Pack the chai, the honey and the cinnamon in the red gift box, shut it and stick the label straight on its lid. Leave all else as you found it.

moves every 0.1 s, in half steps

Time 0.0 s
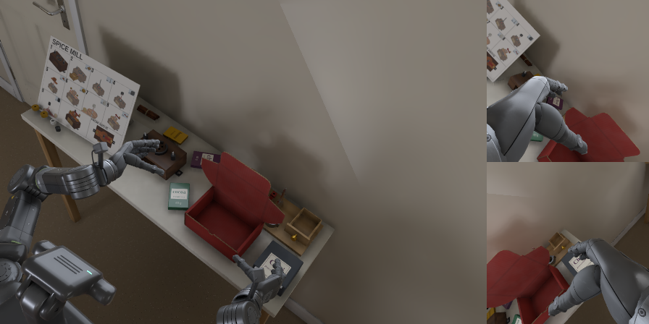C551 R540738362480546586595530506096t515488623i521606624m504606625r487607622l472604602e558758268 L468722429594530519524486404096t515512623i521394624m504394625r487393622l472396602e377756421

R498498498 L498498498
R498490498 L497490496e512506498
R495476497e494494511 L497476494502500500500e529512491
R495458495502500498500e488486514 L497456494e540508483
R497446494e485476517 L495444497e545498478
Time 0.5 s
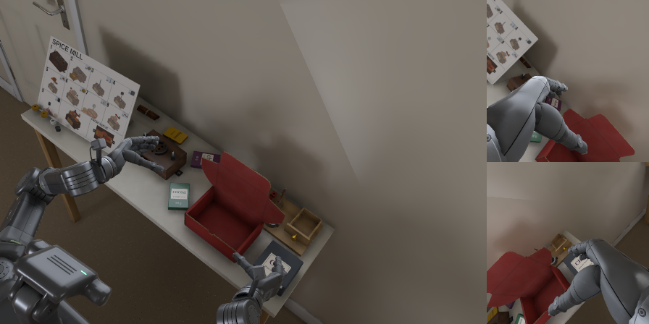C551 R540732362480546587595529507096t515488623i521606624m504606625r487607622l472604602e557757270 L468716429594529519524487404096t515512623i521394624m504394625r487393622l472396602e381757420

R497436496e485466519 L495436497e551488477
R498442498e487466519 L498444498e543486476
R500450502e486468513 L500452500e534484476
R500454502e485470509 L500456502e530484474
R498456500e486472511 L500456502e534486472
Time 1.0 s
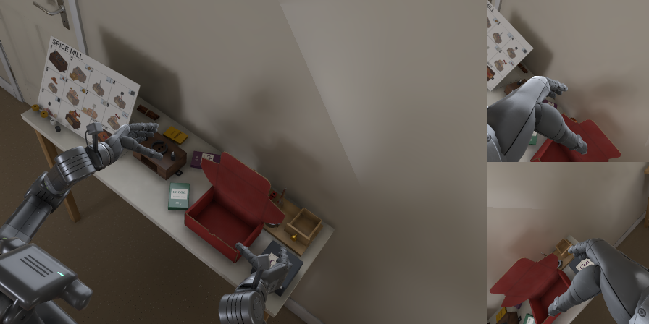C551 R540719362480546587596529507096t515488623i521606624m504606625r487607622l472604602e553748273 L468703429594530519524487404096t515512623i521394624m504394625r487393622l472396602e391753414

R498462500e484478511 L500462500e539492469
R500474502500500502500e481488507 L500474502e540502462
Re485502509 L500492502498500500500e537514469
Le525512481
hold
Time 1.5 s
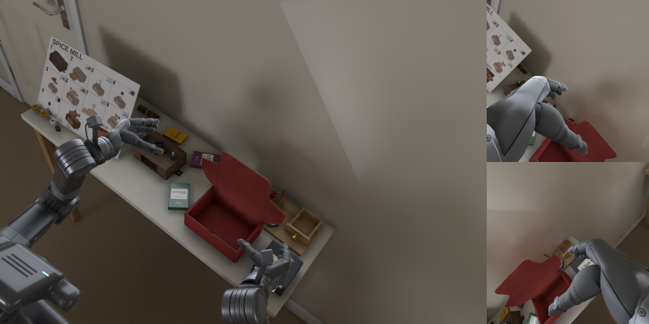C551 R540715362479546586595530507096t515488623i521606624m504606625r487607622l472604602e550746275 L469700429593530519524486404096t515512623i521394624m504394625r487393622l472396602e399754406

hold
hold
hold
Lm500503500
Li498500500m500520498r500513502l500503502
Li496500500m500547483r501546492l502524507
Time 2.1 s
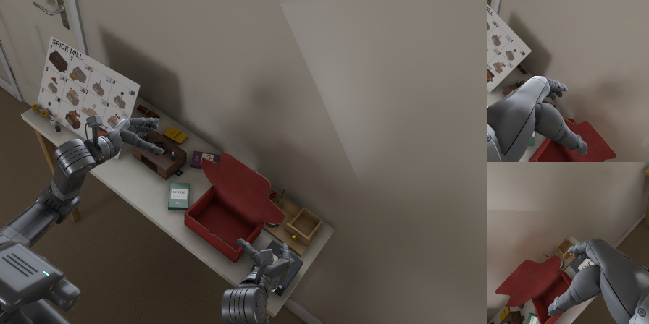C551 R540715362480546587595530507096t515488623i521606624m504606625r487607622l472604602e550746275 L469700429593530519524486404096t515512623i520394624m504406625r488400623l472397603e400754406

Li495500500m502556459r502562468l506556494
Lm502541454r502551450l507562465
Li498500500m502517466r501522456l504540454
Lr501505477l502511463
Ll501500487
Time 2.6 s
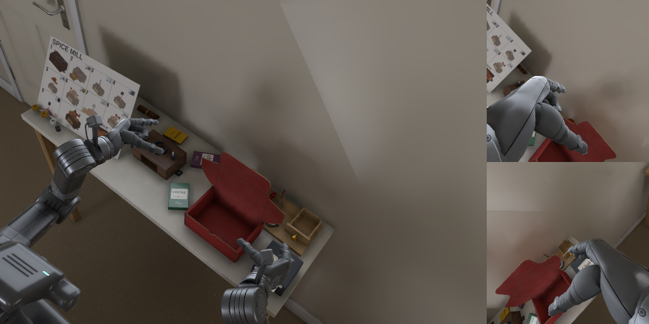C551 R540715362480546587595530507096t515488623i521606624m504606625r487607622l472604602e550746275 L469700429593530519524486404071t515512623i516395624m506456575r490460571l478462563e400754406

Lr501500498l500499496
Rm500497500 Lm500500499r500500498l500499497
Ri498500500m500480498r500487501l500497502 Lr500500498
Ri496500500m500453483r500460494l502476507 Lr500500497
Ri495500500m502444459r502439468l506444494
Rm502459454r503448451l507438465
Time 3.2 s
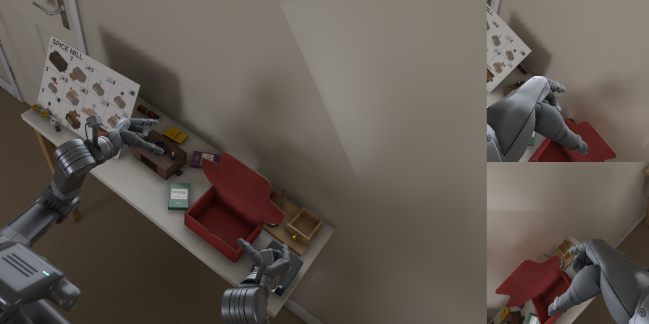C551 R540715362480546587595530507080t515488623i518606624m504561609r487566615l474578609e550746275 L469700429593530519524486404072t515512623i516395624m506456574r490460567l478461559e400754406

Ri498500500m502483466r502474452l505460454 Lr500500499
Rr501494473l502489463
Rl500500487
Rt500501500i499499500r500500497l500501494
R490502504495496495500t500505501i499496501m500500499
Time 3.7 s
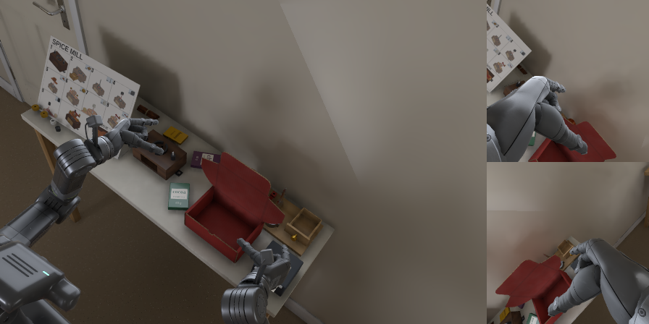C551 R540715362480546587595530507071t515488623i515605624m506544575r490540567l478538562e550746275 L469700429593530519524486404072t515512623i516395624m506456574r490460566l478461559e400754406

R481506509492490489500
R468514516489484482500t500507501i500493501
R459518521486478478500t500507502i500492502m500500499r500500499
R454522524481476475500t500502500i500498500m501500500r501500500
R452522527481474473500t500504501i500497501m501500500
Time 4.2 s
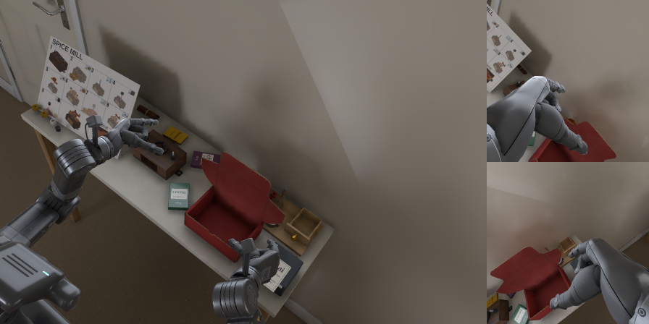C551 R533719366476558578597517518058t515497625i515596626m506544574r490540566l478539559e550745279 L469700429593530519524486404072t515512623i516395624m506456574r490460566l478461559e400754406

R452522527481474471500t500510501i501491501m500500498r500501498l501501498
R452522525481474473500t500499500i500501500m499500499r500500499l501500499
R452522525481474473500t500499500i500501500m499500500r499500500l501500500
R450522525481474473500t500494499i500506499m500500502l500500501
R450522527481474473500t500501500i500499500m500500501r500500501
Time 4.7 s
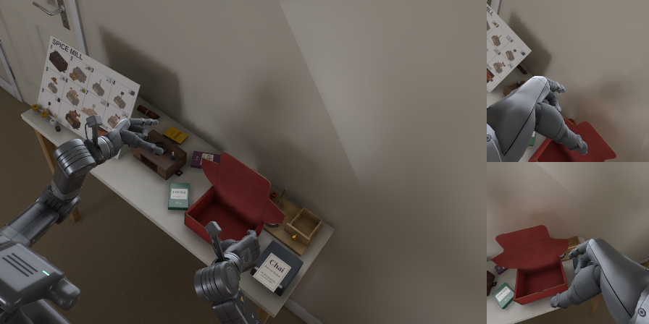C551 R522726372476575561593499538056t515498625i515595626m506544574r490540565l479539559e549742288 L468700429593530519524486404072t515512623i516395624m506456574r490460566l478461559e400754406

R452522527481474473500t500507501i500492501m500500498r500500498l500500499
R452524527481474473500t500514501i500485501m500500497r500500497l501500497
R450524525481472473500m500500497
R450524525481474473500t500493498i500509498m501500500r500500499l501500500e494470538
R450524525483474473500m500500503r500500502l500500502e496458535
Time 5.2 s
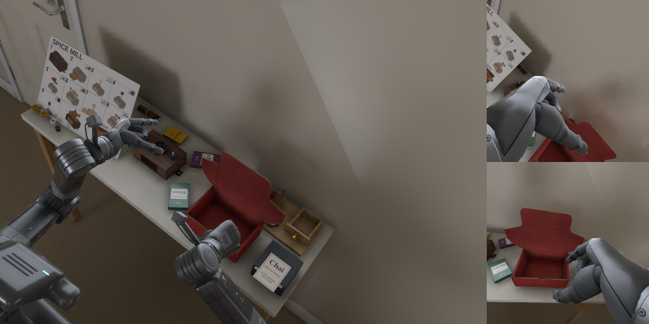C551 R510733378483589542580487559040t515509626i515584627m506544571r490540563l479539557e547738299 L468700429593530519524486404072t515512623i516395624m506456574r490460566l478461559e400754406

R450522527483474473500l500500503e491462540
R452524525481474475500r500500502l500500502
R455520522484476476500r500500502
R464518516487482482500r500500501
R477510510492488489500
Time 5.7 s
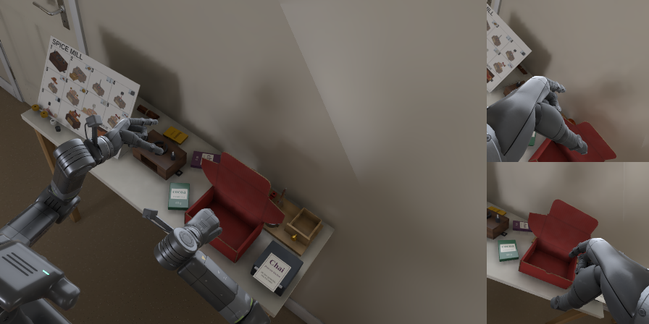C551 R500739384496596527563482575058t515497624i515597625m506544574r490540566l479539559e543731309 L468700430594530519524486404072t515512623i516395624m506456574r490460566l478461559e400754406

hold
hold
hold
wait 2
R499496496
hold
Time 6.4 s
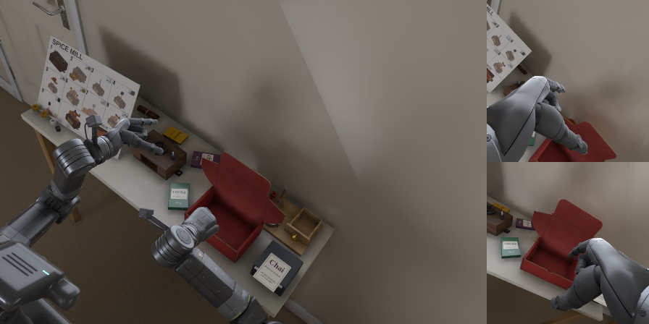C551 R499740385496597525561482577058t515497624i515597625m506544574r490540566l479539559e543731310 L468700430594530519524486404072t515512623i516395624m506456574r490460566l478461559e400754406

hold
hold
B501501500
B506506500
B515515499
B524526498
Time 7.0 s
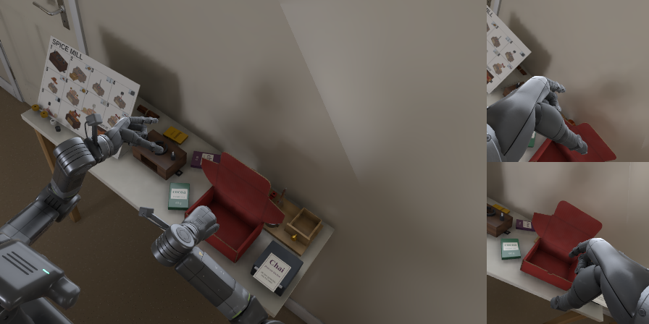C551 R499739386496597526561482577058t515497624i515597625m506544574r490540566l479539559e542731314 L468699431593530519524487404072t515512623i516395624m506456574r490460566l478461559e399754410

B533535498
B539541498
R497500507 B543545497
B544547497
B545547497
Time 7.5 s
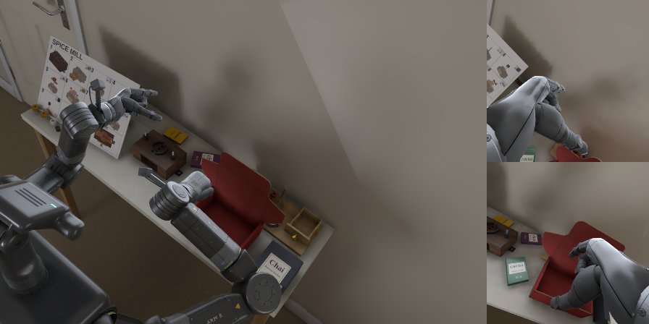C551 R494740416497597525562482577058t515497624i515597625m506544574r490540566l479539559e537731341 L464700462594530518523486404072t515512623i516395624m506456574r490460566l478461559e395754439

B542544497
B537539497
B531533498
B523524499
B514514499
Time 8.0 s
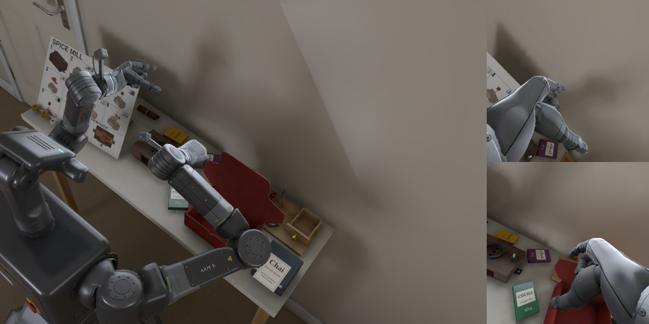C551 R490740443497597525562482576058t515497624i515597625m506544574r490540566l479539559e533731367 L460700488594530517522486403072t515512623i516395624m506456574r490460566l478461559e392754466

hold
hold
hold
hold
hold
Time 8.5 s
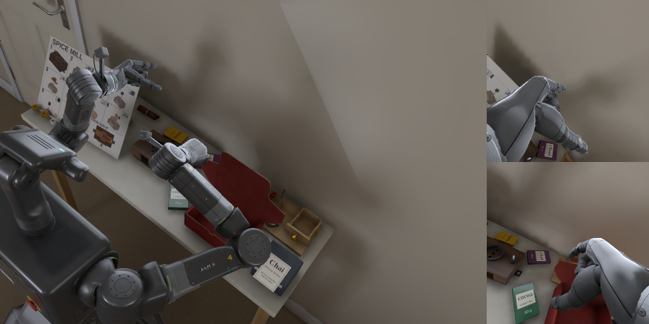C551 R490740442497597525563482576058t515497624i515597625m506544574r490540566l479539559e533731368 L460699488594530517522487403072t515512623i516395624m506456574r490460566l478461559e392754467

hold
hold
hold
R503504518497494494500
R508514543492488487500
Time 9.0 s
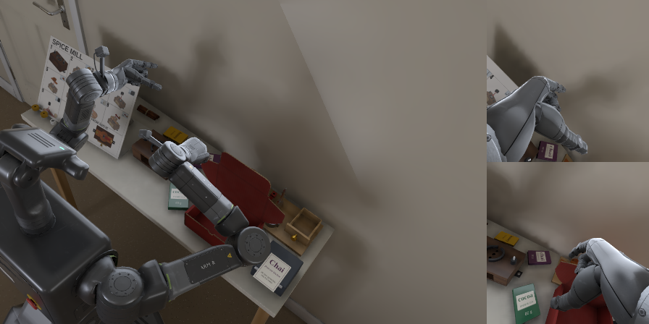C551 R490740444498597524562482577058t515497624i515597625m506544574r490540566l479539559e532731369 L460700489594530517522486403072t515512623i516395624m506456574r490460566l478461559e391754467

R513524573486482480500
R514530589484478476500
R515536597481476475500
R515542595481474473500 L500498498
R513552587483474473500
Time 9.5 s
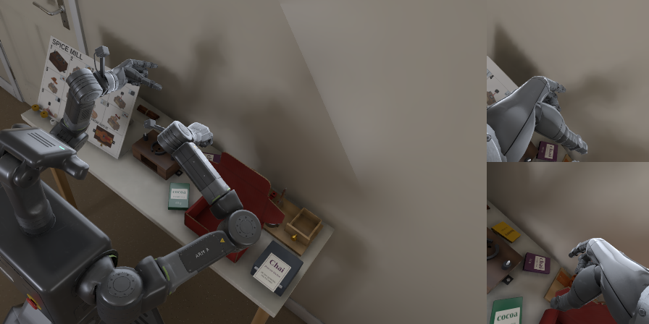C551 R494749465513599510543485589058t515497624i515597625m506544574r490540566l479539559e526728379 L460700489594530517522486403072t515512623i516395624m506456574r490460566l478461559e391754467

R512560579483474473500e463494543
R511572571483474473500
R509580565483472473500
R508588557483472475500
R507590552483474475500
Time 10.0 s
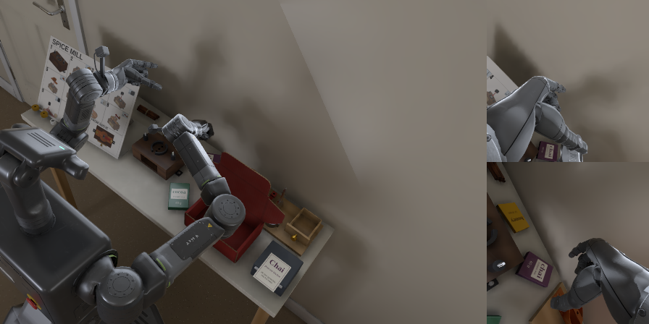C551 R498767482534594500519493598058t515497624i515597625m506544574r490540566l479539559e516730389 L460700489594530517522486403072t515512623i516395624m506456574r490460566l478461559e391754467

R505580542486478478500
R504562532489484482500
R503534516494490489500
R501512504
R500498498
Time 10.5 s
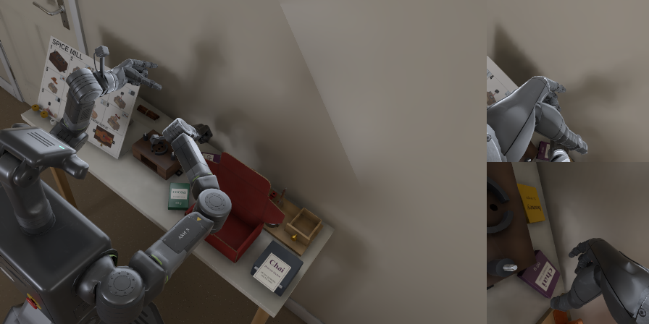C551 R500780489546589496507501600058t515497624i515597625m506544574r490540566l479539559e508733394 L460700489594530517522486403072t515512623i516395624m506456574r490460566l478461559e391754467

hold
hold
R502518498502502502500
R506542497e498516498
R507560495500504500500
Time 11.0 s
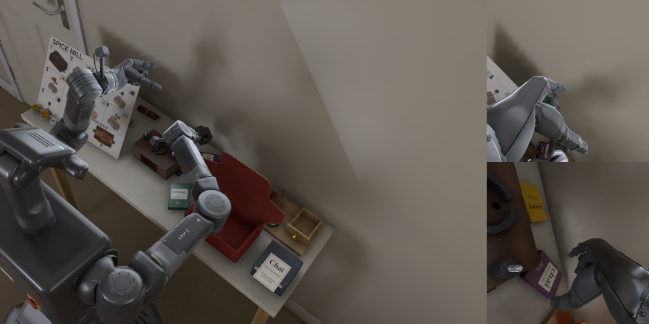C551 R500783489545589497508500600058t515497624i515597625m506544574r490540566l479539559e508735394 L460700489594530517522486403072t515512623i516395624m506456574r490460566l478461559e391754467

R507558495
R506550497500502500500
R508544497
R508530497
R505522495
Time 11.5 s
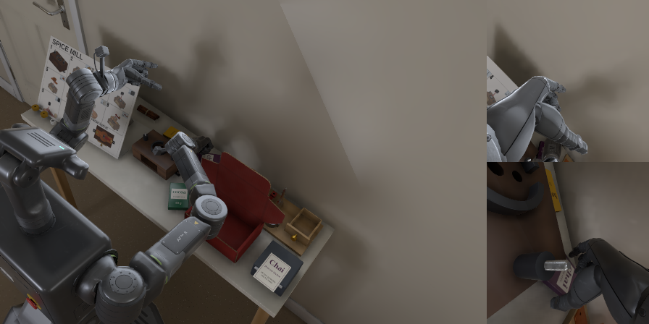C551 R502796489545589496509500600058t515497624i515597625m506544574r490540566l479539559e506741394 L460700489594530517522486403072t515512623i516395624m506456574r490460566l478461559e391754467

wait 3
R500498498
hold
Rt500507500i500494500
hold
Ri500494500
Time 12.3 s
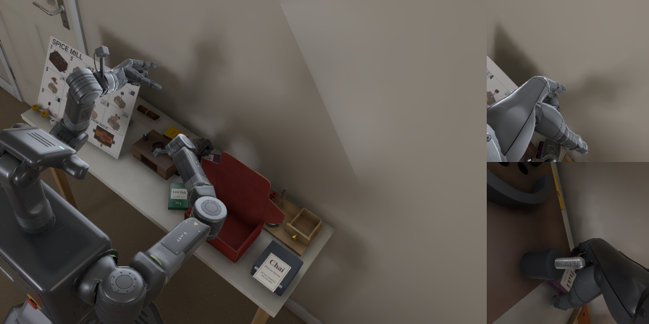C551 R502797489545589496509500600051t515502624i515593625m506544574r490540566l479539559e506742394 L460700489594530517522486403072t515512623i516395624m506456574r490460566l478461559e391754467

Rt500506500i500494500
Rt500506500i500494500
Rt500506500i500494500
Rt500503500i500497500
Rt500507500i500493500m500500499r500500499l500500499
Rt500512500i501488500m500500497r500500497l500500497
Rt500513500i501487500l501500497
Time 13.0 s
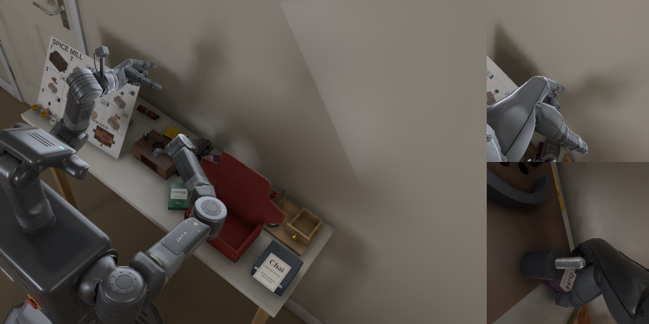C551 R502797489545589496509500600043t515507624i515587625m506544572r490540564l479539558e506742394 L460700489594530517522486403072t515512623i516395624m506456574r490460566l478461559e391754467

Rt500514500i501486500m500500497r500500497
Rm500500497r500500497l501501497
R502494498m500500497
R500488498m500500497r500500497
R498476498m500500497r500500497l500500498
R493464497
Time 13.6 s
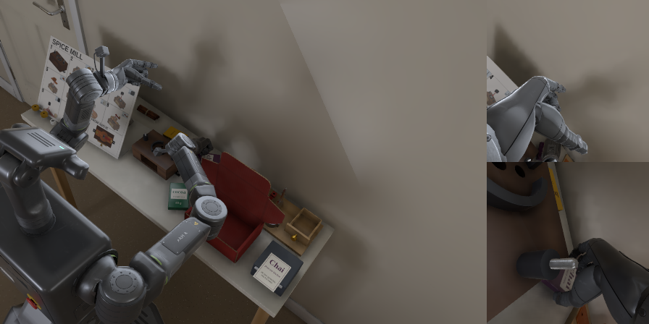C551 R502796489545589496509500600043t515507624i515587625m506544568r490540560l479540554e506741394 L460700489594530517522486403072t515512623i516395624m506456574r490460566l478461559e391754467

R491450497m500500497r500501497l500500498
R489438498
R487430498t501513500m500500497l500501499e504462510
R487426498
R489432498m500501498r499501499l500501499
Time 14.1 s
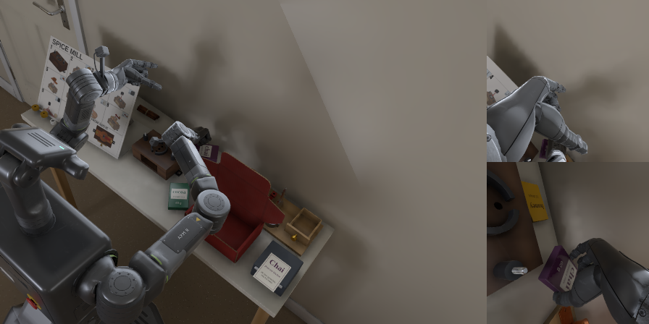C551 R499781489545589496509500600043t515507625i515587625m506544564r490541557l479541552e508734395 L460700489594530517522486403072t515512623i516395624m506456574r490460566l478461559e391754467

R492446499
R494464499
Rt501513499r500502499l500501500
R499492496
hold
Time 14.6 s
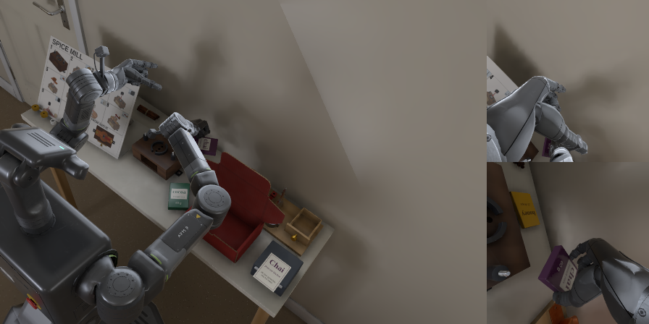C551 R498774489545589496509500600043t516507624i515587625m506545563r490543556l478542551e508730396 L460700489594530517522486403072t515512623i516395624m506456574r490460566l478461559e391754467

hold
hold
hold
R484486480500494500500 Lt500495501i499505501
R468474459500486500500 Lt500489501i499511501
R450460434500476500500e545486468 Lt500489501i500511501
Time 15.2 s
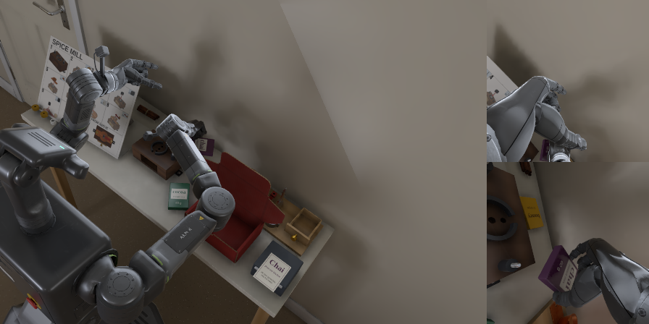C551 R494771485545589499503500600043t516507624i515587625m506545563r490543556l478542551e510730394 L460700489594530517522486403060t515505624i515403625m506456574r490460566l478461559e391754467

R439454419500470500500e548484463 Lt500488500i500508500
R429450411500466500500e546480463 Lt500490501i501510501m500500499r500500499
R427450409500466500500 Lt500498500i500503500m501500500
R427448409498466500500 Lt500494500i500505500m501500500
R429448411498466500500 Lt500485499i500513500m500500498r500499498l501500498
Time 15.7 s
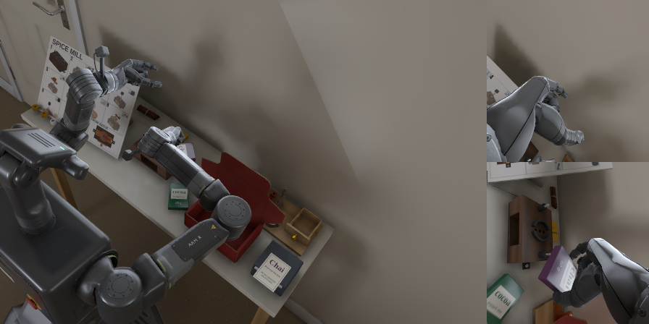C551 R476759465544589512475499597043t516507624i515587625m506545563r490543556l478542551e521726385 L460700489594530517522486403044t515494625i515412625m507456574r490460566l478461559e391754467

R429446411498464500500 Lt500498500i500503500m499500500r500500501l501500500
R433448408498464500500e517474483 Lt500504500i500496500r500500501l500500501
R453458405498464500500e529478468
R483472403498462500500 Li500495500m500500501
R534498417498468500500
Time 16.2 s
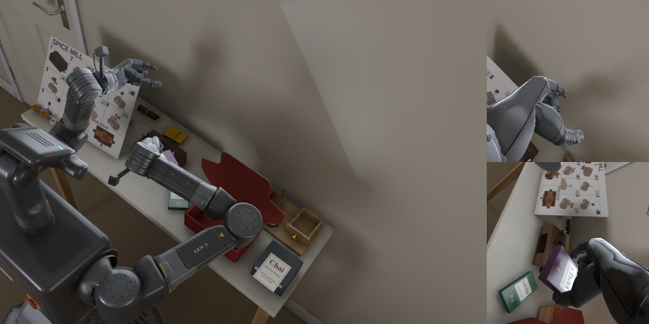C551 R465750443539589525447500585043t516507624i515587625m506545563r490543556l478542551e527721378 L460700489594530517522486403046t515495625i515411626m506457574r490460566l478461560e391754467

R578522435500474502500
R605538449500478502500
R610540454498480500500
R606538457498482500500
R605540459500482500500
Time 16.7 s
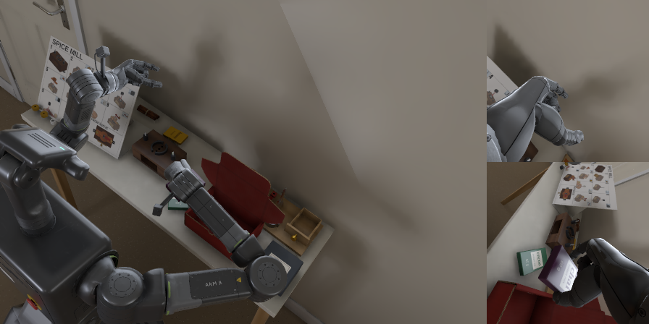C551 R490759431533589530433500574043t516507624i515587625m506545563r490543556l478542551e541728346 L461700489594530517522486403046t515495625i515411626m506457574r490460566l478461560e391754467

R606540459500482500500
R608540459500482500500
R606538459500482500500 L498498498
R603538460500484498500e495492416
R587532466500486498500
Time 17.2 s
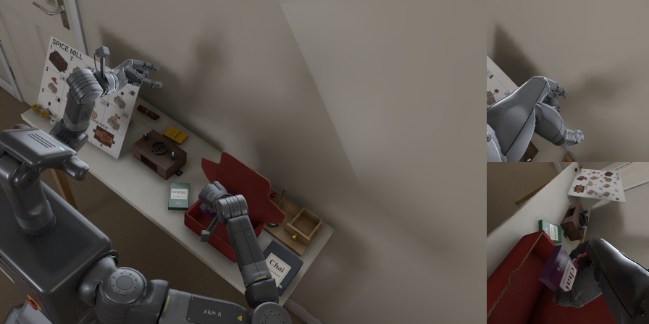C551 R516769421528589535423500563043t516507624i515587625m506545563r490543556l478542551e543729318 L461700489594530517522486403046t515495625i515411626m506457574r490460566l478461560e391754467

R565524474500488498500
R536512486
hold
hold
hold
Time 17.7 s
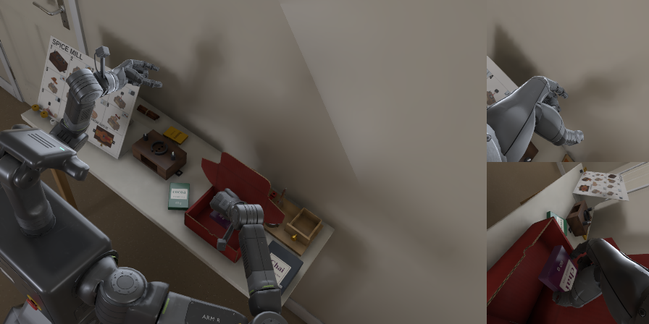C551 R523772419527589536420500560043t516507624i515587625m506545563r490543556l478542551e542729313 L461700489594530517522486403046t515495625i515411626m506457574r490460566l478461560e391754467

hold
hold
R496498499 L496496499
R494498501 L495496497
hold
L496498499
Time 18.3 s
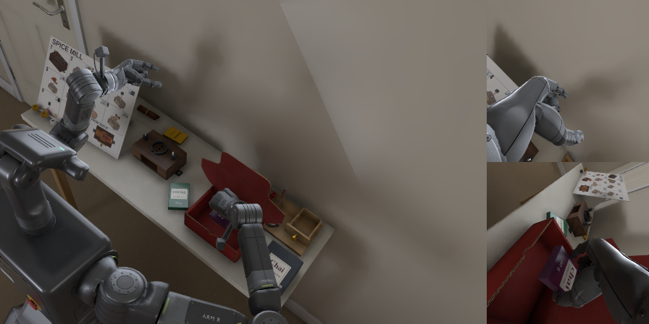C551 R522772419527589536420500560043t516507624i515587625m506545563r490543556l478542551e542729313 L460700489594530517522486403046t515495625i515411626m506457574r490460566l478461560e391754467

hold
hold
R498512498
R498528498
R498550498
R500562500
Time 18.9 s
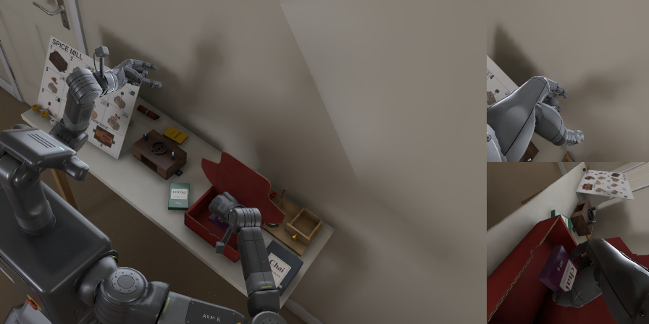C551 R522779419527589536420500560043t516507624i515587625m506545563r490543556l478542551e542731313 L460700489594530517522486403046t515495625i515411626m506457574r490460566l478461560e391754467

R500570500
R498568500
R498560498
R498546498
R498530500
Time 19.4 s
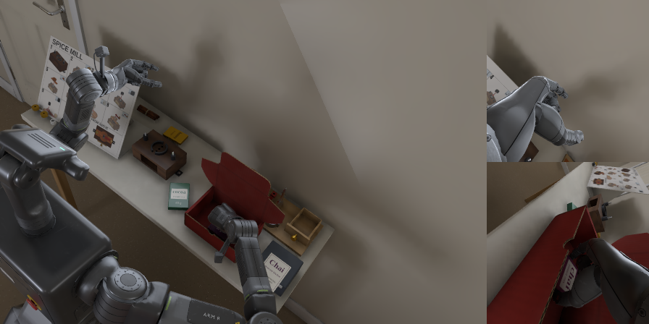C551 R522794419527589536420500560043t516507624i515587625m506545563r490543556l478542551e541736314 L460700489594530517522486403046t515495625i515411626m506457574r490460566l478461560e391754467

R496518501
R498508498
hold
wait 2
R498496500t500510500i500490500
R498494500t500503500i500497500
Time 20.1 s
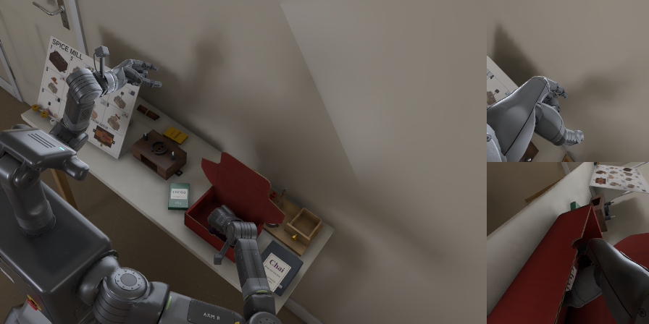C551 R522796419527589536420500560043t516507624i515587625m506545563r490543556l478542551e540737314 L460700489594530517522486403046t515495625i515411626m506457574r490460566l478461560e391754467

R498492500t500499500i500501500
R498486498t500499500i500501500
R498474498t500498500i500502500e504484497
R498458498t500498500i500502500
R498438498t500494500i500505500m500500502r500499501l500499501
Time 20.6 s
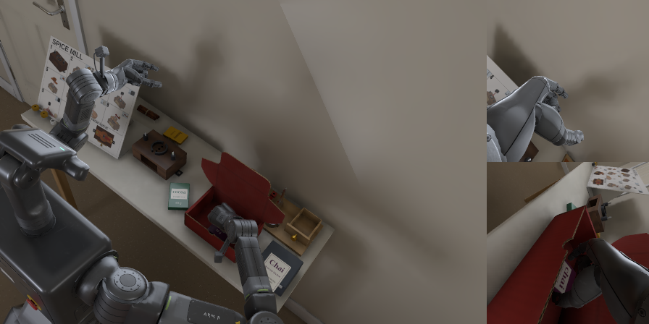C551 R522792419527589536420500560047t516505624i515589625m506545563r490543556l478542551e541735314 L460700489594530517522486403046t515495625i515411626m506457574r490460566l478461560e391754467

R498422498t500493500i500507500m500499506r500499502l500500503
R498416500t499494500i500505500m500498507r500498506l500499504
R498416500m500499507r500499504l501498506
R498430500m500500506r500497504
R498444498r500498504l500499502
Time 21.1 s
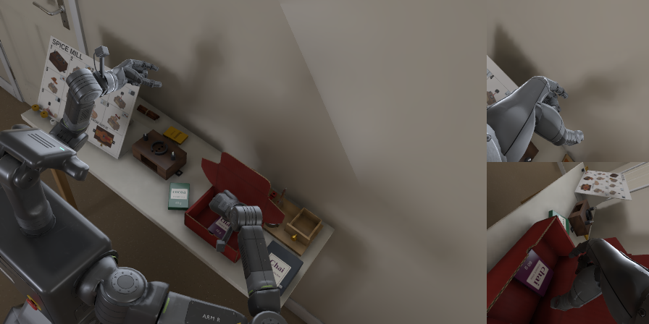C551 R523773419527589536420500560057t515498624i515596625m506543571r490541561l478540557e542730313 L460700489594530517522486403046t515495625i515411626m506457574r490460566l478461560e391754467

R498468498l500500502
Rm500500501
Rm500500501r500501501
Rr500501501
Rr500501501l501499501
Rr500501501 B500497498
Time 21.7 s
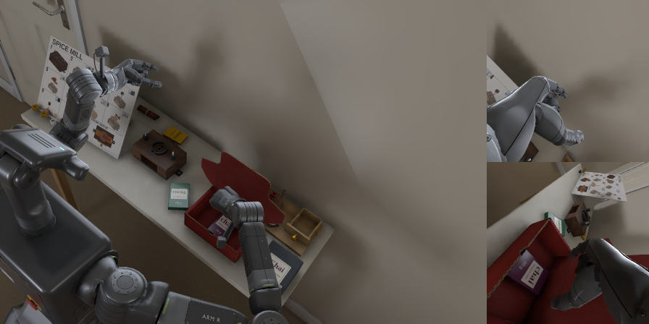C551 R523769419527589536420500560057t515497624i515596625m506544574r490540565l479539560e542729314 L460700489594530517522486403046t515495625i515411626m506457574r490460566l478461560e391754467

B499487492
Rr500500501 B498474484
B496461477
B495451471
B494445467
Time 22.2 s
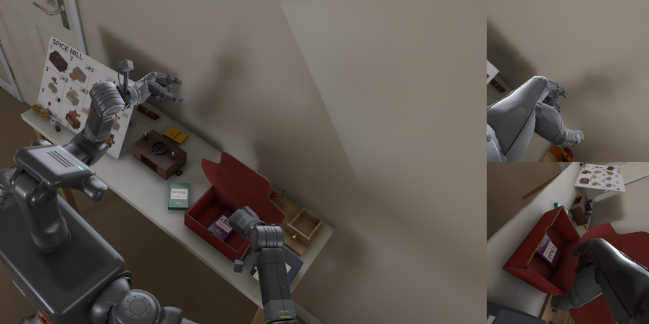C551 R540769399530589534425500566057t515498624i515596625m506544574r490540566l479539560e550728295 L483700472595530510514486402046t515495625i515411626m506457574r490460566l478461560e410754458

B495444466
B495447468
B496453472
R494496503 B496464478
B498476485
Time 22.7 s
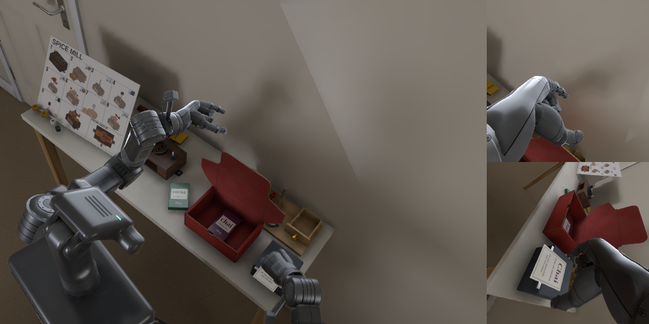C551 R561770368533589531432500573057t515498624i515596625m506544574r490540566l479539560e561729263 L513699447595530500505487401046t515495625i515411626m506457574r490460566l478461560e439754440

B499490493
hold
hold
hold
hold
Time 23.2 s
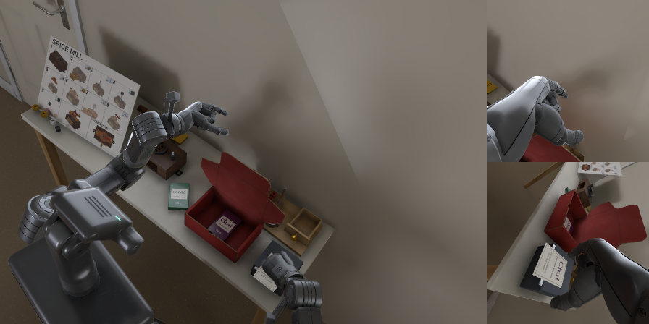C551 R561769368533589530432500574057t515498624i515596625m506544574r490540566l479539560e562729260 L513700447595530500504486401046t515495625i515411626m506457574r490460566l478461560e441754438

hold
hold
hold
hold
L490510512501502508500
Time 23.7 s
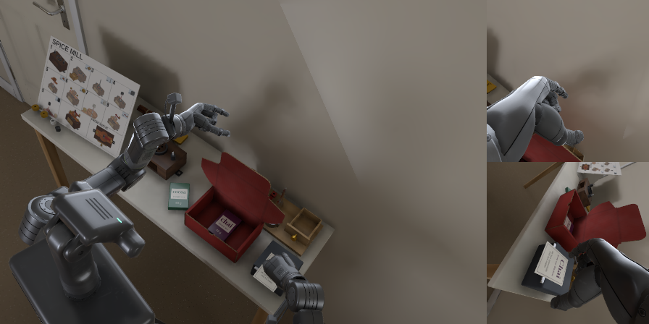C551 R562769367533589530432500574057t515498624i515596625m506544574r490540566l479539560e562729259 L513700447595530500504487401046t515495625i515411626m506457574r490460566l478461560e442754438

L484522523505504517500
L474536539509508527500
L470544546510510533500
L467550553511510537500
L467550553511510537500
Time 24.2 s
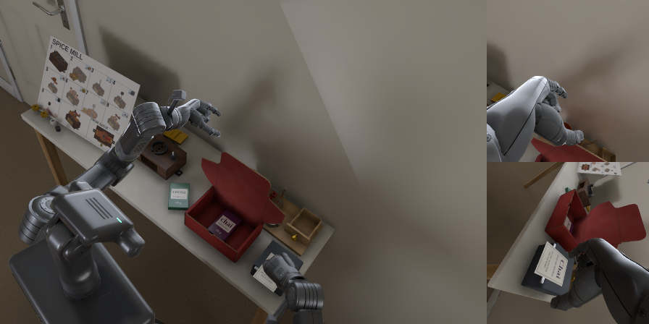C551 R562769367533589530432500574057t515498624i515596625m506544574r490540566l479539560e562729259 L508709455586550497500494400046t515495625i515411626m506457574r490460566l478461560e432754442

L469552552511510537500
L469550552511510537500
L469552552511510539500
L471552552511510539500
L470554550511512537500
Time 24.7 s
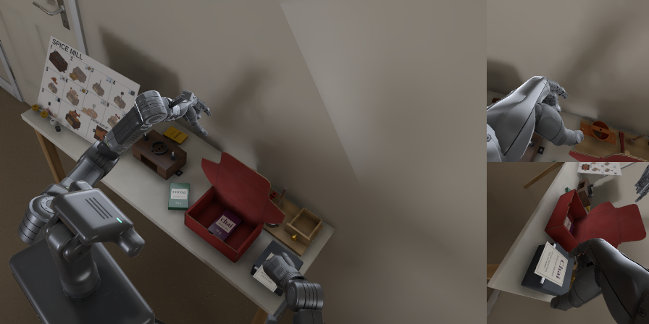C551 R562769367533589530432500574057t515498624i515596625m506544574r490540566l479539560e562729259 L500725470563578496491502400046t515495625i515411626m506457574r490460566l478461560e420752445

L470552550513512536500
L470552550513510536500
L472552550511510537500
L472552550511510539500
L472554550511510539500
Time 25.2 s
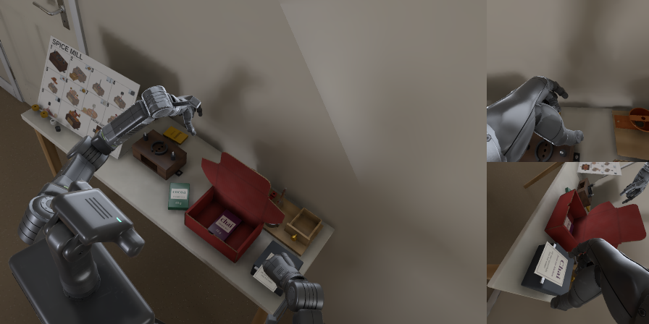C551 R562769367533589530432500574057t515498624i515596625m506544574r490540566l479539560e562729259 L492739483535594499479507402046t515495625i515411626m506457574r490460566l478461560e413749447

L470554550513510536500
L470556550513510536500
L472554550513510536500
L472554550511510537500
L472554550511510537500
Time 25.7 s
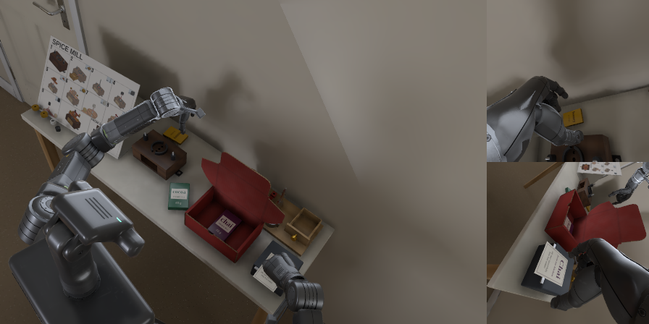C551 R562769367533589530432500574057t515498624i515596625m506544574r490540566l479539560e562729259 L484754496504600507468508405046t515495625i515411626m506457574r490460566l478461560e409747448

L472554548513510536500
L474556547513510536500
L472556548513510538500e500494502
L472556548511510537500e502494502
L472556548511510537500
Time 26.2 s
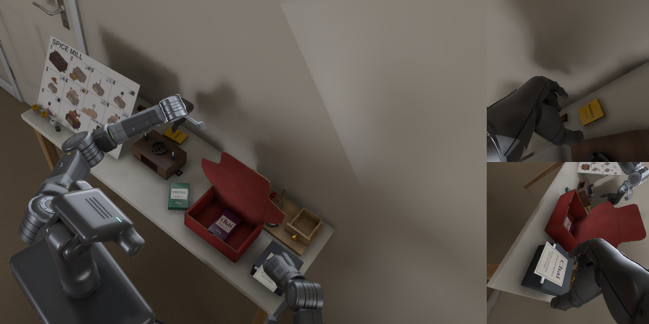C551 R562769367533589530432500574057t515498624i515596625m506544574r490540566l479539560e562728259 L476768509474595517458505409046t515495625i515411626m506457574r490460566l478461560e409746448

L472558548511512537500
L474556547513512536500
L477548541511510530500
L483536529508506523500
L488520514504504513500
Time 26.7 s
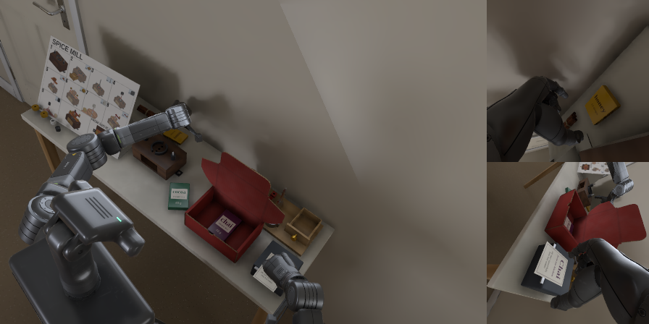C551 R562769367533589530432500574057t515498624i515596625m506544574r490540566l479539560e562728259 L470780519452584527451500413046t515495625i515411626m506457574r490460566l478461560e412747448

hold
L498498498
hold
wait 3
L502496498
hold
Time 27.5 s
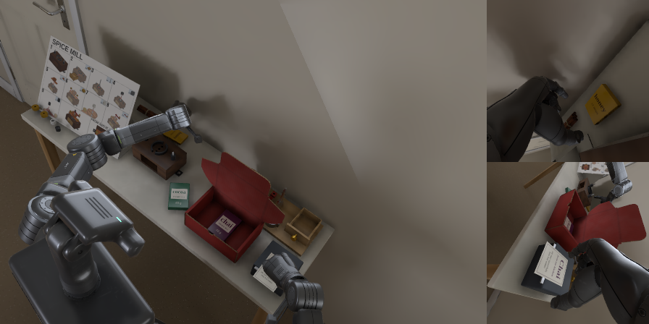C551 R562769367533589530432500574057t515498624i515596625m506544574r490540566l479539560e562728259 L470780519452583528450500413046t515495625i515411626m506457574r490460566l478461560e412747448

hold
L500498498
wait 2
L502518500
L506540499500502500500
L508558497
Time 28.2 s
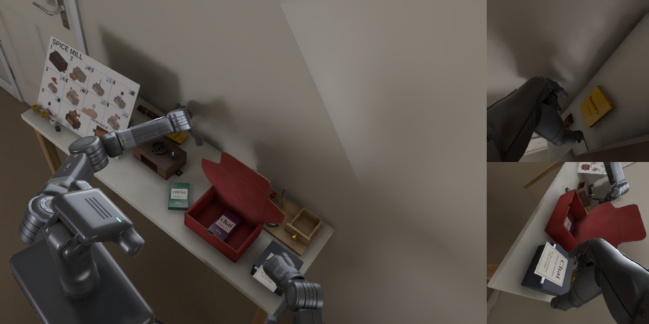C551 R562769367533589530432500574057t515498624i515596625m506544574r490540566l479539560e562728259 L471785519452583528449500414046t515495625i515411626m506457574r490460566l478461560e413749447

L506558497500502500500
L502552498
L500544498
L500532498
L500520498
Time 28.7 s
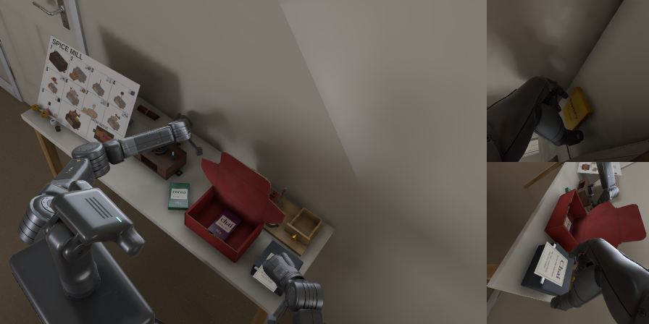C551 R562769367533589530432500574057t515498624i515596625m506544574r490540566l479539560e562728259 L472797519452583528449500414046t515495625i515411626m506457574r490460566l478461560e414753445

L498508498
L498502498
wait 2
Lt500495500i500504500
hold
Li500504500
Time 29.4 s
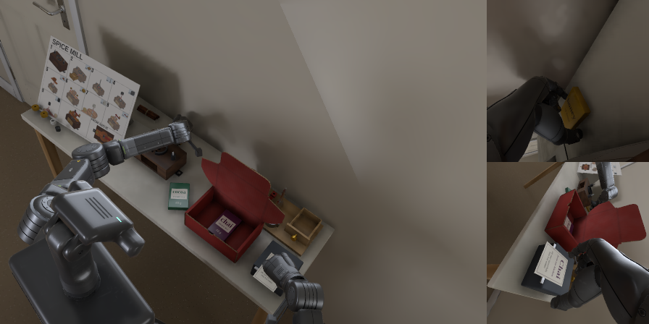C551 R562769367533589530432500574057t515498624i515596625m506544574r490540566l479539560e562728259 L472798519452583528449500414040t515491625i515414626m506457574r490460566l478461560e414754445

Lt500496500i500504500
Li500504500
Lt500497500i500504500
Lt500497500i500505500
Lt500497500
Lt500497500i500505500
Lt500498500i500503500
Lt501493499i501507499m500500498r500500498l501500498
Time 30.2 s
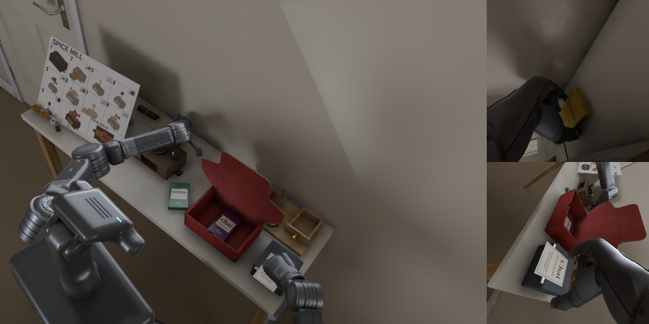C551 R562769367533589530432500574057t515498624i515596625m506544574r490540566l479539560e562728259 L472798519452583528449500414034t515487625i515420626m506457574r490460566l479461559e414754445

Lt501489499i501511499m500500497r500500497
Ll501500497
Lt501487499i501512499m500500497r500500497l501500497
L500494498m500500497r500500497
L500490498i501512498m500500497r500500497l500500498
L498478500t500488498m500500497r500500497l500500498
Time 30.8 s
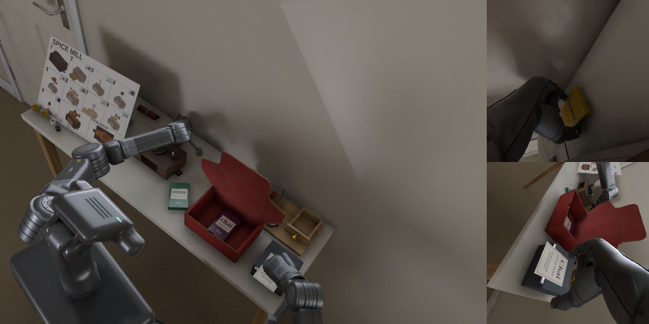C551 R562769367533589530432500574057t515498624i515596625m506544574r490540566l479539560e562728259 L472797519452583528449500414032t515486625i515421625m506456569r490460561l479461555e414754445

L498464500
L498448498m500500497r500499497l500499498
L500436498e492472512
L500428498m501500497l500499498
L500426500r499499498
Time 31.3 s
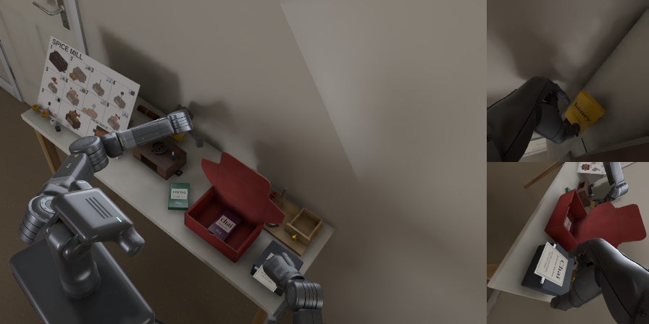C551 R562769367533589530432500574057t515498624i515596625m506544574r490540566l479539560e562728259 L472783519452583528449500414020t515478623i516430624m506456565r491459558l479459552e413749447

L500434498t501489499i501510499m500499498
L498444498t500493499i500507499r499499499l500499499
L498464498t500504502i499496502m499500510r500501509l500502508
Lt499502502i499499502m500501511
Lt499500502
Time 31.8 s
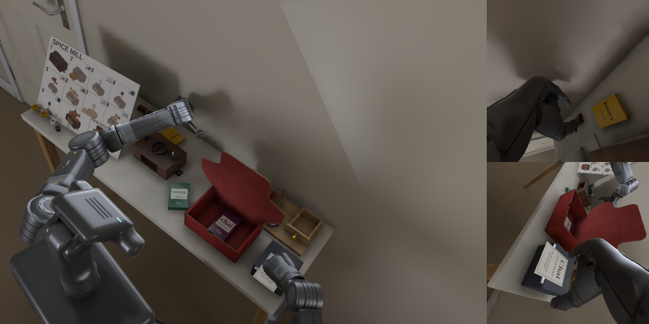C551 R562769367533589530432500574057t515498624i515596625m506544574r490540566l479539560e562728259 L472774519452583528449500414015t515475624i515432626m506457573r490460565l478461559e414745449

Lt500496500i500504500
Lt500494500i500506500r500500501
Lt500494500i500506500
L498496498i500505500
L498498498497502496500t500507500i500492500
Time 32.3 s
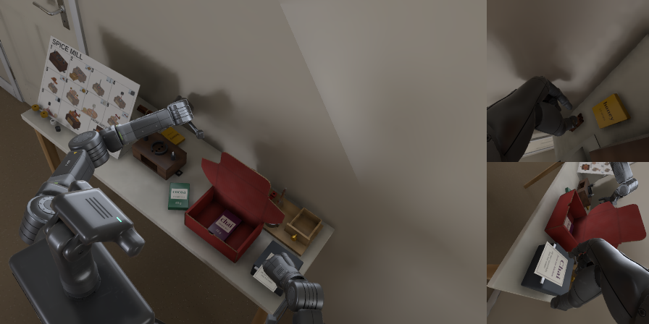C551 R562769367533589530432500574057t515498624i515596625m506544574r490540566l479539560e562728259 L472774519452583528449500414004t515467625i516440626m506457574r490460566l478461560e414745449

L498500498494504491500t500514500i499485500
L495504497489506484500t500519500i499480500
L495506497484508478500t500519500i500481500
L493506497481508475500t500515500i500485500
L495506497481510473500
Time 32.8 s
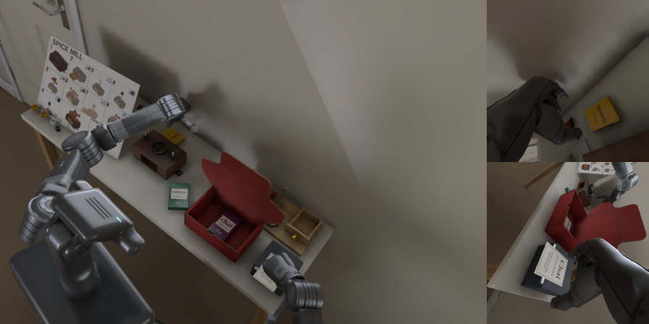C551 R562769367533589530432500574057t515498624i515596625m506544574r490540566l479539560e562728259 L472776518467592520444498417042t515492625i515413626m506457574r490460566l478461560e409745448

L493508495481510471500
L493508495481510471500
L493510497481510471500
L495508497481510471500
L495506497481510475500
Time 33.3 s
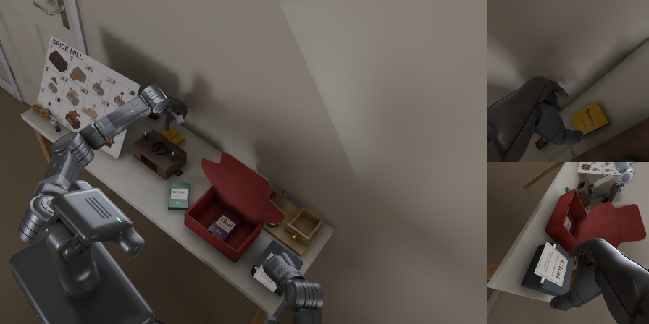C551 R562769367533589530432500574057t515498624i515596625m506544574r490540566l479539560e562728259 L472779517492600506436499423046t515495625i515411626m506457574r490460566l478461560e402747447

L495506497484508480500
L498502498491504485500
hold
hold
L499496496
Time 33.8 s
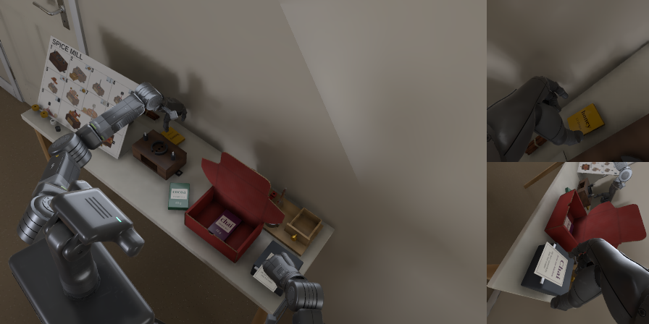C551 R562769367533589530432500574057t515498624i515596625m506544574r490540566l479539560e562728259 L472780517500600500434500425046t515495625i515411626m506457574r490460566l478461560e400748447

hold
hold
L500518498
L500540498
L500558498
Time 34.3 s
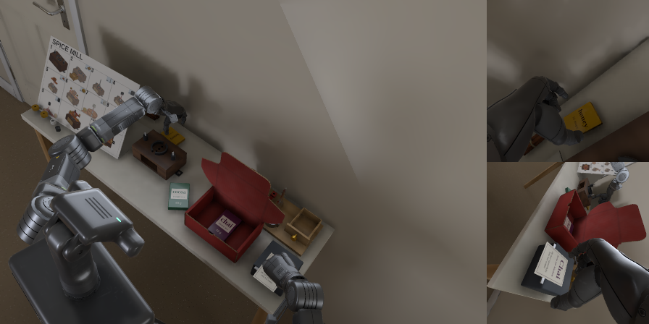C551 R562769367533589530432500574057t515498624i515596625m506544574r490540566l479539560e562728259 L472785517500600500434500425046t515495625i515411626m506457574r490460566l478461560e400749446

L500556500
L500550500500500500500
L500542498
L499532496
L499522496
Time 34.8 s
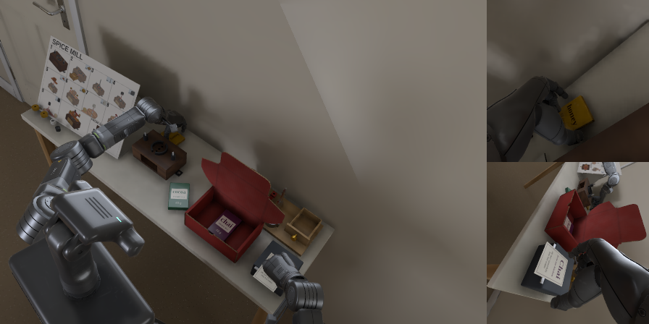C551 R562769367533589530432500574057t515498624i515596625m506544574r490540566l479539560e562728259 L472797517500600500434500425046t515495625i515411626m506457574r490460566l478461560e400753444

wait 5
Lt500497500i500503500
hold
hold
Lt500497500i500503500
hold
Lt500497500i500503500
Li500503500
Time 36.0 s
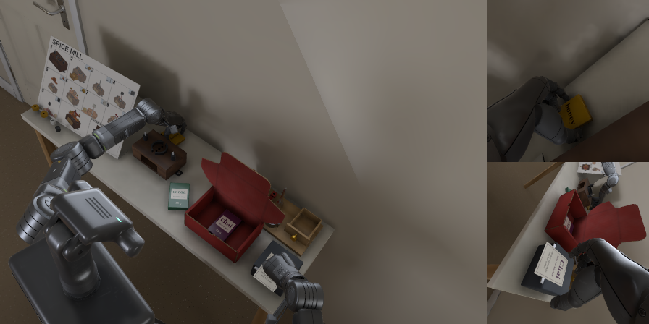C551 R562769367533589530432500574057t515498624i515596625m506544574r490540566l479539560e562728259 L472797517500600500434500425039t515491625i515416626m506457574r490460566l478461560e400754444

Lt500498500i500503500
Lt500497500i500503500
Li500504500
Lt500497500i500505500
Lt500501500i500500499
Lt500496499i500504499m500500499r500500499l501500499
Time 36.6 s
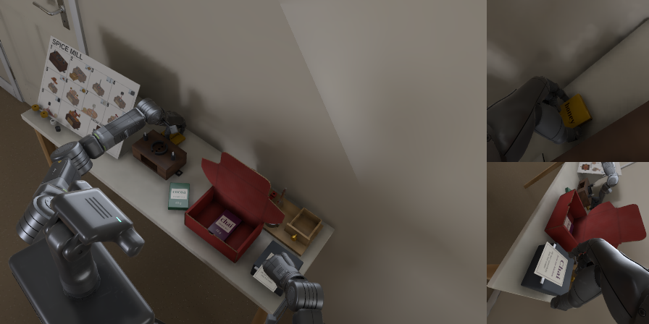C551 R562769367533589530432500574057t515498624i515596625m506544574r490540566l479539560e562728259 L472797517500600500434500425035t515489625i515420625m506457574r490460566l478461560e400754444

Lt501491499i501508499m500500497r500500497l501499498
Lt501488499i501511499l501499497
L500498498m500500497r500500497
Lt500487499i501512499m500500497r500500497l501500497
Lm500500497r500500497
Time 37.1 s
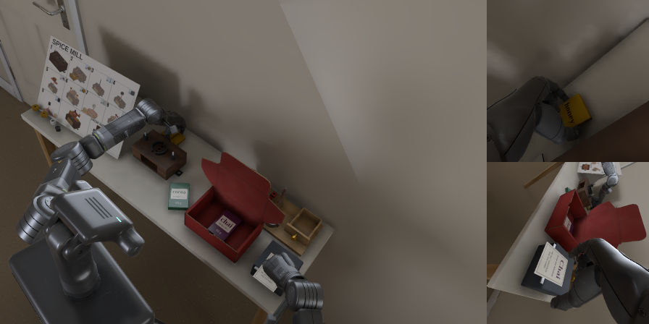C551 R562769367533589530432500574057t515498624i515596625m506544574r490540566l479539560e562728259 L472797517500600500434500425032t515486624i515422625m506456570r490460562l479460556e400754444

L498494498m500500497r500500497l500500498
L498488498m500500497r500500497l500500498
L498476500
L500464500m500500497r500499497l500499498
L500450498
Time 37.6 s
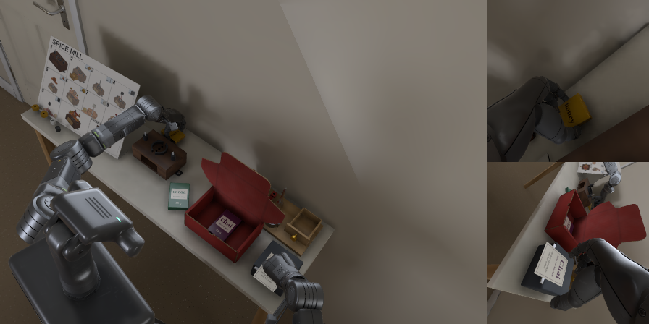C551 R562769367533589530432500574057t515498624i515596625m506544574r490540566l479539560e562728259 L472793517500600500434500425032t515486625i515422626m506456566r490460558l479460553e400753445

L499436496m500500497l500499498
L500428498
L500424498t501488498m500499498r500499499l500499499e498468513
L498432498
L498444498
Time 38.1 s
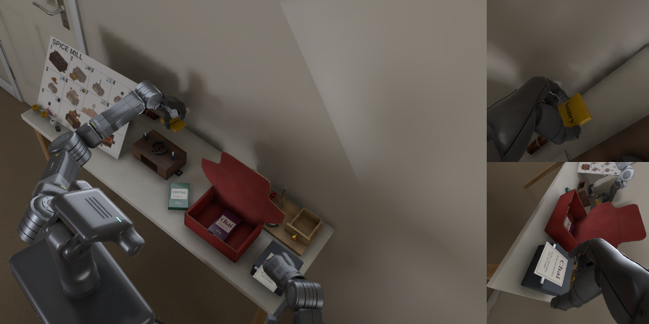C551 R562769367533589530432500574057t515498624i515596625m506544574r490540566l479539560e562728259 L472777517500600500434500425032t515486624i515421626m506455563r490458556l478459551e400746447

L500464498i501513498m500499500r499498499
L500480498
hold
hold
Rt500503500i500497500 L501490473500504500500
Rt500508500i500491500 L503480449500510500500
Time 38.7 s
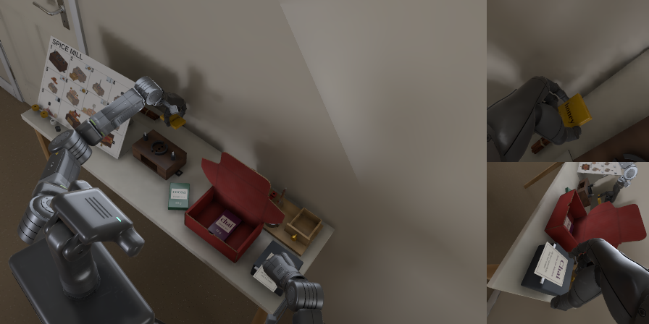C551 R562769367533589530432500574056t515498624i515595625m506544574r490540566l479539560e562728259 L472773516500600500434500425033t515486624i515422625m506455563r490457556l478458551e400745448

Rt500512500i500487500 L505468416500516500500
Rt500511500i500488500 L507460399500520500500
Rt500511500i500488500 L509458389500522500500
Rt500510500i500488500 L508458387500524500500
Rt500510500i500490500 L510462384498524500500
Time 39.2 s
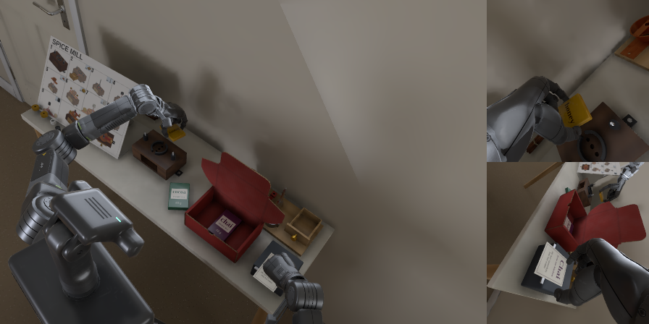C551 R562769367533589530432500574031t515514625i515577625m506544574r490540566l479539560e562728259 L474765493500600501423501437033t515486624i515422625m506455563r490457556l478458551e389744446

Rt500509500i500495500 L510468383498526500500
Rt500500499i500497500 L510482383498528500500
Rt501504499i501492499m500500498r500500498l500501498 L509494381498532500500
Rt500502500i500499500m500500501r499500500l500500499 L510510383498536500500
Ri500498500m500501500r499500500 L510520383498538500500
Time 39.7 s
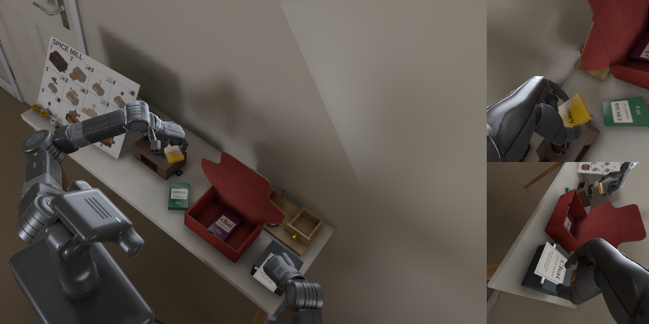C551 R562769367533589530432500574018t515522624i516567625m506543573r490540565l479539559e562728259 L476762464500600501409500458033t515486624i515422625m506455563r490457556l478458551e382743444

Rt500500501i499503500m500500501r500500501l500500501 L510526384498538500500
Rt500501500 L516528385498538500500
L534524394498540498500
L554518405500540498500
L578510421500540500500
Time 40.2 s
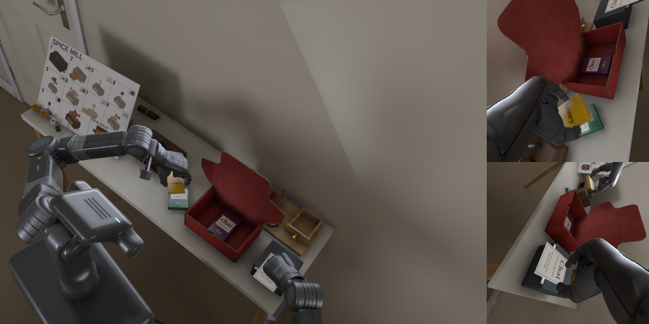C551 R562769367533589530432500574018t515523624i515570625m506544574r490540566l478539560e562728259 L482768438500600500401500490033t515486624i515422625m506455563r490457556l478458551e386749443

L594504437500538500500
L606502445498538500500
L607500449500536500500
L607498451500536500500
L601502454500536498500
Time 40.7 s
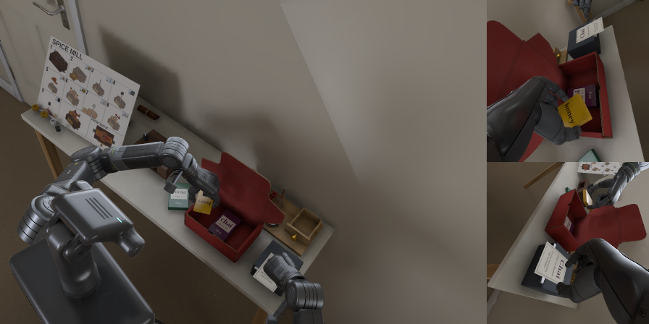C551 R562769367533589530432500574018t515523624i515570625m506544574r490540566l478539560e562728259 L507769423499600500402499522033t515486624i515422625m506455563r490457556l478458551e417756444

L590522458500532498500
L571544467500524498500
L541566481500514498500
L515576491
L498574500
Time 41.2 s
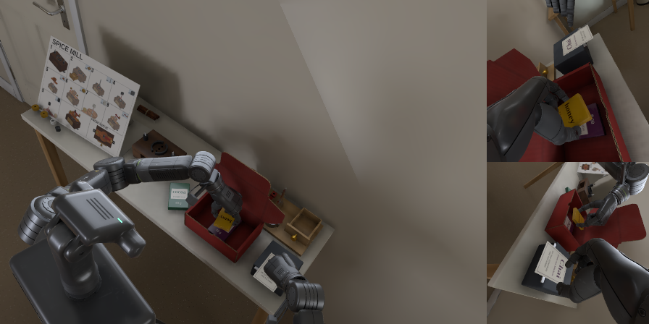C551 R562769367533589530432500574018t515523624i515570625m506544574r490540566l478539560e562728259 L523781416500600500408500539033t515486624i515422625m506455563r490457556l478458551e430761438

L494564501
L496544501
L498528500
hold
L498502500
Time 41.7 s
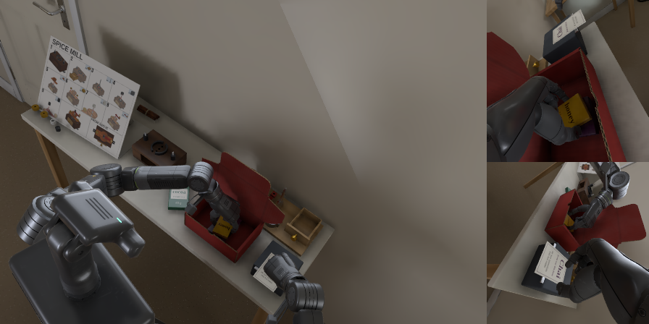C551 R562769367533589530432500574018t515523624i515570625m506544574r490540566l478539560e562728259 L522792416500600499408500539033t515486624i515422625m506455563r490457556l478458551e427765436

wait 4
L496498501
hold
hold
hold
L496496501t501494500i501506500
L496494501t499500500i500501500
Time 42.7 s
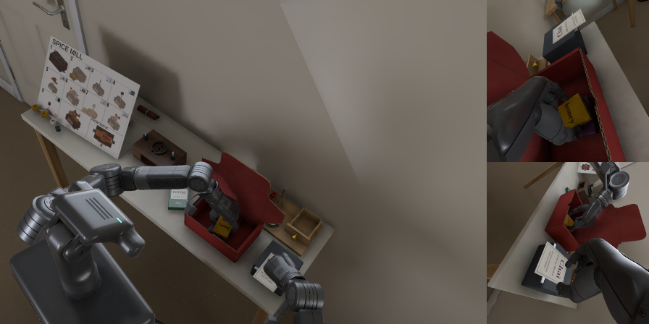C551 R562769367533589530432500574018t515523624i515570625m506544574r490540566l478539560e562728259 L522792417500600500408500539034t515487624i515422626m506455563r490457556l478458551e427765436

L498492500t500501500i500499500
L498486498t500501500i500499500
L498470498t500502500i500498500
L498450498t500503500i500497500
L496426501t500508500i500491500m500501504r500502504l501502502
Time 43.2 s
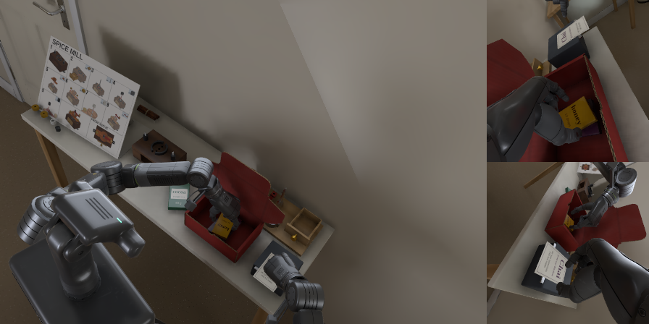C551 R562769367533589530432500574018t515523624i515570625m506544574r490540566l478539560e562728259 L522785417500600500408500539039t515490624i515418626m506455563r490457556l478458551e428763437

L492410501502498500500t500512500i500487500m500502507r500501504l501503503
L467408510504494501500t500511500i500488500m500502507r500502507l500502505
L441422521507488503500m500501507r500500504l500501503
L412446532509480505500m500500505r500500504l500500502
L397464536509476506500r500500502l501500502
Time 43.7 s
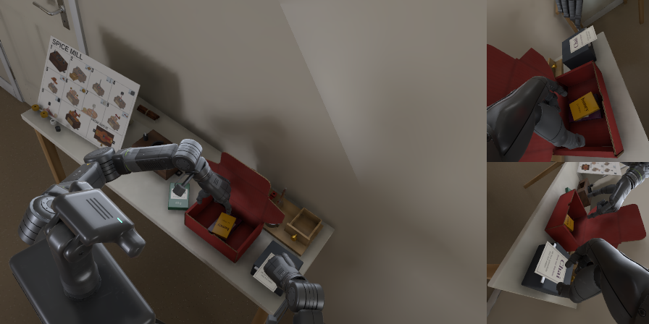C551 R562769367533589531432500574018t515523624i515570625m506544574r490540566l478539560e562728259 L510767421498600505404497529057t515502624i515405626m506457573r490459563l478461556e424755443

L389478540511474506500r500500502
L388480546514474508500r500500502l501500502
L396482557514472508500l500500502
L404484568514468508500r500501501
L417488582516466507500r500501501
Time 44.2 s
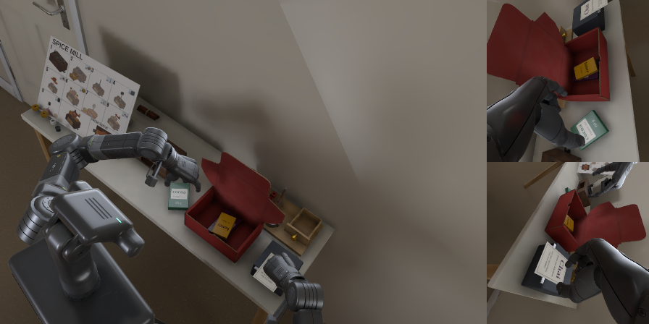C551 R562769367533589530432500574018t515523624i515570625m506544574r490540566l478539560e562728259 L484763436491598515401490504057t515503624i515405626m506457574r490459565l478461559e400748447

L429492592516466509500
L443494601516464509500
L452496608518464509500
L459498611518464509500
L459498611518464509500
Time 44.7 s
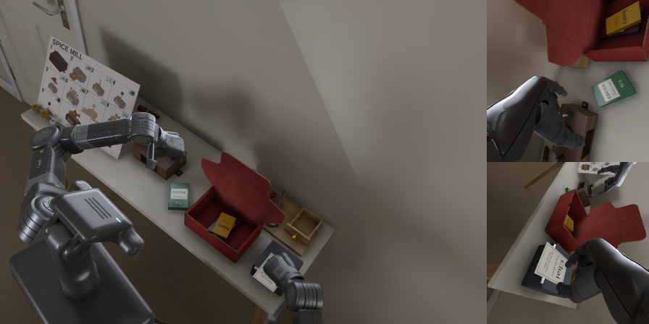C551 R562769367533589530432500574018t515523624i515570625m506544574r490540566l478539560e562728259 L471762462478595523405484473057t515503624i515405626m506457574r490460566l478461559e387741446

L459498611518464509500
L459500611520464509500
L461504611518466509500
L461508611517466507500
L463514610517468507500e507496503
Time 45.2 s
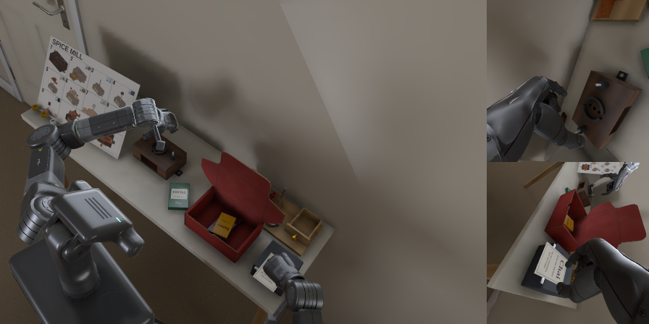C551 R562769367533589530432500574018t515523624i515570625m506544574r490540566l478539560e562728259 L461763490464589527419484443057t515503624i515405626m506457574r490460566l478461559e386739447

L463522612517470507500
L465528610515472505500
L464536608513474506500
L464538608513476506500
L466542606513476506500
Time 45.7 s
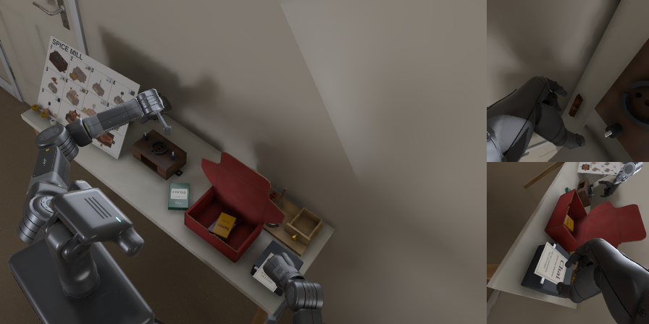C551 R562769367533589530432500574018t515523624i515570625m506544574r490540566l478539560e562728259 L451771517452584527435487425057t515503624i515405626m506457574r490460566l478461559e391741447

L466542606515476505500
L467542601515478505500
L475534586513482504500
L481526564509486503500
L490512536506492501500
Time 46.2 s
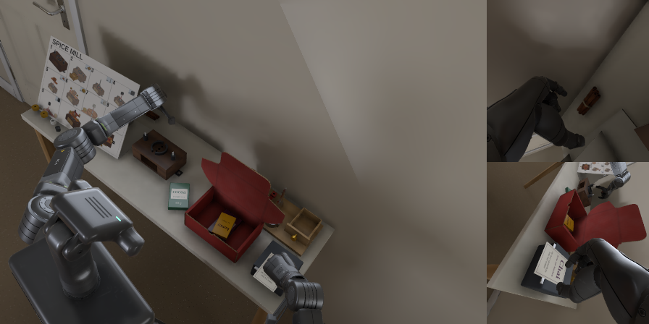C551 R562769367533589530432500574018t515523624i515570625m506544574r490540566l478539560e562728259 L444780538445580525450492414057t515503624i515405626m506457574r490460566l478461559e404743449

hold
L502498500
hold
hold
L500516500
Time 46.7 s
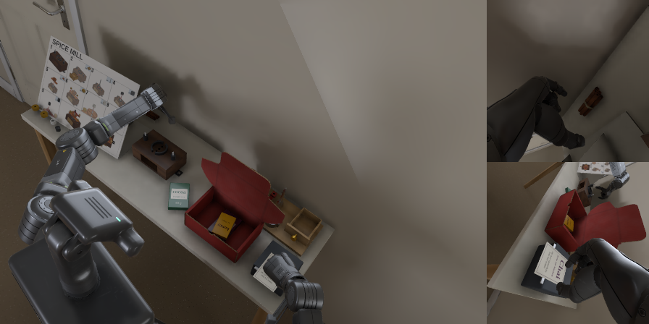C551 R562769367533589530432500574018t515523624i515570625m506544574r490540566l478539560e562728259 L444780539445579526450493414057t515503624i515405626m506457574r490460566l478461559e405743449

L496534501
L492546501
L492544501
L492542499
L494538499
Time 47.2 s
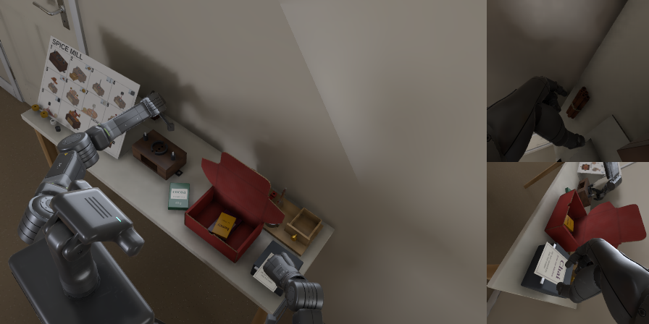C551 R562769367533589530432500574018t515523624i515570625m506544574r490540566l478539560e562728259 L443791540445579526450493414057t515503624i515405626m506457574r490460566l478461559e406747448

L496532501
L496528501
L498520498
L496512499
L498504498
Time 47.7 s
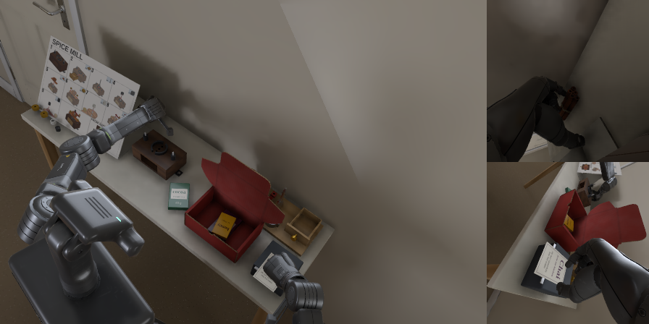C551 R562769367533589530432500574018t515523624i515570625m506544574r490540566l478539560e562728259 L442797540445579526450493414057t515503624i515405626m506457574r490460566l478461559e407749447

hold
hold
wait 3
L502496498
hold
hold
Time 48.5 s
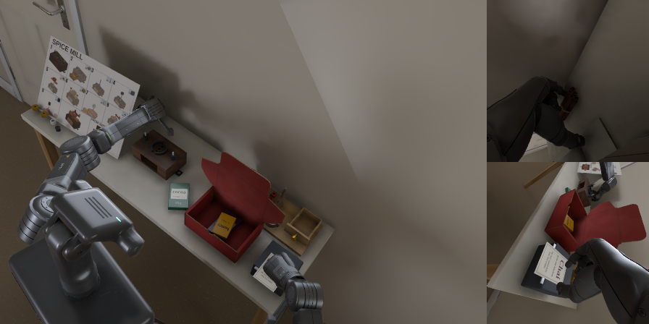C551 R562769367533589530432500574018t515523624i515570625m506544574r490540566l478539560e562728259 L442797540445579526450493414057t515503624i515405626m506457574r490460566l478461559e407749447

hold
Lt500497500i500502500
Lt500494500i500504500
hold
Lt500495500i500504500
Lt500495500i500504500
Lt500495500
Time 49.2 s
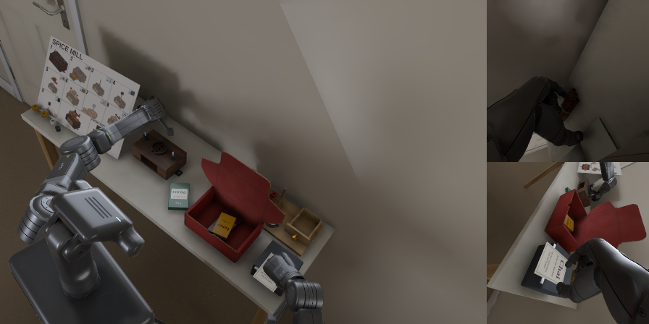C551 R562769367533589530432500574018t515523624i515570625m506544574r490540566l478539560e562728259 L442797540445579526450493414045t515494624i515411626m506457574r490460566l478461559e407749447

Lt500495500i500504500
Lt500495500i500504500
Lt500496500
Lt500496500i500504500
Lt500496500i500504500
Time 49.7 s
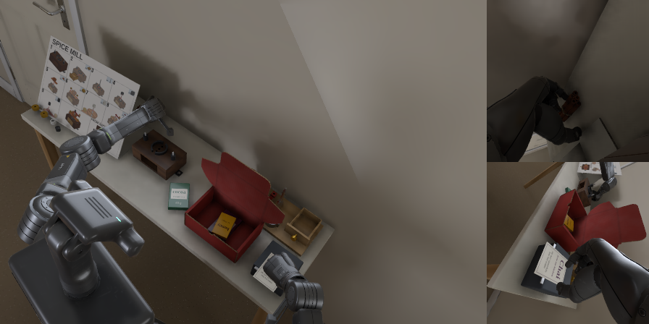C551 R562769367533589530432500574018t515523624i515570625m506544574r490540566l478539560e562728259 L442797540445579526450493414037t515488624i515416626m506457574r490460566l478461559e407749447

Li500504500
Lt500497500i500504500
Lt500497500i500505500
Lt500497500i500505500
Lt500496500i500505500
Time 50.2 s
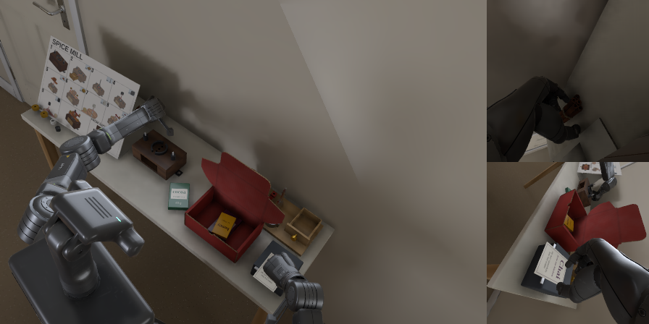C551 R562769367533589530432500574018t515523624i515570625m506544574r490540566l478539560e562728259 L442797540445579526450493414029t515484624i515423626m506457574r490460566l478461559e407749447

Lt500496500i500506500
Lt500496500i500506500
Lt500496500i500506500
Lt500496500i500506500
Lt500496500i500506500
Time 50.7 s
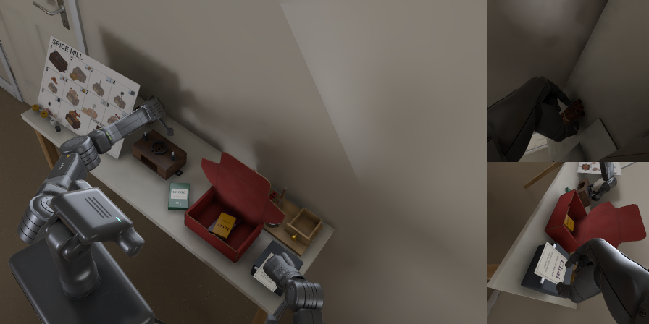C551 R562769367533589530432500574018t515523624i515570625m506544574r490540566l478539560e562728259 L442797540445579526450493414019t515478624i515431626m506457574r490460566l478461559e407749447

Lt500496500i500507500
Lt500496500i500507500
Lt500496500
Li501505498
Lt501492498i501509497m500500497r500500497l501499498
Lt501491498
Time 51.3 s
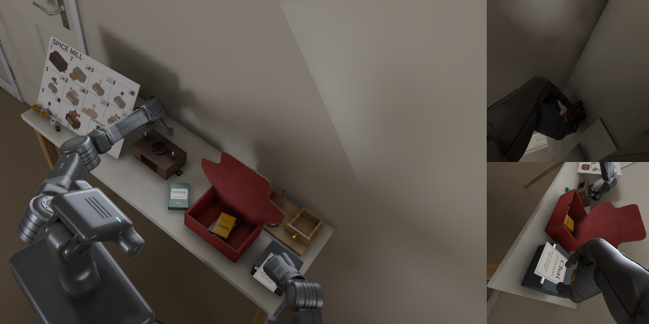C551 R562769367533589530432500574018t515523624i515570625m506544574r490540566l478539560e562728259 L442797540445579526450493414013t514475624i515437625m506456572r490460565l479461558e407749447

Lt501489498i501510498m500500497r500500497l501499497
Lm500500497r500500497
Lt502490498m500500497l501500498
Lt503489497i502511497m500500497r500500497l500500498
L500500500t503488497i502512496m500500497r500500497l500500498
Lm500500497l500500498
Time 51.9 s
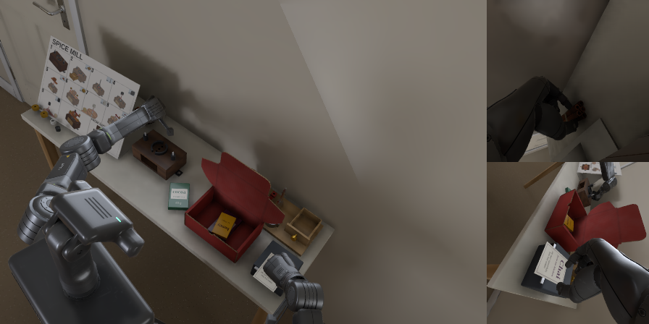C551 R562769367533589530432500574018t515523624i515570625m506544574r490540566l478539560e562728259 L442797540445579526450493414012t514474624i515439626m507456567r490460560l479460554e407749447

L500500500i502511496m500500497r500499497l500499498
L500500500m500500497l500499498
hold
L500500500
L500500502i501509497m500499499r500499499l500499499
hold
L502500502
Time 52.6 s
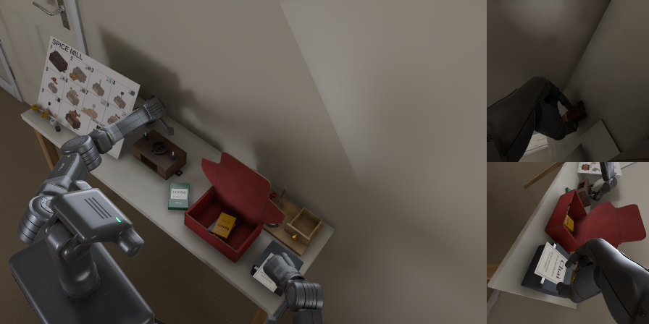C551 R562769367533589530432500574018t515523624i515570625m506544574r490540566l478539560e562728259 L443797541445579526450493414012t515474624i516440625m507455563r490458557l478458551e408749447

Lr500499499
hold
L500502500
L500502502
hold
L502502502
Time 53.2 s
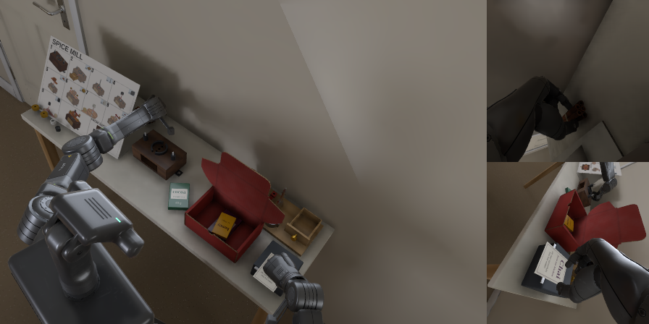C551 R562769367533589530432500574018t515523624i515570625m506544574r490540566l478539560e562728259 L443797541445579526450493414012t515474624i516440625m507455563r490457556l478458551e409749447

hold
hold
L500500500
hold
Lt502486497i501508498
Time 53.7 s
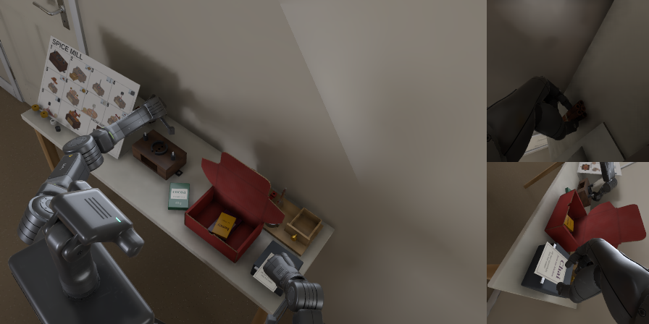C551 R562769367533589530432500574018t515523624i515570625m506544574r490540566l478539560e562728259 L443797542445579526450493414011t515474624i516440625m507455563r490457556l478458551e409748447

L500496500
L502490500
L502480498
L503468495i502510497
L505452495t502494498i501507498e491480508
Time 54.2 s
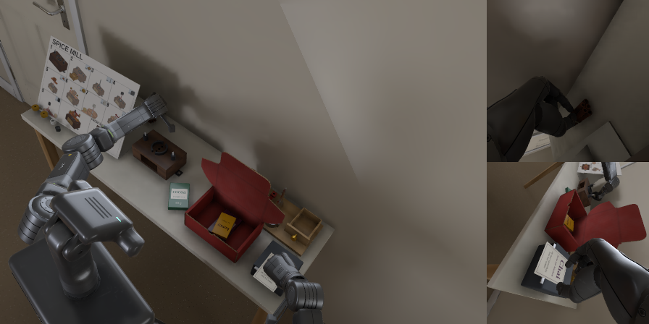C551 R562769367533589530432500574018t515523624i515570625m506544574r490540566l478539560e562728259 L444793541445579526450493414000t516462622i517448623m507455563r490457556l478458551e409747448

L507438495t499501501r499500500e494476511
L507430495t499501501i500502500e494474509
L507430495t498503503i499497503m499501511r500502510l501503509
L507440495t499500502
L505452495t500498501i500499502
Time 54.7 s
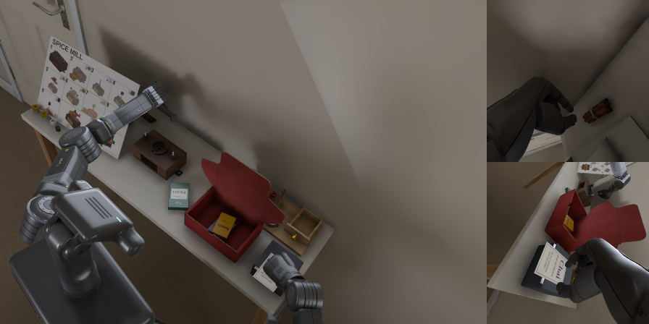C551 R562769367533589530432500574018t515523624i515570625m506544574r490540566l478539560e562728259 L446778541445579526450493414000t515465625i516445626m506457573r490460565l479461559e407742450

L503472495t500495500i500504500
Lt500494500
Lt500495500
Lt500498499i501504499
L493508497502494500500t500494498i501507498m500500499r500500499l500500498
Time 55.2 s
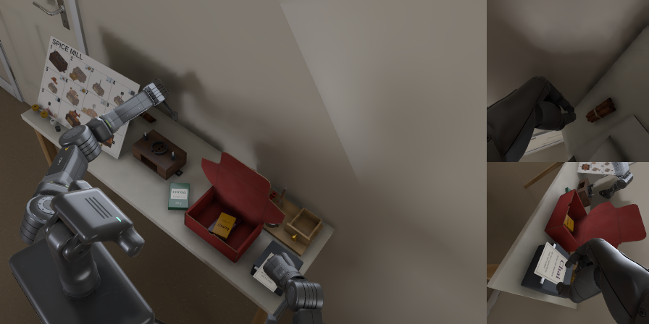C551 R562769367533589530432500574018t515523624i515570625m506544574r490540566l478539560e562728259 L446775540445579526450493414000t515460625i517448626m506456574r490459566l479461560e408741450

L485522495502486500500t500495498i501506498m500500497r500500497
L480534491502480500500l501500497
L478534492504478499500m501500497r500500497
L485526495504484499500t500496499i500501500l500499498
L491512497502492500500t500496499m500500501r500500501l500499500
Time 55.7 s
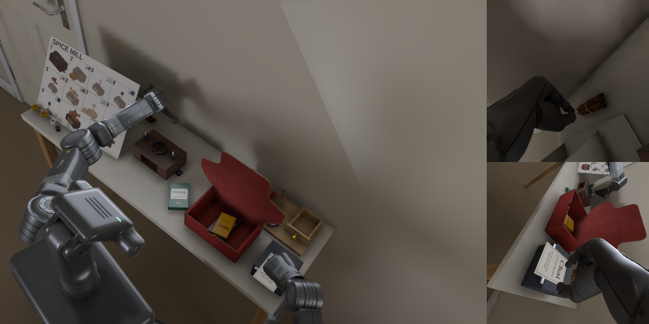C551 R562769367533589530432500574018t515523624i515570625m506544574r490540566l478539560e562728259 L442783539442579520463496407000t515461625i517450625m507456570r490459562l479461556e408744449

Ll500500501
Lt501494498i501504499m500500501r500500501l500500501
Lm500500499r500500499l500500499
Li501503499m500500498
L500496498t500503501i499492502m500500499
Lt500521503i498471503m500500501
Lt498542501i498459501m500500503r500500502l500500501
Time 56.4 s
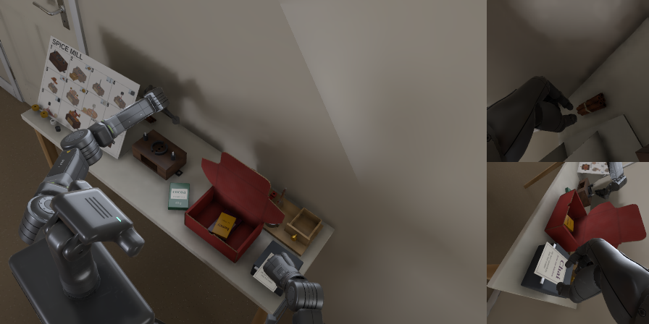C551 R562769367533589530432500574018t515523624i515570625m506544574r490540566l478539560e562728259 L442783539442579519463496407010t515470626i516434628m506456571r490460562l478461556e408744449

Lt500546498i499459498m500500504l500500502
Lt501534496i500467495l501501503
Lt501518496i500480495r500500502l500500502
Lr500500502l500500502
Ll500500501
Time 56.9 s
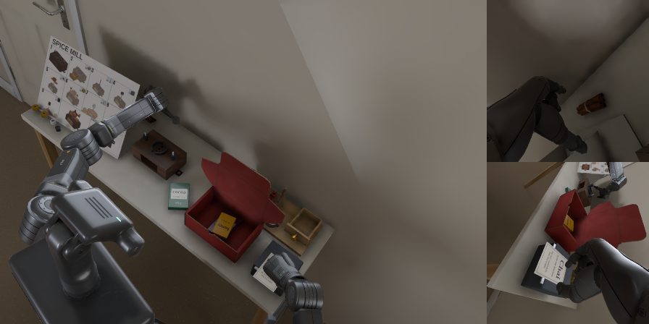C551 R562769367533589530432500574018t515523624i515570625m506544574r490540566l478539560e562728259 L442783539442579519463496407070t515512623i515397625m506456574r490460566l478461559e408744449

Li500497499
Lt501492502i500503501
Lt501486502i500509501
Lt501484500i500512501
Lt500488496i500511498
Lt500490490i500510491
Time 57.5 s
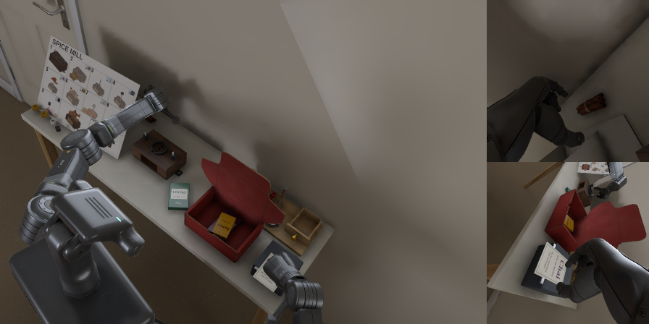C551 R562769367533589530432500574018t515523624i515570625m506544574r490540566l478539560e562728259 L442783539442579519463496407048t516496623i515409625m506456574r490460566l479461560e408744449

Lt500488484i500512484
Li501511484
Li500503492
Li500501498
Lt500498500i500501501m500500499r500500499l500500499
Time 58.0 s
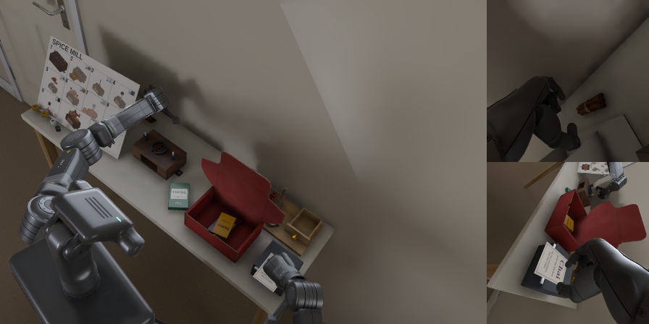C551 R562769367533589530432500574018t515523624i515570625m506544574r490540566l478539560e562728259 L442783539442579519463496407029t516483608i516423609m506456574r490460566l478461559e408744449

Lt500499499i500502498m500501500r499500500l501500500
Lt500499500i500501500m500500499r499500500
Lt500497499i500503499m500500498r500500498l500500499
Lt500500499i500500499m500500501r501500500l500499500
Li500500499m500500501l500500501
Lr500500501l500500501
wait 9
L498498500
L498500502
L497500505
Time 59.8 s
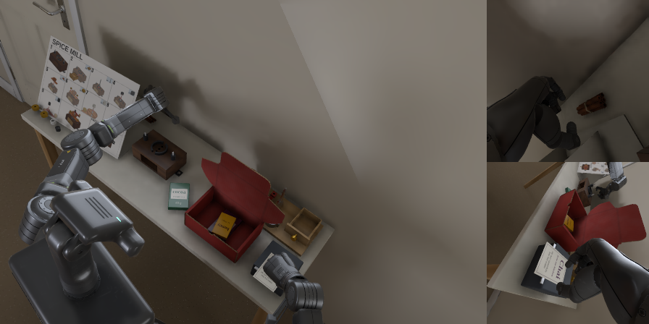C551 R562769367533589530432500574018t515523624i515570625m506544574r490540566l478539560e562728259 L442783540442579519463496407027t516483606i516424608m506457574r490460566l478461560e409744449

L497500507
L497500507
L497500507
hold
hold
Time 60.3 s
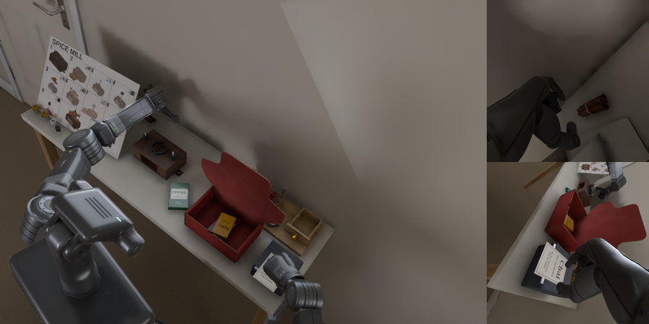C551 R562769367533589530432500574018t515523624i515570625m506544574r490540566l478539560e562728259 L441784541442579519463496407027t516483606i516424608m506457574r490460566l478461560e410744449

hold
L496518499
L492540499
L492556499
L494556501
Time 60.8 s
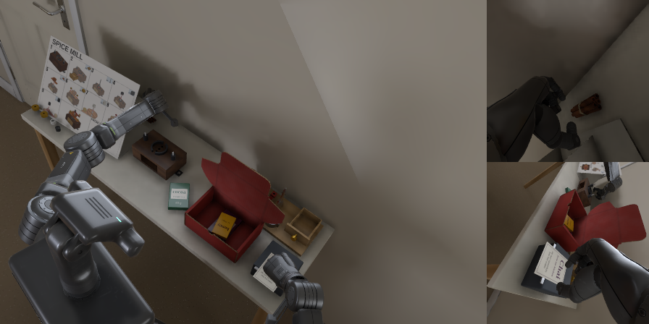C551 R562769367533589530432500574018t515523624i515570625m506544574r490540566l478539560e562728259 L440790542442579519463496407027t516483606i516424608m506457574r490460566l478461560e411746448

L492552499
L492542499
L494530499
L498520498
L498508498
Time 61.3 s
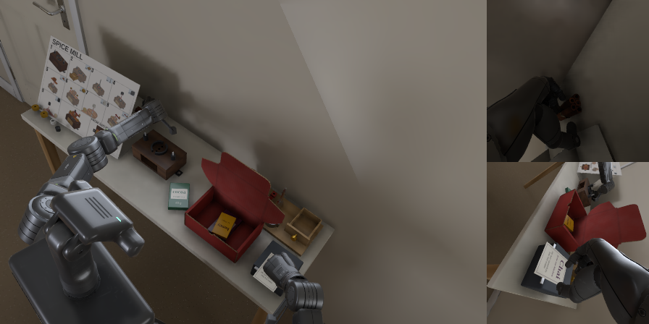C551 R562769367533589530432500574018t515523624i515570625m506544574r490540566l478539560e562728259 L439801542442579519463495407027t516483606i516424608m506457574r490460566l478461560e413749447

hold
hold
Lt501495500i501505500
hold
hold
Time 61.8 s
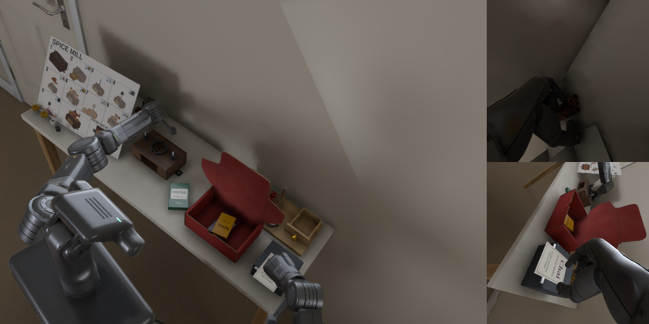C551 R562769367533589530432500574018t515523624i515570625m506544574r490540566l478539560e562728259 L439801542442579519463496407022t517479606i517427607m506457574r490460566l478461560e413749447

Li500505500
Lt500499500
Lt500499500i501504501
Lt500497500i500504501
Lt500496500i500505500
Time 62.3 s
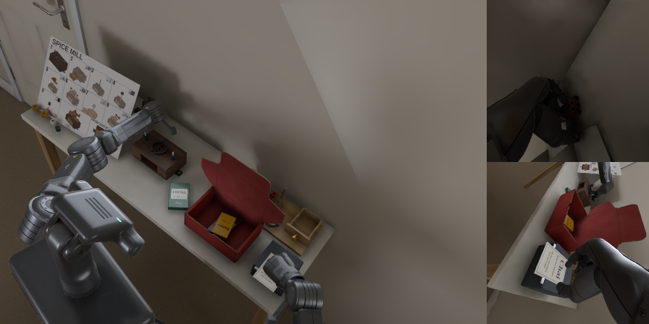C551 R562769367533589530432500574018t515523624i515570625m506544574r490540566l478539560e562728259 L439801542442579519463496407017t517476607i517431608m506457574r490460566l478461560e413749447

Lt500498500i500501500
Lt500499499i500502499l501500499
Lt501497499i501504498m500500497r500500498l501500498
Lt501495498i501506497r500500497l501500497
L500498498m500500497
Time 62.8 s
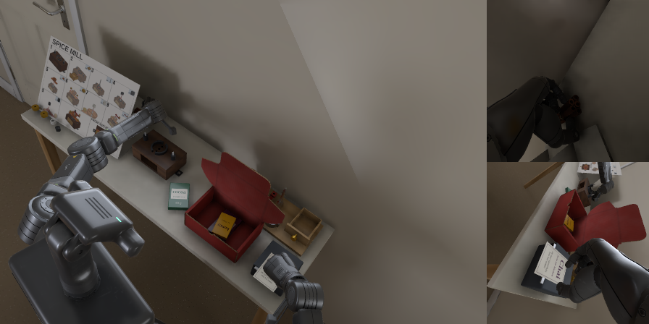C551 R562769367533589530432500574018t515523624i515570625m506544574r490540566l478539560e562728259 L439801542442579519463496407016t517475606i517432607m506457572r490460564l479461558e413749447

L500492498t500494499i501507498m500500497r500500497l501500497
L502484498m500500497r500500497
L502474498t500496499m500500497l500500498
L504464497t500498499i500503499m500500497r500500497l500500498
L504454497i500502500m500500497r500499498l500499498
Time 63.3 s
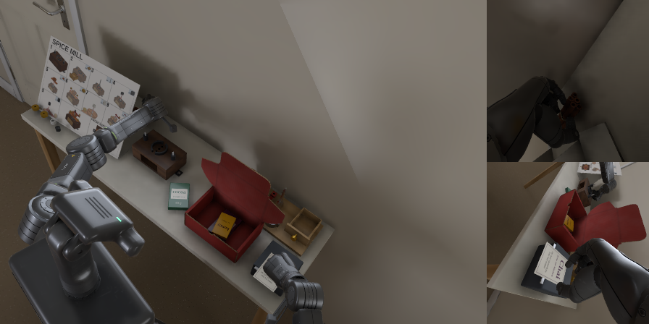C551 R562769367533589530432500574018t515523624i515570625m506544574r490540566l478539560e562728259 L439796542442579519463496407014t517474607i517434607m506456567r490460560l479461554e412748447

L508446497m500499498
L507438495r499498500
L507436495m500500501
L508434497
L508446497
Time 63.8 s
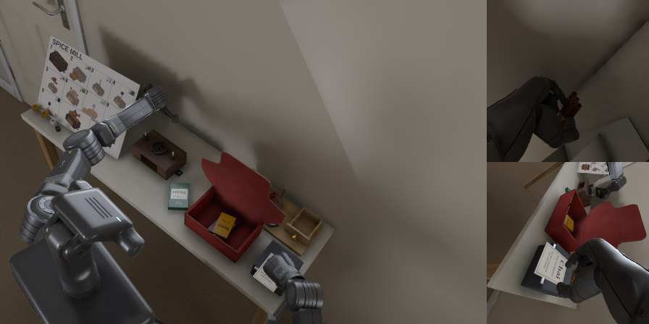C551 R562769367533589530432500574018t515523624i515570625m506544574r490540566l478539560e562728259 L441782541442579519463496407014t517474606i517433608m506456567r490458559l479460553e410744449

L506458497
L503474495
hold
hold
hold
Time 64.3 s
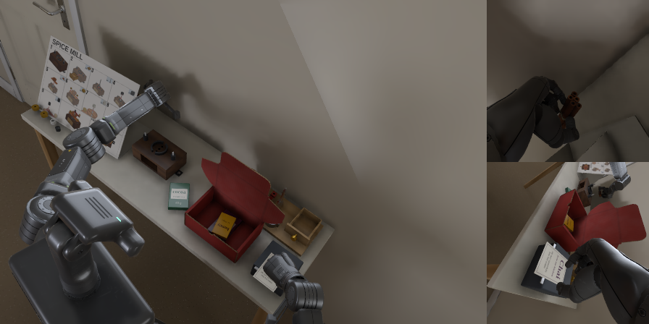C551 R562769367533589530432500574018t515523624i515570625m506544574r490540566l478539560e562728259 L442778541442579519463496407014t517474606i517433608m506456567r490458559l479460553e410742450

L510494476500508500500e471500497
L522488449500518500500
L534484417500530500500
L543482397500536500500i501504498
L549482386500540500500t500498499m500500499r500500499l500499500
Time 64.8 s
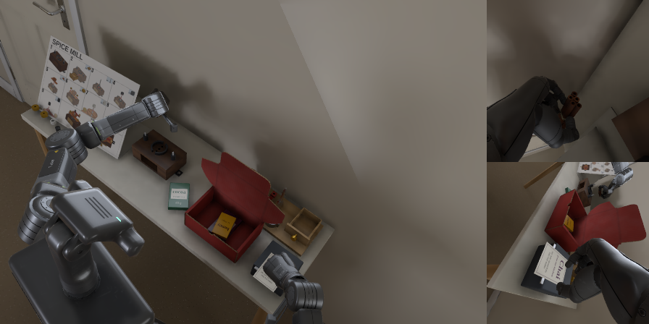C551 R562769367533589530432500574018t515523624i515570625m506544574r490540566l478539560e562728259 L449775525447579532445496417014t517474606i517433608m506456567r490458559l479460553e398744448

L549482384498542500500t500497499i501505498m500499498r500499498l500499499
L549482386498542500500
L549482386498542500500t500496498i501506497m500499498r500499498l500499498
L549482384498542500500t500495498m500500498
L549482384498542500500t500494497i501508497m500500498e473486495
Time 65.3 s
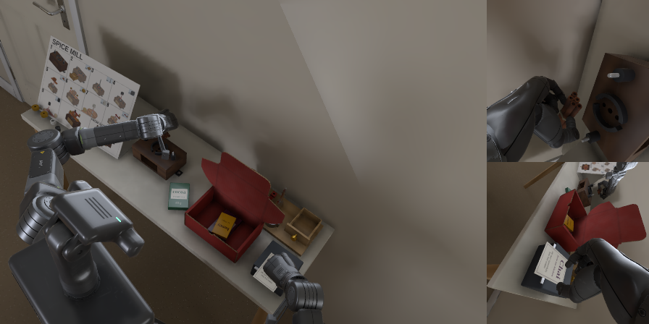C551 R562769367533589530432500574018t515523624i515570625m506544574r490540566l478539560e562728259 L462771498461579548419496441014t518474607i518434608m506455564r490457557l478458551e386743445

L549480386498542498500t500494498r500500499
L549480386498542498500
L547482386498542500500
L547482388500542500500
L549482388500542500500
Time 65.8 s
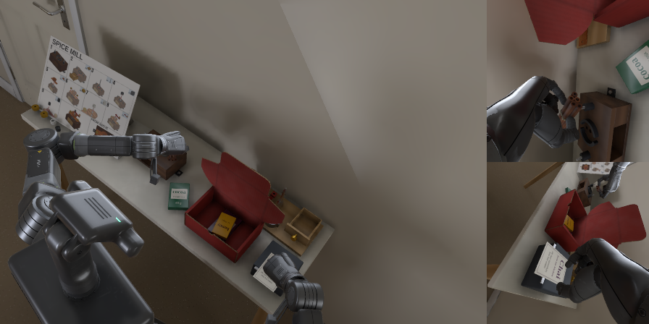C551 R562769367533589530432500574018t515523624i515570625m506544574r490540566l478539560e562728259 L474767471480579558404496473014t518474607i517434608m506455563r490457556l478458551e384742445

L549482388500542500500
L547482388498542500500
L548482390498542500500
L548482392498542500500t499494497i501507497
L548482394500542500500t499495498i501506498
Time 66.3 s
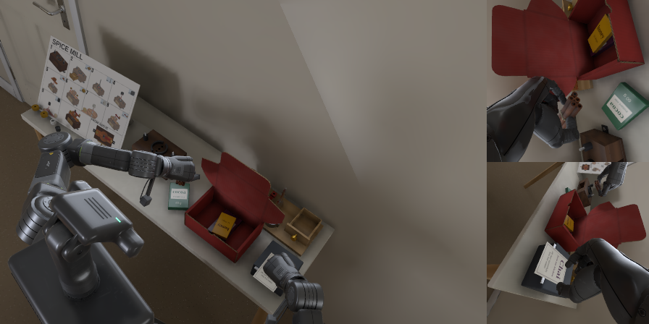C551 R562769367533589530432500574018t515523624i515570625m506544574r490540566l478539560e562728259 L486763444502579561400495509014t518474607i517434608m506455563r490457556l478458551e392746446

L554488401500542500500i501505498
L564494412500542500500t499497499i501504499m500500501r500500501e572518506
L583508429498540500500m500500502l501501502e578520503
L597520448498540498500t500497498m500501503r500501502
L605528461498538498500
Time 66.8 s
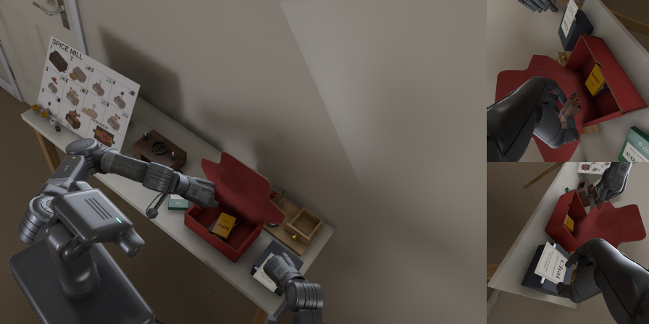C551 R562769367533589530432500574018t515523624i515570625m506544574r490540566l478539560e562728259 L506765426522579557409495542014t517474607i518434608m506456565r490458558l479459553e410751446

L602534466500538498500t500496498i500505498m500500501
L587548473500532498500m500500499
L564564481500524498500t500495498i501506497m500499498r500499499l500499499
L535580490500514500500i501507497r500499498
L514584498t500494497m500499498l500499498
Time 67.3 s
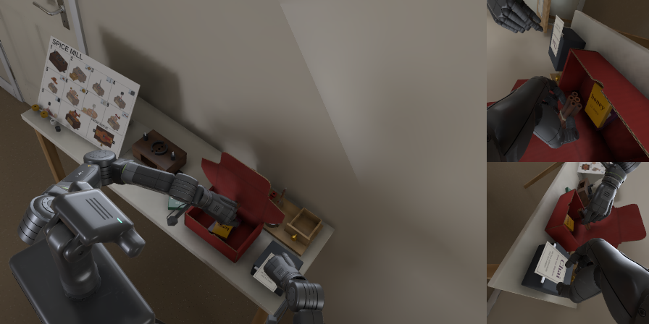C551 R562769367533589530432500574018t515523624i515570625m506544574r490540566l478539560e562728259 L524779420533579551420495560014t517474607i517434608m506455564r490457557l478458552e422757442

L500580500i501508497
L496568501t500496498i501506498
L496546501t500498498i501504498m500501501l500501501
L496528501m500501502r500500501
L498510500t499498499m500501503r500501502l501501502
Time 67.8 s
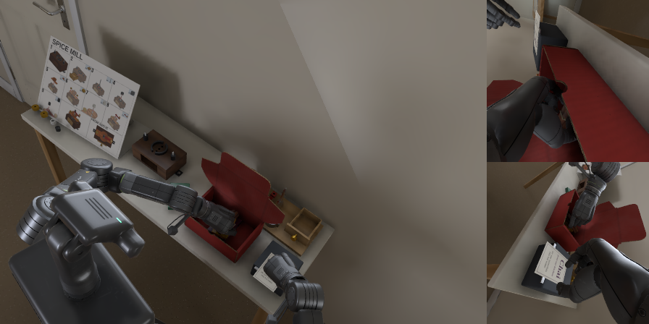C551 R562769367533589530432500574018t515523624i515570625m506544574r490540566l478539560e562728259 L524792420534579551420495560014t517473606i517433608m506456564r490458557l478459552e418764439

L498504500
Lt500497499i501505498
Li501506498
Lt500496499m500500499r500499499l500499499
Lt500498499i500503499r500500499
L498500500t500499500i500501500m500500501r500501500l500501500
L498498500t500501500i500499500m500500501r500501501l500501501
L498494500t500502500i500498500
L498482500t500503501i500497500
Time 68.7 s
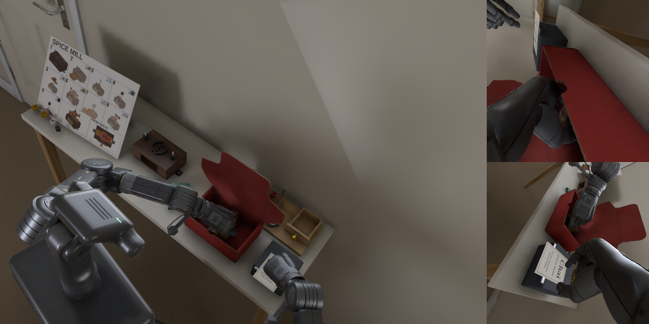C551 R562769367533589530432500574018t515523624i515570625m506544574r490540566l478539560e562728259 L524792420533579551420495560016t517475606i517432608m506456566r490459559l478460553e418764439

L498464500t500504500i500497500
L498442500t499507500i499492499m500500503r500500502l500500502
L496422501m500501505r500501504l500500503
L490406502498498498500i499495500m500500506r500501504l500500503
L477402506491494497500m500500505r500501505l500500503
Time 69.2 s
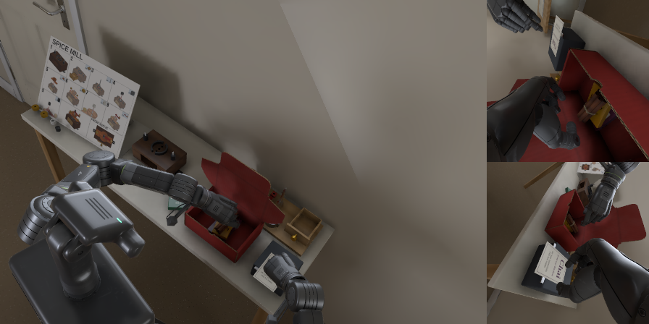C551 R562769367533589530432500574018t515523624i515570625m506544574r490540566l478539560e562728259 L523775420534580550420496559027t516482607i516424608m506457572r490460563l478460556e421758442

L458410514483486497500r500500502
L436424519477480498500r500500502
L423436524473476497500m500500501r500500501l501501502
L419444524471474495500
L419446526469474495500r500500501
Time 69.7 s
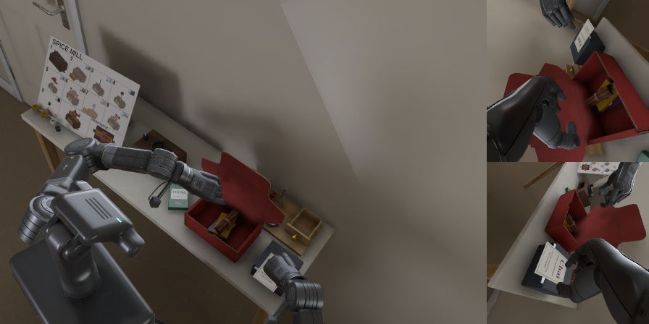C551 R562769367533589531432500574018t515523624i515570625m506544574r490540566l478539560e562728259 L507759425528588538410510543027t516482607i516423608m506456574r490460565l479461559e410750446

L421446526469474495500
L426450531471474497500
L436454542471474497500
L454460559471474497500
L473466578469476495500
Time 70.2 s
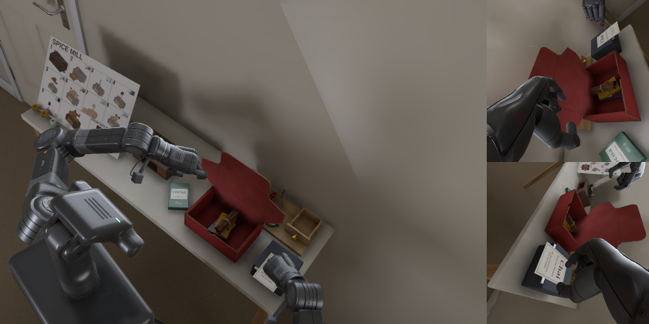C551 R562769367533589531432500574018t515523624i515570625m506544574r490540566l478539560e562728259 L492748435525595521404521519027t516482607i516423608m506456574r490460566l479461559e391742447

L490474595471476495500
L505480609471476495500
L512484616473474497500
L514484615473476497500
L514482615473476497500
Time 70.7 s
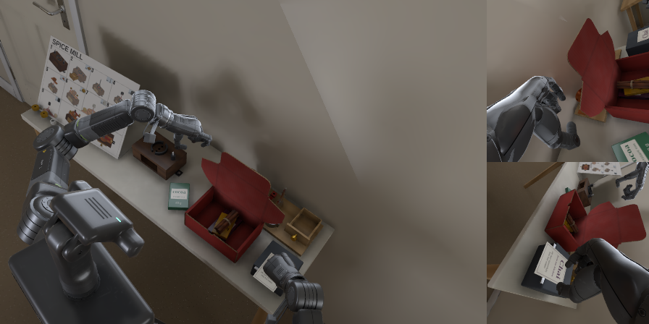C551 R562769367533589530432500574018t515523624i515570625m506544574r490540566l478539560e562728259 L494743461526597501404526493027t516482607i516423608m506456574r490460566l479461559e391741447

L514482613473476495500
L512486601477478496500
L509488584481482497500
L505492554487486498500
L502494524
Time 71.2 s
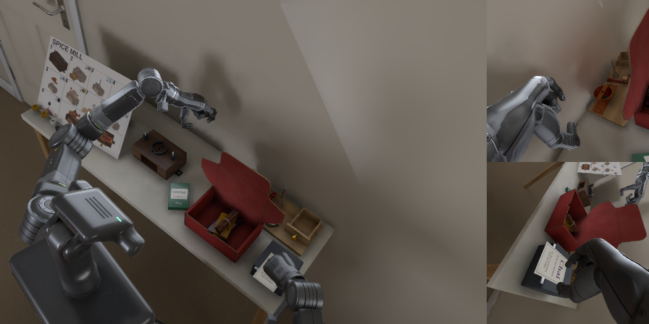C551 R562769367533589530432500574018t515523624i515570625m506544574r490540566l478539560e562728259 L497741481529595488407525474027t516482607i516423608m506456574r490460566l479461559e401740450

hold
hold
hold
B499499500
B495492502
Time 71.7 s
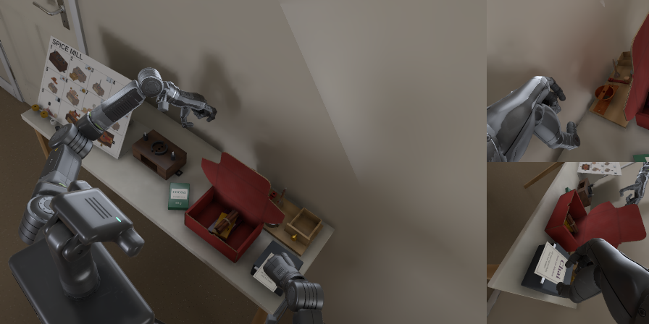C551 R562769367533589530432500574018t515523624i515570625m506544574r490540566l478539560e562728259 L496741482529595489407525473027t516482607i516423608m506456574r490460566l479461559e401740449

B488480505
B481466509
B475456511
B473452511
B475456510
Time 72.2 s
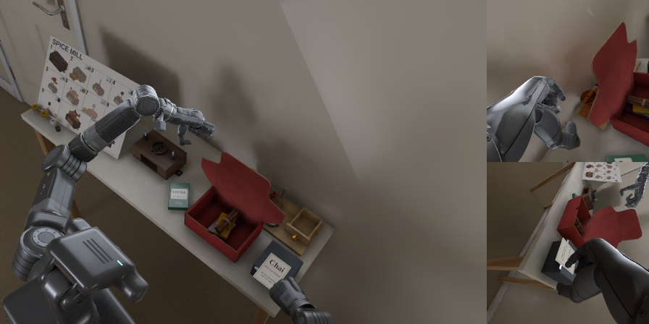C551 R566769347532589532430500571018t515523624i515570625m506544574r490540566l478539560e568728242 L497740460529595491408526471027t516482607i516423608m506456574r490460566l479461559e402740429

B480466508
B488479506
hold
hold
hold
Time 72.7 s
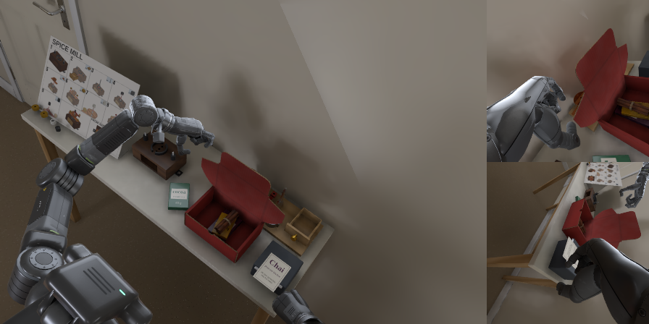C551 R567769342532589532429500570018t515523624i515570625m506544574r490540566l478539560e572728235 L496741454530595490408525469027t516482607i516423608m506456574r490460566l479461559e402740417

hold
hold
hold
hold
hold
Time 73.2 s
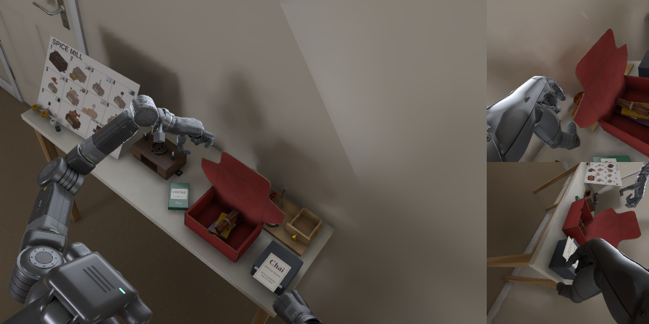C551 R567769342532589532429500570018t515523624i515570625m506544574r490540566l478539560e572728234 L496741453530595491408525469027t516482607i516423608m506456574r490460566l479461559e402740417

hold
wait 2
Li500500501
Lt501503506i499495508
Lt503512514i498485515
Lt499522516i499476514
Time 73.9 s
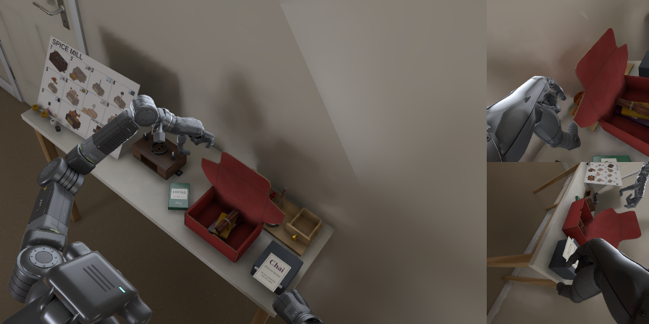C551 R567769342532589532429500570018t515523624i515570625m506544574r490540566l478539560e572728235 L496741453530595491408525469034t517486613i515417617m506456574r490460566l479461559e403740417

Lt497525511i501480508
Lt498519503i501490502
Lt500509500i501495499
Lt500504499
Lt500501500
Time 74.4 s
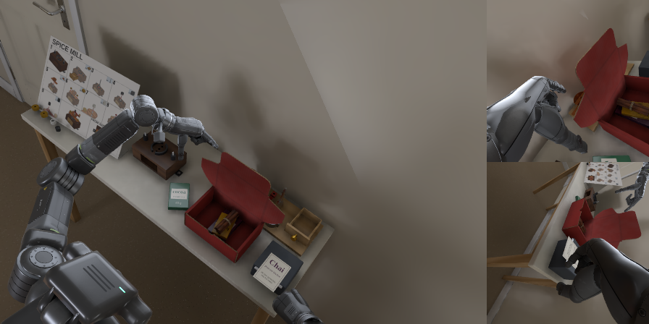C551 R567769342532589532429500570018t515523624i515570625m506543574r490540566l478539560e572728235 L496741453530595491408525469071t515512623i515396624m506456574r490460566l479461559e403740417

hold
hold
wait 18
R499490506499506506500 L498500500496496499500t500499500i500504501
R500482514500512512500 L498502502491492497500t500494501i500513502
R501470526500520520500 L499504504487488498500t500489501i500518502
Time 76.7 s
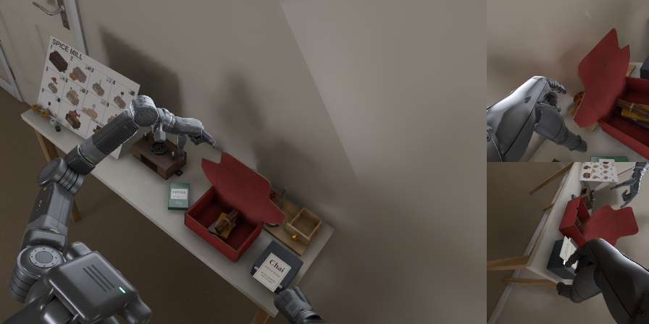C551 R567768344529591530433497574018t515523624i515570625m506544574r490540566l478539560e572728236 L496741454531594488410525465064t515508624i515403625m506456574r490460566l479461559e402740417

R502464532499524527500 L499504506485488497500t500485501i500515501
R502460534497528529500 L499504506483486497500t500487500i500512500
R502462534497528529500 L499506506481484495500t500488500i500511500
R502462534499528529500 L499506506481482495500t500487500i500511500
R502462534499528529500 L497506507481482495500t500487500i500512500
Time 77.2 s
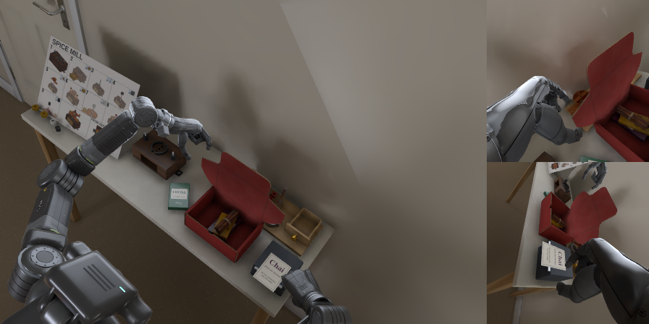C551 R567759352512596524454484587018t515523624i515570625m506544574r490540566l478539560e575728244 L497743455536591478416521450033t515488624i515423626m506456574r490460566l479461559e402741416

R502464536499528527500 L497504509481482495500t500489500i500505500
R502466536497528529500 L499506508479482496500t500491500i500505500
R503468538497528529500 L499508506479484496500t500499500i500505499
R505468540499528529500 L499508506481484497500i500502500
R503474542499528527500 L499506506481484497500t500501500
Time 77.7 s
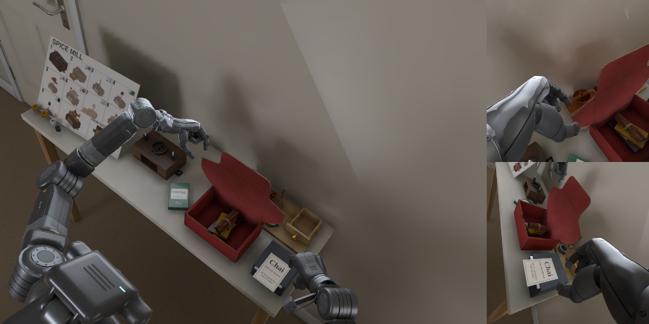C551 R568751362493598521481478596018t515523624i515570625m506544574r490540566l478539560e576726253 L497745457542585469425514435022t515481624i516430625m506456574r490460566l479461559e402743416

R501476542499528529500 L499504506481482495500t500495499i500503499m500500499
R502480546499528529500e503490538 L499506506481482495500t500498500i499500500m499500500
R502482548499528529500 L499506506481482495500t500498500i500502500m499500500
R503486552497528529500 L499506506481484497500t500495499i500505499m500500499r500500499l500500499
R503490554497528529500 L499504504483486497500t500499500i500501500m501500500r499500500l500500501
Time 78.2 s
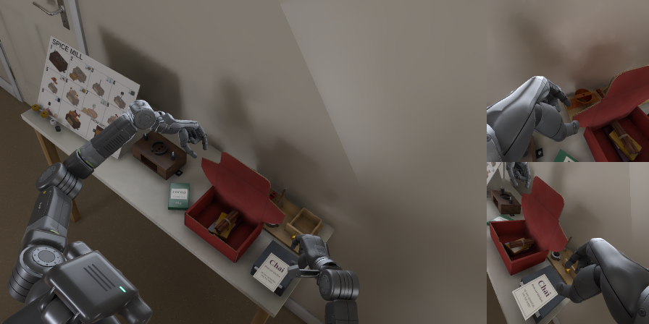C551 R568747375474594523509479597018t515523624i515570625m506544574r490540566l478539560e577725263 L497747459550578462435504424016t515476624i516433625m506457573r490460566l479461559e401744415

R502494557499528529500 L498504502485488497500i500498500
R502498559499528527500 L498502502489490498500m500500501r500500501l500500501
R502500559499528527500 L498500500494494499500
R503500560499528529500
R503500560499528529500 Li499500500
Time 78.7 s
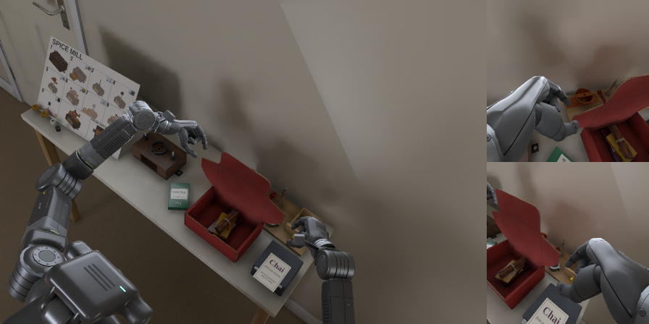C551 R568747390458586529536486592018t515523624i515570625m506544574r490540566l478539560e575725275 L497747460553574460440500420019t515477624i516430625m506457574r490460566l479461560e401745415

R503502560499528529500
R503502560499528527500
R502502559499528527500
R501500551498524523500
R500498536499518518500
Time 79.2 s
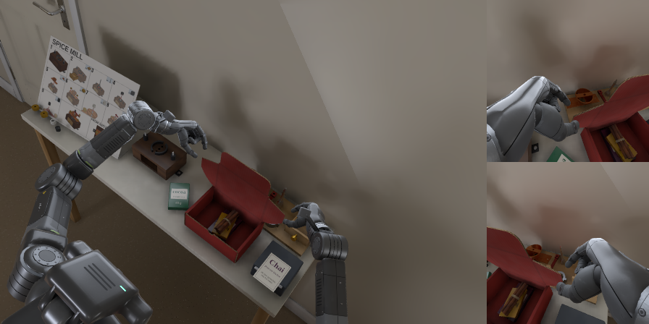C551 R568748405448576538557498582018t515523624i515570625m506544574r490540566l478539560e572726288 L497748460553574460440500420019t515477624i515430625m506457574r490460566l479461560e400745415

R501498518500510510500
hold
R500498498
Re500492500
hold
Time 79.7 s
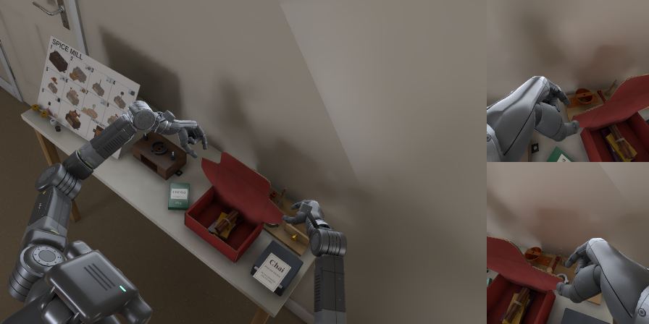C551 R568748407446574540560500580018t515523624i515570625m506544574r490540566l478539560e571726290 L497747460553574460440500420019t515477624i515430625m506457574r490460566l479461560e400745415

hold
hold
hold
R501498496
R503498493 L501496496
hold
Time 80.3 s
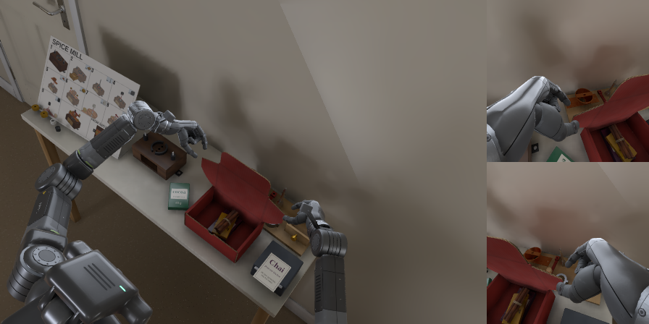C551 R568748407446575540560500580018t515523624i515570625m506544574r490540566l478539560e571725290 L497747460553574460440500420019t515477624i515430625m506457574r490460566l479461560e400745415

hold
hold
R490512504t500501500 L510512488t500499500i500501500
R480526512t500505500i500496500 L521526480t500495500i500504500
R472536515 L526536477
R474530515t500504500 L525530479i500504500
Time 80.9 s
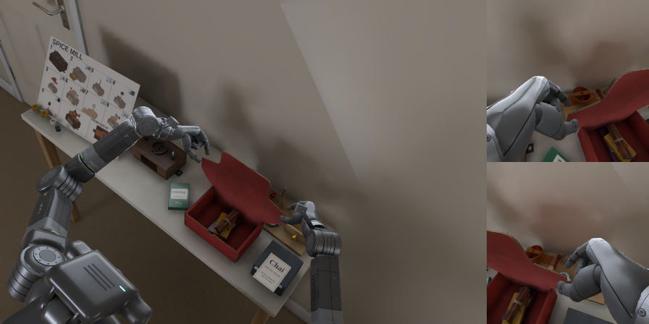C551 R565752409446574540560500580014t515527624i515568625m506543574r490540566l478539560e570727291 L500752457553574460440500420014t515474624i515432625m506457574r490460566l479461560e401747414

R478526512t500504500i500496500 L523528480t500496500i500505500
R481522509t500504500i500496500 L519520482
R489512504 L510512488t500496500i501505500
Rt500504500i500496500 Lt500497500i501505500
Rt499504500i500496500 Lt500497500i501505500
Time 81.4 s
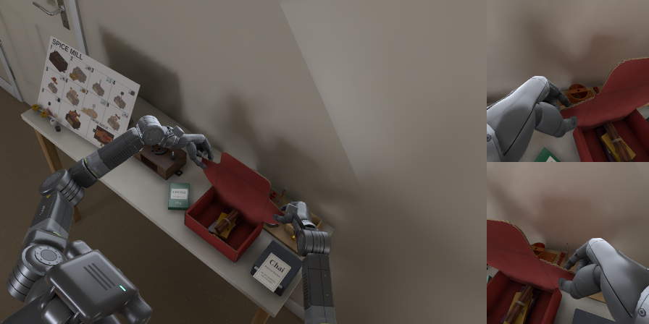C551 R562757411446574540560500580006t515532624i515563625m506543574r490540566l478539560e569729293 L504757455553574460440500420006t515469624i516439625m506457574r490460566l479461560e402750413

Ri500496500 Lt500496500i500505500
Rt500504500i501496500 L500498498i500505500
Rt500504500i500496500 Lt499496500i500505500
Rt500504500i500496500 Lt499496500i500505500
Rt500504500i500496500 Lt500496500i500501500
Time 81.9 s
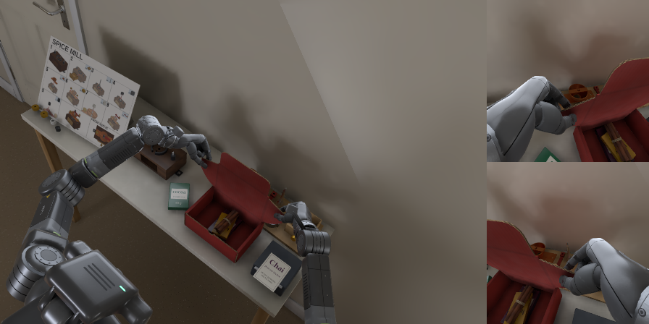C551 R562757411446574540560500580000t515538624i516557625m506543574r490540566l478539560e569729293 L504757455553574460440500420000t515464624i516445626m506457574r490460566l479461560e402750413

Rt500504500i501495500 Lt500496500
R499498496500504500500t500505500i501495500 L499496496500498500500
R497498492500518500500t500503499i500497499 L497496492500484500500t501495498i502509497m500500499r500500499l500500499
R492498489500532500500t501509496i501491496m500500498r500500498l500500498 L494498487500468500500t502489496i503515495m500500497r500500497l500500497
R487498486500540500500t502515493i503485493m500500497r500500497l501500497 L493498483502460500500t502484493i503520492l501500497
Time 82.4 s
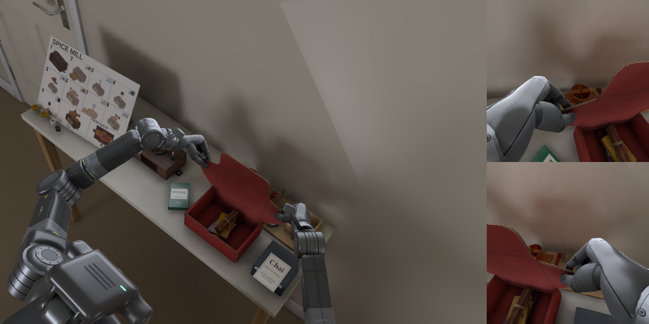C551 R561757411451575545568500573000t515540625i516554626m506543574r490540566l478539559e570728291 L503757454557575465448500414000t515461624i517447625m506456573r490460565l478461559e399750413

R487498486500542500500t502517493i503484493m500500497 L493496481502458500500i503517493m500500497r500500497
R488498488500544500500m500500497r500500497l501501497 L495496483500458500500m500500497r500500497l501499498
R488498490500544500500i502484493m500500497r500500497 L497498482498456500500m500500497r500500497l501500498
R486498490502544500500m500500497l500500498 L497498484500456500500t504484494m500500497r500500497l500500498
R486496490502544500500t504515494m500500497r500500497l500500498e490502522 L497498482500456500500m500500497r500500497l500500498
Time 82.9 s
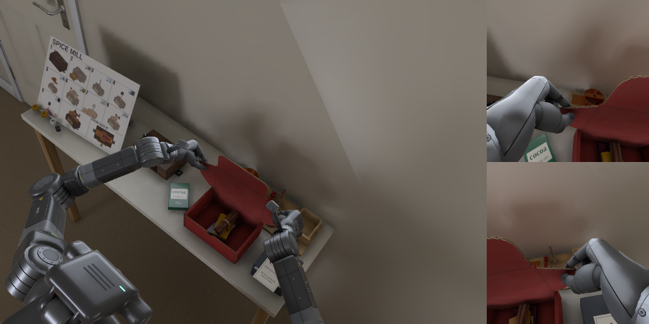C551 R559757409471575560590500544000t514542623i518554625m506544569r490540561l479540555e570729292 L502757452565575488483500402000t513460623i517448625m506456568r490460561l479460555e396752411

R484496491502542502500e485498531 L498498480500458500500
R484496493500540502500t504514495m500500497r500501497l500501498 L498496480500460498500t505485494m500500497r500499497l500499498
R489496494500526500500 L502498486500474498500
R493498497500512500500t505513495i501483492m500500497r500501498l500501498 L503498491500488500500
Lt507486495m500499498r499499499l500499498
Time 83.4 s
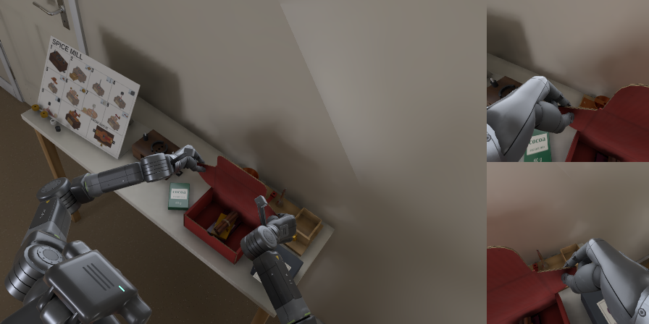C551 R558757407488574566598499519000t513543623i518554626m506544565r490541558l478541552e567729297 L501757450567574506509500400000t512459623i517448625m506456565r491459557l479459553e400755410

hold
Rt507514495i503484493m500501499r499501499l500501499
R491498497500504500500 L502500489500498500500r500499499
R483498495500510500500 L502500479498490500500
R472498493498514500500t507513495i503483493m500501499r500502499 L503500469498484500500
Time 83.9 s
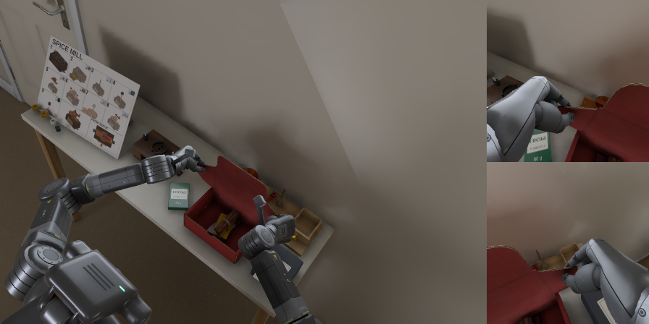C551 R557757407490574566599499515000t513543623i516555625m506545563r490542556l478542551e567729298 L501757449566574509512500401000t513459623i517447626m506455563r490458556l478458551e401756410

R462498494500514502500 L508498462500486500500
R455498498500512502500 L515498457500490500500e529508501
R452498504500508502500t507510496 L523498455500492500500e535508502
R457498510500506500500 L526498461500494500500
R464498514 L529498467
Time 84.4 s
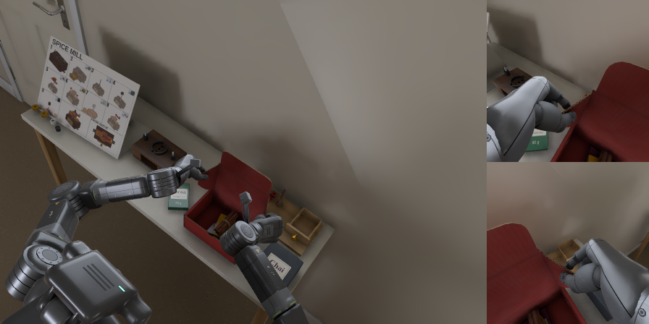C551 R549757407497574567600500505000t518542624i517555626m506545562r490543556l478542551e563730305 L503756441565574516523501403000t517460624i516447626m506455563r490458556l478458551e408758410

R465502510504500497500t502513495 L523504468504500497500
R463510498513498492500e492510510 L514512463511502492500
R459520487522496486500t498514495 L503522457520504484500t499486495i504520492r500499499
R462528478527496481500 L494530456525506481500
R465534474529494481500t496512495 L490536457527506479500t496488495
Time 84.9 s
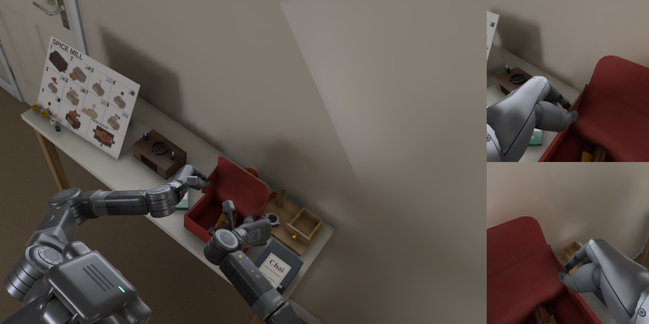C551 R543759406506565575599489502000t521542624i516558626m506545562r490543556l478542551e561734306 L504758435571565527526511404000t520459624i516443627m506455563r490457556l478458551e405763407

R467540475529494481500 L489542459527506479500
R470544477529494481500t495511496i504479492e491564481 L491546463527506479500e445528463
R470548481529494479500e484578478 L492550467527506479500
R473548484529494479500e479584475 L495552470527506479500t495488496i504523491
R474546488529492479500t493513495i498477490e475580474 L497552474529506479500
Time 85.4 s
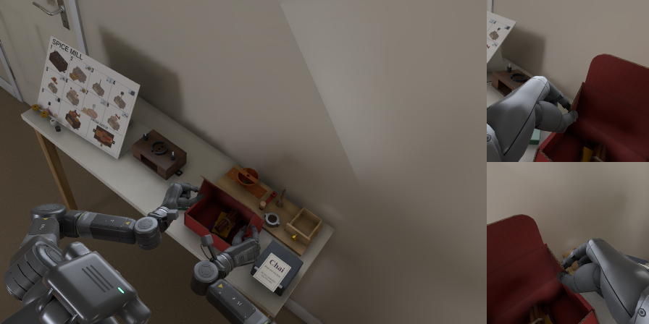C551 R539767400517543589595470496000t523541624i524558627m506545562r490543556l478542551e559749301 L499766429581542541530530409000t520460623i515442627m506455563r490457556l478458551e392770397

R476546488529492479500e471576475 L500554476529506479500
R478548490529494479500e467572473 L500556478529506481500
R486544490523496482500e472558479 L503546481522506484500
R489526498512494490500 L506528487513506492500t495488495
R492512501 L508514490504506499500
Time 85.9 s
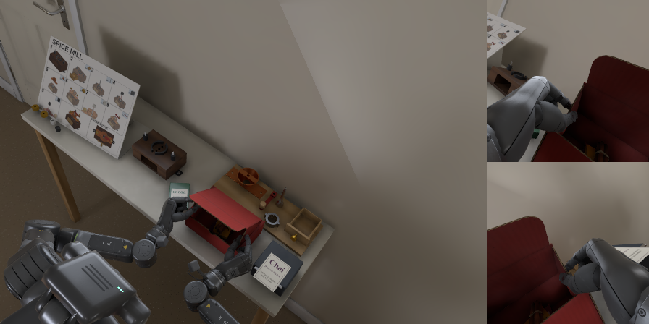C551 R536775397521520596590457490000t517541624i515559626m506545562r490543556l478542551e552764296 L497775426586520547535543417000t519460624i517442627m506455563r490457556l478458551e388777389

Lt494488495i503526489
hold
hold
R494500503t498507498i502487496 L509504494t497493498i502514496
R494498503t500501500i500499500e497510494 L509502494t501499500i501501500
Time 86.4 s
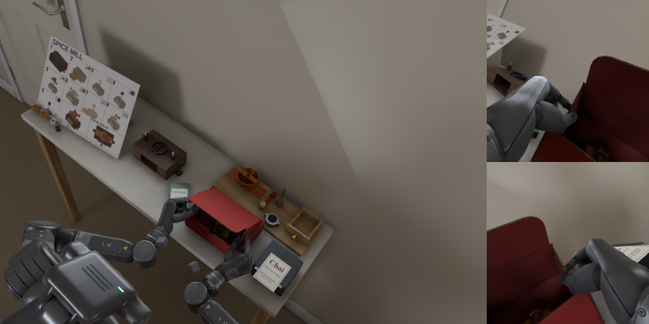C551 R535776397520520596590457490000t517540624i515559626m506545562r490543556l478542551e552764296 L498775425586519546535543417000t518461624i516441627m506455563r490457556l478458551e388777389

R494496503t500499500i500501500e494514491 L509500494t501501500i501499500
R496498503t500499500i500501500e492516489 L508500497t500502500i501500500
R500496502t499498499i500500499 L504498499t499502499i500500499
R500498502t499497500i500500499 L504498499t499503500i500500499
R500496500t499490500i500504498m500500502r500499502l500499501 L504496499t498509500i499494498m500501503r500501502l500501501
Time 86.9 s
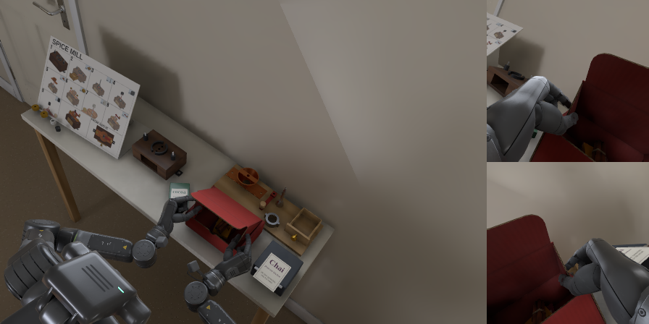C551 R535775398519521596590457492002t517538624i515565627m506545562r490543556l478542551e551767294 L498774425587520545533543416003t519464624i516436627m506455563r490457556l478459551e388776389

R500494500t499485500i500509498m500497505r500498506l501498505 L504494499t497514501i499490497m500500504r500502506l500502505
R502492500t498483500i500513497m500499505r500498504l500498503 L502492500t497517500i499486496m500503506r500501505l500501504
R499488496i501511498m500499507r500497504l501498505 L499488496t498511500i499489496m500501507r500502504l501502504
R493482485m500500506r500498504l500500503 L490482488t499505500i500495499m500500506r500501505l501501504
R487474470i501501500m500500506 L478476479i500502501m500499505r500501505l501501504
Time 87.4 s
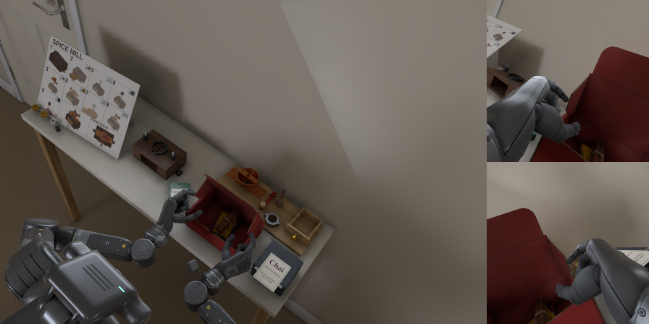C551 R534772396518521596590457493027t515520624i516580624m506543571r490539563l478540557e552766294 L497772424587521545533543416027t515481624i515421623m506457572r490460563l479461557e387775390

R477462451498500498500i500496501l500500502e515494483 L464466480497504505500i500504502r500499503l500499503
R469450440495498497500r500500502e521488482 L456458494494508509500i500504502r500500502l500500501
R470440442492492491500i499496501e527478483 L466464538490516514500r500500501l500500501
R473438450488488488500r500501501l501500501e531470482 L480482583487524519500
R478436457483486487500r500501501e532462486 L492492613486526523500
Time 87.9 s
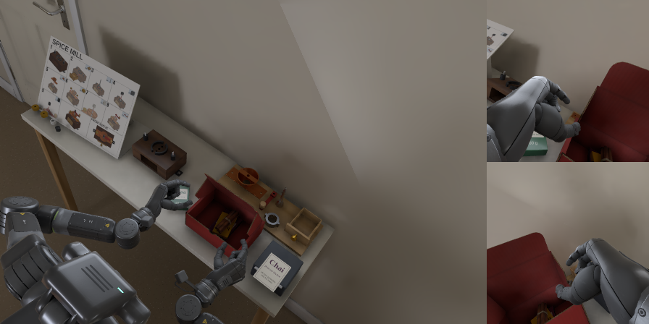C551 R526759384514527595587452501025t515519624i515575625m506544574r490540565l479539559e557762289 L490766432589533532517539410024t515481625i515425626m506457574r490460566l479461560e376760397

R479438463483486485500e531458491 L493494619484526523500
R482438467483486485500e530456495 L493494621482526524500
R483442473483486485500e526454497 L492492617482526524500
R487450486483486487500e521458502 L493492601485522521500
R491460497486488488500e517462505 L497492584489520516500
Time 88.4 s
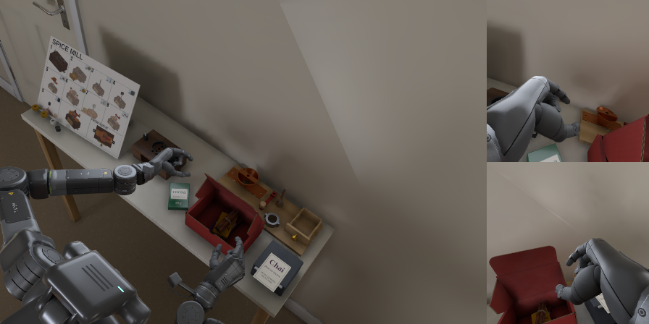C551 R522746378507540591580443519025t515519624i515575625m506544574r490540566l479540559e564752288 L489766458585552507492527404024t515481625i515425626m506457574r490460566l479461560e372739405

R495468505488490490500e514466508 L500498571491518516500
R495472507490492492500e510468508 L506494556492514514500
R498478511491492494500e508472509 L511496539492512512500
R498482513493494493500e506474511 L517496525492512512500
R500482512493494493500 L518498523492514512500
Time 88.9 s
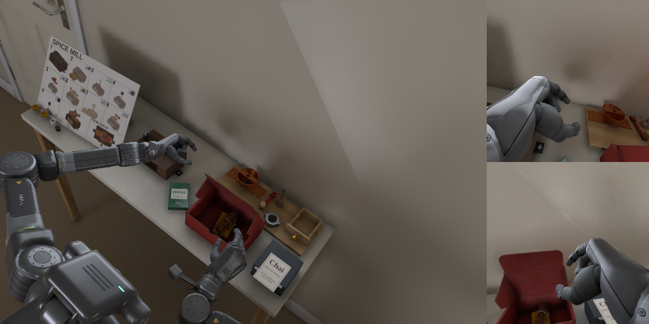C551 R521741381505547588574439528025t515519624i515575625m506544574r490540566l479540559e567744290 L491766470579561493477519404024t515481625i515425626m506457574r490460566l479461560e379729411

R498478514493492493500 L520494523492512512500e543444527
R499478518490492492500 L529496513492512514500e547456524
R500478522490492492500 L539494503492514514500e546480520
R500478524488490490500 L547498492490518514500e548502518
R500474535486488488500 L565498474489520516500
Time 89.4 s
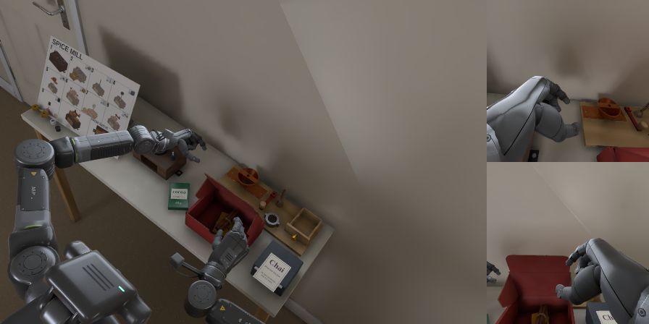C551 R521737386502555584567437540025t515519624i515575625m506544574r490540566l479540559e568737292 L499766471571568479464508407024t515481625i515425626m506457574r490460566l479461560e390722417

R500468545483486487500 L585498454487522519500
R501466551483486485500 L599500440487522519500
R501466553481486485500 L600502436487522519500
R500468549483486485500e494442523 L600500436487522519500
R500470545483486487500 L597500438487520519500
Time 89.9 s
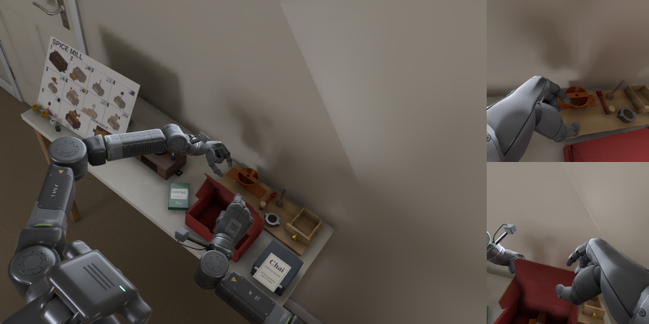C551 R521730399500567574554437556025t515519624i515575625m506544574r490540566l479540559e568724297 L522767457553574459447491416024t515481625i515425626m506457574r490460566l479461560e410722421

R500474536488488488500 L586500444489518516500
R499478531490490492500 L565500456492514514500
R499484516495494495500 L538498473
R499490506498498498500 Le518492499
R500496498 L500496498500500500500
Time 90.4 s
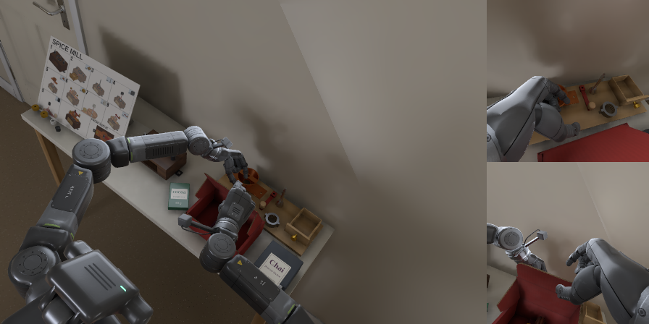C551 R521727405499571570547438563025t515519624i515575625m506544574r490540566l479540559e566717300 L533768449544576451441483421024t515481625i515425626m506457574r490460566l479461560e425721420

R499498496
hold
hold
hold
R499520516t500501500i500499500 L499498496
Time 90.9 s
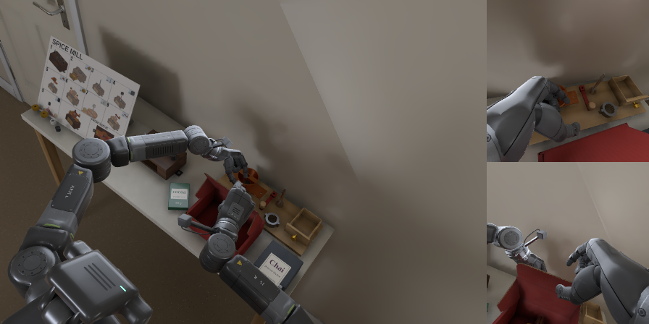C551 R521727405499571570547438563025t515519624i515575625m506544574r490540566l479540559e566717300 L533767449544575451441483421024t515481625i515425626m506457574r490460566l479461560e426721420

R498540535t500504500i500496500e484524525
R497550543e479528530
R498540537502500498500t500504500i500496500e484524523
R498528525t500504500i500496500
R499518516i500496500
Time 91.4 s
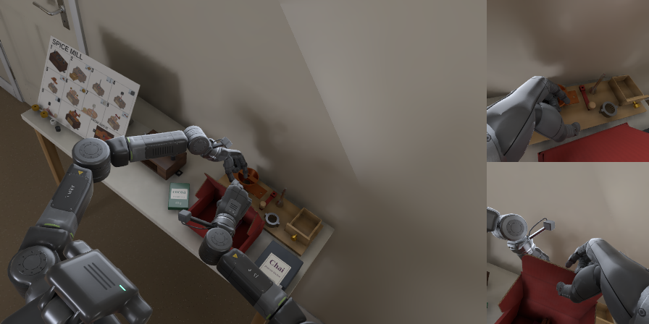C551 R521737414500571570547438563017t515524624i515569625m506544574r490540566l479540559e563723306 L533768449544575451441483421024t515481625i515425626m506457574r490460566l479461560e426721420

R501506506t500503500i500496500
Rt500504500i500496500 L501498496
Ri500496500 L507504493
Rt500504500i500496500 L514514487
Rt500504500i500496500 L523524482502500500500
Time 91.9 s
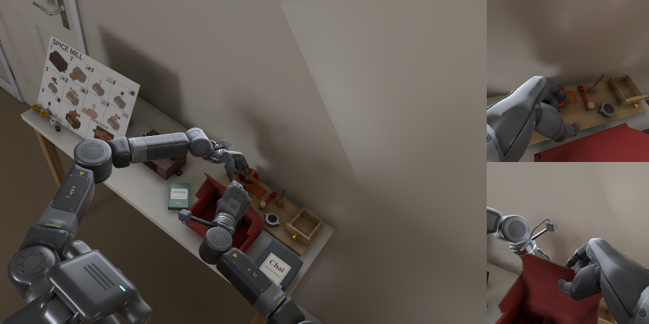C551 R521738415500571570547438563010t515529624i515564625m506544574r490540566l479540559e562724306 L535770448544575451441483421024t515481625i515425626m506457574r490460566l479461560e427721420

Rt500504500i500496500 L529532479
Rt500504500i501496500 L526534477502500498500
R500498498t500504500i501496500 L521534478
Rt500504500i501496500 L509530482502500500500
Rt500504500i500496500 L503526485
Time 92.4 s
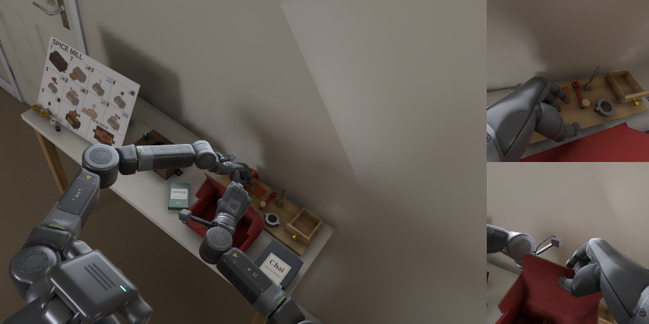C551 R521738415500571570547438563001t515535624i516558625m506544574r490540566l479540559e562724306 L540778444544576452441484421024t515481625i515425626m506457574r490460566l479461560e431725419

Rt500504500i500496500 L498524488
R499498494502500500500t499504500i500495500 L496522490
R491506485513500492500t500504500i500501500 L495518493
R485516474524500484500t500504500 L497512494
R481520471525500481500t500504500e499544492 L497506494
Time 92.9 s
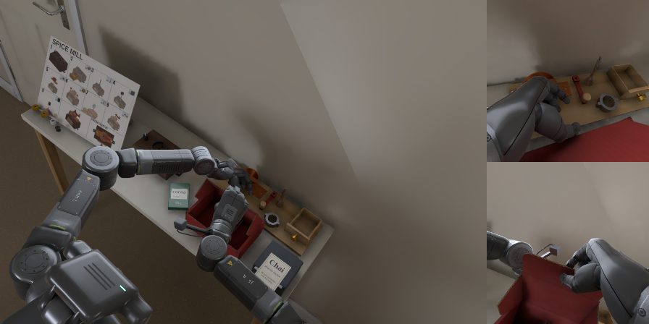C551 R519739413505564577542429556000t515541624i516559626m506544574r490540566l479540559e563728306 L539783442544576452441484421024t515481625i515425626m506457574r490460566l479461560e430728419

R483516475524500484500t500503499i501491498e497534494
R486514478520500486500t501508497i502485496m500500497r500501498l500500498 L499498496
R486518480518500487500t501513494i503479493r500500497
R488518480518500487500t502515493m500500497l500500497
R489518482520500486500t501516493m500500497r500500497
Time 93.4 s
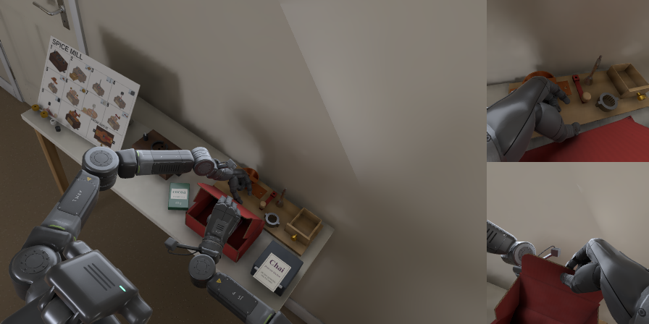C551 R516743408512550586533416544000t516542624i516554626m506544571r490540563l479540557e562736304 L539783442544576452441484421024t515481625i515425626m506457574r490460566l479461560e430728419

R489520482520500486500m500500497r500500497l501501498
R489520482520500486500m500500497l501501498e493530495
R491522483518500487500m500500497r500500497l501501498e491526497
R492522487518500487500e491526497
R494524489518500487500i503482493m500500497r500501497l500500498e489528498
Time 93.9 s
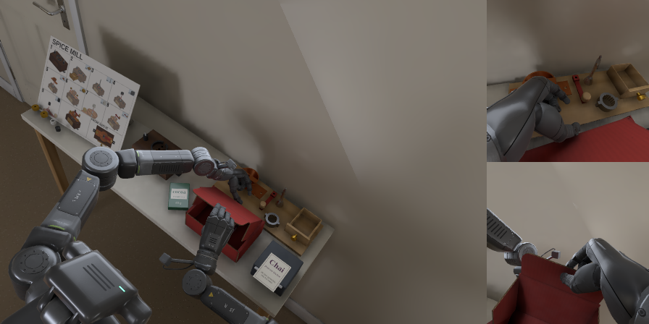C551 R513747405517533593522407530000t516542623i516555626m506544566r490540559l479541554e560744303 L539783442544576452441484421024t515481625i515425626m506457574r490460566l479461560e430728419

R494526491520500484500e489526498
R497526492520500484500m500500497l499500498e488524500
R499524496518502487500 Lt499501500
R502526498518502487500m500501498r499501499l500501499 Lt499502500
R502526500518500487500 Lt499504500
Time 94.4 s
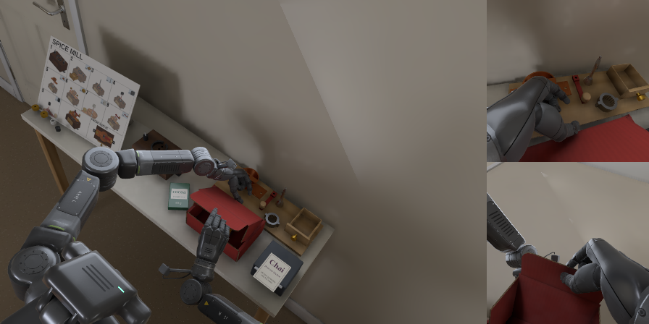C551 R512751403520517596512402515000t516543623i516555626m507544563r490541557l478541552e557750302 L539783442544576452441484421021t515478624i515425626m506457574r490460566l479461560e430728419

R504528501518500487500
R507526505518500487500t501514495r500501499 Lt499507501
R507526507518502485500
R510528508518502485500 Lt499510501
R512534512522502484500t501512495i504480492r500501499e475516521 Lt499512501
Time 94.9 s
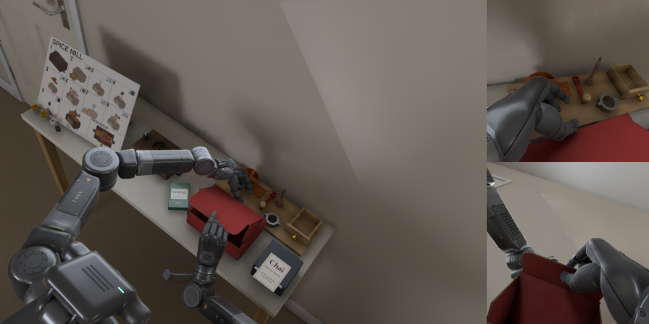C551 R512757403521497598498400497000t516545623i516557626m507545563r490543556l478542551e554754304 L539783443544576452441484421017t515474624i515425626m506457574r490460566l479461560e431728419

R515540518525500481500 Lt499514501
R518538519523500482500 Lt499515501
R515528516518500485500 Lt499515501
R510514508511502492500 Lt499515501
R507504503504502497500 Lt498514500
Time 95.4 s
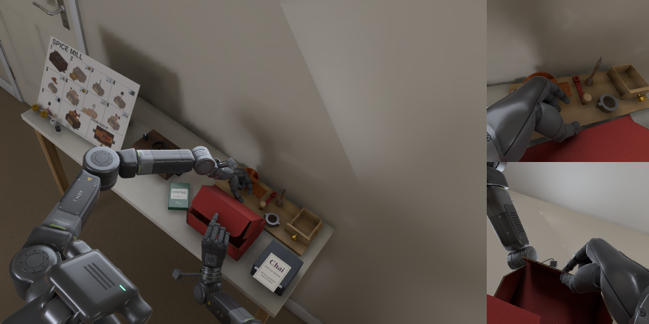C551 R514763406519479596486403481000t515541624i516555626m507545563r490543556l478542551e547758308 L539783443544576452441484421023t516479625i515425626m506457574r490460566l479461560e431728419

Rt501516494 Lt498514500
hold
hold
hold
R504502501494502503500t501511496i502487495 L499492492t499510500
R504504501491502506500t500503499i500496499 L496484490500502500500
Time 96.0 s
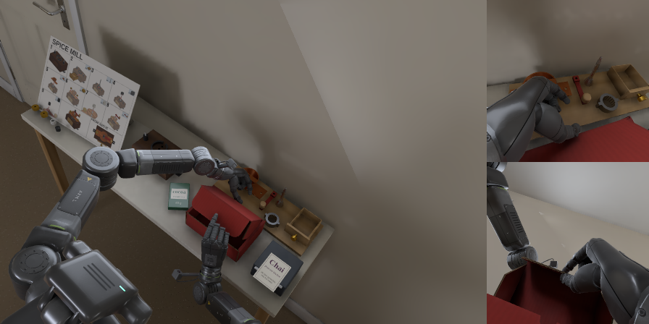C551 R514763406519480596487403482000t515541624i516555626m507545563r490543556l478542551e547758308 L539783443544576452441484421026t515482624i515425626m506457574r490460566l479461560e430728419

R504504501484502511500t500499500i500501500 L494478487t499509500
R504506501478502516500t500499500i500501500 L491478485
R506508501471502521500t500498500i500501499 L489476482e485478505
R504510499468502524500t501498500 L486474478
R504508497466502524500t501494499i500501498m500500502r500499502l500499501e521490482 L484476476t500507501
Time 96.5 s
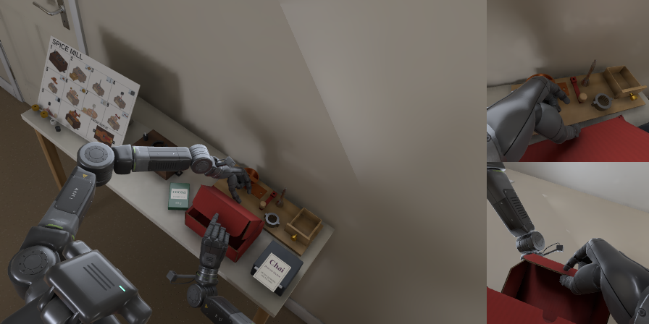C551 R514765406521500598500400500001t514538625i515562627m507545563r490543556l478542551e551758305 L537778440544576452440485421027t515483624i515425626m506457574r490460566l479461560e427724420

R503508495466502524500t501487499i499506498m500499505r500498504l501498503e520488484 L484478476
R504510497464502527500t501483499i499509498m500497506r500496505l501498506e520488484 L486480478t499507501
R501512496464500527500t501488500i500508498m500500505r500499506l500500504 L488484480t498507500
R501514496466500526500t500495500i500505498m500501504r500500504l500499502 L489490482
R501516494466500524500t500501501i500500499m500501505r500501503l500500502 L491494483t497508500
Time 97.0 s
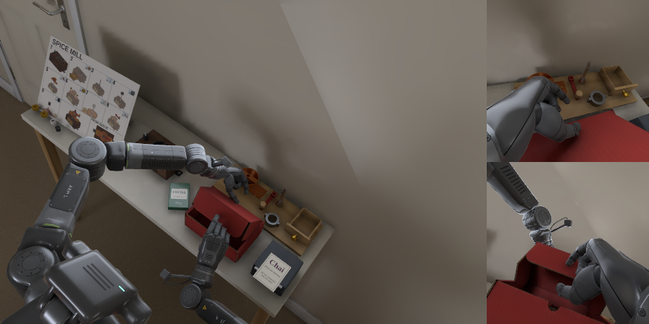C551 R513769405517531594521406527023t515521624i515575624m507544570r490541563l478540556e555757301 L534773436544576452440484421024t516480624i515425626m506457574r490460566l479461560e423720421

R501516494466502524500i500498500r500500502e511488494 L494498487
R501516496464502525500i500497500m500499503r500500502e512484498 L494502489
R502514498464502527500i499496501l500500502e512482500 L494504491
R502514498466500524500i499496501r500500501e510482500 L495506493t497508500
R501512496471500521500e508484501 L495506493
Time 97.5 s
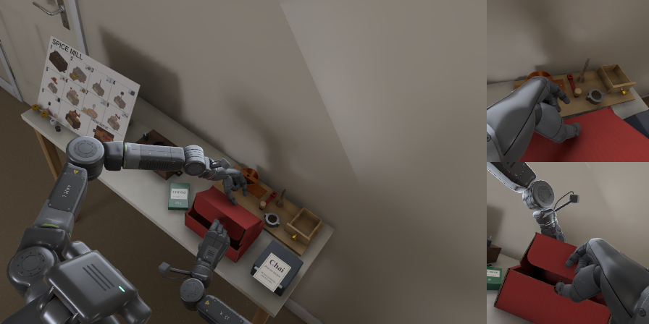C551 R512774403508558581539423551019t515523625i515570624m507543574r490541565l478539559e557754300 L533773435544576452440484421025t516481624i515425626m506457574r490460566l479461560e421720421

R499514494478500516500e506490501 L494508491
R499516494e502500500 L494510489t496507501
R497518492494500503500i499502501e498506498 L494510489
R494518489e495510497 L494512489
R494516487i499503501e495510497 L494514489502500500500t495508500
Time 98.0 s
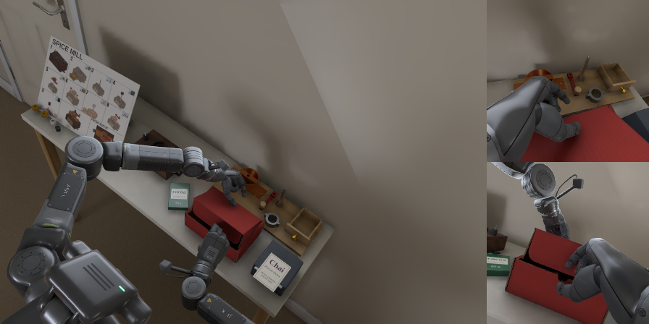C551 R511779402504567575544432559017t515523625i515568625m507543574r490541566l478539559e557754299 L532775434544575452440484421024t516480625i515425626m506457574r490460566l479461560e420720421

R491508485 L494514487506500497500t495509500
R491498485i500504501 L491514485509500494500t494509500
R486490480 L491516485513500494500
R483488475i500504501 L491518483513500494500t493510500
R478486469 L491518483513500494500
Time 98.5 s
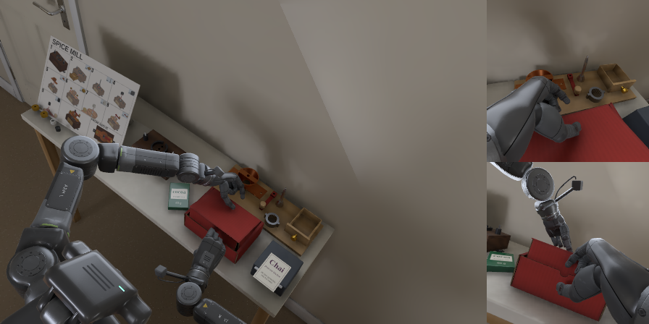C551 R508780398504567575544432559019t515523625i515571626m507543574r490541566l478539559e557755298 L531776433548576456440492420025t517481624i515425626m506457574r490460566l479461560e417720421

R478486467i500499500e500502498 L491512485513502492500t493507500
R478486467i500499499 L486496480509502494500t493505500
R478488469 L479480471t493505500
R479490471 L466470455t494503500e455488498
R481490475 L457468443t500498500e451488497
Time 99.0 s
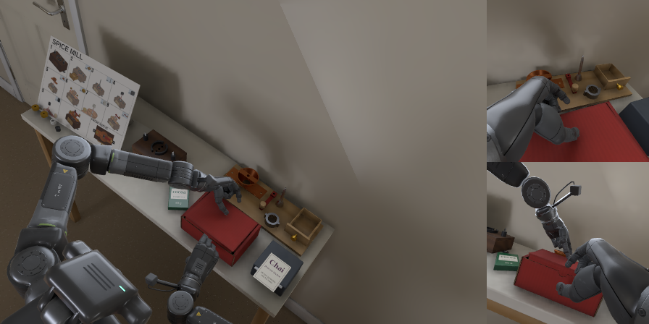C551 R502777391504567575544432559019t515523625i515571625m507543574r490541566l478539559e557757298 L527774427551577461440500420032t510488624i515425626m506457574r490460566l479461560e411720421

R486490480 L459486442t504494500
R489492484 L469506453t505493500
R494496489e498498502 L481524471t504495500
R496496490e498496502 L491532483
Re500496502 L497528492
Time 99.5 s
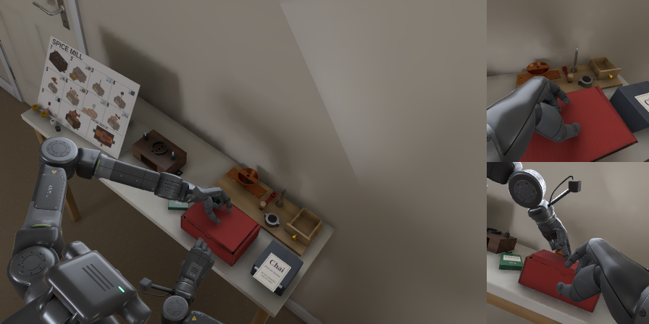C551 R500775387504567575544432559019t515523625i515571625m507543574r490541566l478539559e556757298 L520776418551577461440500420025t515481625i515425626m506457574r490460566l479461560e404722420

R499498496 L499524494
L501514496
L501508496
L502496498
L507480503
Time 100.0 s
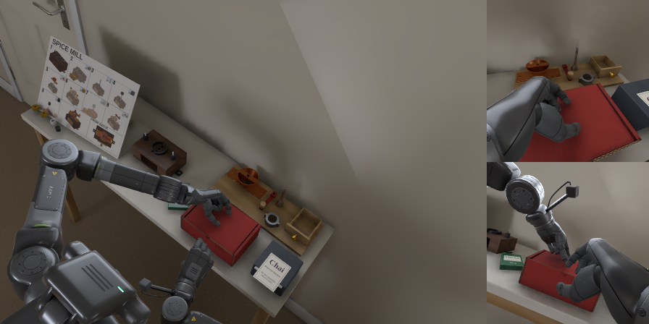C551 R500775387504567575544432559019t515523625i515571625m507543574r490541566l478539559e556757298 L520778418552577461440500420024t515481625i515426626m506457574r490460566l479461560e404724420

L515458518
L526444530
L531448539
L531462537
L521478525
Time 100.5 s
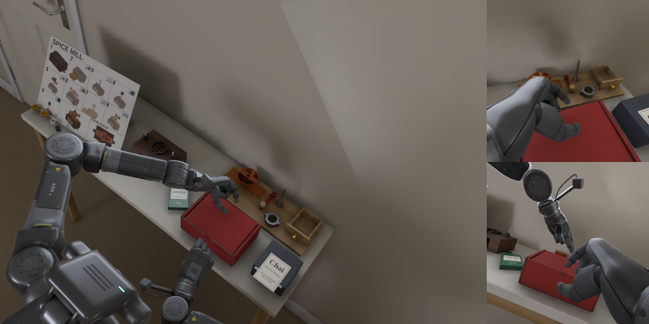C551 R500775387504567575544432559019t515523625i515571625m507543574r490541566l478539559e556757298 L526768425551577461439500420024t515481625i515426626m506457574r490460566l479461560e409718421

L508490509
hold
hold
hold
Rt500499500i500501501m500500501
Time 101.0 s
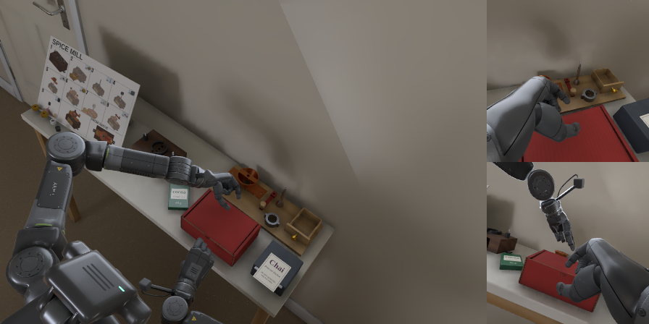C551 R500775387504567575544432559019t515523625i515571625m507543574r490541566l478539559e556757298 L527767426551577461439500420024t515481625i515426626m506457574r490460566l479461560e410717421

Rt500492501i501510502m499501509
Rt499479502i501521502m498514535
Rt500470499i505528499m497543548
Rt500473497i507524497m498557540
Ri507515497m502549518
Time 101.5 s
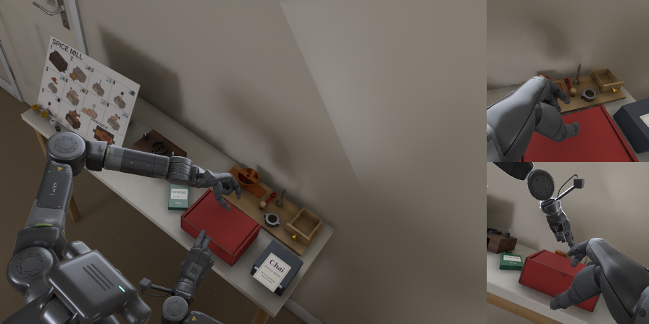C551 R500775387504567574544432559087t515493624i521602625m504589625r490541566l478539559e556757298 L527767426551577461439500420024t515481625i515426626m506457574r490460566l479461560e410717421

Rt500492498m503527502
Rm502511499
hold
R510494490502502498500t500505501i500495501m500493500 L498496500502500498500t500495500i500506500e500494500
R526490477505506493500t500511501i500489501m500488500 L491496506504498497500
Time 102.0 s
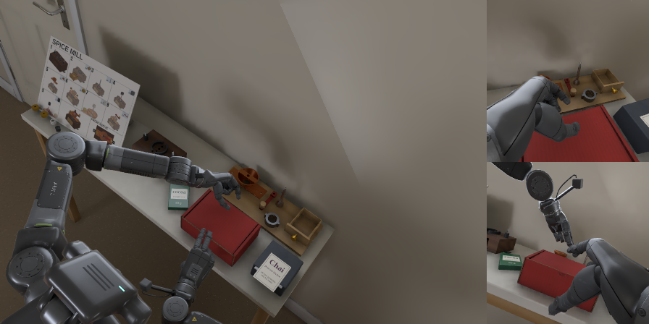C551 R501775386505566575544431558096t515491624i523602626m506602625r490541566l478539559e556757298 L526767427552576461439501420021t515479625i515428626m506457574r490460566l479461560e410717421

R552484460508510486500t500511501i500488501m500488500e528488463 L484494511504498497500i500506500
R570480447509512482500t500513500m500488500e537482447 L482494513504498497500i500503499
R585478438511514480500t500512500i500492499m500488500e543476434 L482492515504500497500t500493498i500508498m500500499r500500499l500500499
R588478434512516478500t500512500i500490500m500488500e542478426 L484494513506500497500t500498500i500501500m500499500r499500500l501500500
R590476433512516478500t500512500i500490500m500489500e537474422 L486494511
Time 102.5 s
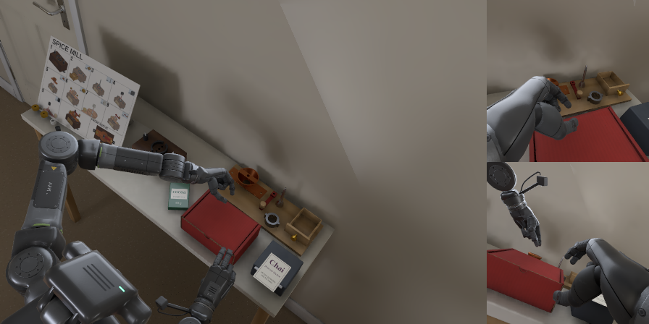C551 R520770373524557578538420547059t515510624i523586626m506583625r490541566l478539559e565753284 L522766431554577465440505420012t515473624i515435625m506456574r490460566l479461559e405716420

R588476436512516476500t500504500i500490500m500495500e535474421 Li500497501m500500501l500500501
R588476436512516476500t500503500i500496500m500496500e530472418
R588478436512516478500t500502500i500496500e524472417 Lr501500500
R581478441511516480500t500504500i500499500m500497500l501500500e519470422
R567484452509512482500t500501500i500498500m500499500e511476435
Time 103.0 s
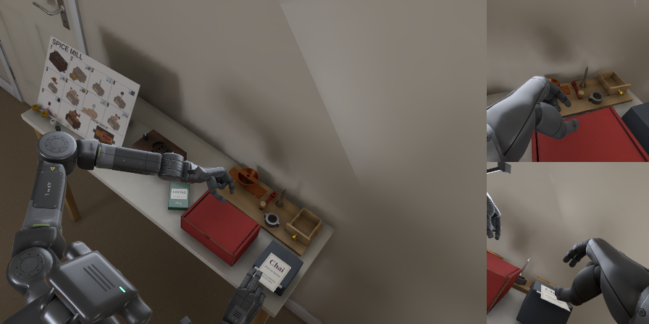C551 R542764358544544579527410535046t515516624i523578626m506577625r490541566l479539559e572746264 L522766431554577465440505420014t515474625i515433626m506457574r490460566l478461560e404716420

R543488468506508489500t500503500i500498500m500498500
R520494484t500501500i500499500m500501500
R505496495t500501500 L500498500
Rt500499500
hold
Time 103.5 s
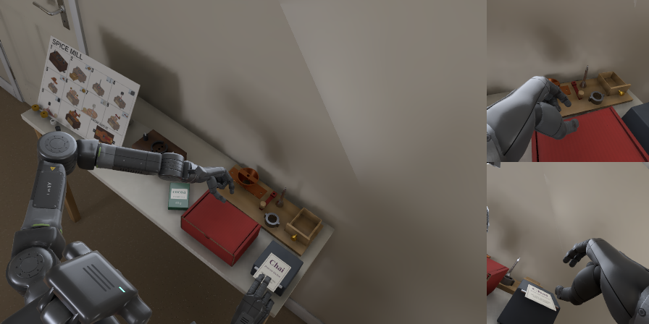C551 R546763355547541578525409533046t515516624i523577626m506577625r490541566l479539559e573744258 L522766431554577465440505420014t515474625i515433626m506457574r491460566l478461560e404716420

hold
hold
hold
R498498500
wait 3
R500530500503500495500t500505500i500494500m500495500
R501560504509502492500e487536517
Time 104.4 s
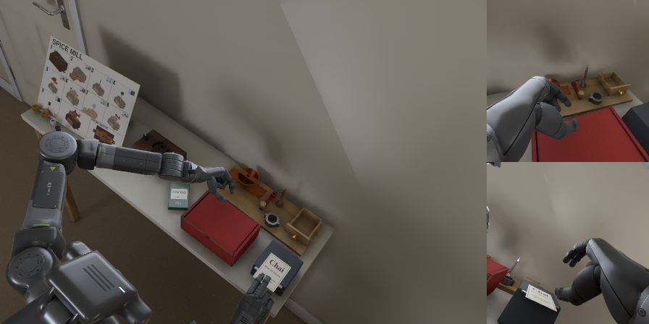C551 R546765356548540578524408532045t515517624i523576626m506577625r490541566l479539559e572745258 L522766431554577465440505420014t515474625i515433626m506457574r491460566l478461560e404716420

R503582508511502492500t500505500i500494500m500495500e482548524
R508574513511500494500t500504500i500494500m500495500e482542525
R514558520507500495500t500504500i500494500m500495500e486532523
R519534525505500495500t500504500i500494500m500495500e492516522
R523514528t500505500i500494500m500495500e496504521
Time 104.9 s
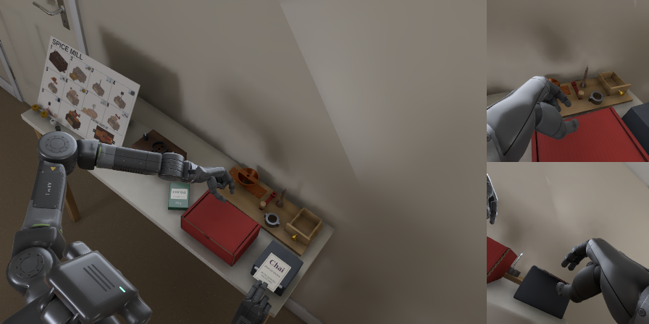C551 R548780360550531581519405525028t515524625i523566626m506568625r490541566l479539559e569754264 L522766431554577465440505420014t515474625i515433626m506457574r491460566l478461560e404716420

R523506528t500505500i500494500m500495500
R516500524t500505500i500494500m500495500
R511498514t500505500i500494500m500495500
Rt500505500i500494500m500495500
Rt500505500i500493500m500495500
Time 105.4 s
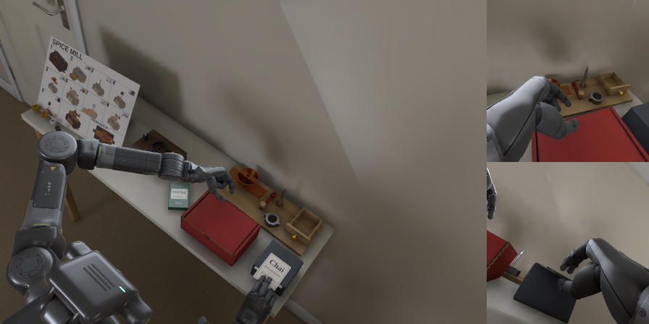C551 R552781365550531581518405525013t515531625i523557626m506561625r490541566l479539559e569753267 L522766431554577465440505420014t515474625i515433626m506457574r491460566l478461560e404716420

Rt500505500i500493499m500495500
R500498498t500505500m500495500
Rt500505500m500495500
Rt499505500i500499500m500495500
Rt500506500i500500501m500496500
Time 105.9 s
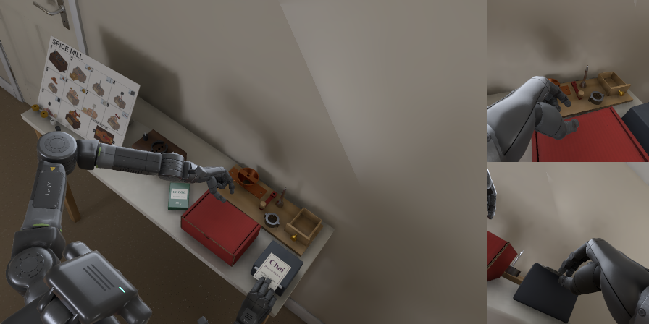C551 R552781365550531581518405525000t515537625i524551626m506553626r490541566l479539559e569753267 L522766431554577465440505420014t515474625i515433626m506457574r491460566l478461560e404716420

Rt500504500i500499500m500499500
R502494500t500506497i499497498m500498498
R502486500t501510496i498494497m500496497r500500497l500500497
R502474502t501512495i498493497m500495497
R500464500t501511496
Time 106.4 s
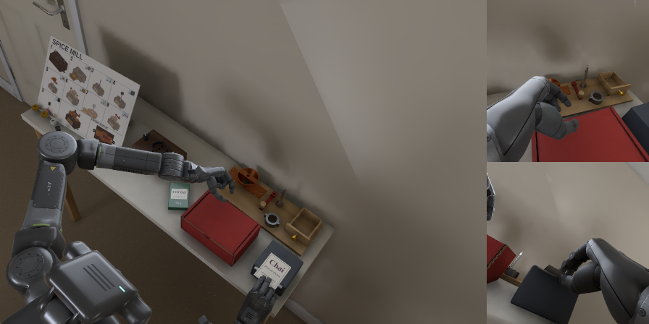C551 R553779366550531581518405525000t515539624i523551625m506552625r490541563l479540557e569752266 L522766432554577465440505420014t515474625i515433626m506457574r491460566l478461560e404716420

R500452498502500500500r500500497l501501498e510478498
R499444496504500497500m499495498l501501498e512474498
R499442496506500497500r500500497l501501498e510476496
R497446494506500497500r500500497l500500498e507480493
R497456494l500500498
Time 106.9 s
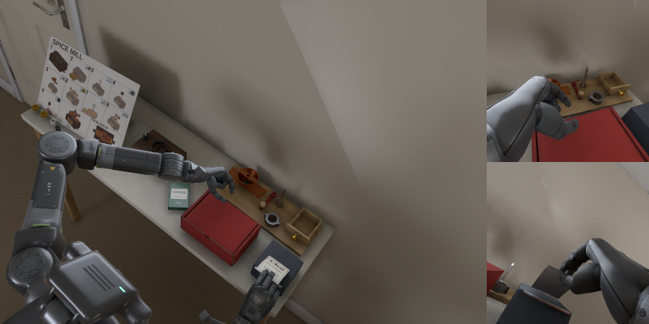C551 R553767365551528582517404522000t515540624i523551625m506551625r490541560l479541554e571747265 L522766431554576465440505420014t515474625i515433626m506457574r491460566l478461560e404716420

R497468496m500496498r500501497l500500498
R499482496
Rl500501498
R500498498
Rr499501499
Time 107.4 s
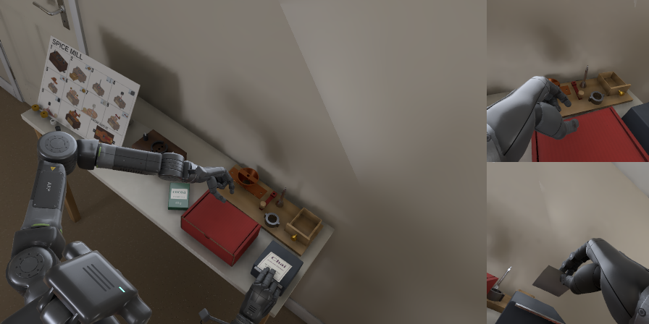C551 R552763365551527582517404522000t515540624i523551625m506551625r490541557l479541551e572745264 L522766431554577465440505420014t515474625i515433626m506457574r491460566l478461560e404716420

hold
R489498508
R474498525
R455500546e485522566
R439500568502500498500e473528590
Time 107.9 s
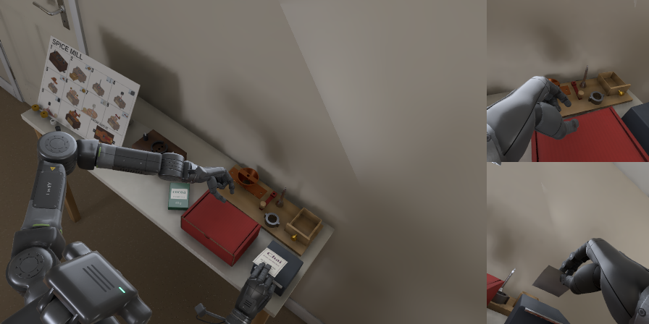C551 R548763370551527582517404522000t515540624i523551625m506551625r490542556l478542551e571748270 L522766431554577465440505420014t515474625i515433626m506457574r491460566l478461560e404716420

R427500580e463530602 L498498498
R421500583e453532602
R421500581502498500500e448528597
R421500581e441526594
R423498583502498500500e437522590
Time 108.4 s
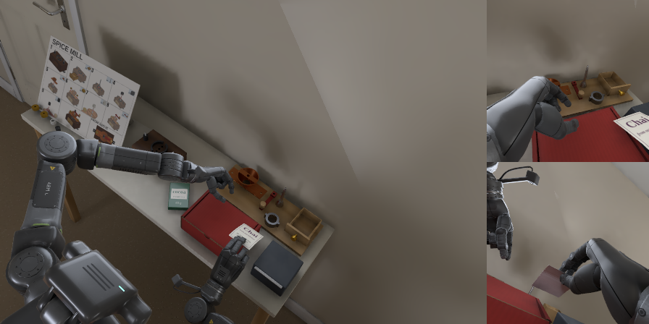C551 R530763391550525583515403520000t515540624i523551625m506551625r490542556l478542551e559755295 L522766431554577465440505420014t515474625i515433626m506457574r491460566l478461560e404716420

R423500583502498498500e432518585
R432500573e434514573
R443500559e443508557
R464500537
R482498515
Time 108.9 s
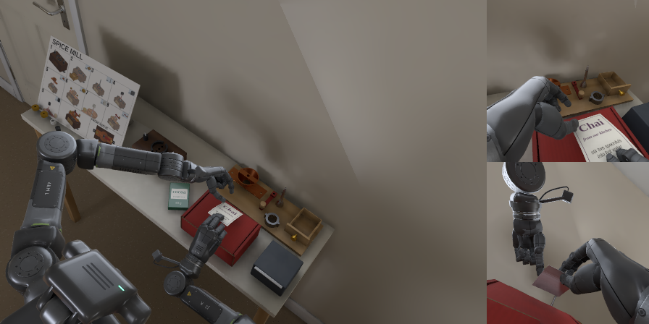C551 R515764408550524583514403520000t515540624i523551625m506551625r490542556l478542551e545758311 L522766432554576465440505420014t515474625i515433626m506457574r491460566l478461560e404716420

R496496501
hold
hold
hold
R500498498
R502506502502502502500 L505502493
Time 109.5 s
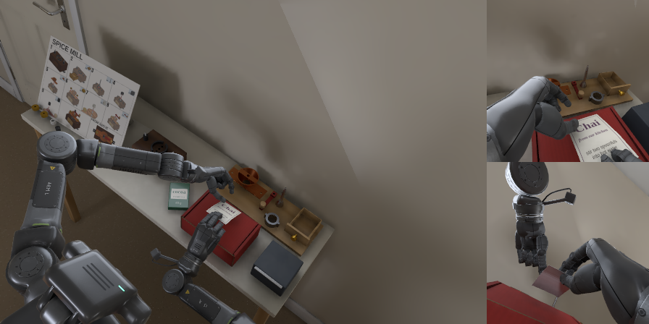C551 R514764408550524583514403520000t515540624i523551625m506551625r490542556l478542551e544758311 L522766431554576465440505420014t515474625i515433626m506457574r491460566l478461560e404716420

R505516507505504503500 L516510485500498500500
R505528507505504505500 L523518480
R503532504 L526520477
R499530496 L519522482
R496522490 L510526488
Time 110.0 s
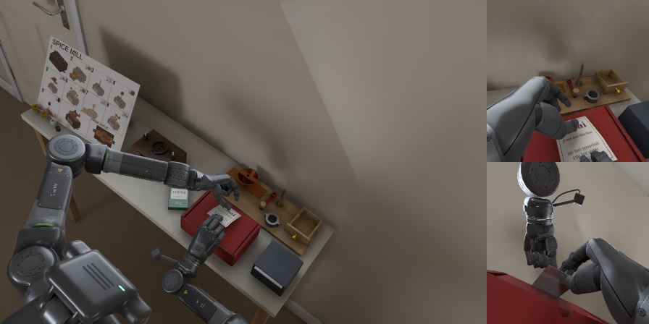C551 R515771410551524583517403517000t515540624i523551625m506551625r490542556l478542551e541762312 L527771428554577465441505419014t515474625i515433626m506457574r491460566l478461560e409720421

R494512489 L501530496
L500530498
L500528498
L502524498
L501518496
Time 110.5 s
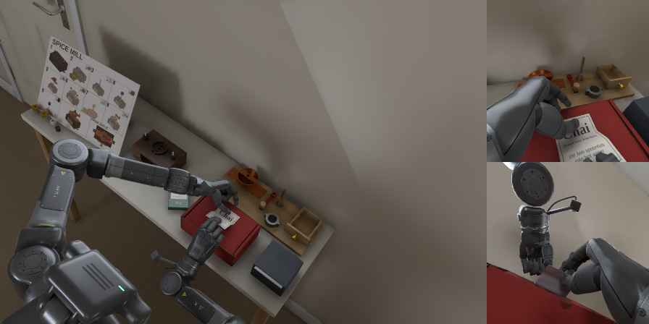C551 R514772409551524583517403517000t515540624i523551625m506551625r490542556l478542551e540763311 L527778428555576465441505419014t517474625i515433626m506457574r491460566l478461560e410724421

hold
Lt496501500
L500508498
R500498498 Lt494502500
Rt501508497i499496498m499497498 Lt493502500
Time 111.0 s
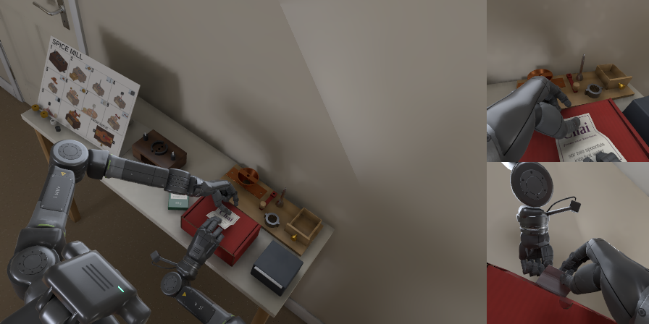C551 R514772409551524583517403517000t515540624i523551625m506551625r490542556l478542551e540763311 L527778427555576465441505419013t519473624i515433626m506457574r491460566l478461560e410724421

Rt500503499i500499499m500499499 Lt492502500
Rt500499500i500501500m500501500
Rt500498500i500501500m500501500 Lt491503500
Rt500498500i500502500m500502500 Lt491503500
Rt500497500i500503500m500503500 Lt490503500
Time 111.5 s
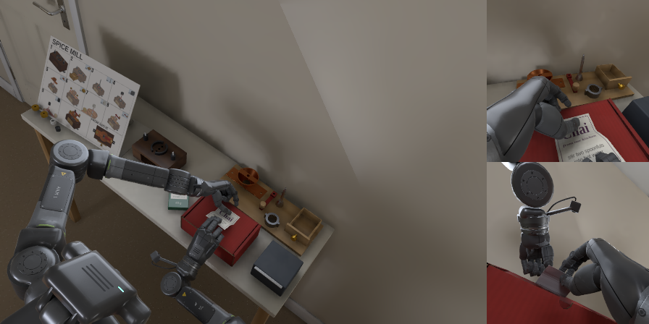C551 R514772409551524583517403517000t515538624i524552625m506553625r490542556l478542551e540763311 L527778427555576465441505419013t518473624i515433626m506457574r491460566l478461560e410724421

Rt500494500i500508500m500507500r500499501l500499501 Lt490503500
Rt500488500i500511500m500510500r500497503l501498503 Lt489503500
Rt500488500r500499506l500498505
Rt500490500r500499505l500499503 Lt489503500
R502498498498500502500t500494500m500502501l500500502 Lt489504500
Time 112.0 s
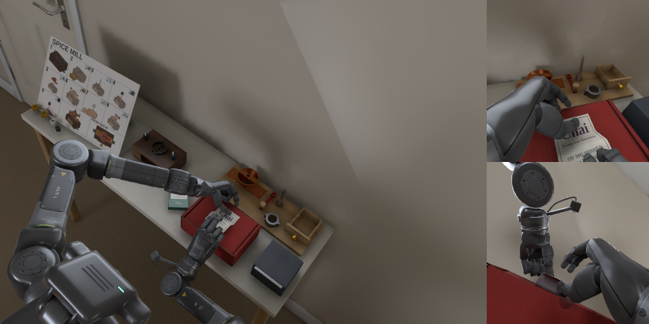C551 R514772409551524583517403517024t515524624i524564625m506563625r490540562l478539555e540763311 L527778427555576465441505419014t517473624i515433626m506457574r491460566l478461560e410724421

R502496500487500508500r500500502l501500502e509490503 Lt488504500
R502494500475500517500t501499500r500500502 Lt488504499
R502490500467500522500t500501500r500500502
R502490498466500524500t500502500r500500502l500500502 Lt488504499
R500490500468500524500t500503501r500500502e513486502 Lt488504499
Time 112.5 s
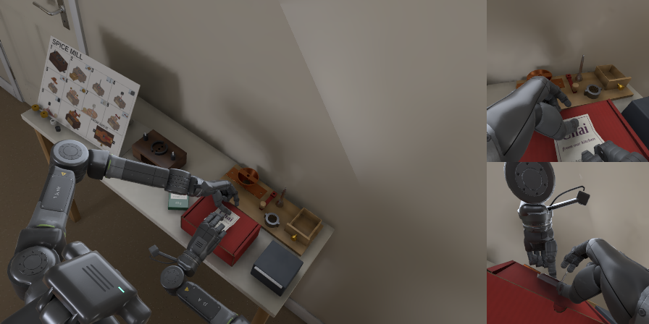C551 R514772409545549574532413538025t516524624i524564625m506564626r490540565l479539558e543761310 L527778427555576465441505419014t516474624i515433626m506457574r491460566l478461560e410724421

R500492498468500524500t500503501l500500502e509484505
R499492496470500524500t500503500e507484505 Lt488504500
R497492494471500521500t500503500
R492492489475500519500
R489492484480500514500
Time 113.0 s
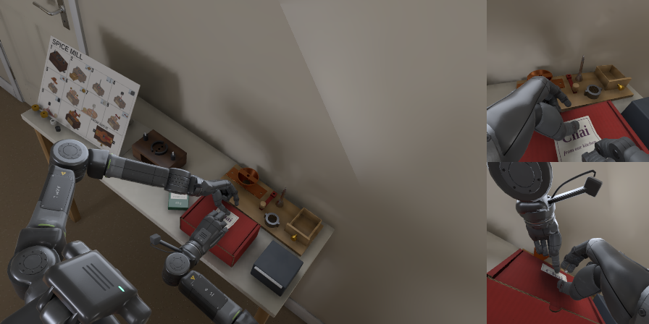C551 R514772408535573559546432557021t515528625i524564625m506564626r490540566l479539559e545758311 L527777427555576464441505419018t515478625i515433626m506457574r491460566l478461560e410724421

R487494482489500508500t500501499 Lt489500499
R486494480 Lt489497499
R489498482t500501500 Lt489497499
R489500482 Lt489496498
R488500480 Lt490496498
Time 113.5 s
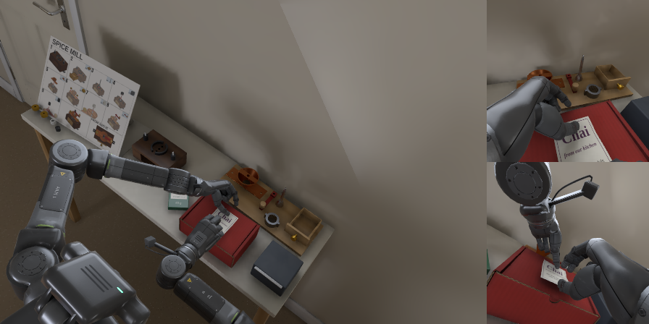C551 R510771403533575557547434559020t515529625i524564625m506564626r490540566l479539559e544759311 L527777427555576464441505419018t514478625i515433626m506457574r491460566l478461560e410724421

R488500480e500500500 Lt490495498
R494500487 Lt490495498
Lt490494498
hold
Lt490494498
Lt491493498
hold
Lt491493498
R504500501 Lt491492498
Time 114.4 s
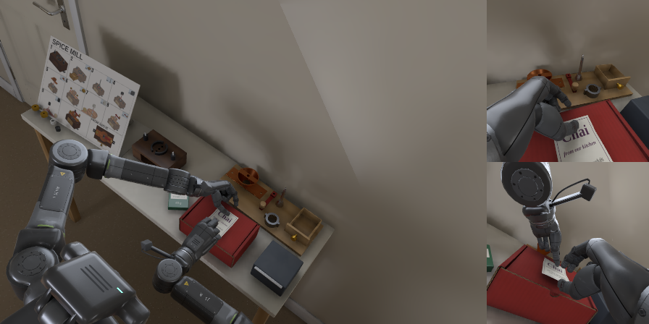C551 R508771401533575557547434559020t515529625i524564625m506564626r490540566l479539559e544759311 L527777427555576464441505420017t514476624i515433626m506457574r491460566l478461560e410724421

hold
R504500501 Lt491492498
Lt491491498
hold
hold
R505488485t500495500i500505501m500506500 L501500506495500507500
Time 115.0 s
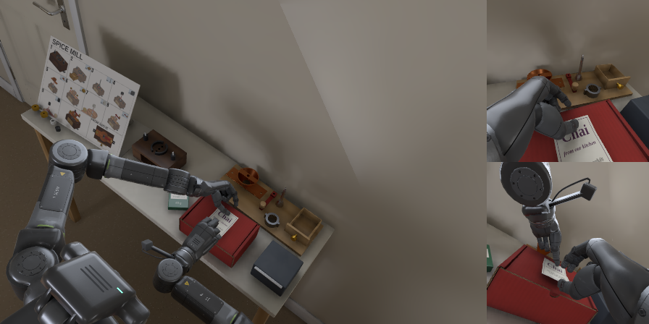C551 R509771401533575557547434559020t515529625i524564625m506564626r490540566l479539559e544759311 L527778427554576464441504420014t515474625i515433626m506457574r491460566l478461560e410724421

R513474467t500489500i500511501m500511500 L501488504488500512500e517462503
R532460452t500484500i500516500m500516500 L495478495t492494498e502462502
R549454445t500482500i500518500m500517500 L483474475t497498499
R560448439t500484500i500515500m500515500e558474449 L467480453500500500500t506505501
R560448439i500510500e559470443 L459488440t508507502
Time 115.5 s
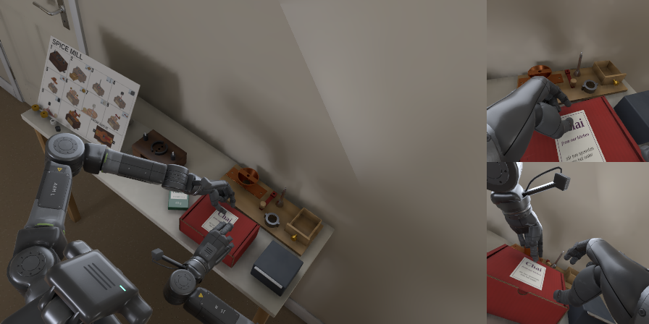C551 R519761389533575557547434559064t515507625i524587626m506586626r490540566l479539559e554756303 L523774422550576460441497419010t509469623i515433626m506457574r491460566l478461560e408718421

R563448440e556468439 L464502447t508506502
R563452442e552470436 L478512465t504503501
R554460452e543474444 L489522482
R542470462 L494526491
R522482478 L499522496
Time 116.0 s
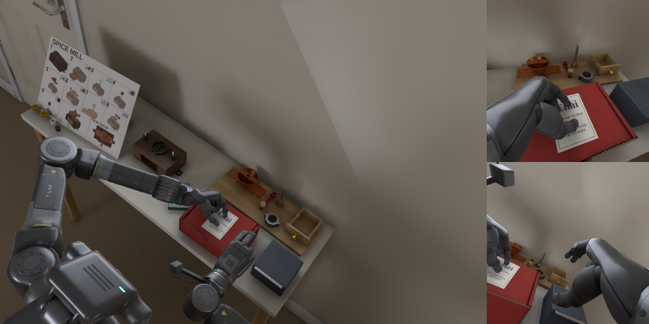C551 R531752377533575557547434559070t515504625i524589626m506589626r490540566l479539559e565749289 L518778416550576460441497419014t515474624i516433625m506457574r491460566l478461560e403721420

L500516498
L499504496
L499494494i499498500
L499484492i498498500
L496478490
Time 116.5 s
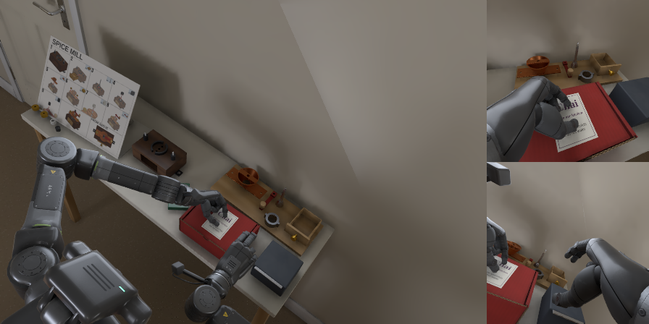C551 R532752377533575557547434559070t515504625i524589626m506589626r490540566l479539559e566749288 L518777415550576460441497419014t515474624i515432625m506457574r491460566l478461560e403722420

L489482484
R499496496 L484492476i501500500
L486508478
L491518485
L497522492
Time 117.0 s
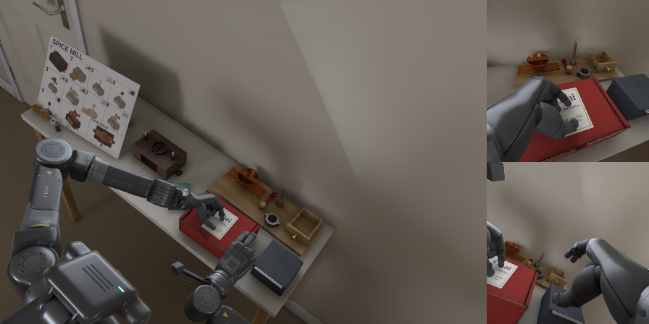C551 R531752377533575557547434559070t515504625i524589626m506589626r490540566l479539559e566749288 L515778412550576460441497419014t515474624i516432625m506457574r491460566l478461560e400722419

L499518496i499500500
L500512498
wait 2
Li498498501
hold
L499512496
L499512496i498497501
R500498498
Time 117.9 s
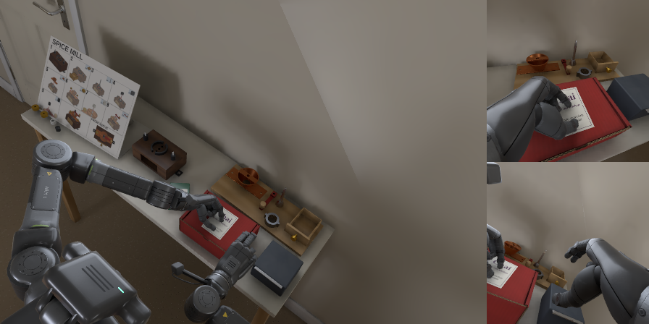C551 R531752377533575557547434559070t515504625i524589626m506589626r490540566l479539559e566749288 L515778412552576460441498420013t515474624i515434626m506457574r491460566l478461560e400724419

hold
Li498496500
hold
Li497495500
hold
L499504496t500506500i497489501
L498492498t501511500i498482500
L498474498t500516500i498474499e502474502
L500456500t501517500i499471497e496472501
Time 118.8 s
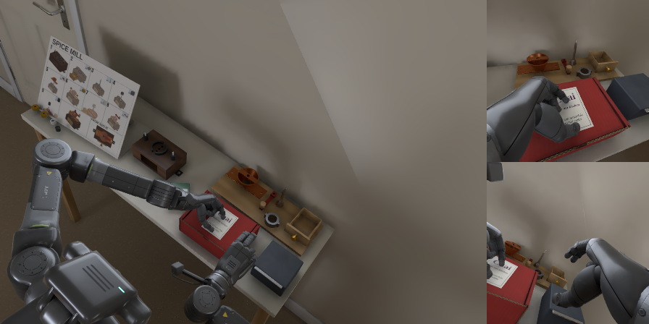C551 R531752377533575557547434559070t515504625i524589626m506589626r490540566l479539559e566749288 L515777412551576460441497419031t515483625i513417625m506457574r491460566l478461560e400722419

L484442499t500512500i501489500e479468496
L454438502t500507500i502501501
L426442507i502508502
L414446509
L408452508
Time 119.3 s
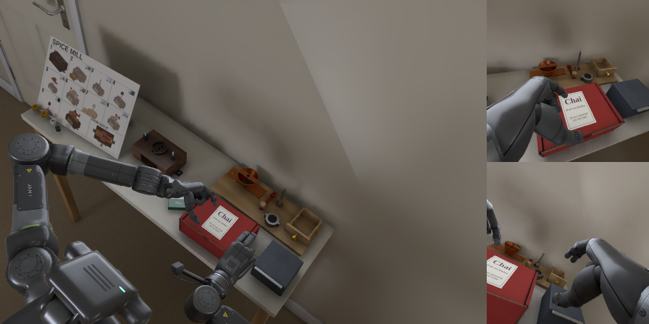C551 R531752377533575557547434559070t515504625i524589626m506589626r490540566l479539559e566749288 L503763414551576460441497419047t515496625i515410625m506457574r491460566l478461560e386716415

L408454508
L418458506
L434464506
L458476501
L480488500
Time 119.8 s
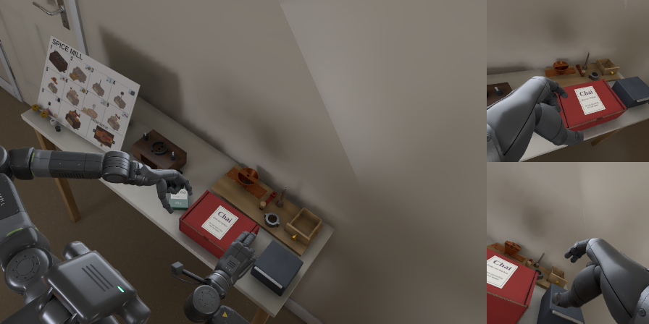C551 R531751377533575557547434559070t515504625i524589626m506589626r490540566l479539559e566749288 L485754416551576460441497419047t515496625i515410626m506457574r491460566l478461560e368716405

hold
hold
hold
hold
hold
L500500500
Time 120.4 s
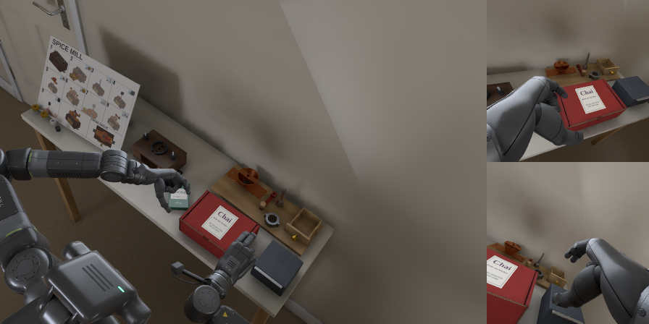C551 R531752377533575557547434559070t515504625i524589626m506589626r490540566l479539559e566749288 L484754416550576460441497420047t515496625i515410626m506457574r491460566l478461560e367717405

L500500502
hold
hold
hold
hold
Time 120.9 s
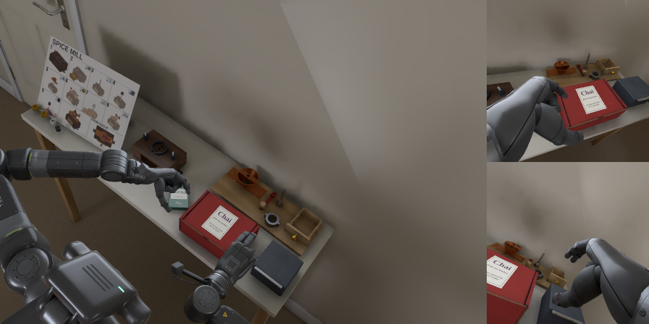C551 R531752377533575557547434559070t515504625i524589626m506589626r490540566l479539559e566749288 L484754416550576460441497419047t515496625i515410626m506457574r491460566l478461560e367717405

hold
hold
L502498498
hold
hold
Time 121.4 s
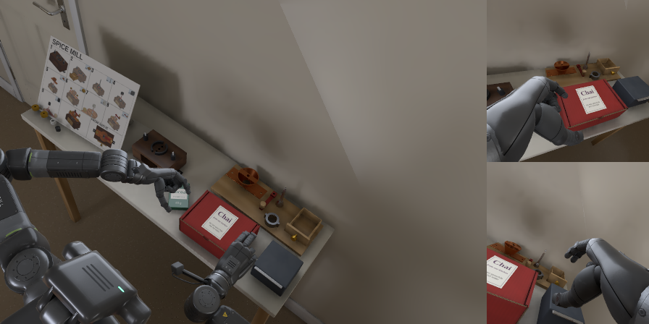C551 R531752377533575557547434559070t515504625i524589626m506589626r490540566l479539559e566749288 L484754416550576460441497420047t515496625i515410626m506457574r491460566l478461560e367717405

done
